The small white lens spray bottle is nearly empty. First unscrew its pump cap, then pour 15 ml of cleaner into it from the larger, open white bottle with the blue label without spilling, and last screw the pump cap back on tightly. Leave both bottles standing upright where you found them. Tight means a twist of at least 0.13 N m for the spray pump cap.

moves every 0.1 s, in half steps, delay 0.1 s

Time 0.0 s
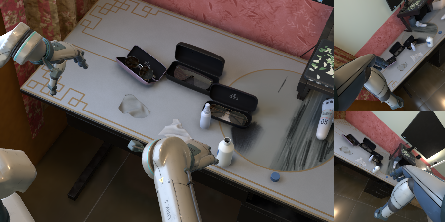C551 R523769417500600501560499580093t515490622i521603619m504605623r487605619l472601598e518718310 L449769485501600499439500420093t515510622i521397619m504395623r487394619l472398598e355757449

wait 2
Ri501500500r500493502l500498501
Ri502500500m501500500r500464501l501481507
Rm502500500r501441485l504457503
Ri502500500m502500500r503437465l509439482
Rr505459461l509450468
Rr503483470
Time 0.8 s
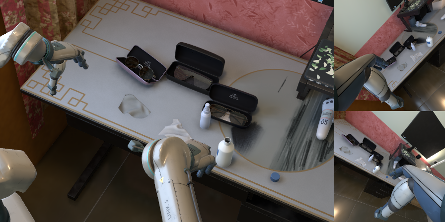C551 R523769417500600501560499580093t515490622i523603619m506605623r488549609l475561603e518718310 L449769485501600499439500421093t515510622i521397619m504395623r487394619l472398598e355757449

Rr501497490l503491483
Rr500499497l502498494
Rr500499497
Rr500499496l501500498 Li501500500r500508502l500502501
Li502500500m501500500r500536501l501519507
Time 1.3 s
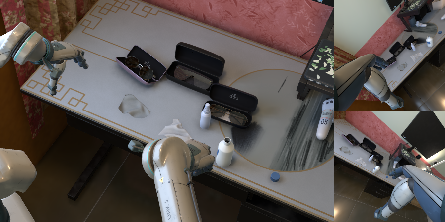C551 R523769417500600501560499580093t515490622i524603619m506605623r491532581l482533572e518718310 L449769485501600499439500421093t515510622i521397619m504395623r487394619l472398598e355757449

Lm502500500r501558485l504543503
Li502500500r503562465l508561482
Lr504541461l509550468
Lr503518471l507528470
Lr501505486l503508486
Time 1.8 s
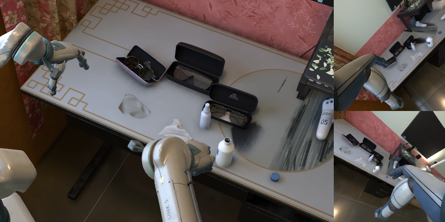C551 R523769417500600501560499580093t515490622i524603619m506605623r491532579l482532570e518718310 L449769485501600499439500421093t515510622i524397619m506395623r490466588l479463582e355757449

hold
R500504500 L500504500l501501498
R500512500e500512500 L500512500r500501498e500512500
R500524500e500526500 L500524500e502526501
R500536500e500536500 L500536500r500500498l501500498e500536500
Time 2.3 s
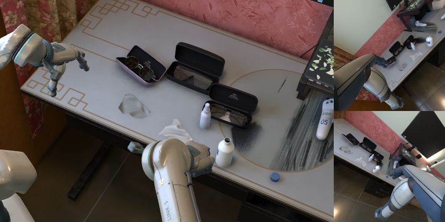C551 R523771417500600501560499580093t515490622i524603619m506605623r491532579l482532570e518719310 L449771485501600499439500421093t515510622i524397619m506395623r491469579l481468573e355758448

R500546500e500540500 L500546500e497540498
R500552500e502544501 L500552500r500500499e496542495
R500548500e502544501 L500548500e498542499
R500542500e500542500 L500542500e500542500
R500540500e500542500 L500540500e502542501
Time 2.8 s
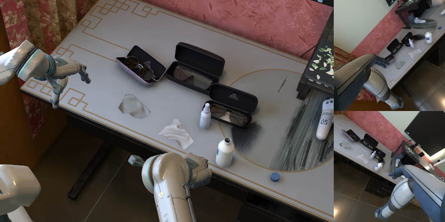C551 R523784417500600501560499580093t515490622i524603619m506605623r491532579l482532570e518730310 L449784485501600499439500421093t515510622i524397619m506395623r491469578l481468571e355769448

R500538500e500540500 L499540502e500540500
R500538500e500540500 L500538500e502540501
R500540500e500540500 L500538500e502542501
R500540500e500540500 L500540500e500540500
R500538500e500540500 L500540500e500538500
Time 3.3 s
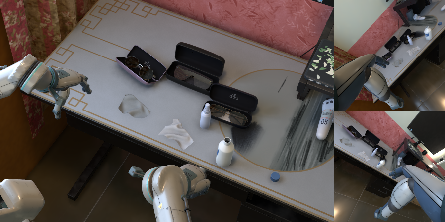C551 R523795417500600501560499580093t515490622i524603619m506605623r491532579l482532570e518741310 L449794485501600500439500421093t515510622i524397619m506395623r491469578l481468571e355781448

R500540500e500540500 L500540500e500540500
R500540500e500540500 L500538500e500540500
R500542500e500540500 L500540500e500542500
R500538500e500540500 L500540500e500540500
R500536500e498540499 L500538500e502540501
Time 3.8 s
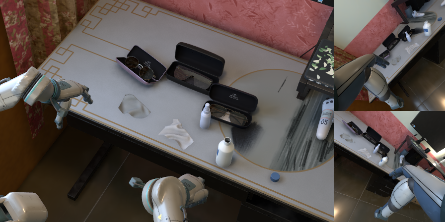C551 R523806417500600501560499580093t515490622i524603619m506605623r491532579l482532570e518752310 L449805485501600499439500421093t515510622i524397619m506395623r491469578l481468571e355792448

R500528500e496538499 L500528500e505540506
R500516500e497524500 L500514500e504526505
hold
R500500500
hold
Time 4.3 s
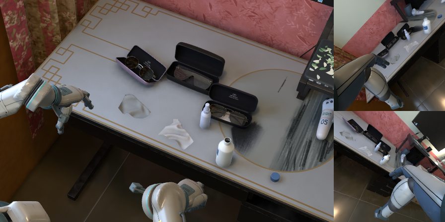C551 R523811417500600501560499580093t515490622i524603619m506605623r491532579l482532570e518760310 L449810485501600499439500421093t515510622i524397619m506395623r491469578l481468571e355799449

hold
hold
R502502501500502500500
R507506507501504498500
R514512518504510498500e512508518
R522518528506516499500e520516527
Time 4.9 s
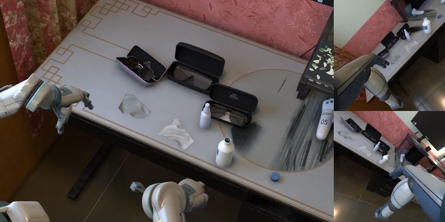C551 R524812418501600501562498578093t515490622i524603619m506605623r491532579l482532570e518759311 L449810485501600499439500421093t515510622i524397619m506395623r491469578l481468571e355799449

R530522537508520499500e522520535
R535526547514524498500e521526542
R538534557520528497500e525532550
R538538564522530496500e528540557
R536542573530534497500e529550563
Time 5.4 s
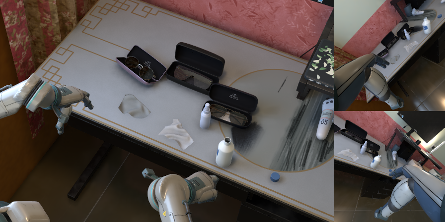C551 R533819431504599513578489561093t515490622i524603619m506605623r491532579l482532570e524766321 L449810485501600499439500421093t515510622i524397619m506395623r491469578l481468571e355799449

R532544579536534498500e528560564
R528546581540534502500e525570565
R520546581546532504500e520576564
R512546580551530505500e516582560
R504546577554530507500e508588560
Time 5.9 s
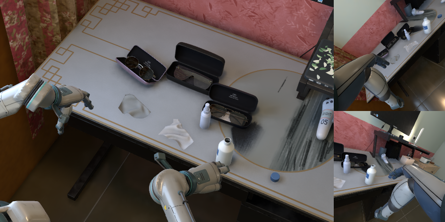C551 R541831454511589544593475527093t515490622i524603619m506605623r491532579l482532570e531783339 L449810485501600499439500421093t515510622i524397619m506395623r491469578l481468571e355799449

R499544570556528511500e502592556
R493540561555524512500e496588546
R487538552557522514500e492588539
R484532543554520514500e488582533
R483528534548516515500e482574532
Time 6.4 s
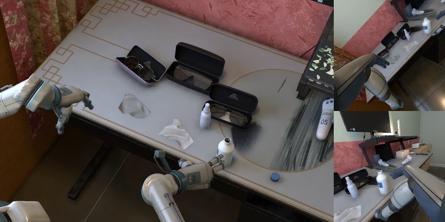C551 R540841472517559579598482492093t515490622i524603619m506605623r491532579l482532570e531806353 L449810485501600499439500421093t515510622i524397619m506395623r491469578l481468571e355799449

R482526524542514513500e482566522
R484522518536512511500e482556519
R486518512530510509500e485542511
R489512509523506506500e487530511
R495506504512504504500e493520503
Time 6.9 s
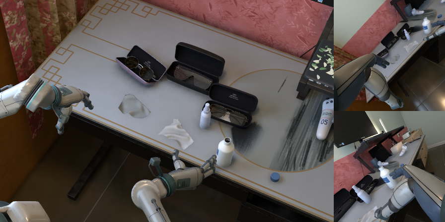C551 R536846478522531592597498477093t515490622i524603619m506605623r491532579l482532570e526823359 L449810485501600499439500421093t515510622i524397619m506395623r491469578l481468571e355799449

R497504500506502502500
hold
hold
hold
L503500507501498498500
L509498519503494492500
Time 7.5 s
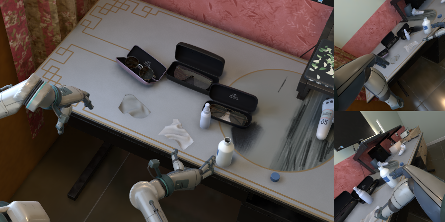C551 R536847478523527593597500476093t515490622i524603619m506605623r491532579l482532570e525826359 L449811485501600499439500421093t515510622i524397619m506395623r491469578l481468571e355799449

L515494533505490486500
L522492548506486482500
L530490561509482477500
L538488574513480472500
L545484584515478466500e526524529
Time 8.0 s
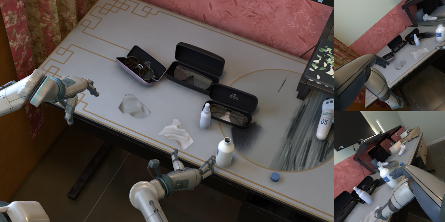C551 R536847478523527593597500476093t515490622i524603619m506605623r491532579l482532570e525826359 L455809496514599505449512415093t515510622i524397619m506395623r491469578l481468571e358802452

L552480592516476460500e529528531
L560478595519478457500e534524532
L567474592520480455500
L574470585523484455500
L586468576525490454500
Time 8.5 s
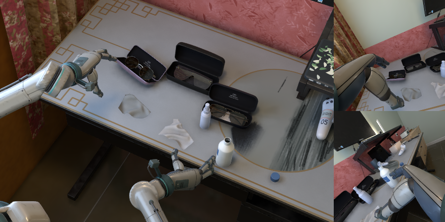C551 R536847478523527593597500476093t515490622i524603619m506605623r491532579l482532570e525826359 L471803521545586524476538411093t515510622i524397619m506395623r491469578l481468571e367808460

L596464562528498454500e557510531
Re502498501 L604464543529508457500e558500529
L614466520530518462500e563494526
L624462498533528467500e567488523
L626478475531534478500e568480519
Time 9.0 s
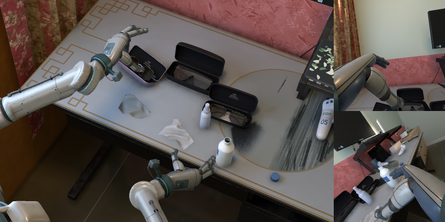C551 R535847478523527593597500476093t515490622i524603619m506605623r491532579l482532570e525825359 L499792536574554539494563423093t515510622i524397619m506395623r491469578l481468571e383809469

L623490456527542487500e564474514
L615504442523546499500e566470511
L603520436521546512500e558468505
L586536439516542522500e556462501
L569550449514538532500
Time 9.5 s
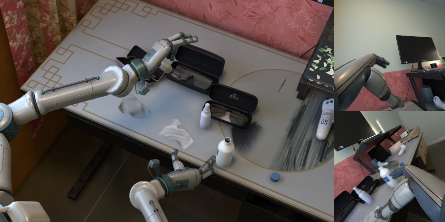C551 R536847478523527593597500476093t515490622i524603619m506605623r491532579l482532570e525825359 L531791523588543518472579446093t515510622i524397619m506395623r491469578l481468571e400802473

L548558463511530540500
L528558481510522544500e543456489
L510552497509512546500e537458487
L495548514508502547500e531460485
L485536524508496543500e528462485
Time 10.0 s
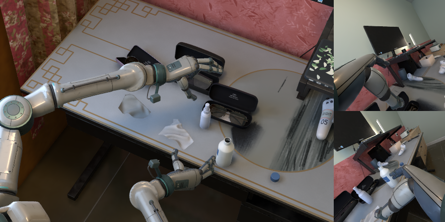C551 R536847478523527593597500476093t515490622i524603619m506605623r491532579l482532570e525825359 L542807514569572503433566465093t515510622i524397619m506395623r491469578l481468571e413791470

L478526531508490537500e523464485
L474516533507488532500e518470486
L475508531507488527500e514478488
L478504524506490519500e510482490
L486502517503492512500e506486492
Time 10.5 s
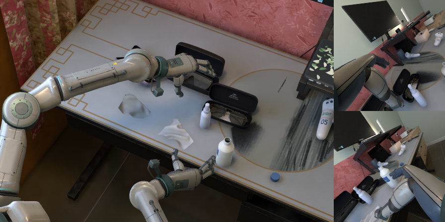C551 R536847478523527593597500476093t515490622i524603619m506605623r491532579l482532570e525825359 L535814523541590513418543463093t515510622i524397619m506395623r491469578l481468571e418783467

L494498508503496507500
L499500502
hold
hold
hold
Rt500511500i500491503m500489500 L506502499499498502500t500489500i500509503m500511500
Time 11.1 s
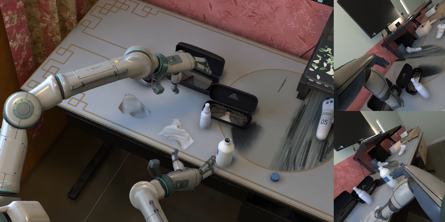C551 R536847478523527593597500476093t515490622i524603619m506605623r491532579l482532570e525825359 L533815525535592517417539461093t515510622i524397619m506395623r491469578l481468571e419781466

Rt500512500i500490503m500488500 L511506498498494503500t500488500i500510503m500512500
Rt500511500m500488500 L515510496496492505500t500489500m500512500
Rt500511500i500489502m500489500 L521512495498490506500t500489500i500511502m500511500
R499500502t500506500i500497500m500497500r500500498 L522514496497488508500t500488500i500512501m500512500
Rt501521498i499490501m500490499r500499496l501499498 L523512495497486508500i500511501m500512500
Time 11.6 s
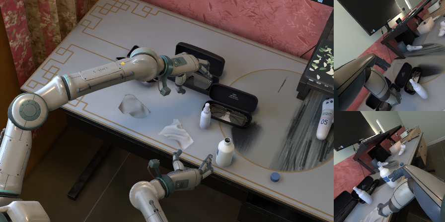C551 R536847478523527593597500476074t515503622i524592622m506591623r491532579l482532570e525825359 L536816524531594516418535455074t515497622i524408622m506409623r491469578l481468571e424779464

R500502500t500501500i500497500m500497500r500500499l500500501 L522512496495486506500t500493500i500512500m500512500
Rt500499500l500500501 L521512495495488506500t500495500i500504500m500505500
Rt500505499i500493500m500494499r500500499l500501500 L521514495495488506500t500495500i500503500m500505500
Rt500497500i500501500m500501500r500499500l500500501 L521514495497488508500t500494500i500503500
Rt500498500r500499500 L522516496497488508500t500495499i499507500m500507499r500500499l501500499
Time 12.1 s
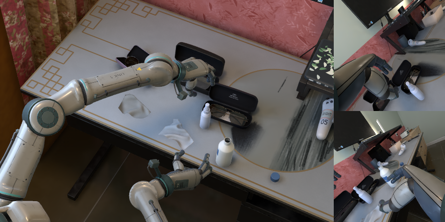C551 R535847478523527593597500476058t515511622i524585623m506585623r491532578l482532570e525825360 L541820523523596516422528444048t515485622i524421623m506423623r491469578l481468571e435777459

Ri500504500 L520516497495488506500t500500499i500503500m500501500r499500500l501500500
L517518497495488506500t500499500r499500500
Rr500500499 L514520498496488505500t501489498i500505499m500504499r500500499l501500499
L510522500495488504500t500499500i500499500m500499500r501500500l501500500
L504522501494488505500
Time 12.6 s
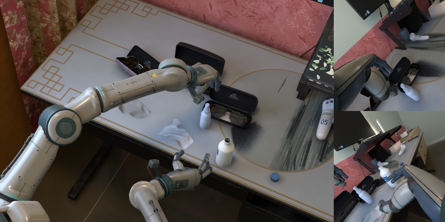C551 R535847478523527593597500476061t515510622i524586623m506586623r491531579l482532571e525825360 L546825522515598514428521434038t515479622i524426623m506426623r491469578l481468571e445780455

L503520500495490506500t499505501
L503518500496492505500
L500512500498494503500
L500508500499496502500
L500504500
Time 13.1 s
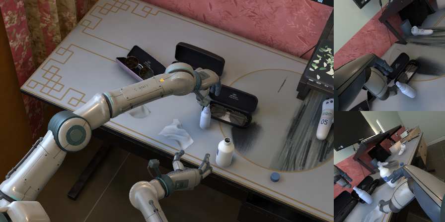C551 R535847478523527593597500476061t515510622i524586623m506586623r491531578l482532571e525825360 L547830522510599510433514427040t515480622i524425623m506426623r492469578l482468571e450784454

hold
hold
L498508499499500502500t500497500i500502500m500501500
L497516498t501492498i500505499m500504499r500501498l501500499
L496526495498500503500t500497500i500502500m500501500r499500500l500499500
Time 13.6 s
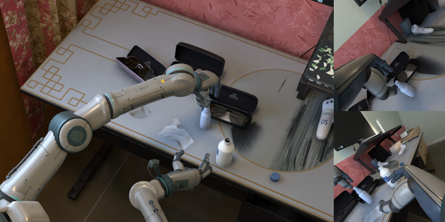C551 R535847478523527593597500476061t515510622i524586623m506586623r491531578l482532571e525825360 L546832521509599510434513426038t515479622i524426623m506426623r492469578l482468571e451784454

L498530496498500503500t500493498i499504499m500504499r500501498l501500499
L500536497496500502500t500500501i500499500m501500500r499500500l500500501
L500536500t500494499i500503500m500503499r500500498l501500499
L500530500t500502502i500500501m500500501r500500501l500500501
L500524500t500497500i500501500m500502500r500500499l501500500
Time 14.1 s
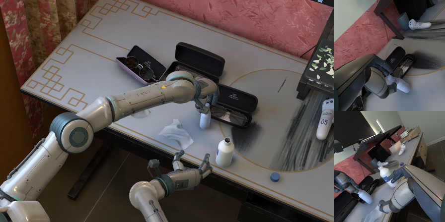C551 R535847479523527593597500476061t515510622i524586623m506586623r491531578l482532571e525825360 L546841521507599507433510426028t515472621i524429623m506429622r491469577l482468570e451786454

L500518500t500504501m500500501r500500501l500500501
L500512500t500499500i500503500m500503500
L500506500t500497499i500504500m500501500r500500499
Lt500496500i500503500m500504500r500499500
Lt500498500i500501500m500501500r500499500
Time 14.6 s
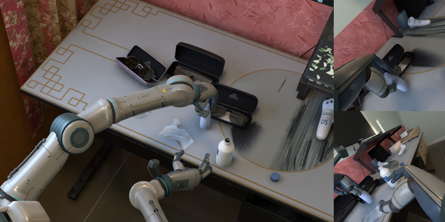C551 R535847478523527593597500476061t515510622i524586623m506586623r491531578l482532571e525825360 L546844521507599508433511426025t515472621i523433623m506432623r491469578l481468570e451788455

Lt500495499i500502499m500503499r500501498l501500499
Lt500497500i500504500m500504500r500501500l501499501
hold
Lt500498501m500503501r500500501
Lt500502500i500498500m500504500
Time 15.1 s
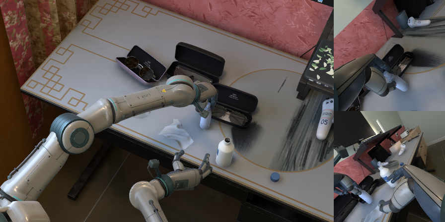C551 R535847478523527593597500476061t515510622i524586623m506586623r491531578l482532571e525825360 L546844521507599508433511426017t515468622i524436623m506437623r492469578l482468570e451788455

Lm500505500
Lm500505500
Lm500505500
Lt500494499i500503500m500500499r500500499l500500499
Lt500490498i500505500m500500499r500501496l501501497
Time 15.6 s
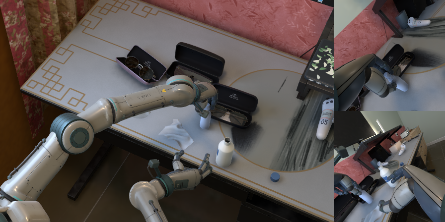C551 R535847478523527593597500476061t515510622i524586623m506586623r491531578l482532571e525825360 L546844521507599508433511426019t515471622i524434623m506442623r492469579l482468571e451788455

Ll501501496
Lt500494498i500504499m500504498r500501496l502501496
Lt500494499m500506498r500501496l502501496
Lt501493498i499505499m500507498r500501496l502500496
Lt501490497r500501496l501501496
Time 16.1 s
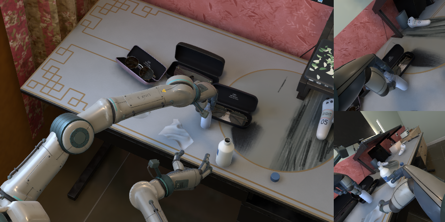C551 R535847478523527593597500476061t515510622i524586623m506586623r491531578l482532571e525825360 L546844521507599508433511426014t515468622i524437623m506440623r492470574l483469565e451788455

Lr500501496l501501496
Li499505499r500501496l500501496
Lr500501496
Lr500501496
L500492500r500500496l500499498
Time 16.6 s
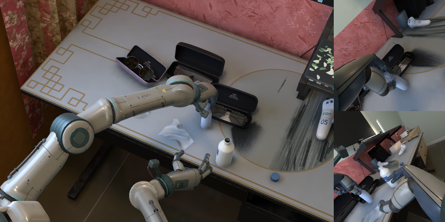C551 R535847478523527593597500476061t515510622i524586623m506586623r491531578l482532571e525825360 L546844521507599508433511426014t515467622i524437623m507441623r492472568l483470559e451788455

L500478500
L497462490
L494452478t501489497i499506499r500500497
L489458460
L485480442t502491497i499509498m500501500e468442487
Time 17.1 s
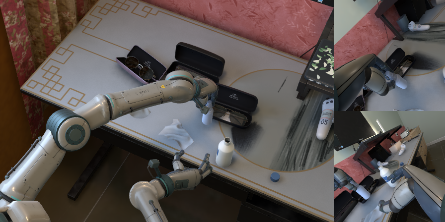C551 R535847479523527593597500476062t515510622i524586623m506586623r491531578l482532571e525825360 L545836518508599508433511426010t514465621i524435623m506445621r492472565l483469557e450782453

L483494431t502495499i499508499m500501500r500499498
L480500429l501500501
L481502430t503494498
L482508433t503491497m500501499
L486520448t503488496i499507498m500502499
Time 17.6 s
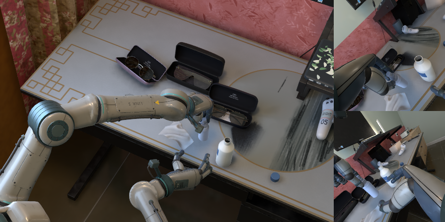C551 R535847478523527593597500476062t515510622i524586623m506586623r491531578l482532571e525825360 L540834499508599508434512426009t514466622i524437623m506447621r492471564l483469557e442766446

L491534469t503490497m500501500
L497536488t503495499i499506499m500499501
L500530497m500498501r499500499l500500502
L500518500r499500500
L500508500l501500503
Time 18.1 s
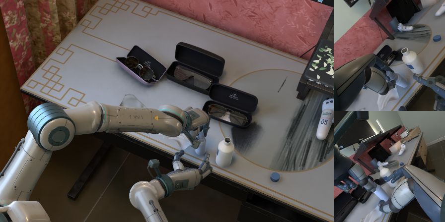C551 R535847479523527593597500476062t515510622i524586623m506586623r491531578l482532571e525825360 L538842493507599508434511426009t516465622i524437623m506446621r492471564l483469557e443762441

hold
hold
hold
L498498499
L496500495
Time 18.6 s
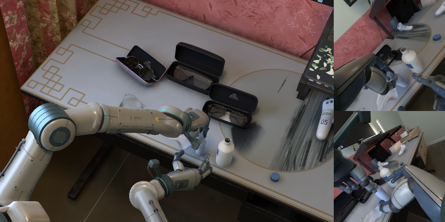C551 R535847478523527593597500476062t515510622i524586623m506586623r491531578l482532571e525825360 L538843493507599508434511426010t516466622i524437623m506446621r492471566l483469558e444763441

L494502491
L495502489e494496501
L496504492e495498504
L497508498
L498510499
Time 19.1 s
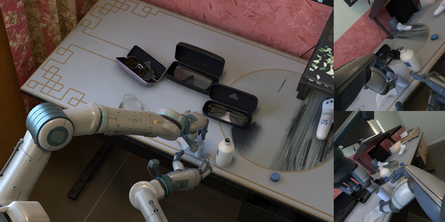C551 R535847479523527593597500476062t515510622i524586623m506586623r491531578l482532571e525825360 L537844492507599508434511426010t516466622i524437623m506446621r492471566l483469558e443761440

L501514498
L500498500t502492497m500501500
Ll500500501
Lr500499498
hold
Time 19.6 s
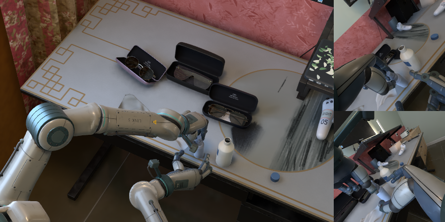C551 R535847479523527593597500476062t515510622i524586623m506586623r491531578l482532571e525825360 L537844492507599508434511426009t516466622i524437623m506447621r492471566l483469558e443761440

hold
hold
R504506505t500505500i500495500m500495500 Lt501496499i499503500r500500499l501500500
R507512510 Lt500501500i500501500r500501500l501500500
R512518518i500495500m500495500 Lt500502500i500498500m500498500r500501500l501500500
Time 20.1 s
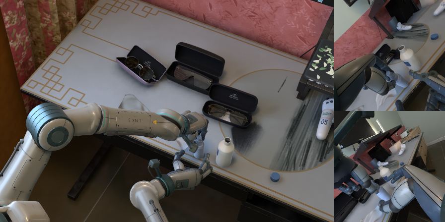C551 R536848479523527593597500476058t515511622i524584623m506584623r491531578l482532571e524826360 L537844491507599508434511426009t516466622i524437623m506447621r492470565l483469558e443761440

R514520525i500495500m500495500 L500500500500502500500t500504500i500496500m500495500r499500500l500500501
R513518529i500496500m500496500 L502500501499512502500t500510500i500489500m500485501r500500503l500500502
R511514530t500497500i500499500m500499500 L502502501499522502500t500510500m500484501r499499505l500501505
R509510529t500508499i500495500m500495499r500500498l501500499 L502502504496534502500t500506500i500495500r500499506l500499508
R507504525t500503500i500499500m500499500r500501500l501501500 L505500504496546502500r499499506l500499505
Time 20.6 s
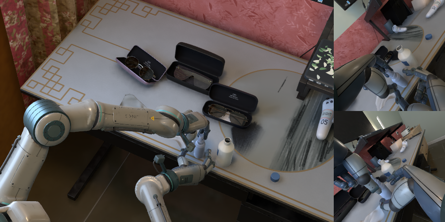C551 R539853486523527593597500476050t515513622i524578623m506578623r491531578l482532571e519828365 L537844491507600507425509434032t515476622i524427623m506432622r492471569l482470561e440763444

R503502520 L504498505498550503500i499502500m500498500r500498505l500499503
R502502511t500502500i500497500m500498500r500500499 L504498505498550503500r500499503l500499502
R502500504t501514497i499490499m500491498r500499496l501499498 L504498505498550503500r500499503l500499502
R502500501500498500500t500503500i500495500m500495500r500499500l500500501 L503498507499550504500r500500503l500499505
Rt499503500l500500501 L503498507499550504500
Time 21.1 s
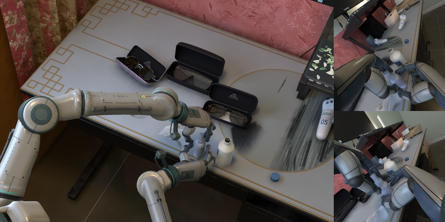C551 R540853490523527593597500476032t516524621i523571623m506572622r492531577l482532569e516829368 L538844492504600501403504475033t515476622i523428623m506429623r492469576l482468567e430779462

R500500500500500500500t500506499i500496500m500498500r500499500l500500501 L504500505500550503500
Rt502522493i499487498m500489497r500499496l501500497 L504502505500542503500
Rt503526490i498484496m500486495l502499496 L503500502500534503500
Rt504531486i498481495m499483494r500499496 L503500500500526503500
Rr500499496l502500496 L503500500500518503500
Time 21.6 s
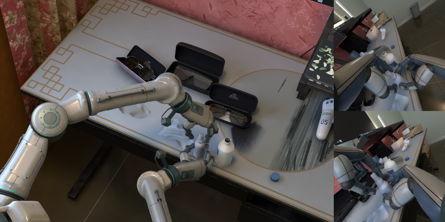C551 R540853490523528593597500477025t515528620i523568623m506568622r492530575l483531567e516829368 L539844493501600500401501515033t515476622i523428623m506429623r492469578l482468570e435791466

R500502500t504532486i498480495m499484494r500499496l501499496
R500508500r500499496 L500500500500502500500
R500510500i497480494r500499496l501499496
R500514500t503532485r500499496
hold
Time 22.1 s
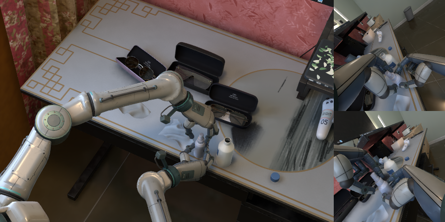C551 R540853490523527594597500477024t516528621i524568623m506567622r492529570l483530561e516829368 L539843493500600500402500521033t515476622i523428623m506429623r492469578l482468570e438793465

Rr500499496l500500498
hold
hold
Rt502532485r500500497l500501499
hold
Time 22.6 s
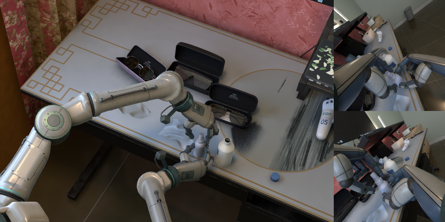C551 R540853490523527594597499477024t517529621i523568623m506567622r492528566l483530558e515829368 L539843493500600500402500521033t515476622i523428623m506429623r492469578l482468570e437793465

L502502504
hold
L503504502
hold
Rt501532485r500501498l501500500
Lt500499500i500502500
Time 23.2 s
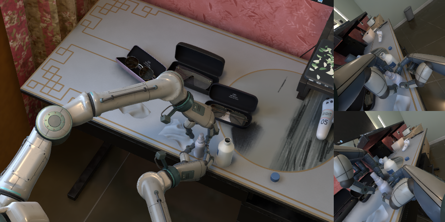C551 R540853490523527594597499477024t517529621i523568623m506567622r492528565l483531557e515829368 L539844493500600500402500521033t515476622i523428623m506429623r492469578l482468570e438794465

L505504496t500493498i500505499m500502499r500500499l501500500
L510506490t500496500i500504500m500504501r499500500l500499501
Lt500495499i500504500m500502500r500500499
Lt501491498i500506499m500504499r500501496l501500497
Lt500499500i500502500m500501500r500500499l501500500
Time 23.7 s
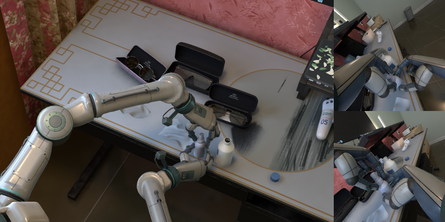C551 R540853490523527594597499477024t516529621i523568623m506567622r492528564l483531557e515829368 L540844491500600500402500521025t515472622i523433623m506432623r491469578l482468570e439793465

Rt500531485 L502504501t500494498i500504499m500504499r500500498l501500499
Lt501488496i499505499m500507498r500501496l501501497
L502502501t502480492i499510497m499511496
Ll502501496
Lt502482493i499511497r500501496l502500496
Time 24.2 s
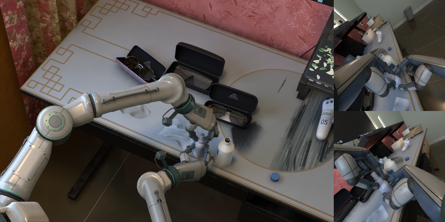C551 R540853490523527594597499477024t517529621i523569623m506567622r492528564l483531557e515829368 L540844491500600500402500521014t516467620i523438622m506438621r492470574l482469566e438793465

Lm500506498r500501496l501500496
Lt501482493r500501496l501501496
Lt502481493m500507498r500501496l500501496
Lt502480492i498511497r500501496
Rt499530486i498479494 Lt501485494i498508498m500505498
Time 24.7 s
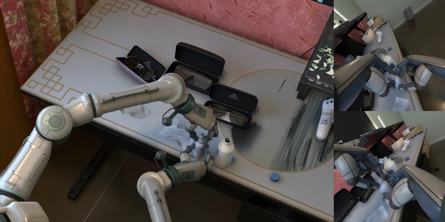C551 R540853490523527594597499477024t517529621i523569623m506567622r492528564l483531557e516829368 L540844491500600500402500521013t516467620i524438622m506439621r492471569l483470560e438793465

Lt500495498i499503499m500502499r500500501l500500501
Lt500501500i500499500m500499500r500499502l500500502
Lt500503500i501497500m500497500
Lt500503500i501496500m500496500
Li500497500
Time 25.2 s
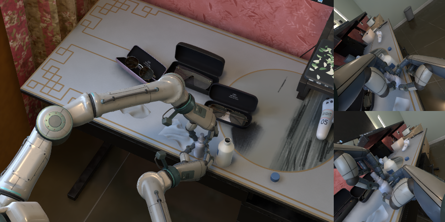C551 R540853490523527594597500477024t516529621i524568623m506567622r492528564l483531557e515829368 L540844491500600500402500521017t516469621i524437622m506438621r492471569l483470560e438793465

Li500499500
L500504500
Lt500501501i500497501m500496502r499498508l499498511
L502502501t500495499i499499500m500499500r499498507l499498510
Lt501488497i499503499m500503499r500499502l500498505
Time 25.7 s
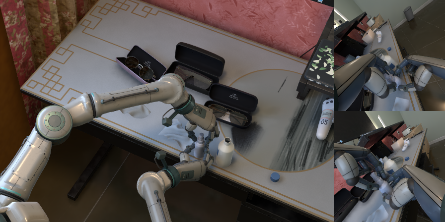C551 R540853490523527594597499477024t516529621i524568623m506567622r492528564l483531557e515829368 L540844491500600500402500521023t515472621i524434623m506434622r492471571l483470562e438793465

Lt502480494i499509498m500509497r500501496l501500497
Lt502483494r500501496l502500496
Lt501484494i499506499m500506498r500501496l502500496
Rt498530486 Lt501483493i499507498m500506498r500501496l501500496
Lt502481493i499508498m500508498r500501496
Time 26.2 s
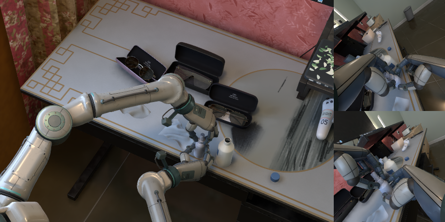C551 R540853490523527594597500476024t516529621i524569623m506567622r492528564l483531557e516829368 L540844491500600500402500521014t516466620i523437622m506437621r492470573l483469564e438793465

Lt502481492r500501496l500501496
Lt502480492i499508498r500501496l501500496
Lr500501496
Lr500500496
hold
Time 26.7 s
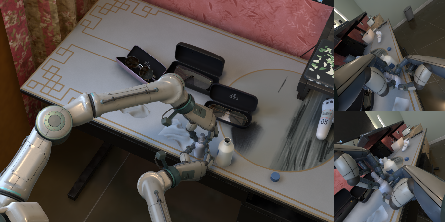C551 R540853490523527594597500476024t516529621i524568623m506567622r492528564l483531557e516829368 L540844491500600500402500521013t516466621i524438622m506438622r492472567l484469558e438793465

Lt502476489i498510497m499510495r500500497
Lt504469483i498515495m499514493r500500497
Lt504468482m499515493
Lt504466482i498517495m500516493r500499498
Lt504467482
Lm500517492
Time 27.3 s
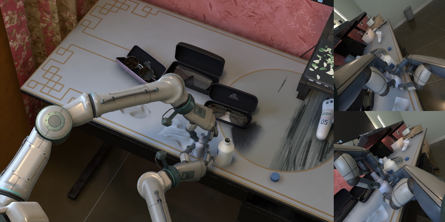C551 R541853490523527594597500476024t516529621i524569623m506567622r492528564l483531557e516829368 L540844491500600500402500521011t516465620i524439622m505439621r492472565l484469556e438793465

L503502500500498500500t504466481
L503502500500484500500
L503502500499466502500e482478502
L504502498499448502500
L504504498500436500500
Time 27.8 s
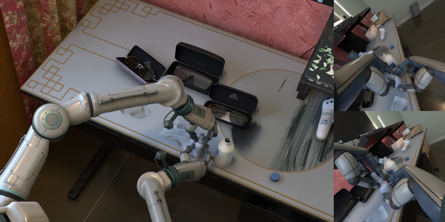C551 R540853490523527594597500477024t516529621i524568623m506568622r492528564l483531557e516829368 L540844491500600500400500508011t515465621i525440622m508438622r492471565l484469556e436791465

L505504496498430499500t508465480i496514495m497518491
L504504498497428500500
L503504500499428502500t514466480m498519490
L503504500499428502500e547446431
L503504502500430500500t518466480i498510496m499521489
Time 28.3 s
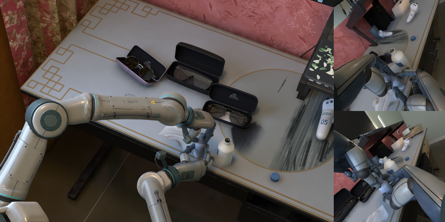C551 R540853490522527594597500477024t515529620i524568623m506568622r492528564l483531557e516829368 L540844491500600499415499447010t507464620i523443621m506436622r492471565l484469556e438773455

L502504504502436501500t519466480m495523488
L500502503500442503500
L500502503500450503500t522466479m495524487
L502504501500470503500
hold
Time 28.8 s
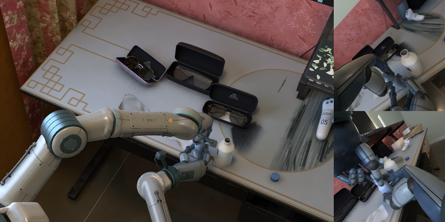C551 R540853490522527594597500477024t514529620i524569623m506568622r492528564l483531557e516829368 L540844491500600500457500410010t510464620i524442621m508436622r492471565l484469556e452767439

Lt508467480i496517494m499518491
Lt500470483i496520493m500513494
L502502501500500500500t494475487i497521493m501509496
Lt491476486i498520494m503509496
hold
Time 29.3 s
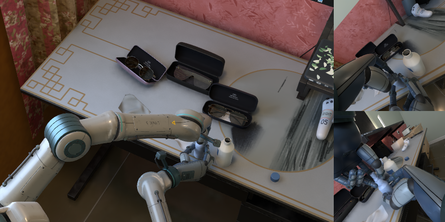C551 R540853490523527594597500477024t515529620i524569623m506568622r492528564l483531557e516829368 L540845491500600501461501408000t531455617i523438622m503446619r492471565l484469556e453767437

Lt490475485i496521493m501511495
Lt493475485m500512494l500500501
L507502497497490500500t492481490i496516495m500507497r499500501l500500502
L508502496497478500500t489499499i498503499m501494501r499499505l500500505
Rt499529488i497478494m500483493 L506502495497468500500t488522507i500491501m501482504r499499506l500500510
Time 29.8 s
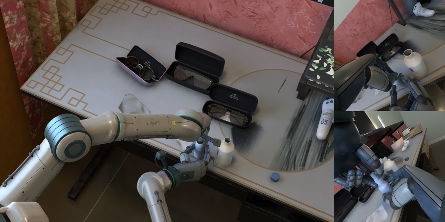C551 R540853490523527594597500476024t515530620i524569623m506568622r492528564l483531557e516829368 L540844492500600501465501406000t533450615i524440622m505449619r492471565l483469557e454768437

L505502496498462499500t486529507i500489500m501480504r499498511l499500508
L503504500500464500500t486529506i500488500m501484502
L502506501499470502500t488517502i500495500r500499504l500499503
Rt500530487 L503502502499500502500t494503500m500498500r500499502l500498505
L500502503500538500500t498497500i500501500m500502500
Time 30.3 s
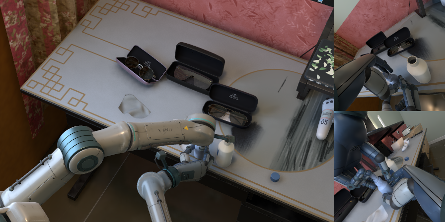C551 R540853490523527594597500477024t514529621i524568623m507568622r492528564l483531557e516829368 L540844491500600500496500400038t517480622i524428623m506426623r491469577l482469566e461772431

L499500504500570500500t501495500m500503500e442466542
L500502500500590500500
L503502500500600497500
L503502500500604497500l500500501
L502500501500600497500
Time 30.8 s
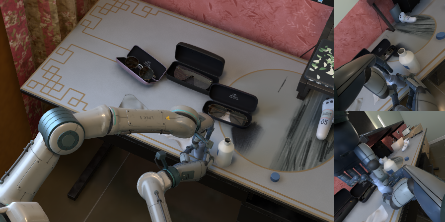C551 R540853490523527594597500477024t514529621i524568623m507568622r492528564l483531557e516829368 L540844491499600500436499423033t515476622i524429623m506429623r491468578l482467570e447768444

Rt501530486 L501500506500596497500
L500498510500598497500
L499500512501598498500
L497502510500584497500
L499504504498564499500
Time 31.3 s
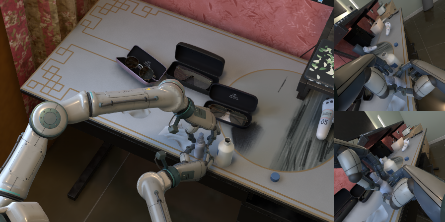C551 R540853490523527594597500477024t515529621i524568623m507568622r492528564l483531557e516829368 L541844491499600501400499507032t515476622i524429623m506429623r491468578l482468570e436789464

L500504503498540499500
hold
L500502503499502502500
hold
hold
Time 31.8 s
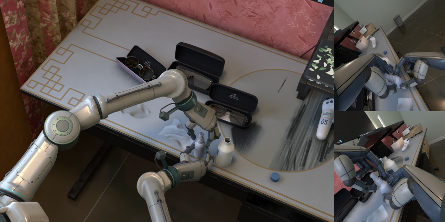C551 R540853490523527594597500477024t515529621i524568623m507568622r492528564l483531557e516829368 L540844491500600500407500538032t515476622i524429623m506429623r491468578l482468570e443797463

Lt500497500i500501500m500502500
Lt501497499i500499500m500501500
L500502503t501491498i500502500m500504499r500501497l501500499
Rt502530487 Lt500495500i500503500m500505500r500500499l500500501
hold
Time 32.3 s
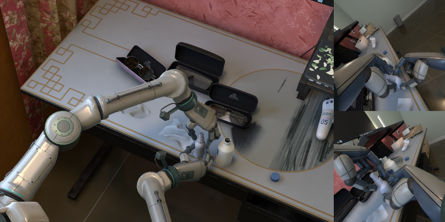C551 R540854490523527594597500477024t515529621i524568623m507568622r492528564l483531557e516829368 L540844491500600500407500538028t515472621i524429623m506430623r491468578l482468570e444797463

Lt500503501i500503501m500504501
Li500503500m500504500
Lt500503500i500505500m500505500
Li500507499m500505500
Lm500505500
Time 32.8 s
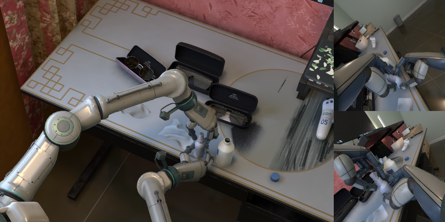C551 R540854490523527594597500477024t516529621i524568623m507568622r492528564l483531557e516829368 L540844491500600500407500538022t515473622i524434623m506437623r491468578l482468570e444797463

Li500505499m500501500
L500502503500496500500
L499502502500474500500m500499500e468488514
L500502500500448500500t500497499i500497500m500502499
L500502500500424500500t501491498i499500500m500505498r500501498l501500499
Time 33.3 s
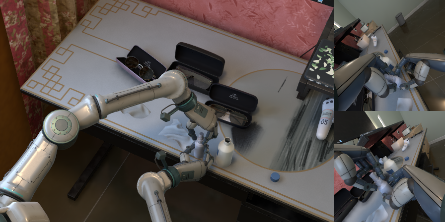C551 R540854490522527594597500477024t516529621i524568623m507567622r492528564l483531557e516830368 L540844491499600500405500530019t515473622i524440622m506439623r491468578l482468570e441796464

L502502497497408500500t501486496i499503499m499508497r500501496l501501496
L502504497497404500500t502484495i499506499m499510496l502501496
L502504497499404502500r500501496l502501496
L500504500499402502500i499504499m500512495r500501496l502500496e561418408
L500504503500400503500r500501496l501500496
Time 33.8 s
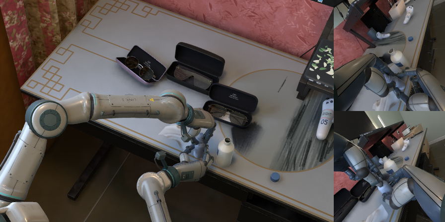C551 R540854490523527594597500477024t516529621i524568623m507568622r492528564l483531557e516830368 L540844491499600499413499450013t515468621i523442622m506439623r491469575l483469566e438774456

L500504503500396503500r500501496l501501496e587478400
L502504501500396503500r500501496l501501496
L500504503500396503500r500501496l501500496
L502504501502400504500t500489497m499510496l500500498
L503504500500418503500t500496499i500501500m499504499r500499500l500500501
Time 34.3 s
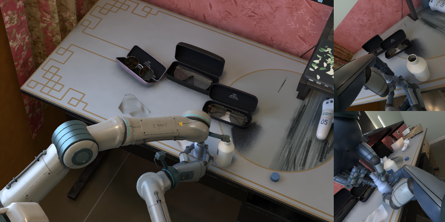C551 R540854490522527594597500477024t516529621i524568623m507567622r492528564l483531557e516830368 L540844492501600499491499400013t516468621i523441622m507439623r492471570l484470560e459772433

L504504498500440503500t500501500i500499500m500499500r500499502
L501504498500466503500t500503500i500497500m500497500l500500502
Lt500505499i500494500m501495499
Lt499507500i500490500m500490499r500499503l499499504
L502502501499504502500t499504500i500489500m499491499l499499505
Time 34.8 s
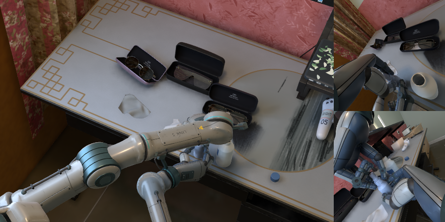C551 R540854490522527594597500477024t516528621i524568623m507567622r492528564l483531557e516830368 L540844491500600500538500407020t516471621i523438622m507436623r492470571l483470560e470787431

L502502501499524502500i500494501m499495500r500499503e480462503
L503502500498548499500t500501501r500499504l500499507
L500500500500574497500m500501500r500500504l500499506
L500502500501592498500r500500502l500499504
L501500498501600498500r500500501l500499502e420444546
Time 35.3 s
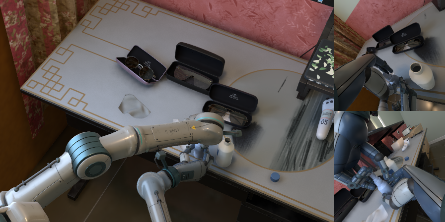C551 R540854490523527594597500477024t516528621i524568623m507567622r492528564l483531557e515829368 L540844491500600500504500400033t515476622i523429623m507428623r492469577l482469568e463775432

L501502498500602497500
L501502498498604499500
L503502500498602499500
L502500504500598497500
L499500509500598497500
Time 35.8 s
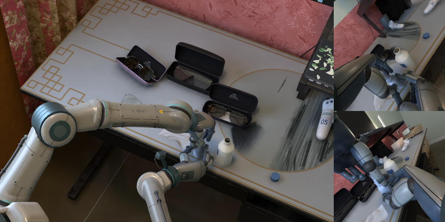C551 R540854490523527594597500477024t516528621i524568623m507567622r492528564l483531557e516830368 L540844490498600500421499438033t515476622i523429623m507428623r492469578l482468570e442771451

L498500513500598497500
L499502512500598497500
L499504509500584497500
L498504506498562499500
L499504504497536500500
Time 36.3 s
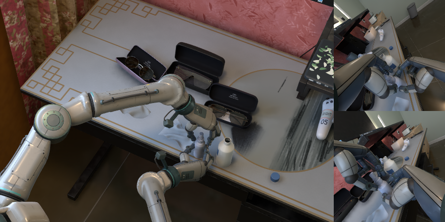C551 R540854490523527594597500477024t516528621i524568623m507567622r492528564l483531557e516830368 L540844491500600501402500522033t515476622i523429623m507428623r492469578l482468570e438793465

L500504503499512502500
hold
hold
hold
hold
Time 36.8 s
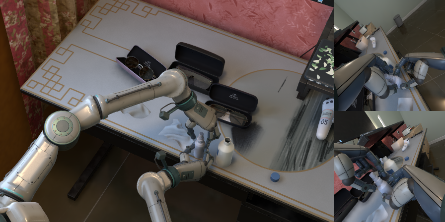C551 R540854490523527594597500477024t516528621i524568623m507567622r492528564l483531557e516830368 L540844491500600500407500538033t515476622i523429623m507428623r492469578l482468570e443797463

L502504501
hold
L500504500
hold
L502502501
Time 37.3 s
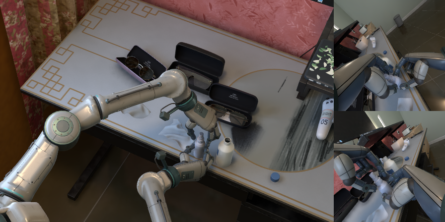C551 R540854490523527594597500477024t516528621i524568623m507567622r492528564l483531557e516830368 L540844491500600500407500538033t515476622i523429623m507428623r492469578l482468570e443797463

hold
Lt500498500i500503500
L500502503t500493498i500506499m500503499r500500499l501500500
Lt500494500i501505500m500505500r499500500l500500501
hold
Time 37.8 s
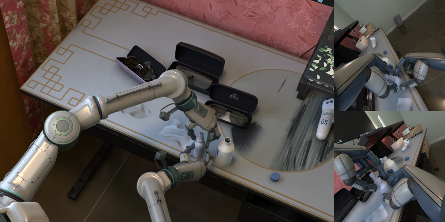C551 R540854490523527594597500477024t516528621i524568623m507567622r492528564l483531557e516830368 L540844491500600500407500537029t515474622i523431623m507429623r492469578l482468570e443797463

Lt500498501i500503500m500503501
Lt499500500m500504500
Lt500497499i499503500m500501500r500500499
Lt501492497i499505499m500503498r501501497l501500498
Lt501486495i499507498m499505497r501501496l502501496
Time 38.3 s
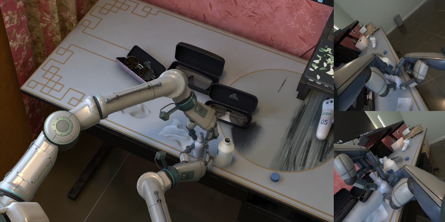C551 R540854490523527594597500477024t516528621i524568623m507567622r492528564l483531557e516830368 L540844491500600500407500537020t515471622i523436623m507435623r491469578l481468570e443797463

Lt501485494i499507498r500501496
Lt501486495i499507498m500505498r500501496l502500496
L503502502m500504499r500501496l502500496
L503502502498492499500t502487496r500501496
L503502500498468499500r500501496l501501496
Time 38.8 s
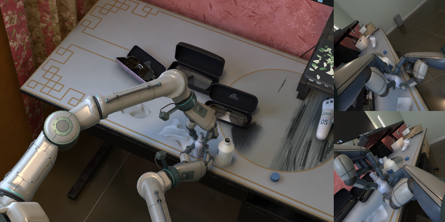C551 R540854490523527594597500477024t516529621i524568623m507567622r492528564l483531557e516830368 L540844491500600500407500537014t515467621i523439622m506438621r492470574l483469565e443797463

L503502500500442500500m500503499r500501496l500501496e449460513
L501502498499420502500r500501496
L502502497499406502500r500501496l500500497
L505504496499404502500t503485495m500504499r500501496
L504504498499404502500e543412423
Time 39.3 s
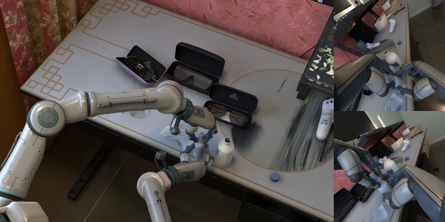C551 R540854490523527594597500476024t516529621i524568623m507567622r492528564l483531557e516830368 L540844491499600499402499479014t513467621i523440622m506437621r492471568l483470559e435783462

L502506501499400502500t505486495m500506498r500500497l500499499
L500506503500398503500
L500504503502398504500e588488405
L502504504502396504500t505487496i499507499r500499497
L502504504500398503500
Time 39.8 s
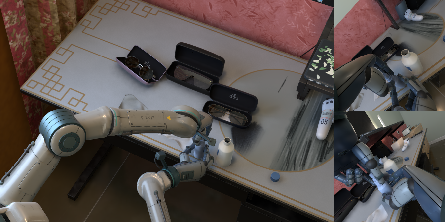C551 R540854490523527594597500477024t516528621i524568623m507567622r492528564l483531557e516829368 L540844491500600499460499408013t514466621i523439622m506437622r492472565l483469557e452768439

L502504501500404503500t502491498i499505499m500504499r500500499
L503504500499424504500t500497499i500501500m500501500r500500501
L503506500499448504500t499501499i500497500m500497500
L500506500500474503500t500503499i500493500m500495500r500500501
Lt500506500i500490501m500493500r500500502l500500502
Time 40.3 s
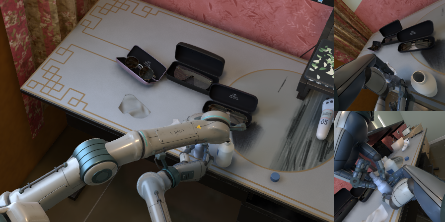C551 R540854490523527594597500477024t516528621i524568623m507567622r492528564l483531557e516829368 L540843491501600500535500406016t514468621i523439623m507437622r492471565l483469557e469785431

Rt500531486i497480494m498485494 Lt501507501i500492500m500494501r500500505l500501505
L503502500499510502500i500496499r500501506l500500509
L503502500499532502500r499498508l500500505
L502500501500556500500l500500505e458424504
L500500500498580499500r499498505l500500504
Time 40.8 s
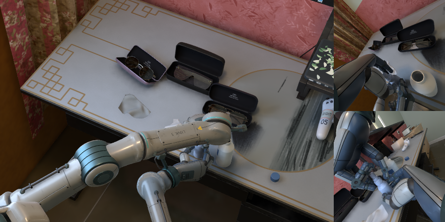C551 R540854490522527594597500477024t516529621i523568623m506567622r492528564l483531557e516829368 L540844491500600500528500404031t515475622i523430623m507429622r492472572l483469564e468783431

L501502498498596499500r500499503l500498506
L502502497500602497500r500499502l500499503
L502502497500602497500r500499501l500499502e412478577
L503502500500604497500l500499502
L502500501500602497500
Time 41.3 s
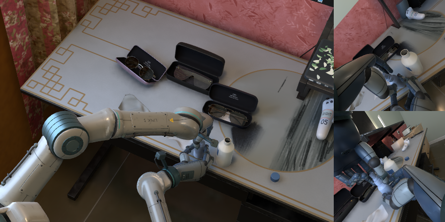C551 R540853490522527594597500477024t515529621i523568623m505567622r492528564l483531557e515829368 L540844491499600500445499416031t515476622i523430622m506429622r491469578l482468569e449767442

L502500504500598497500
L501500508500596497500
L497500510500598497500l500500501
L497500510500594497500
R503512500 L499502509498578499500
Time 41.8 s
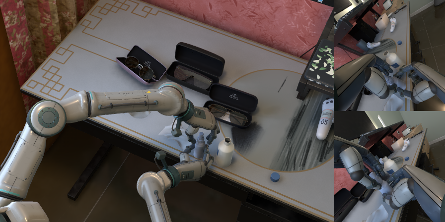C551 R540854490523527594597500477024t515529621i523568623m505567622r492528564l483531557e516829368 L540844490499600500400499495032t515476622i523430622m506429622r491468578l482468570e435786464

L499506504498556499500
L500506503500528500500
hold
R502512501
hold
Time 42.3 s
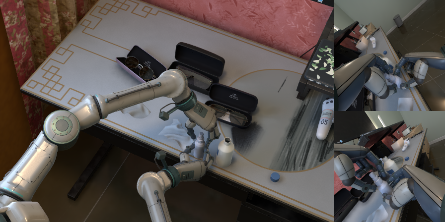C551 R540854490523527594597500477024t515529621i523568623m505567622r492528564l483531557e516829368 L540844491500600500408500538032t515476622i523430622m506429622r491468578l482468570e443796463

Lt500497500i500501500m500503500
hold
Lt500495500m500504500
Rt499531487i498479494 Li501502500m500503500
Lt500496500m500504500
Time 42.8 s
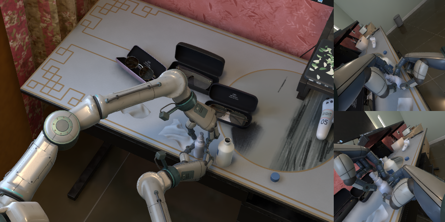C551 R540854490523527594597500477024t515529621i523568623m505567622r492528564l483531557e515829368 L540844491500600500407500538027t515473622i523430622m506432622r491468578l482468570e443796463

Lt500496500m500504500
Lt500501500i500501500m500504500
Lt500501500i500502501m500504501
L502502501m500504501
Li500503500m500505500
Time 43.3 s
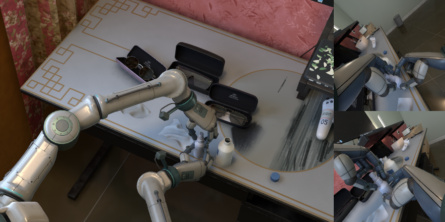C551 R540854490523527594597500477024t515528621i524568623m505567622r492528564l483531557e516829368 L540844491500600500407500538021t515471622i524433623m506438623r491468578l482468570e443796463

Li500507499m500501500
Li500507499
L502504501497494500500m500500499
L502504501497472500500
L502502501500446500500i500505499e451466514
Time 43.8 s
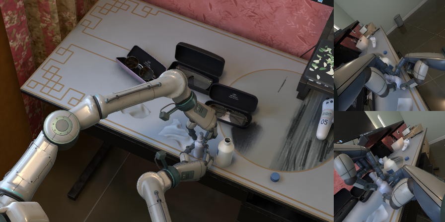C551 R540854490522527594597500477024t515528621i524568623m505567622r492528564l483531557e516829368 L540844491500600500407500536017t515472622i524440622m507439623r491468578l482468570e443796463

L500500500500422500500i500505499
L501502498499408502500t500495499i499502499m500502499
L502504497499404502500t501489497i499503499m499505498r500501497l501500498
R503512500 L501504498499402502500t502483495i498505499m499509497r500501496l501501496
L499504502499400502500t502485495m499511496l502501496e562420407
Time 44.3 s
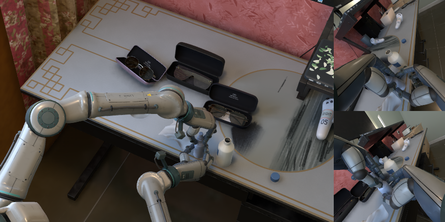C551 R540853490522527594597500477024t515528621i524567623m505567622r492528564l483531557e516830368 L540844490499600499406499465013t515469622i524444621m507438623r491468578l482468570e436779460

L499502504502400501500t502486495i499505498m499514494r500501496l502501496
Rt501532485i498480494m500486495 L500502507500398503500i499505498m499515494r500501496l502500496
L501504506500396503500t501488496r500501496l501501496e586518421
L502504504502396504500r500501496l501501496
L500504503499402504500t499490497i499503499m500510496l501500498
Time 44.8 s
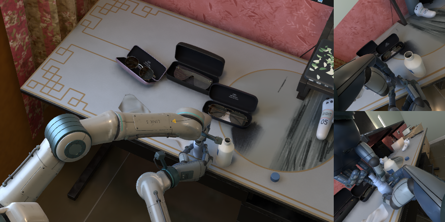C551 R540853490522527594597500477024t514528621i525566623m506567622r492528564l483531557e516829368 L540844491501600499474499403009t517467621i523447620m505438623r492470573l484469563e455769436

L503504500499422504500t499497499i500501500m500503499r500500501l500499501
L503504500500444503500t499501500i500499500m500498500l500499502
L501504498500470503500t500503500i500497500m500496500
L501504498499490502500t500505500i500495500m500495500
Lt499508500i501487501m500491499r500499503l499500502
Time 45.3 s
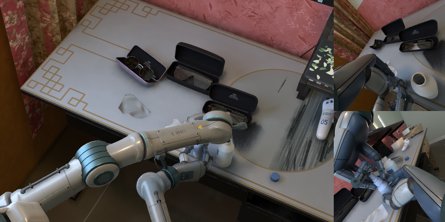C551 R540853490522527594597500477024t514527621i525566623m506567622r492528564l483531557e516829368 L540843491501600500537500407013t516468621i523445621m505435624r492470573l484469562e470787431

L502504501499506502500i501483501l499499504
Rt502533485i496482494 L502504501499528502500i500482501m501496499r500499503l499499505
L502500501500552500500i500493501m501500500r500499503l499499506e463426500
L500500500501574498500i500501501m501502500
L501500498500594497500
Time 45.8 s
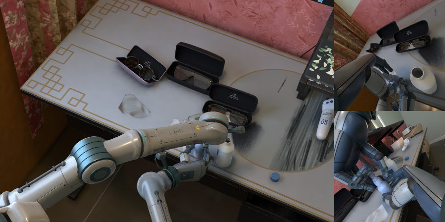C551 R540854490522527594597500477024t516528621i524567623m506567622r492528564l483531557e516829368 L540844491499600500519500402035t516476621i524425622m506427623r492469576l482468567e466779431

L502500497500602497500e418442549
L502500497500602497500
L503502500500602497500l500500501
L503502500500600497500
L503500502500598497500
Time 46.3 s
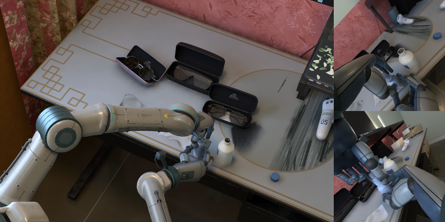C551 R540854490522527594597500477024t516528621i524567623m506567622r492528564l483531557e516829368 L540844491499600500433499426032t515476621i524429623m507429623r492469578l482468570e445768446

L500498507500598497500
L497498510500598497500
L497500510500596497500
L499504509500582497500
L501504506498562499500
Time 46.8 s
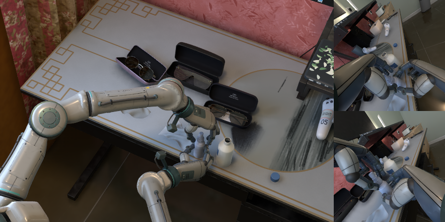C551 R540854490523527594597500477024t516528621i524567623m506567622r492528564l483531557e516829368 L540843491499600500400499509032t515476621i524429623m507429623r492469578l482468570e436789464

L500504503500532500500
L502504501500510500500
L500502503
hold
Lt500497501i500503500m500503500
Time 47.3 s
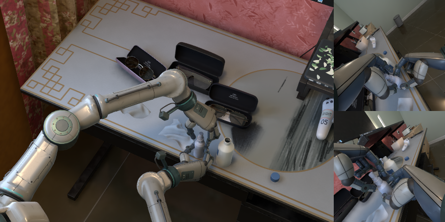C551 R540854490523527594597500477024t516528621i524567623m506567622r492528564l483531557e516829368 L540844491500600500407500538032t515476621i524429623m507429623r492469578l482468570e443796463

Lt500497500i499503500
L499502502i500504500m500503500
Lt500498500i500502500
Lt500493498i500505499m500504499r500501497l501500498
Lt499496500i500504500m500505500r499500500l500499500
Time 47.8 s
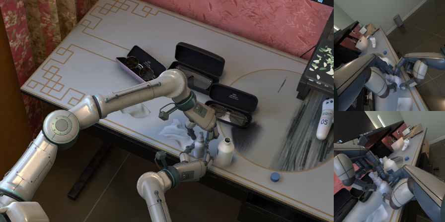C551 R540854490523527594597500477024t516528621i524567623m506567622r492528564l483531557e516829368 L540844491500600500407500538026t516473622i524433623m507432623r492469578l482468570e443796463

Lt499497500i500505500m500505500
Lt500503501m500504500
Li500505499m500505500
Li500505499m500503500l501500501
L502502501m500499500
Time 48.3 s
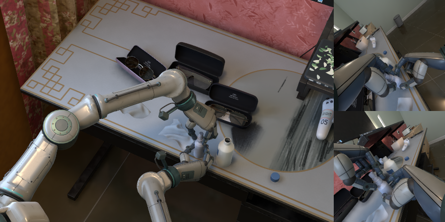C551 R540854490523527594597500477024t516528621i524567623m506567622r492528564l483531557e516829368 L540844491500600500407500538018t515471622i524438623m507438623r491469578l481467570e443796463

Lt500496499i499499500m500502499
L500502503500498500500t501490498i499501500m499505498r501501497l501501498
L500502503500478500500t501484495i498505499m499508497r501501496l502501496e475492511
L502502501499452502500t501487496
L501500498497426500500t501487496i499507498m500509497r500501496l502501496
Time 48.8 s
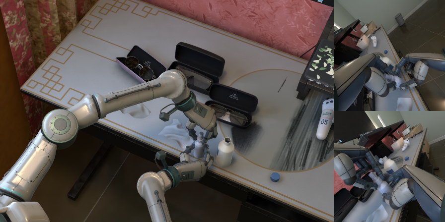C551 R540854490522527594597500477024t516528621i524567623m506567622r492528564l483531557e516829368 L540844491500600500405500531014t515469621i523440622m506439623r492469577l482468569e440795464

L502502497497410500500t501486495i499508498m500510496r500501496l501501496
L502504494500404500500t502485495r500501496
L502504497499404502500r500501496l501501496
L501506498499402502500i499506499r500501496l501500496
L500506503500398503500e579442397
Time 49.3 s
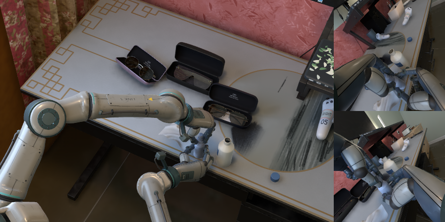C551 R540854490523527594597500477024t515528621i524567623m506567622r492528564l483531557e516829368 L540843491500600499412499452013t514469622i523442622m506440623r492470572l483470563e437775456

L500504503500398503500i499505499r500501496l501500498
L500504503500398503500r500501496l500500498
L502506501499398504500
R503512502 L503506500499398504500r500500496l500499499e581572462
L503504500499416504500
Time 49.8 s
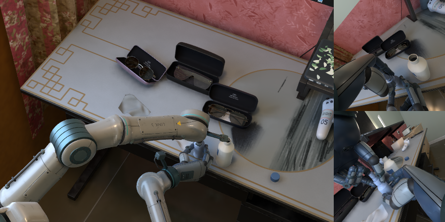C551 R540854490522527594597500477024t515528621i524567623m506567622r492528564l483531557e516829368 L539843492501600499490499401013t515469622i523441622m507440623r492472567l483470558e459770433

L503506500499438504500
L502506497500466503500
Lt503484494r499499497l501500500
L502504497499498502500
hold
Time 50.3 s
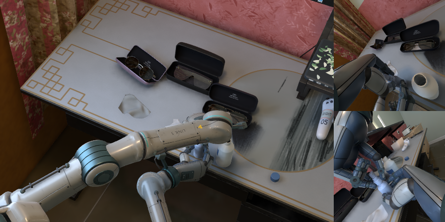C551 R540854490522527594597500477024t515528621i524567623m506567622r492528564l483531557e516829368 L540843491501600500537500407013t515469622i523441622m507440623r492472565l483469557e469786431

hold
hold
L503500500
L503496500
L503492500
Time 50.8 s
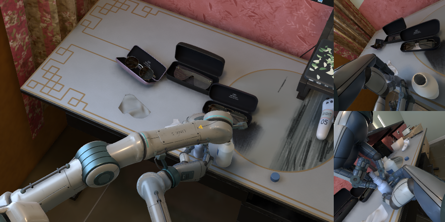C551 R540854490523527594597500477024t515528621i524567623m506567622r492528564l483531557e516829368 L540843491500600500538500408013t516468621i523441622m506440623r492471564l483469556e469787431

L503488500t501485495i499507498l500500501
R502502501500500500500 L502502501
Rt502532485i497479494
hold
hold
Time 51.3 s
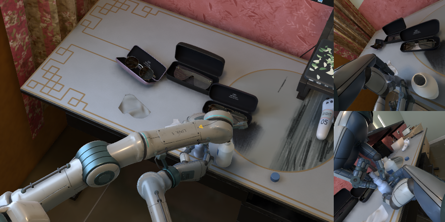C551 R540853490522527594597500477024t515528621i524567623m506567622r492528564l483531557e516829368 L540843491500600500538500407013t516469622i524441622m506440623r492471564l483469556e469786431

L500502500
hold
Lt500490497i499504499m499507497l501500500
L501504498
L501506498r500500499
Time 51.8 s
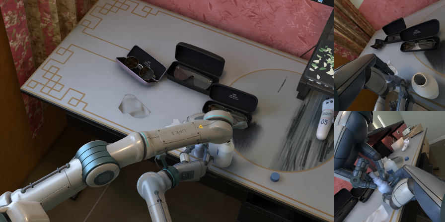C551 R540853490522527594597500477024t515528621i524567623m506567622r492528564l483531557e516829368 L540843491500600500538500407013t516469622i524441622m506440623r492471564l483469556e469786431

Lt500489496l501500501
Lt501487496i499506499m500508497
Lt501486495i499507498m500509496
Lt501485495
L502506501t500491497i499504499m500506498
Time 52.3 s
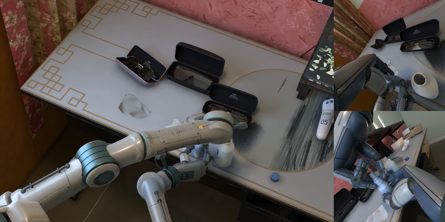C551 R540853490522527594597500477024t515528621i524567623m506567622r492528564l483531557e516829368 L540843491500600500538500407013t515468622i524441622m506440623r492471564l483469556e469786431

Lt500498500i499500500m500501500r500500499l500500501
L502506501t500502500i500498500m500498500r500500499l500500499
L502506501t500504500i500496501m500496500r500500499l500500499
L502506501500510500500t500508500i500490501m500490500r500500502l500500502
L502504501500534500500t500508500i500489500m500489500r500499506l500499505
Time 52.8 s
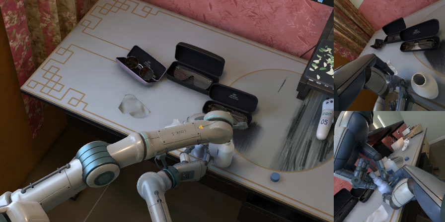C551 R540853490522527594597500477024t515528621i524567623m506567622r492528564l483531557e516829368 L540843491500600500538500407018t515471622i524439622m506438623r492471563l482469556e470787431

L500500500500558500500t500504500i500493500m500493500l500499510
L498498499498580499500r499498510l500500506
R500504500t504532485 L500498500500594497500t500499500l500499509e427428533
L501500498500598497500m500501500r499499507
L501500498500600497500l500499506
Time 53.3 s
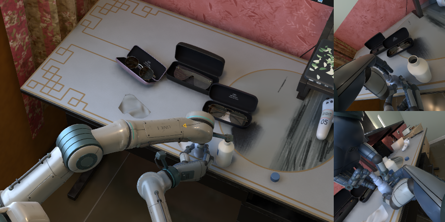C551 R540853490522527594597500477024t515528621i524567623m506567622r492528564l483531557e516829368 L540844492499600499480499402033t515477622i524429623m506428623r492470574l482469564e458770434

L501500498500602497500l500499502e411512596
L501498498500602497500l500499502
L499498504501600496500
L499498509501590496500
L497500510501572498500
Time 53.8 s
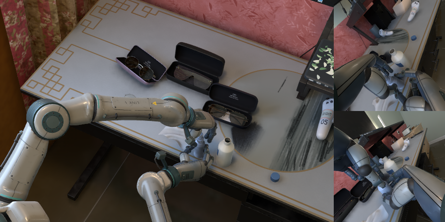C551 R540853490522527594597500477024t515528621i524567623m506567622r492528564l483531557e516829368 L540844490499600500409499459032t515476622i524429623m506429623r491469578l482468570e437776457

L497500508501548498500
L498500503498524499500
L499500502
hold
hold
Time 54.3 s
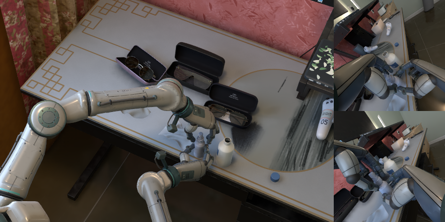C551 R540853490523527594597500477024t515528621i524567623m506567622r492528564l483531557e516829368 L540844491500600500400500497032t515476622i524429623m506429623r491469578l482468570e434787464

hold
hold
L500500500
hold
hold
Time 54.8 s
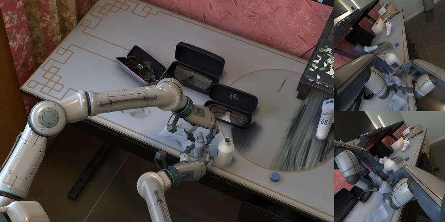C551 R540853490522527594597500477024t515528621i524567623m506567622r492528564l483531557e516829368 L540844491500600500400500497032t515476622i524429623m506429623r491469578l482468570e434787464

Lt500497500i500503500m500503500
Lt500496499m500503499r500500499
Lt500496500i500505500m500505500
Lt500496500i500506500m500505500
hold
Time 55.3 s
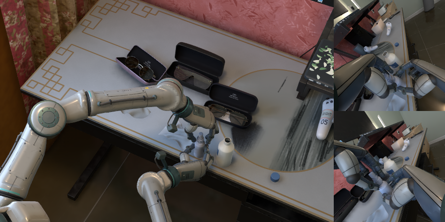C551 R540853490523527594597500477024t515528621i524567623m506567622r492528564l483531557e516829368 L540844491500600500400500497026t515473621i524432623m506432623r491469578l482468570e434787464

Lt500497500i500506499m500505500
Lt500496500i500506499m500505500
Lt500501500m500505500
Li500499500m500505500
Lt500497499i500499500m500501499
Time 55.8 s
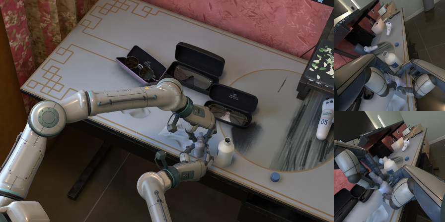C551 R540853490523527594597500477024t515528621i524567623m506567622r492528564l483531557e516829368 L540844491500600500400500497016t515470622i524440622m506439623r491469578l482468570e434787464

Lt501489497i499502499m500503498r500500498l501500499
L499502502500496500500t501485496i499505499m500504498r500501496l501501496
L500502500500474500500t500492498i499502500m500503499l502501496
L501500498499450502500t500492498i499503499m500504498r500501496l502501496e500456480
L504502495499426502500t501491497i499504499m500506497r500501496l502500496
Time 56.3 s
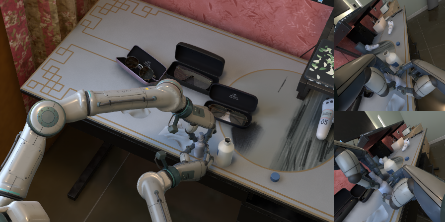C551 R540853490523527594597500477024t516528621i524568623m506567622r492528564l483531557e516829368 L540844492500600500401500488014t515468621i523439622m506439623r491469575l482468567e434785463

L502504497499410502500t502489497i499505499m500507497r500501496l501501496
L501504498499402502500t503487496i500505499m500508497r500501496l501501496
L499504502500400503500t503486495i499506499r500501496l500501496e582454396
L500504503500398503500t503485495m499509497r500501496
L500502503500398503500i499507498r500501496l500500498
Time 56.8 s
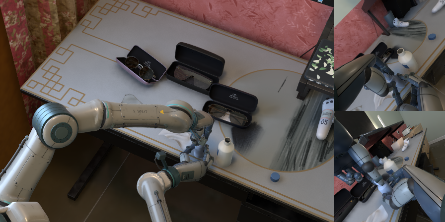C551 R540853490523527594597500477024t516528621i524568623m506567622r492528564l483531557e516829368 L540843491500600499441499419014t515468621i524440622m507440623r491471571l484470560e447767444

L502502501500400503500r500500496l500499498e581546445
L503504500502406504500t501485495r500500496
L503504500500420503500
L502504497500442503500r500500496
L501502498500470503500
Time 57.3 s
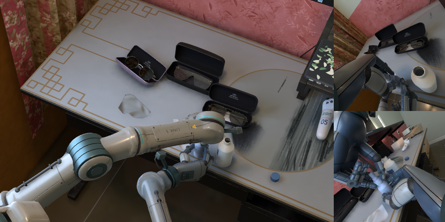C551 R540853490523527594597500477024t516528621i524568623m506567622r492528564l483531557e516829368 L540843492501600500525500403013t516468622i524440622m506441623r492471566l483469557e467780431

hold
L500504500499500502500
hold
L500502500
hold
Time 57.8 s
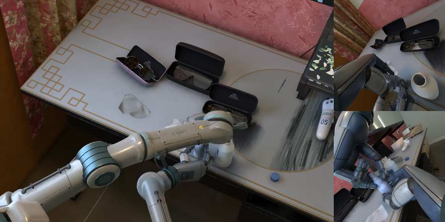C551 R540853490523527594597500477024t516528621i524568623m506567622r492528564l483531557e516829368 L540843491500600500538500407013t516468622i524440622m506440623r492472565l483469556e470787431

L500500500
L500496500t500486494
L502490501
L502488501
L500490500
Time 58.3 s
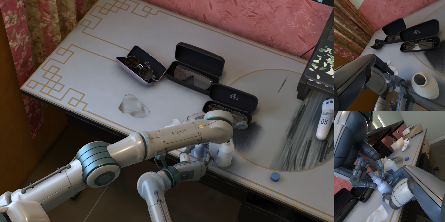C551 R540853490522527594597500477024t516528621i524568623m506567622r492528564l483531557e516829368 L540842491500600500537500407013t516468621i524440622m506440623r492472565l483469556e470786431

hold
hold
hold
L500496503t500486496m500508496
L500486503500502500500
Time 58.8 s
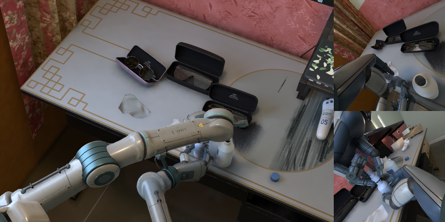C551 R540853490522527594597500477024t516528621i524568623m506567622r492528564l483531557e516829368 L540841491500600500537500407013t516468621i524440622m506440623r492472565l483469556e470786431

L500476503500504500500
L499466502500506500500t499488496i499505499m500507497
L499460502500508500500t499491497i499503499m500506497
L499456502500508500500
L499454502500508500500t500491497
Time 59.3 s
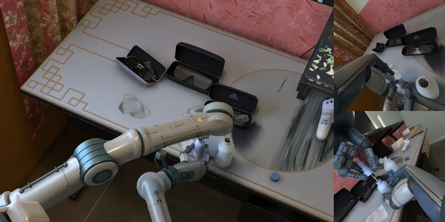C551 R540853490522527594597500477024t516528621i524568623m506567622r492528564l483531557e516829368 L540833492500600500533500406014t515468621i524440622m506440623r492472565l483469556e468783431

Rt502525490i497484496m500489496 L499452502500508500500
R500500500t501509498i499494499m500496499 L500462500
R500498500t500499500i500501500m500501500r500500499 L502472501
R502498501t500497500i501503500m500503500r500499500 L495476504500498500500
R502496501t500496500i500505500m500505500r499500500 L487472508500496500500
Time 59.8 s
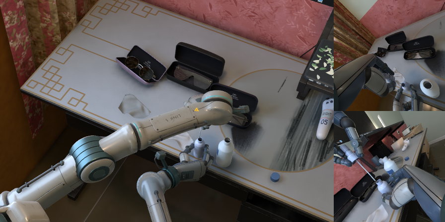C551 R540853490522527594597500477026t516527622i524568623m506568623r493528564l483531557e516829368 L540822492500600500529500404014t515469621i524440622m506440623r492472565l483469556e467780431

Rt500490500i500510500m500511500r499501506l500499504 L475478514500496500500
Rt499491500i500507500m500508500l499500508 L467494518498496499500
Rt499494500i500504500m500505500r499502510l499500506 L463500520498496499500e470464511
R500498497l500502509 L463500520500496500500e471468509
R496496485r500502506 L464500519500496500500e474472506
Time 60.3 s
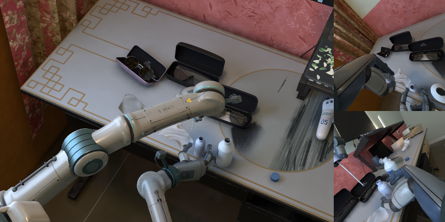C551 R540853490522527594597500477046t515517621i524578623m506578623r492529571l482530563e516829368 L533818496500600499532499405014t515469621i524440622m506440623r492472565l483469556e462774432

R493494468t500501500l500502506 L463498518500496500500t501490497i499504499e477474505
R490492449500498500500r500501502l500501502 L463498518499496502500e477476505
R492490435500496500500t500494500i500506500m500506500l500501502 L464500519499496502500e478480506
R513486441500494500500t500486500i500514499m500514500l500500502 L470500518500496500500
R538486454500492500500 L475500514
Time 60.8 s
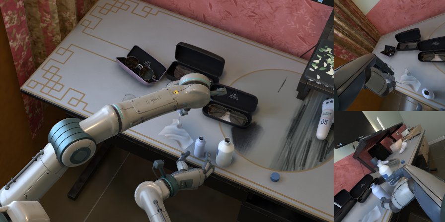C551 R538851479521527594598500478047t515517622i524578623m506579623r491531578l482532569e525827359 L523818501500600499536499407014t515469621i523440622m506440622r492472565l483469556e455767434

R556488466500492500500t500491500 L483500510502498501500
R565488475500494500500e525502451 L488500506
R560490482500494500500 L493500503
R551492485500494500500
R537494487500496500500
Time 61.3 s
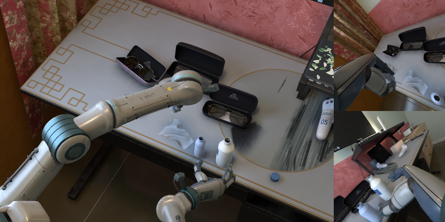C551 R552847470515527595599500484073t515504622i524591622m507592623r491531579l482532570e533825346 L518818504500600500537500407014t515469621i523440622m506440622r492472565l483469556e452764434

R524496490
R512498497
hold
hold
hold
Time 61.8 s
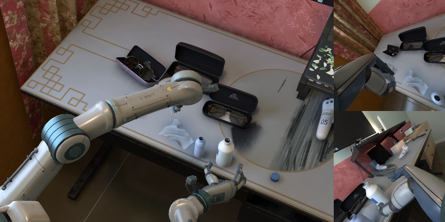C551 R558846469513527595599500486073t515504622i524591622m507592623r491531579l482532570e535825342 L518818504500600500537500407014t515469621i523440622m506440622r492472565l483469556e452764434

R501506508t500501500i499495501m500499500 L502498504500506500500
R504512518t500507500i499492501m500496500r500499498l500500499 L503498510500512500500t502489497i499505499
R505520528t500501500i500496501m500499500r500500499l500500501 L503496517498520499500
R506522536t500507500i500495500m500495500r500499497l500500499 L504496522498524499500
R507518542t500500501i500502500m500498500r500501500l500501501 L505494523501526498500
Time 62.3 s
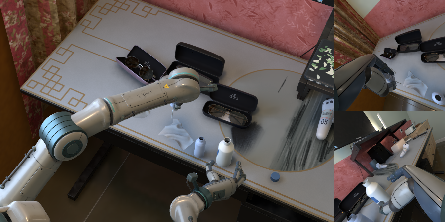C551 R559850473513527595599500486066t515507622i524586623m506590623r491531578l482532570e533826346 L519817507500600499526499404014t516469622i523440622m506440622r492472565l483469556e451764435

R507512542t500505500i500498500m500496500r500500499l501500500 L506494522501528498500
R506508536t500498500i500503500m499500500r500500501l500500501 L505494521501528498500
R505504531m500501500l500500501 L504494522501528498500t500488496
R502502524m500501500 L505494523501528498500
R501502516t500502500i500498500m500498500 L505494523500528500500
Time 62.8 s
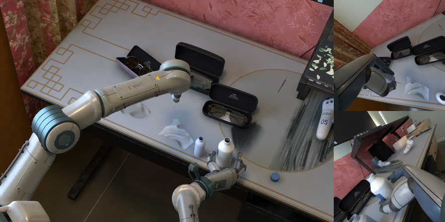C551 R561852483513527595599500486064t515508622i524587623m506587623r491531578l482532570e526828356 L520816513500600500500500400014t516469622i523440622m506440622r492472565l483469556e446763440

R501502508500498500500t500505500i500499500m500497500r500500499l501500500 L505494521500528500500
Rt500504500i500499500m500495500 L504494522501528498500
Rt500503500i500498500 L504494522501526498500e480514528
Rt500502500i500497500m500495500 L505494523501528498500e483518530
Rt500502500 L505494523501528498500e487516525
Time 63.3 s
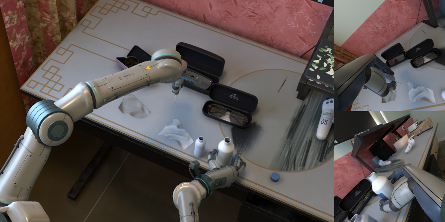C551 R561852485513527595599500487057t515512622i524585623m506583623r491531578l482532570e525828358 L521814519500600500474500403014t516469622i523440622m506440622r492472565l483469556e441765446

R500498500t500502500i500498500m500495500 L505496521500526500500e491516523
Rt500502500i500498500 L504494518498524499500
Rt500498500i500498500m500495500 L504496515498520499500
Rm500495500 L503498512501514498500
Ri500498500m500495500 L501498508501508498500
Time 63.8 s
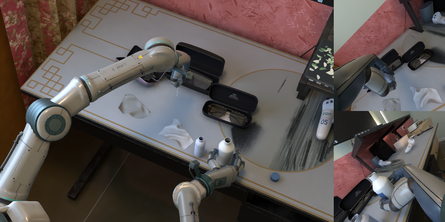C551 R561852485513527595599500487051t515513622i523581623m506576623r491531578l482532570e525828358 L523813524500600499453499412014t516469622i523440622m506440622r492472565l483469556e439770452

Rm500495500
Ri500498500m500495500
Rm500495500
Ri500498500m501500500
Rm500501500
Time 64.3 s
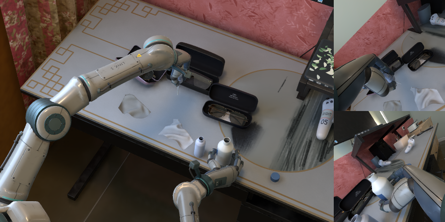C551 R561852485513527595599500487049t515511622i523579623m506571623r491531578l482532570e525828358 L523813525500600500451500413014t516469622i523440622m506440622r492472565l483469556e439771453

Ri500498500
Ri500495500
R500500500500502500500i500493500
Ri500492500
Ri500492500
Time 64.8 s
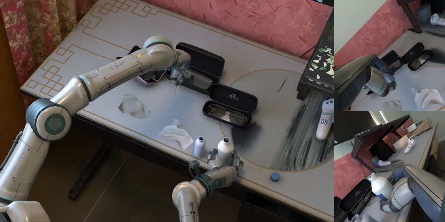C551 R561852485513527595599500486046t515511622i523573623m506572623r491531578l482532570e525828358 L523813525500600500451500413014t516469622i523440622m506440622r492472565l483469556e439771453

Ri500492500
Rt500508499i500495499m500496499r500500499
Rt501516498i499493499m500492498r500499496l501500497
Rt501522496i499490498m500490497l501499496
R500494500t501519496i498489497r500499496l502499496
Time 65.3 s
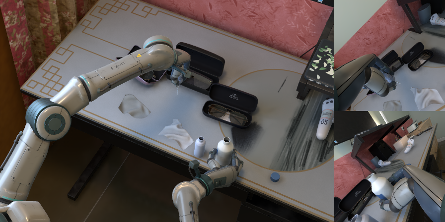C551 R561852485513527595599500486042t515513622i524570624m506570623r492531577l482532568e525828359 L523813525500600500451500413014t516469622i523440622m506440622r492472565l483469556e439771453

R500488500t501521496i498485497m499487497r500499496l502499496
R500480500r500499496l501500496
R498474499498500496500r500499496l501499496e504492498 L500500500
R500472497488500486500t502522495m500488496r500499496l501499496e504482501 Lt500488496i500505499m499505498
R501474496478502476500r500499496l501500496e503472502
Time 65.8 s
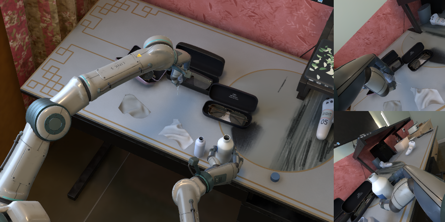C551 R561848485514528595599497486041t515513623i523569624m506569624r492529571l484530562e525827358 L523813525500600500451500413014t516469622i523440622m506440622r492472565l483469556e439771453

R498476489473502473500
R497482483473502473500r500499496
R499488477474502471500r500500496l500501499
R498494476474502471500
R496498478473502473500
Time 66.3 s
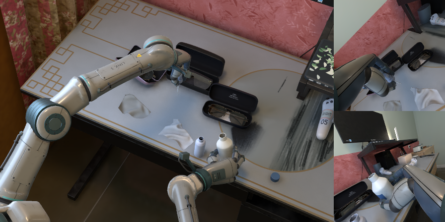C551 R561843480526546585594469489041t515513623i524569624m506569624r492528567l484531557e527818358 L523813525500600500451500413013t515468622i524441622m505440622r492472565l483469556e439771453

R496498478473502473500r500500497
R496498475474502471500
R496496478474502471500e502478497
R493498493473500473500e495486506
R488498506473500473500
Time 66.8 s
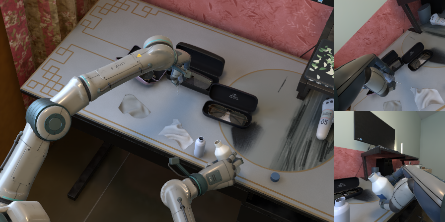C551 R560843473541557571582443498041t515513623i524569624m506569624r492529565l484531557e529811356 L523813525500600500451500413013t515468622i524441622m505440622r492472565l483469556e439771453

R485496514473500473500
R485496514476500475500
R488496513479500478500
R489494512480502480500
R489494512480502480500
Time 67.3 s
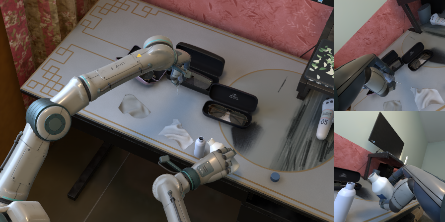C551 R557842476555561557567427514041t515513623i524569624m506569624r492529565l484531557e524807362 L523813525500600500451500413013t515468622i524441622m505440622r492472565l483469556e439771453

R487496511481500482500
R491496509484500484500
R494496505488500486500
R495498504493500493500
hold
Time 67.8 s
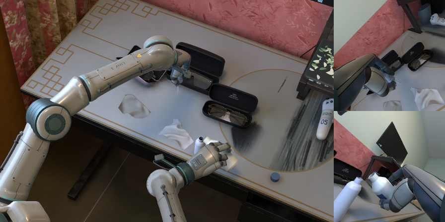C551 R555841478565560548555420525041t515513623i524569624m506569624r492529565l484531557e519804367 L523813525500600500451500413013t515468622i524441622m505440622r492472565l483469556e439771453

hold
hold
hold
hold
hold
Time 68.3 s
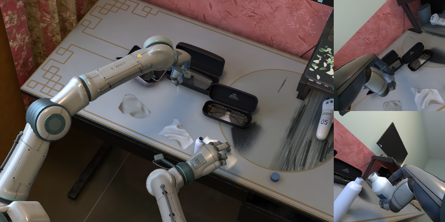C551 R555841479565560547555420525041t515513623i524569624m506569624r492529565l484531557e519804367 L523813525500600500451500413013t515468622i524441622m505440622r492472565l483469556e439771453

hold
Lt502489497
hold
hold
R498498503496504499500
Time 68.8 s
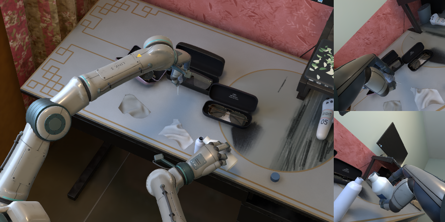C551 R555841479565560547555421525041t515513623i524569624m506569624r492529565l484531557e519804367 L523813525500600500451500413013t516468622i524441622m505440622r492472565l483469556e439771453

R495494506494508498500 Lt501488496i498505499
R494494505495506496500
R496496502495504496500 Lt501485495i498508498m500508498
R500496500496502495500
R500498500496500495500 Lt501484495i499509498
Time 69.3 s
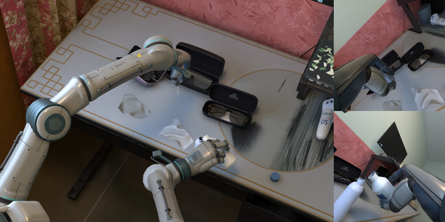C551 R554840479568560542555420526041t515513623i524569624m506569624r492529565l484531557e516804370 L523813525500600500451500413013t515468622i523441622m505440623r492472565l483469556e439771453

R498500503495500496500
R496500502495500496500 Lt501483494
R496500502496500495500 Lm500508497
R498500503496500495500 Lt502482494
R498500503495500496500
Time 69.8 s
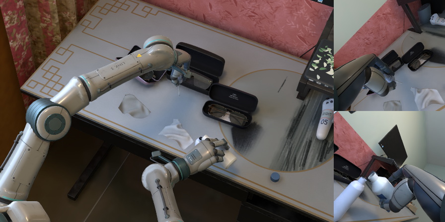C551 R554840480571559539551419529041t515513623i524569624m506569624r492529565l484531557e515803371 L523813525500600500451500413012t515468622i524442622m505440624r492472565l483469556e439771453

R496500502495500496500 Lm500509496
R497500500496500495500
R499500502496500495500
hold
R499500502498500499500
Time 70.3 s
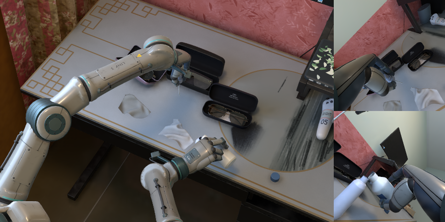C551 R553840480573558537548418532041t515513623i524569624m506569624r492529565l484531557e513804372 L523813525500600500451500413012t515468622i524442622m505440623r492472565l483469556e439771453

R498498499498500499500
R498498499497500498500
R500498500
R500498500498500499500
R500498500498500499500
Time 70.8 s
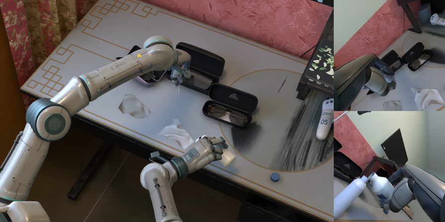C551 R553840480574557536547418534041t515513623i524569624m506569624r492529565l484531557e513803372 L523813525500600500451500413012t515468622i524442622m505440623r492472565l483469556e439771453

R500498500500500497500
R500498500500500497500
R500498500497500498500
hold
R500500500498500499500
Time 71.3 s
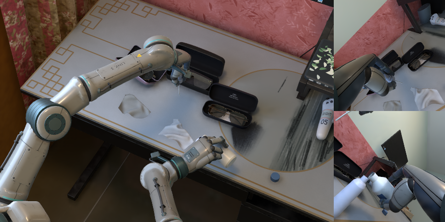C551 R553839480575556535545418535041t515513623i524569624m506569624r492529565l484531557e513803373 L523813525500600500451500413012t515468622i524442622m505440623r492472565l483469556e439771453

R499498502498500499500
R499498502497500498500
hold
R498498499500500497500 Lt503481493m500510496
R498498499500500497500
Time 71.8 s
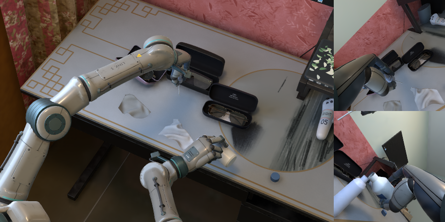C551 R553839481576556534544418537041t515513623i524569624m506569624r492529565l484531557e512803373 L523813525500600500451500413012t515468622i524442622m505440623r492472565l483469556e439771453

R500498500498500499500e504506498
R500498500498500499500
R500500500497500498500
hold
hold
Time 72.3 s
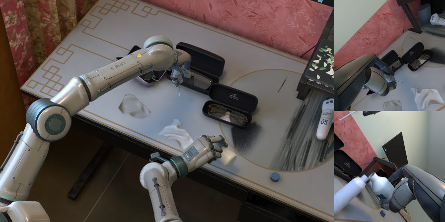C551 R553839481577555533542418538041t516513623i524569624m506569624r492529565l484531557e512803373 L523813525500600500451500413012t516468622i524442622m505441623r492472565l483469556e439771453

R500498500
hold
hold
Lt501481493
hold
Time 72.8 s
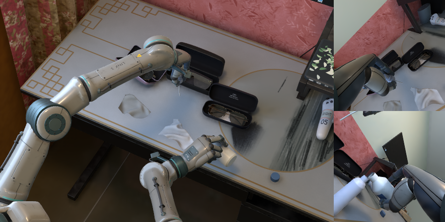C551 R553839481577555533542418538041t516513623i524569624m506569624r492529565l484531557e512803373 L523813525500600500451500413012t516468622i524442622m505441623r492472565l483469556e439771453

hold
hold
hold
R500498500498500499500
hold
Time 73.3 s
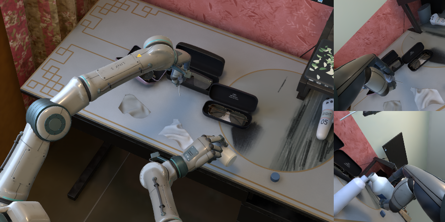C551 R553839481577555533542418539041t516513623i524569624m506569624r492529565l484531557e512803373 L523813525500600500451500413012t515468622i524442622m505441624r492472565l483469556e439771453

R498498499500500497500
hold
R499500502
hold
hold
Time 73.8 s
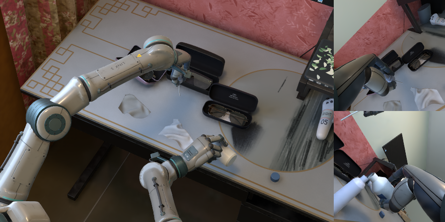C551 R553838481578554532541418539041t516513623i524569624m506569624r492529565l484531557e512803373 L523813525500600500451500413012t515468622i524442622m505441624r492472565l483469556e439771453

hold
hold
hold
hold
hold
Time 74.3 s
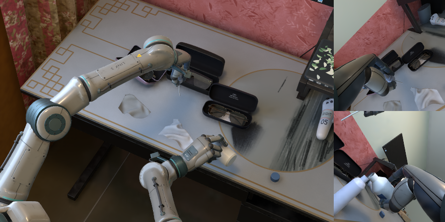C551 R553838481578554532541418539041t516513623i524569624m506569624r492529565l484531557e512803373 L523813525500600500451500413012t515468622i524442622m505441624r492472565l483469556e439771453

hold
hold
hold
hold
hold
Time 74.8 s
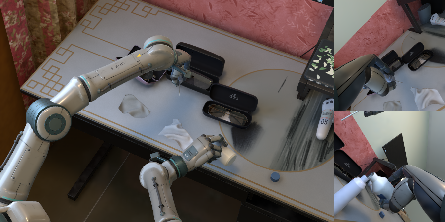C551 R553838481578554532541418539041t516513623i524569624m506569624r492529565l484531557e512803373 L523813525500600500451500413012t515468622i524442622m505441624r492472565l483469556e439771453

hold
Lt501481493m500510495
hold
hold
hold
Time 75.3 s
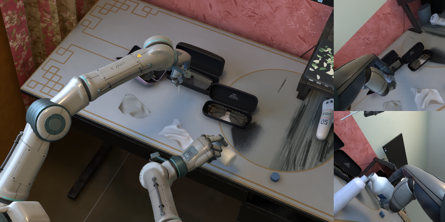C551 R553838481578554532541418539041t516513623i524569624m506569624r492529565l484531557e512803373 L523813525500600500451500413012t515468622i524442622m506441623r492472565l483469556e439771453

hold
hold
hold
hold
hold
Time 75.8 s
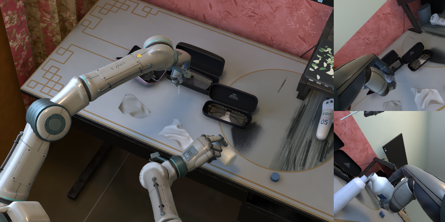C551 R553838481578554532541418539041t516513623i524569624m506569624r492529565l484531557e512803373 L523813525500600500451500413012t515468622i524442622m506441623r492472565l483469556e439771453

hold
hold
hold
hold
hold
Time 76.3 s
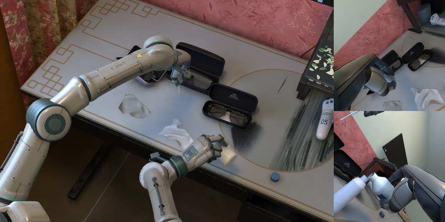C551 R553838481578554532541418539041t516513623i524569624m506569624r492529565l484531557e512803373 L523813525500600500451500413012t515468622i524442622m506441623r492472565l483469556e439771453

hold
hold
hold
hold
R501502498502500504500
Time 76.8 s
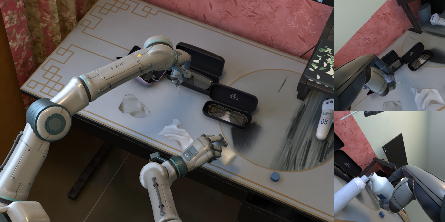C551 R553838481578554532541418539041t516513623i524569624m506569624r492529565l484531557e512803373 L523813525500600500451500413012t515468622i524442622m506441623r492472565l483469556e439771453

R501504498505500506500
R501504498507500507500
R501504498507500507500
R501504498507500507500
R501504498507500507500
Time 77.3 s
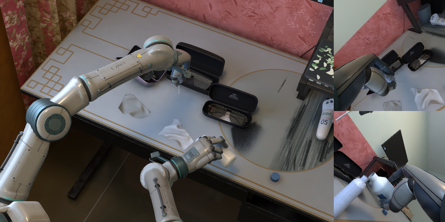C551 R553840480574557535546418535041t516513623i524569624m506569624r492529565l484531557e513804372 L523813525500600500451500413012t515468622i524442622m506441623r492472565l483469556e439771453

R501502498507500507500
R502500497508500506500
R504498495508500506500
R505498496507500507500
R505498496505500506500
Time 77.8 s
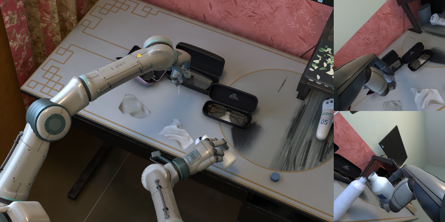C551 R554840480571559539551419529041t516513623i524569624m506569624r492529565l484531557e515804371 L523813525500600500451500413012t515468622i524442622m506441623r492472565l483469556e439771453

R502498497505500506500
R501498498
hold
hold
hold
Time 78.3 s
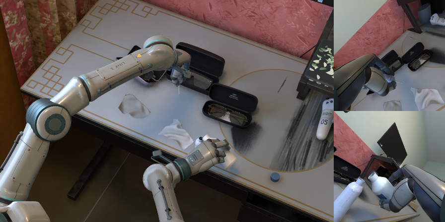C551 R554840479568560541554420527041t516513623i524569624m506569624r492529565l484531557e516804370 L523813525500600500451500413012t515468622i524442622m506441623r492472565l483469556e439771453

hold
hold
hold
R502500497505500506500
R506500492513500512500
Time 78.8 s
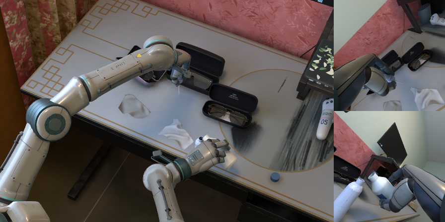C551 R554840479568560542555420526041t516513623i524569624m506569624r492529565l484531557e516804370 L523813525500600500451500413012t515468622i524442622m506441623r492472565l483469556e439771453

R510502490516500516500
R510504490517500517500
R510504490519500518500
R510504490521498522500
R514504488522500524500
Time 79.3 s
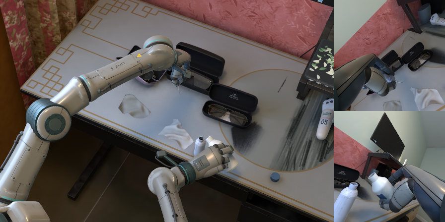C551 R556841477558563552567427514041t516513623i524569624m506569624r492529565l484531557e520805366 L523813525500600500451500413012t515468622i524442622m506441623r492472565l483469556e439771453

R515504486522500524500 L501500498
R515502486526500526500e527520470 L505502489500494500500
R514502488527500527500 L513504475500486500500
R511504498527500527500 L524506460500476503500i498506498m500511495
R506504512526498526500 L529510449499470502500
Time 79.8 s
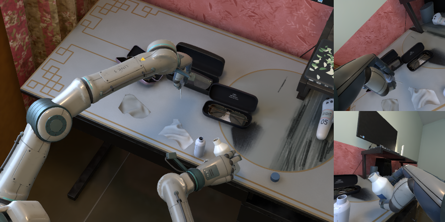C551 R560842474543561567583444498041t516513623i524569624m506569624r492529565l484531557e527809359 L525813521500600500458500409012t515468622i524442622m506441623r492472565l483469556e440770451

R507506517524498525500 L531512446500466500500
R506504519526498526500 L530510445500466500500
R504504518526498526500 L530508445499468502500
R504504518524498525500 L531510446499466502500
R506504519523498526500 L531512446499466502500
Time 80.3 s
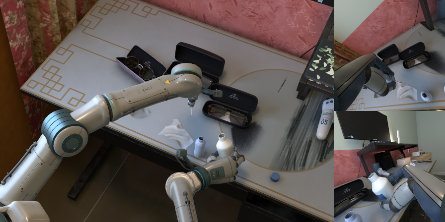C551 R561843480527551581594468489041t515513623i524569624m506569624r492529565l484531557e527815358 L533816506500600500488500401013t515468622i523441622m506441623r492472565l483469556e451768440

R507504517523498526500 L529512449500468503500
R504510515526498526500e496534502 L525514454502472501500
R503516510524498525500e498536496 L520514465500476500500
R504520505520498520500 L511514481499482502500
R503520502517500514500 L503516492499488502500
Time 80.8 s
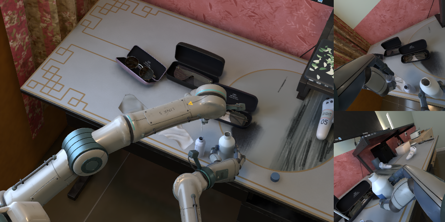C551 R562846484515537592599494486041t515513623i524569624m506569624r492529565l484531557e526823359 L540820494500600500515500401013t515468622i523441622m506441623r492472565l483469556e463775432

R500518500509500509500 L498512499
R498514499
R498510499
R500506500
R500504500
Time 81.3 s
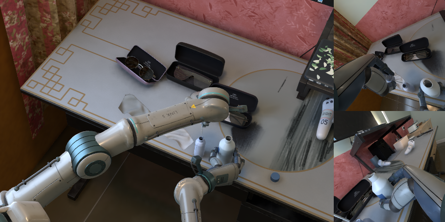C551 R562850484513532594599500486041t515513623i524569624m506569624r492529565l484531557e526827358 L540822494500600500519500402013t515468622i523441622m506441623r492472565l483469556e465778432

hold
hold
hold
hold
hold
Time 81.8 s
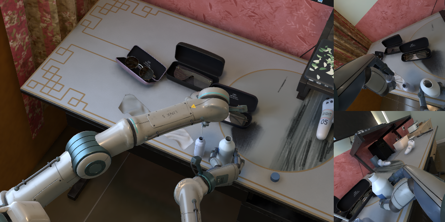C551 R562850484513533594599500486041t515513623i524569624m506569624r492529565l484531557e526827358 L540822494500600500518500402013t515468622i523441622m506441623r492472565l483469556e464778432

R500504500
R500508500
R500512500
R500512500
R500510500
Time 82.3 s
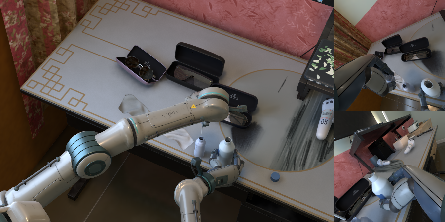C551 R562852484513533594599500486041t516513623i524569624m506569624r492529565l484531557e525828358 L540822494500600500518500402013t515468622i523441622m506441623r492472565l483469556e464778432

R500500500
hold
hold
hold
hold
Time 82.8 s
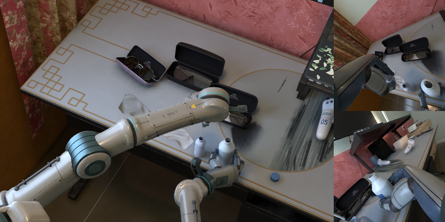C551 R562852484513533594599500486041t516513623i524569624m506569624r492529565l484531557e525828358 L540822494500600500518500402013t515468622i523441622m506441623r492472565l483469556e464778432

hold
Rt501521495l501500500
Rt500510499i500494500m500495499r500500499l500499500
Rt500499500i500501500m500501500r500500501l500500501
Rt500497500i500503500m500503500r500500501l500500501 Lt501480492i500506498m499512494
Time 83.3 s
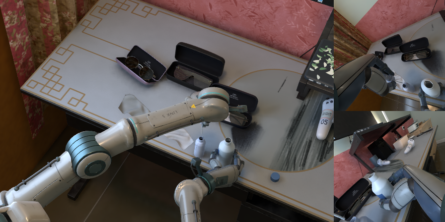C551 R562852484513532594599500486042t516513623i524570624m506570624r492528565l483531556e525828358 L540822494500600500518500402013t515468622i523441622m506441623r492472565l483469556e464778432

Rt500496500i499505500m500504500r499500500
Rt500489499i500517499m500517499r500500503l500500504
R500498500t500487499i500520498m500519499r500501505l500499506 Lt501482493i499505499m500511495
Rt499494499i500515499m500515499r500501505l499501507 Lt500486495i499502499m500509496
Rt499502499i500506499r500501503l499500505
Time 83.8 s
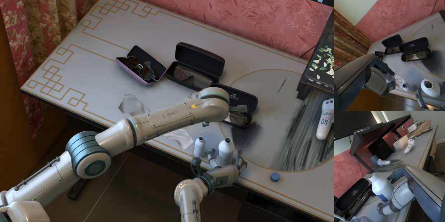C551 R562852484513533594599500486072t516500622i524588623m506587623r492529570l483530561e525828358 L540822494500600500518500402012t515468622i524441622m506441623r492472565l483469556e464778432

Rt500505500m500501500r499501503 Li499503499
Ri500499500r499501503l500501507
Rr500501503
Rr500501503
Rr500501503
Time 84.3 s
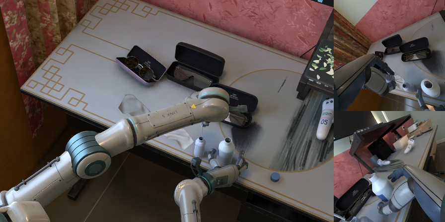C551 R562852484513533594599500486071t515505622i524590622m506590623r492531576l482531569e525828358 L540822494500600500518500402013t515468622i524440622m506440623r492472565l483469556e464778432

hold
R499498492
R496494478
R494492457
R492490443500502500500
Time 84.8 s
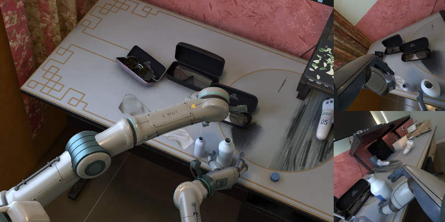C551 R561851481513533594599500486070t515505622i524590622m506590623r491532578l482532570e527827356 L540822494500600500518500402013t515468622i524440622m506440623r492472565l483469556e464778432

R486488441503504500500
R477488446503504500500t500502500i500496501m500498500
R461492472503506500500t500505500i500493501m500495500
R448496504503506500500e490504520
R438500524503506500500m500495500
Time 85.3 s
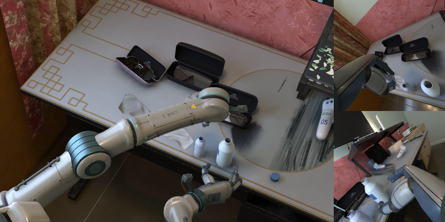C551 R554848469517530594598500482064t516507622i524586623m506587623r491532578l482532570e534824345 L540822494500600500518500402013t515468622i524440622m506440623r492472565l483469556e464778432

R437500529503506500500t499502500
R442498525503506500500t499502500
R450500521503506500500t499500500i500503500
R465500514t501510499i500497500m500493499r500499498l501500499
R476500510t500501500i500501500m500499500r500500499l500500501
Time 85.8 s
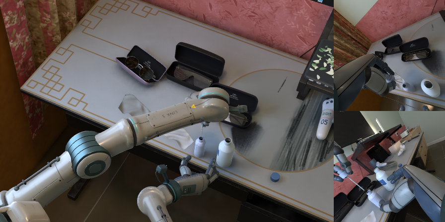C551 R539848475522528593597500477059t515511622i524585623m506584623r491532578l482532570e528825355 L540822494500600500518500402013t515468622i524440622m506440623r492472565l483469556e465778432

R486500505500502500500t501514498i499495500m500493499r500499497l501500499
Rt500497500i500500499m500503500r500500501l500501501
Ri500502499r500500501
Ri501502500r500500501
Rt500498500i500497500m500498500
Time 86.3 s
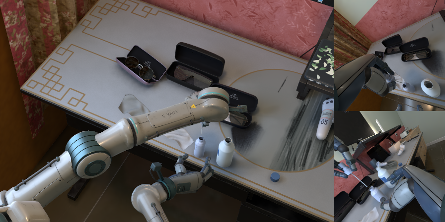C551 R537848476523528593597500476053t515515622i523583623m506582623r491531579l482532570e526824358 L540822494500600500518500402013t515468622i524440622m506440623r492472565l483469556e464777432

R503504507t500503500i500494500m500495500 L500500497
R504508515i500497500 L500502493
R505512523i500497500 L500504493
R508514533t500502500i500498500 L500504493
R509514539 L499502494
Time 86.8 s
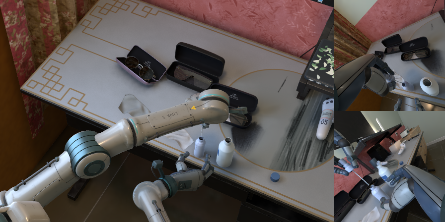C551 R538850480523528593597500476047t515516622i524579623m506577623r491531579l482533570e524825360 L540822492500600500518500402013t515468622i524440622m506440623r492472565l483469556e464777431

R509514539t500504500i500497500m500497500r500500499l501500500 L501502496
R509510536t500499500i500499500m500500501 L500508497
R508506530t500506500i500496500m500497500 L498516499
R505504523t500499500i500501500m500501500 L500518500
R503502517t500501500i500498500m500498500l500500501 L500520500
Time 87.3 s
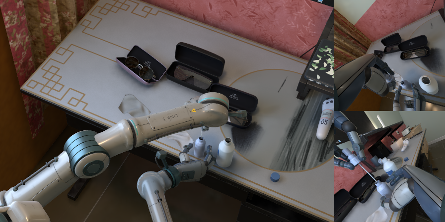C551 R541853490523528593597500476041t515520622i524575623m506576623r492531578l482532570e517828368 L540825492500600500518500402013t515468622i524440622m506440623r492472565l483469556e464775431

R501502508t500503500i500498500m500497500 L500524500
Rt499500500i500499500m500499500 L500526503
Rt500504500i500498500m500498500 L500530503
Rt501515496i499491499m500492498r500499497l501500498 L499532502
Rt500504500i500495500m500495500r500500499l501500500 L499532502
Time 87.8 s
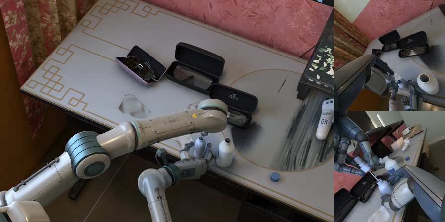C551 R541853492523528593597500476036t515522622i523573623m506573623r492531578l482532571e514828370 L540832492499600500518500402013t515468622i524440622m506440623r492472565l483469556e464776431

Ri500499500m500499500 L499530502
Rt501510497i500495499m500495498r500500498l501500500 L500526500
Rt503525490i499488497m499488495r500499496l501499497 L500520500
R500502500t504533485i498483495m499483493 L500512500
R500504500i498483496r500499496l502499496
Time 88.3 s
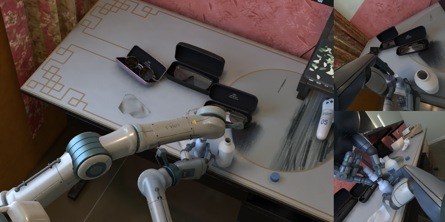C551 R541853492523528593597500476026t516528620i523568622m506569622r492531576l482531568e514828370 L540839492500600500518500402013t515468622i524440622m506440623r492472565l483469556e465777431

R500508500t503531486i498482495m499482493r500499496l502500496e498512496
R502512501r500499496l502500496
R502512501r500499496l501499496
Rm500483494r500499496l500499496
hold
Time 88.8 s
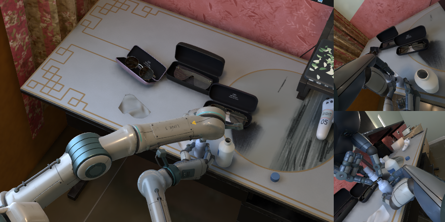C551 R541854492523527593597499476025t516528621i524568622m506568622r492529571l484530562e514830370 L540839492500600500518500402013t515468622i524440622m506440623r492472565l483469556e465778431

Rr500499496l500500498
Rr500499496l501501498
hold
L502502504
Rr500500497l500501499
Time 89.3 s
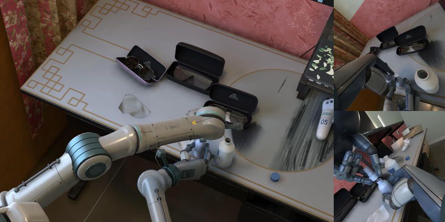C551 R541854491523527593597500476025t516528621i524568622m507568622r492528566l484531558e514830370 L540839492500600500518500402013t515468622i524440622m506440623r492472565l483469556e465778431

hold
L500502503
Lt501486495i499505499m500511495
hold
L503504502
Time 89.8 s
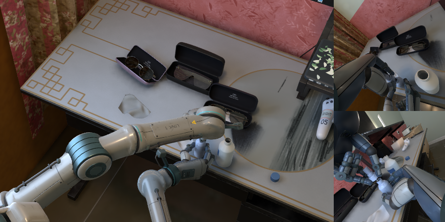C551 R541854492523527593597500476025t517528621i524568622m507568622r492528564l483531556e514830370 L540839493500600500518500402013t516468622i524440622m506440623r492472565l483469556e465778431

L506506502498500503500
L507510500498500506500
L507512500498500506500
L504510501
L502508501
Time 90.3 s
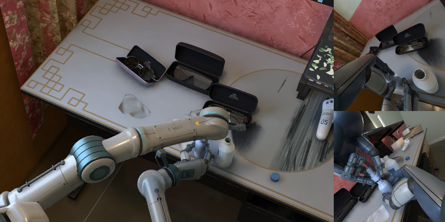C551 R541854491523527593597500476025t517528621i524568622m507568622r492528564l483531556e514830370 L541841492496600499518499402013t516468622i524441622m506441623r492472565l483469556e467782432

L502510501
L502512501
L500514503
L500512503
L502510501
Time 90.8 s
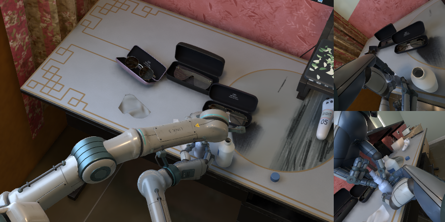C551 R541854492523527593597500476025t517528621i524568622m508568622r492528564l483531556e514830370 L541843492496600498518499402013t516468622i524441622m506441623r492472565l483469556e467783432

R502502501500500500500 L502502501
Lt500484495i499505499
hold
hold
Lt500484494
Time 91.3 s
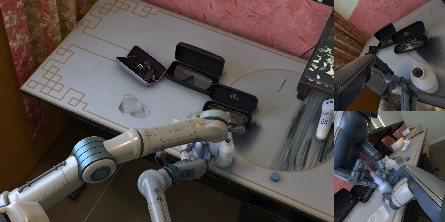C551 R541854492523527593597499476025t516528621i524568622m507568622r492528564l483531556e514830370 L541843492496600498518499402013t516468622i524441622m506441623r492472565l483469556e467783432

hold
Lt500486495i499504499
L502502501500512500500
L502502501500530500500
L500502500498548499500
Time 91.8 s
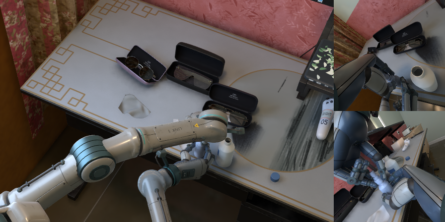C551 R541854492523527593597499476025t516528621i524568622m507568622r492528564l483531556e514830370 L541843492496600499512499401013t516468622i524441622m506441623r492472565l483469556e467781432

Rt501532485r499501498 L501502498498564499500
L502502497500580500500t500484494i499505499
L502502497501596498500t500482493i498506498m499512494e424462558
L502504497500602497500t500481493i498507498
L502504497498602496500m500513494
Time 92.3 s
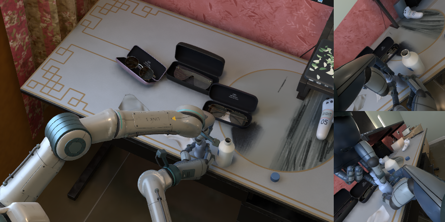C551 R541854491523527593597499476025t516528621i524568622m507568622r492529564l483532556e514830370 L541844492495600502443499418012t516468622i524440622m506441623r492472565l483469556e453769439

L502502497500604497500
L502502501500602497500
L499502504500602497500
L498500506501600498500t500482494i499506499m498511495
L499500504501588498500t500492498i500503500m499505498r500500499
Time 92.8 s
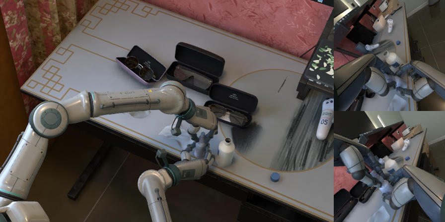C551 R541854491523527593597500476025t516528621i524568622m507568622r492529564l483532556e514830369 L541844492499600504400498502013t516469622i523441622m507441623r492472565l483469556e436784462

L500500503498566499500t500501500i500499500m500499500r500500501l501500500
L500500500494540501500t500503500i500498500m501497500r499500500l500500499
L500500503492514501500t499504500i500493501m501495500r500500499l499500500
L500502503493502503500t499508499i500489500m500488499r500500503l499500504
Lt499506499i500488500l500500508
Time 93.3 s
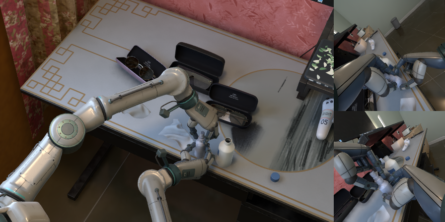C551 R541854492523527593597499476025t515528621i524568622m507568622r492529564l483532556e514830370 L541844492501600500410501543021t516472622i524436623m507437623r492472565l482469556e446798462

L501502498499482502500t499503500i500495500m499494500r500498509l500500510
L500500500500456500500i500499500l501501507
L500500500500430500500t500499500r500499505l500499507e434446519
Rt502531486 L501502498499410502500r500499503l500499506
L502502497499402502500r500499503l500498504
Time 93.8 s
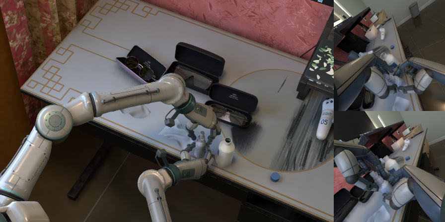C551 R541854492523527593597499476025t515528621i524568622m507569622r492529564l483532556e514830370 L541844492499600499400499505033t515476622i524429623m506429623r492470575l482469567e438791464

L502502497500400500500
L500502500500400500500e545412417
L499500504500398503500l500500501
L498500506500396503500l500500501
L499498504503394502500
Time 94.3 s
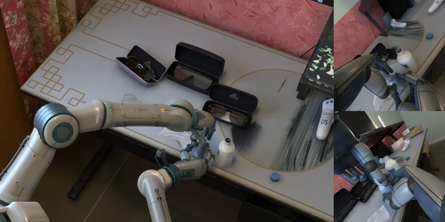C551 R541854492523527593597499476025t515528621i524568622m507568622r492529564l483532556e514830370 L541844492499600498438498422032t515476622i524429623m506429623r492469578l482468570e445770447

L501498506503396502500e583532429
L501498506502396504500
L500500503500410503500
L502502497502430501500
L501502498500458503500
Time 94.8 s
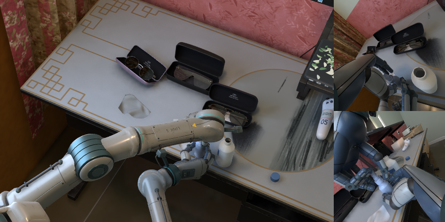C551 R541854492523527593597499476025t515528621i524568622m507568622r492529564l483532556e514830370 L541844493501600499523499403032t515476622i524429623m506429623r492469578l482468570e466779431

L501502498500484503500
L500500500
hold
hold
hold
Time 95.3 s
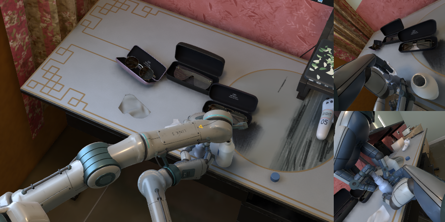C551 R541854492523527593597499476025t515528621i524568622m507568622r492529564l483532556e514830370 L541844492500600499535500406032t515476622i524429623m506429623r492469578l482468570e470788431

hold
L500500500
hold
Rm498482492
hold
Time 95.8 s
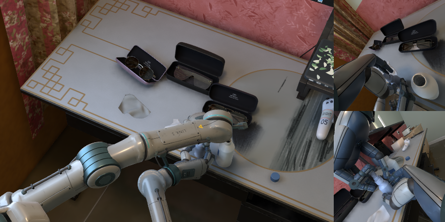C551 R541854492523527593597499476025t515528621i524568622m507568622r492529564l483532556e514830370 L541844492500600500535500406032t515476622i524429623m506429623r492469578l482468570e470787431

hold
hold
hold
hold
hold
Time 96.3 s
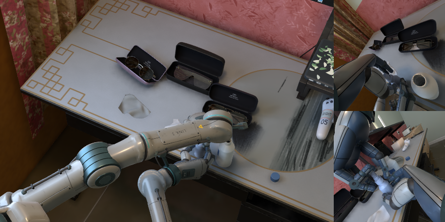C551 R541854492523527593597499476025t515528621i524568622m506568622r492529564l483532556e514830370 L541844492500600500535500406032t515476622i524429623m506429623r492469578l482468570e470787431

Lt500498500i500502500m500502500
L503500500500498500500t500493499i500504500m500504499r500500498l501500499
Lt500496500i500505500m500505500r499500500l500500501
Lt500496500i500506500m500505500
Lt500497501m500504500
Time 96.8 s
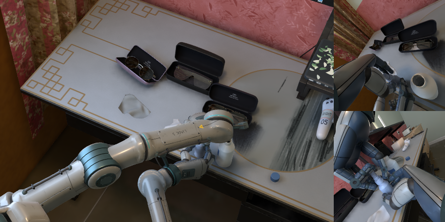C551 R541854492523527593597499476025t515528621i524568622m506568622r492529564l483532556e514830370 L541843492500600500536500407023t515471621i524433623m506433623r491469577l482468570e470788431

Li500506499m500505500
Lt500496500i500506499m500505500
Lt500495500m500505500
Lt500498499i500498500m500501499
Lt500492497i499501499m500503498r500500498l501500499
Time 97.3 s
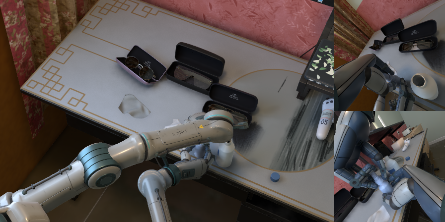C551 R541854492523527593597499476025t515528621i524568622m506568622r492529564l483532556e514830370 L541843492500600500535500407015t515469623i524439623m506438623r491469578l481468571e470788431

Lt501486495i499504499m499506497r501501496l502501497
L502502501500506500500t501486495i499507499m499507497l502501496
L500502500500528500500t501489497i499505499m500506498r500501496l502500496
L500500500500552500500t501490497r500501496l502500496
L500500500498576499500r500501496l502500496e443416511
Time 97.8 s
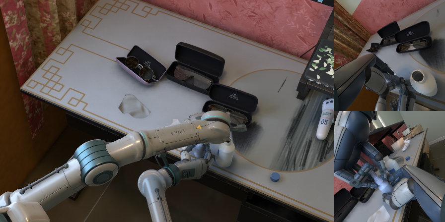C551 R541854492523527593597499476025t515528621i523568622m506568622r492529564l483532556e514830370 L541844492500600500522500402013t516467622i524439623m506438622r492470574l483469566e469784430

L501502498500594497500t500488496i499505499m500506498r500501496l501501496
L500502497500602497500t500486495r500501496l501501496
L501502496500604497500t500484494i499506498m499508497r500501496l500501496e413474576
L502502497500604497500r500501496
L501502498500602497500t500486494i499507498r500501496l500500498
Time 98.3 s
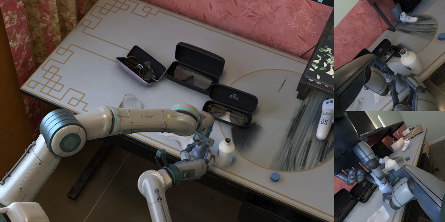C551 R541854491523527593597499476025t515528621i523568622m506568622r492529564l483532556e514830370 L541844492499600500437499423013t516466622i523439623m506438623r492471569l484470560e450768441

L502502501500602497500r500500496l501499499
L499500504500602497500
L499500509500600497500t501486495r500500497l500499499
L498500506500598497500t501489496i499504499m500506497
L499498504501580498500t500496499i500502500m500502499r500500499
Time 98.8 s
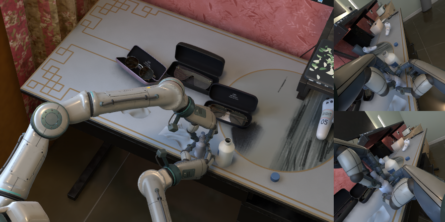C551 R541854492523527593597499476025t516528621i523568622m506568622r492529564l483532556e514830369 L541844492499600500400499508013t516467621i523439622m505439623r492472565l483469557e436788464

L502498501500558500500t499501500i500499500m500499500r500500501l500500501
L501500498500530500500t499503500i500498500m500496500
L501500498500510500500t499505500i500496500m500495500
Lt499508500i500490500m500491500r500500503l500500502
L502502501499496502500i500492500r499498506l500501506
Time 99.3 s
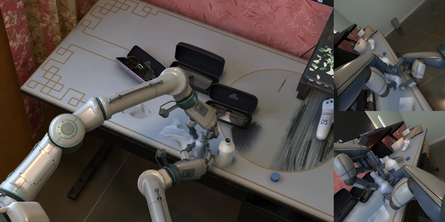C551 R541854492523527593597499476025t515528621i523568622m506568622r492529564l483532556e514830370 L540844492500600500410500543021t516471622i524436623m505434623r492472566l483469558e446798462

L502502501499474502500t499504500i500495500m501496500r499498507l500499507
L501500498500448500500r499498507l500499507e442460522
L500500497500424500500r500498506
L502502497499406502500r500499503
L504504495499400502500r500499503l500499502e492410463
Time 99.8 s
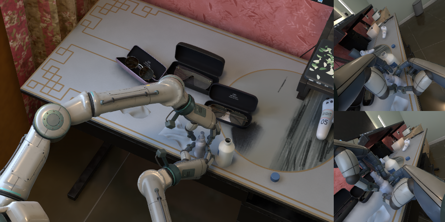C551 R541854492523527593597499476025t515528621i523568622m506568622r492529564l483532556e514830370 L540844492499600499400499499032t515476622i524429623m506429623r492469576l483469566e437790464

L504502495500400500500l500499505
L500502500500402500500
Rt501531486m499483493 L499500504502400501500
L501498506500396503500
L501498506502396504500
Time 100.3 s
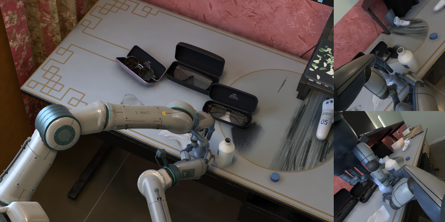C551 R541854492523527593597499476025t515528621i523568622m506568622r492529564l483532556e514830370 L541844492500600498442499419032t515476622i524429623m506429623r491468579l482468570e446768445

L501500506502394504500e586544436
L503500502503398502500
L502500501503418502500
L504502498500440503500
L501502498500466503500
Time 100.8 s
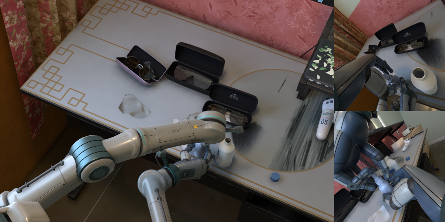C551 R541854492523527593597499476025t515528621i523568622m505568622r492529564l483532556e514829370 L541844492501600500526500403032t515476622i524429623m506429623r491468579l482468570e467780431

L501502498
hold
L502500501500500500500
hold
Lt500497500i500503500m500503500
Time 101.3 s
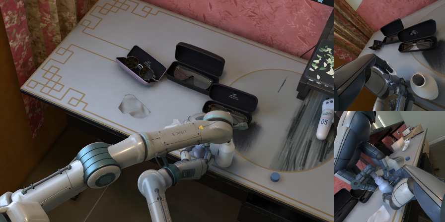C551 R541854492523527593597499476025t515528621i523568622m505568622r492529564l483532556e514829370 L541844492500600500535500406032t515476622i524429623m506429623r491468579l482468570e470787431

L500500500t501496500i500502500m500502500r500501498l500499500
Lt500497500i500503500m500503500r500500499
Lt500496500i500504500m500504500
Lt500497499i500503499m500502499r500500499l500501500
Lt500498500i500503500m500503500l500500501
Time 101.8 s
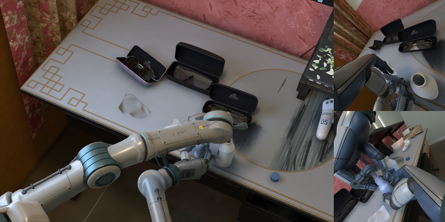C551 R541854492523527593597499476025t515528621i523568622m505568622r492529564l483532556e514829370 L541844492500600500535500406024t515472622i524433623m506433623r491468578l482467570e470787431

Lt500497500i500504500m500504500
Lt500498501i500502501
Lt500497500i500505499m500504500
Lt500501500i500505499m500504500
Lm500502500
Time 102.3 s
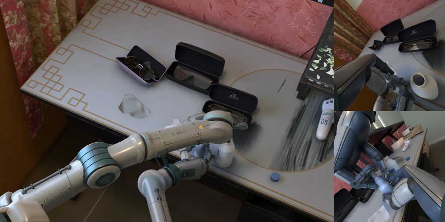C551 R541854492523527593597499476025t515528621i523568622m505568622r492529564l483532556e514829370 L541844492500600500535500406017t515469622i524438623m506437623r491468578l482468570e470787431

Lt500497499i500499500
L500502500500502500500t501489497i499501500m500503498r500501497l501500498
L501502498500522500500t501484495i499505499m499507497r500501496l501501496
L503500500500550500500t501484495i498508498m499508496l502501496
L500500500498574499500t500488496r500501496l502501496e446420510
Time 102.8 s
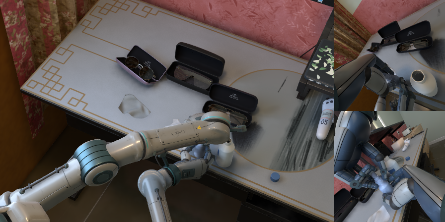C551 R541854492523527593597499476025t515528621i523568622m505568622r492529564l483532556e514829370 L541844492500600500523500403014t516467621i524439623m506438623r492469576l482468568e469784430

L500500500498592499500t500487496i499507498m500508497r500501496l502500496
L500500497500602497500t500485495i499508498m500508497r500501496l501501496
L500500497500602497500r500501496l501501496
L502502497500602497500r500501496l500501496e410506598
L502502497500604497500t500486495r500501496
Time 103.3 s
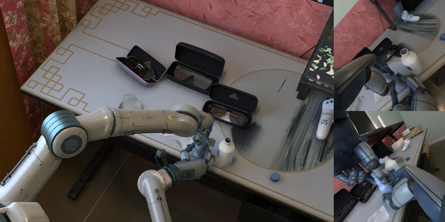C551 R541853491523527593597499476025t515528621i523568622m505568622r492529564l483532556e514830369 L541844492499600500439499421013t516467621i523439623m506439623r492471571l484470561e451767440

L502502501500604497500m500509496r500501496l500500498
L501500506500600497500i499507498r500501496l500499498
Rt500530487i498482495m500483493 L499498509500602497500
L497498508500600497500t501488496i499505499m500507497r500500497
L499498504500582497500t500495499i500502500m500503499r500499500l500500501
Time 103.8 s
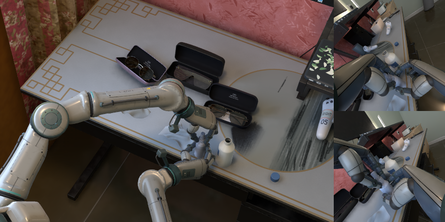C551 R541854492523527593597499476025t515528621i523568622m506568622r492529564l483532556e514829369 L540844492499600500400499506013t515467622i524440622m506439622r492472566l483469557e436787464

L502498501501562498500t499501500i499500500m500499500r500500502
L501500498500534500500t499503500i500498500m500497500r500500502
Lt499504499i500496500m500495500
L500500500t499508499i500489500m500490500r500500503l500500502
Lm500493500r499499506l500501506
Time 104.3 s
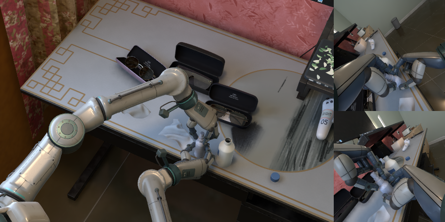C551 R541853492523527593597499476025t515528621i523567622m506568622r492529564l483532556e514829370 L540844492500600499410501543020t515471622i523437623m506435623r492472568l483469558e446798462

L502502501499478502500t500504500i500494500r499498508l500500509
L500502500499450502500r499497507l500499509
L500500497500424500500r500499503l500499503e434442517
L502502497500408500500m501500500r500499502l499498504
L504502495500404500500l500499502
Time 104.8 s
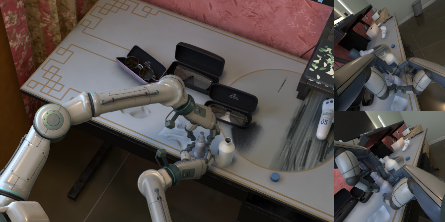C551 R541853492523527593597499476025t514528621i523567622m506568622r492529564l483532556e514829370 L540844492499600499400499500033t515476621i523429623m506429623r491469577l483469567e437791465

L504502495499402502500
L500502500499400502500l500499502
L499500504502398501500
L501498506503398502500e585472396
L503498507503398502500
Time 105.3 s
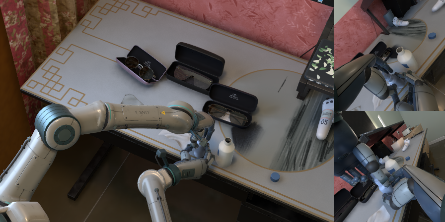C551 R541854492523527593597499476025t514528621i523567622m506568622r492529564l483532556e514829370 L540845491500600498441499420032t515476621i524429623m507429623r491469578l482468570e446768445

L501500506500394503500
L502500504500396503500
L504500501502416504500
L504502498502436504500
Rt502531486m500484494 L501502498502464501500
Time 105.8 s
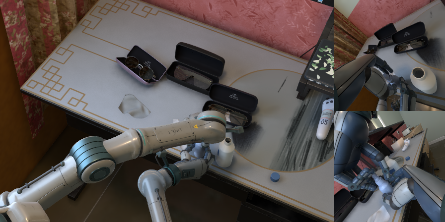C551 R541854492523527593597500476025t515528621i523567622m506568622r492529564l483532556e514830370 L541844492500600499525499403032t515476621i524429623m507429623r491469579l482468570e467781431

hold
L500500500
hold
Lt500497501i500503500m500503501
L500500500t501497500m500501500r500500499
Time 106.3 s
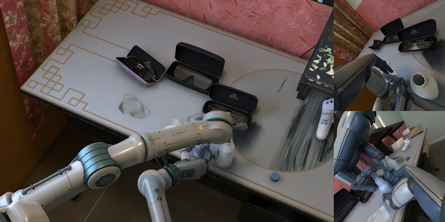C551 R541854492523527593597500476025t515528621i523567622m507568622r492529564l483532556e514830370 L541844492500600500535500406032t515476621i524429623m507429623r491469579l482468570e470787431

L500498500t500499500i500504500m500502500
Lt500498500m500502500
Lt500493498i500505499m499505499r500501497l500500499
Lt500496500i500504500m500505500r500500499l500500501
Lt500496500i500506499m500505500
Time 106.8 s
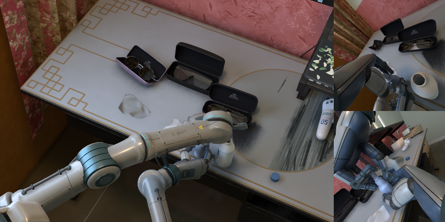C551 R541854492523527593597500476025t515528621i523567622m507568622r492529564l483532556e514830370 L541844492500600500535500406022t515471621i523435623m506434623r491469578l482468569e470787431

Lm500504500
Lt500497500i500504499m500505500
Lt500501500i500498500m500505500
Lt500496499i499500500m500502499
Lt501489497i499503500m500504498r500501496l501501497
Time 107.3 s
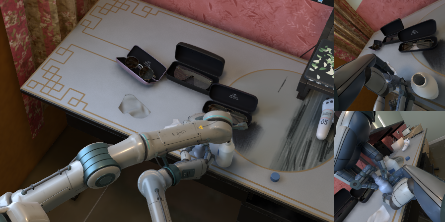C551 R541854492523527593597500476025t515528621i523567622m507568622r492529564l483532556e514830370 L541844492500600500535500406017t515470622i524438622m507439624r491468578l482468570e470787431

Lt501490497l502501496
L500502500500520500500t500493498i500502499m500503498r500501496
L500502500500546500500t500493498i500503499m499505498r500501496l502500496e467432501
L500502500500572500500t500491497i500504499r500501496l501501496
L501502498498592499500t500489496m499506497r500501496
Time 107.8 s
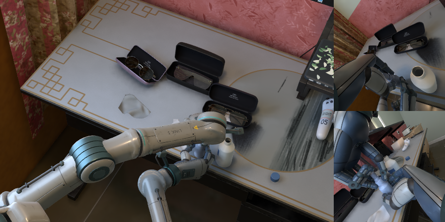C551 R541854492523527593597500476025t515528621i523567622m507568622r492529564l483532556e514829370 L541844492500600500512500401015t516468621i523438623m506438623r492470574l483469565e467780430

L500502497500602497500t500488495i499505498m500506497r500501496l501501496
L501502496500602497500t501487495i499506498m500507497r500501496e414468571
L502502497500602497500r500501496l501500497
L503502500500602497500t500488496m500508497r500501496
L501502498500602497500r500501496l500499498
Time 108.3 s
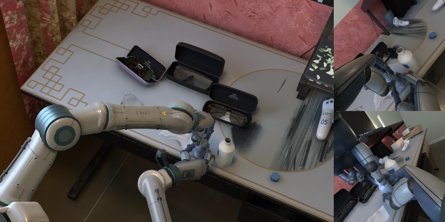C551 R541854491523527593597500476025t515528621i523568622m507568622r492529564l483532556e514829369 L541844491499600500426499433013t516466621i524438622m506438622r492471569l484470559e446768445

L500500503500600497500
L498500506500602497500t501492498i499503500m500506498r500500496l500499499
L499500509501600498500t501493498m500505498r500500498
L499500504501582498500t500497499i500501500m500502499r500500499
L501500498498564499500t499500500i500500499m500499500r500500501l500500501
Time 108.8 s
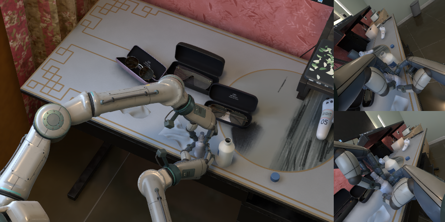C551 R541854492523527593597499476025t515528621i523568622m507568622r492529564l483532556e514829369 L540845492499600500402499519014t516467621i523438623m506438622r492472565l483469557e437791464

L501500498500536500500t499502500i500498500m500497500
L503500500500512500500t499504500i500496500m500495500r500500501
L500500500t499507500i500492500m500492500r500500503l500501504
Lt499507500i500494500r500499506l500500504
L502502501500482500500t500505500i500496500l500499508
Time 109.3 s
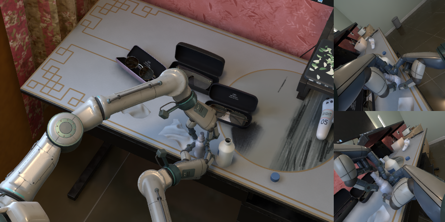C551 R541854492523527593597499476025t515528621i523568622m507568622r492529564l483532556e514829370 L540845492500600500409500541026t515473622i524433623m506431623r492472568l483470559e445798462

L503500500499458502500t500502500i500498500l500499505
L500500500499434502500r499498506l499499507e446454513
L501502496500418500500r499499503l500500502
L502502494500412500500r500499503l500499502
L502502497499410502500r500499502l500499502
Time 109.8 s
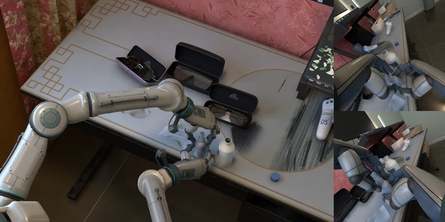C551 R541854492523527593597499476025t515528621i523568622m507568622r492529564l483532556e514829370 L540845491499600499401499488032t515476622i524429622m506429623r491470576l482469567e435788464

L503502500499410502500
L500502503502408501500l500499504
Rt503531486 L499500504502408501500e574456403
L502498504502408501500l500500502
L503498502502424501500
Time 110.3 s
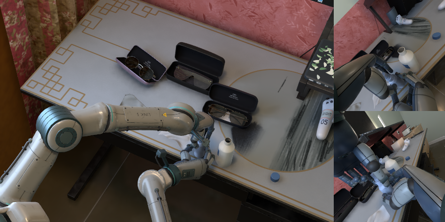C551 R541854492523527593597499476025t516528621i523568622m507568622r492529564l483532556e514830370 L540845492500600498445499416032t515476622i524429622m506429623r491469579l482468570e447768444

L503498500502444504500
L500500500500468503500
hold
L502502501502498501500
hold
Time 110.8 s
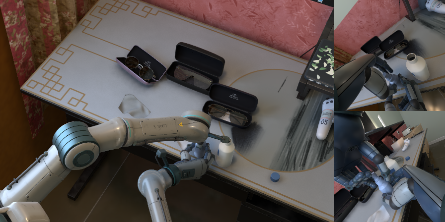C551 R541854492523527593597499476025t516528621i523568622m507568622r492529564l483532556e514830370 L541844492500600499478499402032t515476622i524429622m506429623r491469579l482468571e458770433

hold
L500500503t500498500i500501500m501502500
L501500506t500496500i500499501m500501500r500500499
Lt501489498i499503500m500505499r500501496l501500498
Lt500496500i500503500m500504500r500500499l501500500
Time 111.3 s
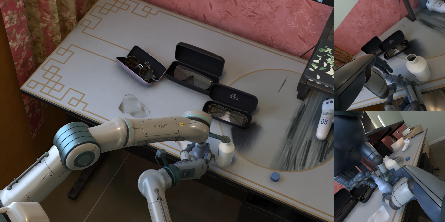C551 R541854492523527593597499476025t516528621i523568622m507568622r492529564l483532556e514830370 L541845492500600500479500402029t515474622i524429623m506430623r491469578l482468570e458770433

L502500501t500497501i500506500l500500501
Lt500504501m500503501
Li500505500m500504500
Lt500503500i500506499m500504500
Li500506499m500505500
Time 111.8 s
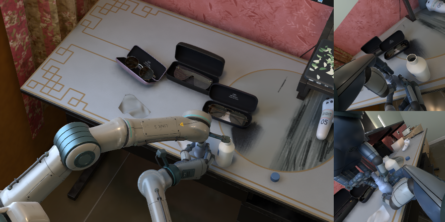C551 R541854492523527593597499476025t516528621i523568622m507568622r492529564l483532556e514830370 L541844492500600500478500402021t515472622i524436623m506436623r491469578l481468571e458770433

Lm500504500
Lm500499500
Li500504499m500499500
Lt500493499i500502500m500504499r500500499l501500499
Lt501486496i499506498m500508497r500501496l501500497
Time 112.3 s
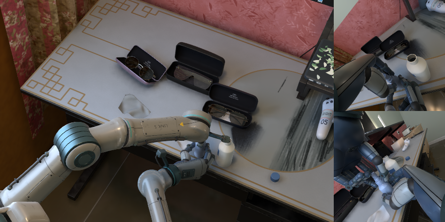C551 R541854492523527593597499476025t516528621i523568622m507568622r492529564l483532556e514830370 L541844493500600500479500402019t515473622i524441622m506437623r491469578l481468571e458770433

Lt502478492i498509497m499512495l502501496
Lt502482494r500501496l502501496
Lt501486495i498507498m499509496r500501496l502500496
Lr500501496l502500496
Lr500501496l501500496
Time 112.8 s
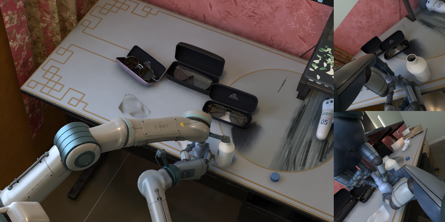C551 R541854492523527593597499476025t516528621i523567622m507568622r492529564l483532556e514830370 L541845492500600500479500402013t516469621i523442622m505440623r492470573l483469565e459771433

Lr500501496l501501496
hold
Lt500487495r500501496l500500497
Lt500484494i499509498m500510496r500501496
Lt501478491i498512496m500513494r500501496
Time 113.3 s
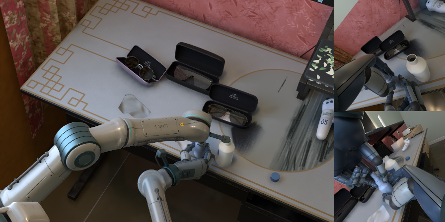C551 R541854492523527593597499476025t516528621i523567622m507568622r492529564l483532556e514830370 L541845492500600500478500402013t516469621i523442622m505440623r492471569l483470559e459770433

Lt501477490i498513496m500514494r500500496l500499498
Lt502475489i498514495m500516493
L500500500500504500500
L500500500500522500500r500499497l501500500
L500500500500538500500t502473488m498517492e466486530
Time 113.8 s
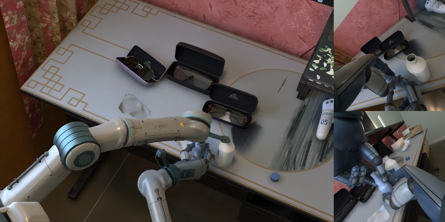C551 R541854492523527593597499476025t516528621i523567622m507568622r492529564l483532556e514830370 L541844492500600500475500403012t515468621i524444621m508440623r492471565l483469557e458770433

L498500499498546499500m497517492
L500500497498546499500t503469485i496513495m497519490
L501500498500548500500t503466483i496515494m497521489
L500500500500548500500t503466482i496516494m501522489
L499500502498548499500t502466482i496519492m504521489
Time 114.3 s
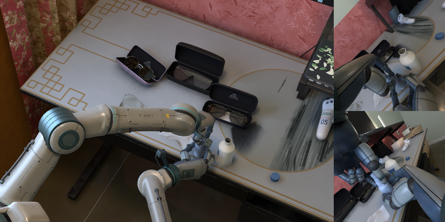C551 R541854492523527593597499476025t516528621i523567622m507568622r492529564l483532556e514830370 L541845492499600500437499422009t517466621i524444621m502442622r492471564l483469556e449768442

L498500499498548499500m502522488
L498500499501546498500
L500500500501546498500t497466482i495517493
L500500500498548499500
L499498502498548499500
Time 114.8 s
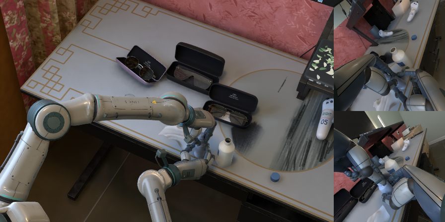C551 R541854491524527593597499476025t516528621i523567622m507568622r492529564l483532556e514829370 L541845492499600500410500457007t522466621i526445621m505442623r492471564l483469556e438774455

L499498502498548499500t494467481
L499498502498544499500
L499498502501528498500t492466481i494519492m499519489
hold
L498498499t490467481i495521491m499518490
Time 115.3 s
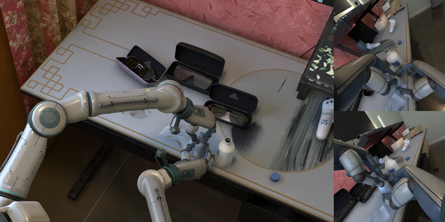C551 R541854492524527593597499476025t516527621i523567622m507567622r492529564l483532556e514829370 L540845492500600500401500490008t523466621i522442622m506443622r492471564l483469556e435785463

hold
L499500502499502502500t490466481i500523491
Rt501533485i499484496m498485494 L499500502499516502500
L499500502500528500500t489465481i498520492
L499500502500524500500t489465480i497515494
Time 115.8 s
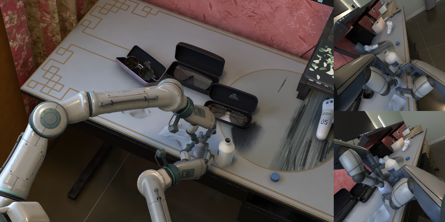C551 R541854492523527593597499476025t516527622i524566622m507567622r492529564l483532556e514829370 L540845492500600500400500498008t522467622i524446621m507443623r492471564l483469556e435787464

R500500500500500500500 L500500500500498500500
Li495513495
Lt489465480i495511496m498520489
hold
Li497513495m498522488
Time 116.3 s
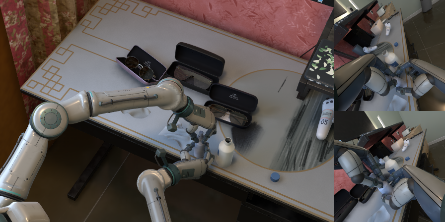C551 R541854492524527593597499475025t516527622i525566623m506567622r492529564l483532556e514829370 L540845492500600500400500499008t519467621i524446621m506441623r492471564l483469556e435788464

Lt494468483i497512495m499520488
L502502501500490500500t495485494i498505498m500510495r500500499
L502502501500474500500t500501500i500499500m500499500r500500501l499500500
L500502500499464502500t500503500i500498501m500497500r499500500l499500500
L502502501500462500500t499504500i500496501m500495500r500500499l501500500
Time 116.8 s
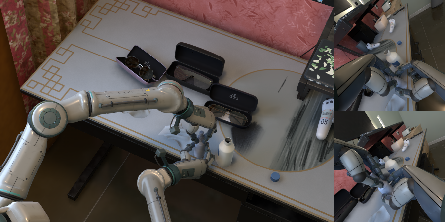C551 R541853492524527593597499475025t515527622i525566623m506567622r492529564l483532556e514829370 L540845492500600500401500486011t520468622i524445621m505440623r492471564l483469556e435785463

L502502501500468497500t497511500i501485502m500488500r500500503l501501504
L497500500502478494500t496511499i499482501m500489499r500501506l500500508
L494500501504482491500t495508500i499488501m501493500r499499510l500500507
L494502501505482489500t497500500i499497499m501499499l499499509
L497502500504484491500t499496501i500501499l500499505
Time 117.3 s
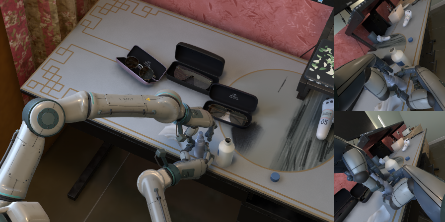C551 R541853492523527593597499476025t515527621i525566623m506567622r492529564l483532556e514829370 L540845493505600502408506461037t516480621i524428624m506428623r492471572l482469563e435776458

L500500500502488494500m500501500r500499503l500499504
Rt504533484 L500500500502492497500r500499503l500499502
Lt500499500l500499502
L500500500500500500500r500499502l500499502
Ll500500503
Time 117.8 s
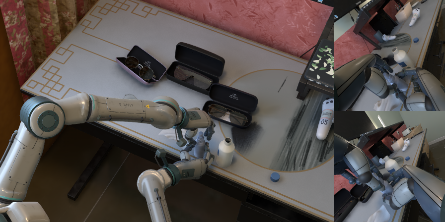C551 R541854492523527593597499476025t515527621i525567623m506568622r492529564l483532556e514829370 L540845493509599505412511454031t515476622i524429623m506429623r491469577l482468568e435770454

Lt500499500i500501500m500501500
Lt500496499m500503499r500500499l500500501
L502500501t500499500m500502500r500500499l500500501
Lt500497499
Lt499500500
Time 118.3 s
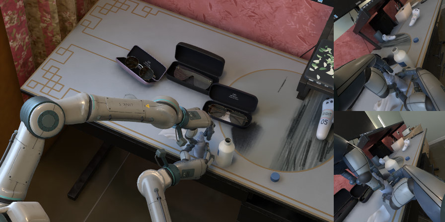C551 R541854492523527593597499476025t515528621i525567623m506568622r492529564l483532556e514829370 L540845493509599505412510454028t515473622i524430623m506431623r492469578l482468570e435771454

Rt503532485i496483495m499485494 Lt500496500i500504500m500504500
Lm500505500
Lt500496500i500504500m500505500
Lt500496500i500504500m500505500
Lt500501500i500504500m500505500
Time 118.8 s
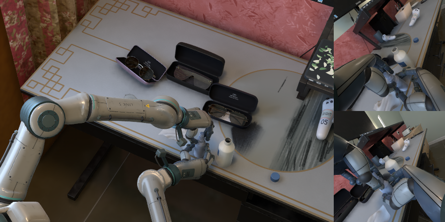C551 R541853492524527593597499476025t515528621i523567623m506568622r492529564l483532556e514829370 L540845493509599505412510454020t515470622i524434623m506436623r492469578l482468570e435771454

Li500505500m500505500
Li500505499m500505500
Li500505499m500500499
Lt500499500i499500500m500502499
Lt501492498i499502500m500504498r500501499l501500499
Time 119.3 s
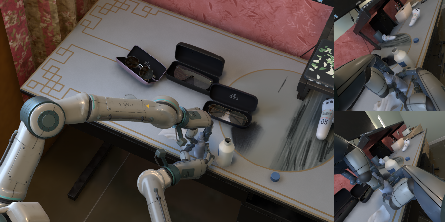C551 R541853492523527593597499476025t515528621i523567623m506568622r492529564l483532556e514829370 L540845493509599505412511454017t515472622i524440622m506440623r492469578l482468570e435771454

Lt501489497i499504499m500506498r500501496l502501496
Lt501491497
Lt500491498i499505499m499506498r500501496l502501496
Lt500490497i499505499r500501496l502500496
Lr500501496l501501496
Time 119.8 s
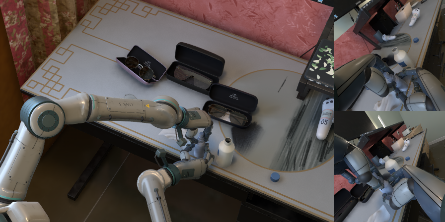C551 R541853492523527593597499476025t515528621i523567623m506568622r492529564l483532556e514829370 L540845493509599505412510454014t515470622i524439623m506441623r492470574l483469566e435771454

Lm500506497r500501496l501501496
Lt501491497r500501496l501501496
Rt503529487i499484495m500487495r500500499 Lr500501496
R502500501t501514496i500493498m500494498 Lr500501496
R502498501t500499500i500501500m500501500r499500500l499500500 Lr500501496l500499499
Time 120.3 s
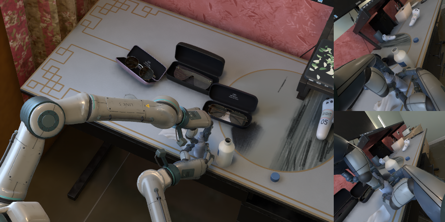C551 R541854492523527593597499476025t515528621i523567623m506568622r492529564l483532556e514829370 L540845493509599505412510454014t515470622i523440622m506442623r492471569l484470560e435771454

R502496501t500498500i499503500m500503500r499500500l499500500
R500496500t500496499i499505500m500504500r500500499l501500500
R500496500t500490499i500511500m500511500r500500503l501499504 Lt501490497m500505498r500500497l500499499
Rt500490500i501508500m500509500r500501507l501500508
R500498500t500494501m500505501r500501506l500499509 L500490500
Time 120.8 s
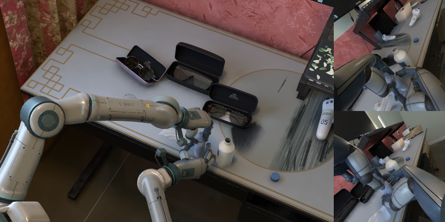C551 R541853492524527593597499476040t515520621i523575623m506576622r492528566l483531558e514829370 L540845493509599505412510454014t515470622i523440622m506442622r492472566l483469558e435771454

Rr500503507l500501508 L500474500e489500505
R497496488r500502505 L502458511500490500500r500499498
R493494473t500501500r500501503l500502504 L506452526500478500500
R491492454r500501503l500501502 L511464543500470500500
R486488438l500501502 L516484561499466502500
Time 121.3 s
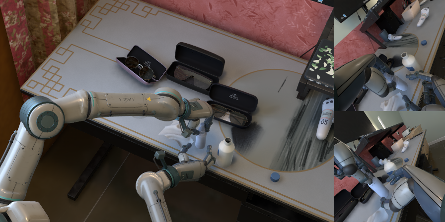C551 R540852488524527593597499476046t515517622i524578623m506578623r492531575l482532567e517828367 L541836497509599506417511445014t515470622i523440622m506442623r492471564l483469557e436769453

R483480431r500500502l500501502 L516498570499468502500
R483472431l500500503 L517502572500472500500t501488497m499506498
R484464437l500500502e537478452 L516504570503480500500t501486496i499505499m499507497
R484458440 L515508568i499506499m500508497
R484454439l500500501 L510522554t501486495
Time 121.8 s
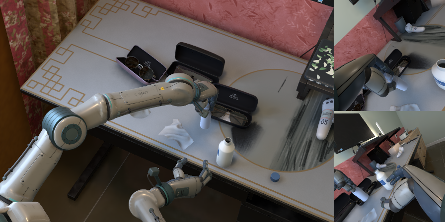C551 R535844469523527593597499476046t515517622i524578623m506578623r492531578l482532570e529822354 L545835515507600507433510427014t515470622i523440622m506442623r493471564l483469557e448778451

R485456442t500497500i500503500m500503499 L505536531
R487460449t500485500i500512500m500515499 L502534511
R490466456t500483500i500513500m500517500 L502526501
R492474467i500512499m500513500 L500516500
R494482478i500507499
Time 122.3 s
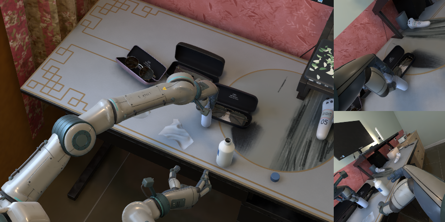C551 R532833455523527593597499476073t515503622i524589623m506592623r492531578l482532571e535814343 L546843521507599507433510427014t515470622i523440622m507442623r493471564l483469557e453788454

R497490488
hold
hold
hold
L500502500
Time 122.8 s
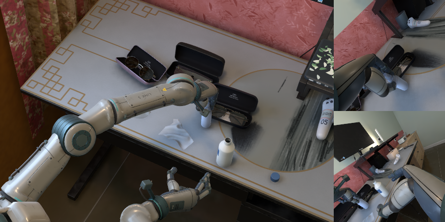C551 R531831453523527593597499476080t515500622i524594622m506595623r492531578l482532571e536812341 L546843521507599508433510427014t515470622i523440622m507442623r493471564l483469557e453788454

L500506500
L500510500
L500510500
L501510498
L500500500
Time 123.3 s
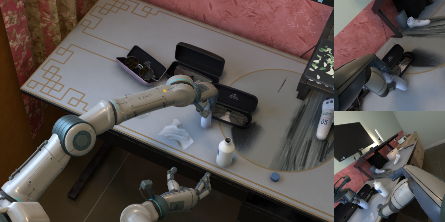C551 R531831453523527593597499476080t515500622i524594622m506595623r492531578l482532571e536812341 L546845521507599508433511427014t515470622i523440622m507442623r493471564l483469557e453789454

hold
hold
L500500500
hold
hold
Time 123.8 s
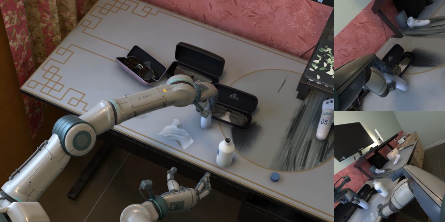C551 R531831453523527593597499476080t515500622i524594622m506595623r492531578l482532571e536812341 L546844521507599508433510427014t515470622i523440622m507442623r493471564l483469557e453789454

Lt501492498i500503499m499505498
Lt500499500i500501500m500501500r500500499
Lt500502500i500498500m500498500r500500499
Lt500504500i500496501m500496500r499500500
Lt500508499i500489500m500487499r500500503l500500502
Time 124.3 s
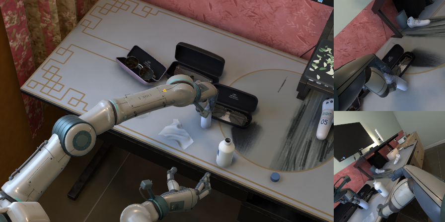C551 R531831453523527593597499476080t515500622i524594622m506595623r492531578l482532571e536812341 L546844521507599508433510427017t515472622i524439623m507441623r493471564l483469557e453789454

L500498500t500509499i500488500m500486499l500500506
L500488500t500503500i500491500m500490500r499499509l500501507
L501474498i500497499m500497500l500499507
L501458498r499499505l500500504
L498446499t500504500i500495499m500495500r500499503l500499502
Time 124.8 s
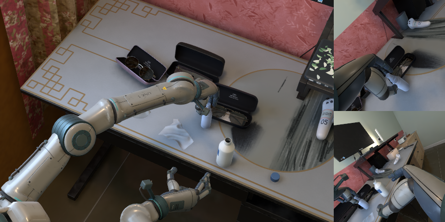C551 R531831453523527593597499476080t515500622i524594622m506595623r492531578l482532571e536812341 L547841521507599508433510427035t515478622i524428623m507427623r492471573l482469564e453788454

L495446496t500517500i500483500m500483500r500499503l500499502
L491450491t500517500m500483500r500499503l500499502
L483446483i500488500r500499503l500499505
L471438475499502502500
L460442464495506504500i500498500
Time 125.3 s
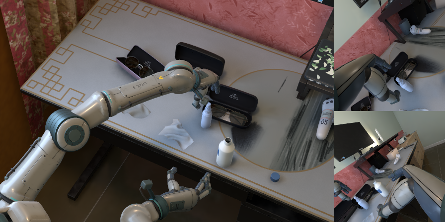C551 R531832453523527593597499476080t515500622i524594622m506595623r492531578l482532571e536812341 L544826518507599508433510427068t515494622i524411623m507411623r492469577l482468568e449780452

L450450457494508505500
L446458451493510507500
L446464451493510507500e434458499
L453470456494508505500
L461476465494508505500
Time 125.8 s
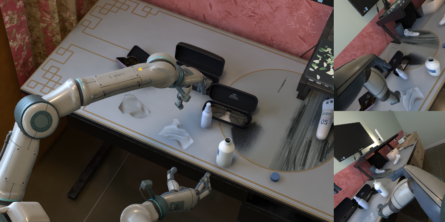C551 R531831453523527593597499476080t515500622i524594622m506595623r492531578l482532571e536812341 L530813506503600503427504432070t515495622i524410623m507410623r492469578l482468570e433765450

L471482475
L482488484498504503500
L490494493
hold
hold
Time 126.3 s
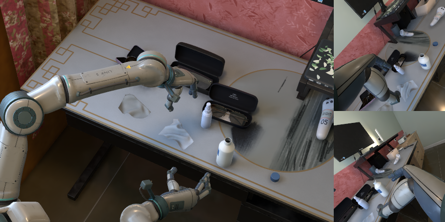C551 R531831453523527593597499476080t515500622i524594622m506595623r492531578l482532571e536812341 L524809501500600500424501434070t515495622i524410623m507410623r492469578l482468570e425761449

hold
hold
hold
hold
hold
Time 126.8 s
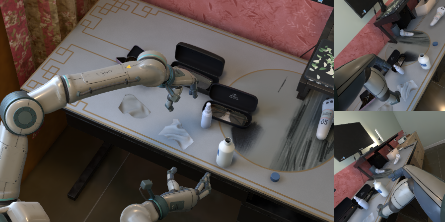C551 R531831453523527593597499476080t515500622i524594622m506595623r492531578l482532571e536812341 L524809501500600500424500434070t515495622i524410623m507410623r492469578l482468570e425761449

hold
hold
hold
hold
hold
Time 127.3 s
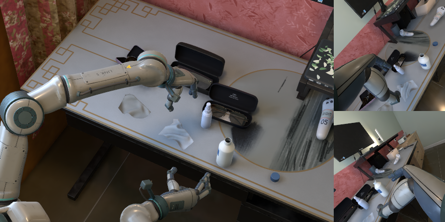C551 R531831453523527593597499476080t515500622i524594622m506595623r492531578l482532571e536812341 L524809501500600500424500434070t515495622i524410623m507410623r492469578l482468570e425761449

hold
hold
hold
hold
hold
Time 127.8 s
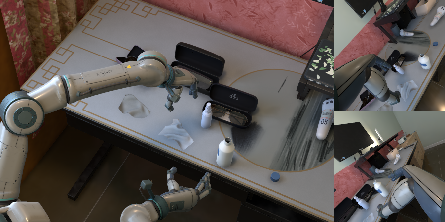C551 R531831453523527593597499476080t515500622i524594622m506595623r492531578l482532571e536812341 L524809501500600500424500434070t515495622i524410623m507410623r492469578l482468570e425761449

done
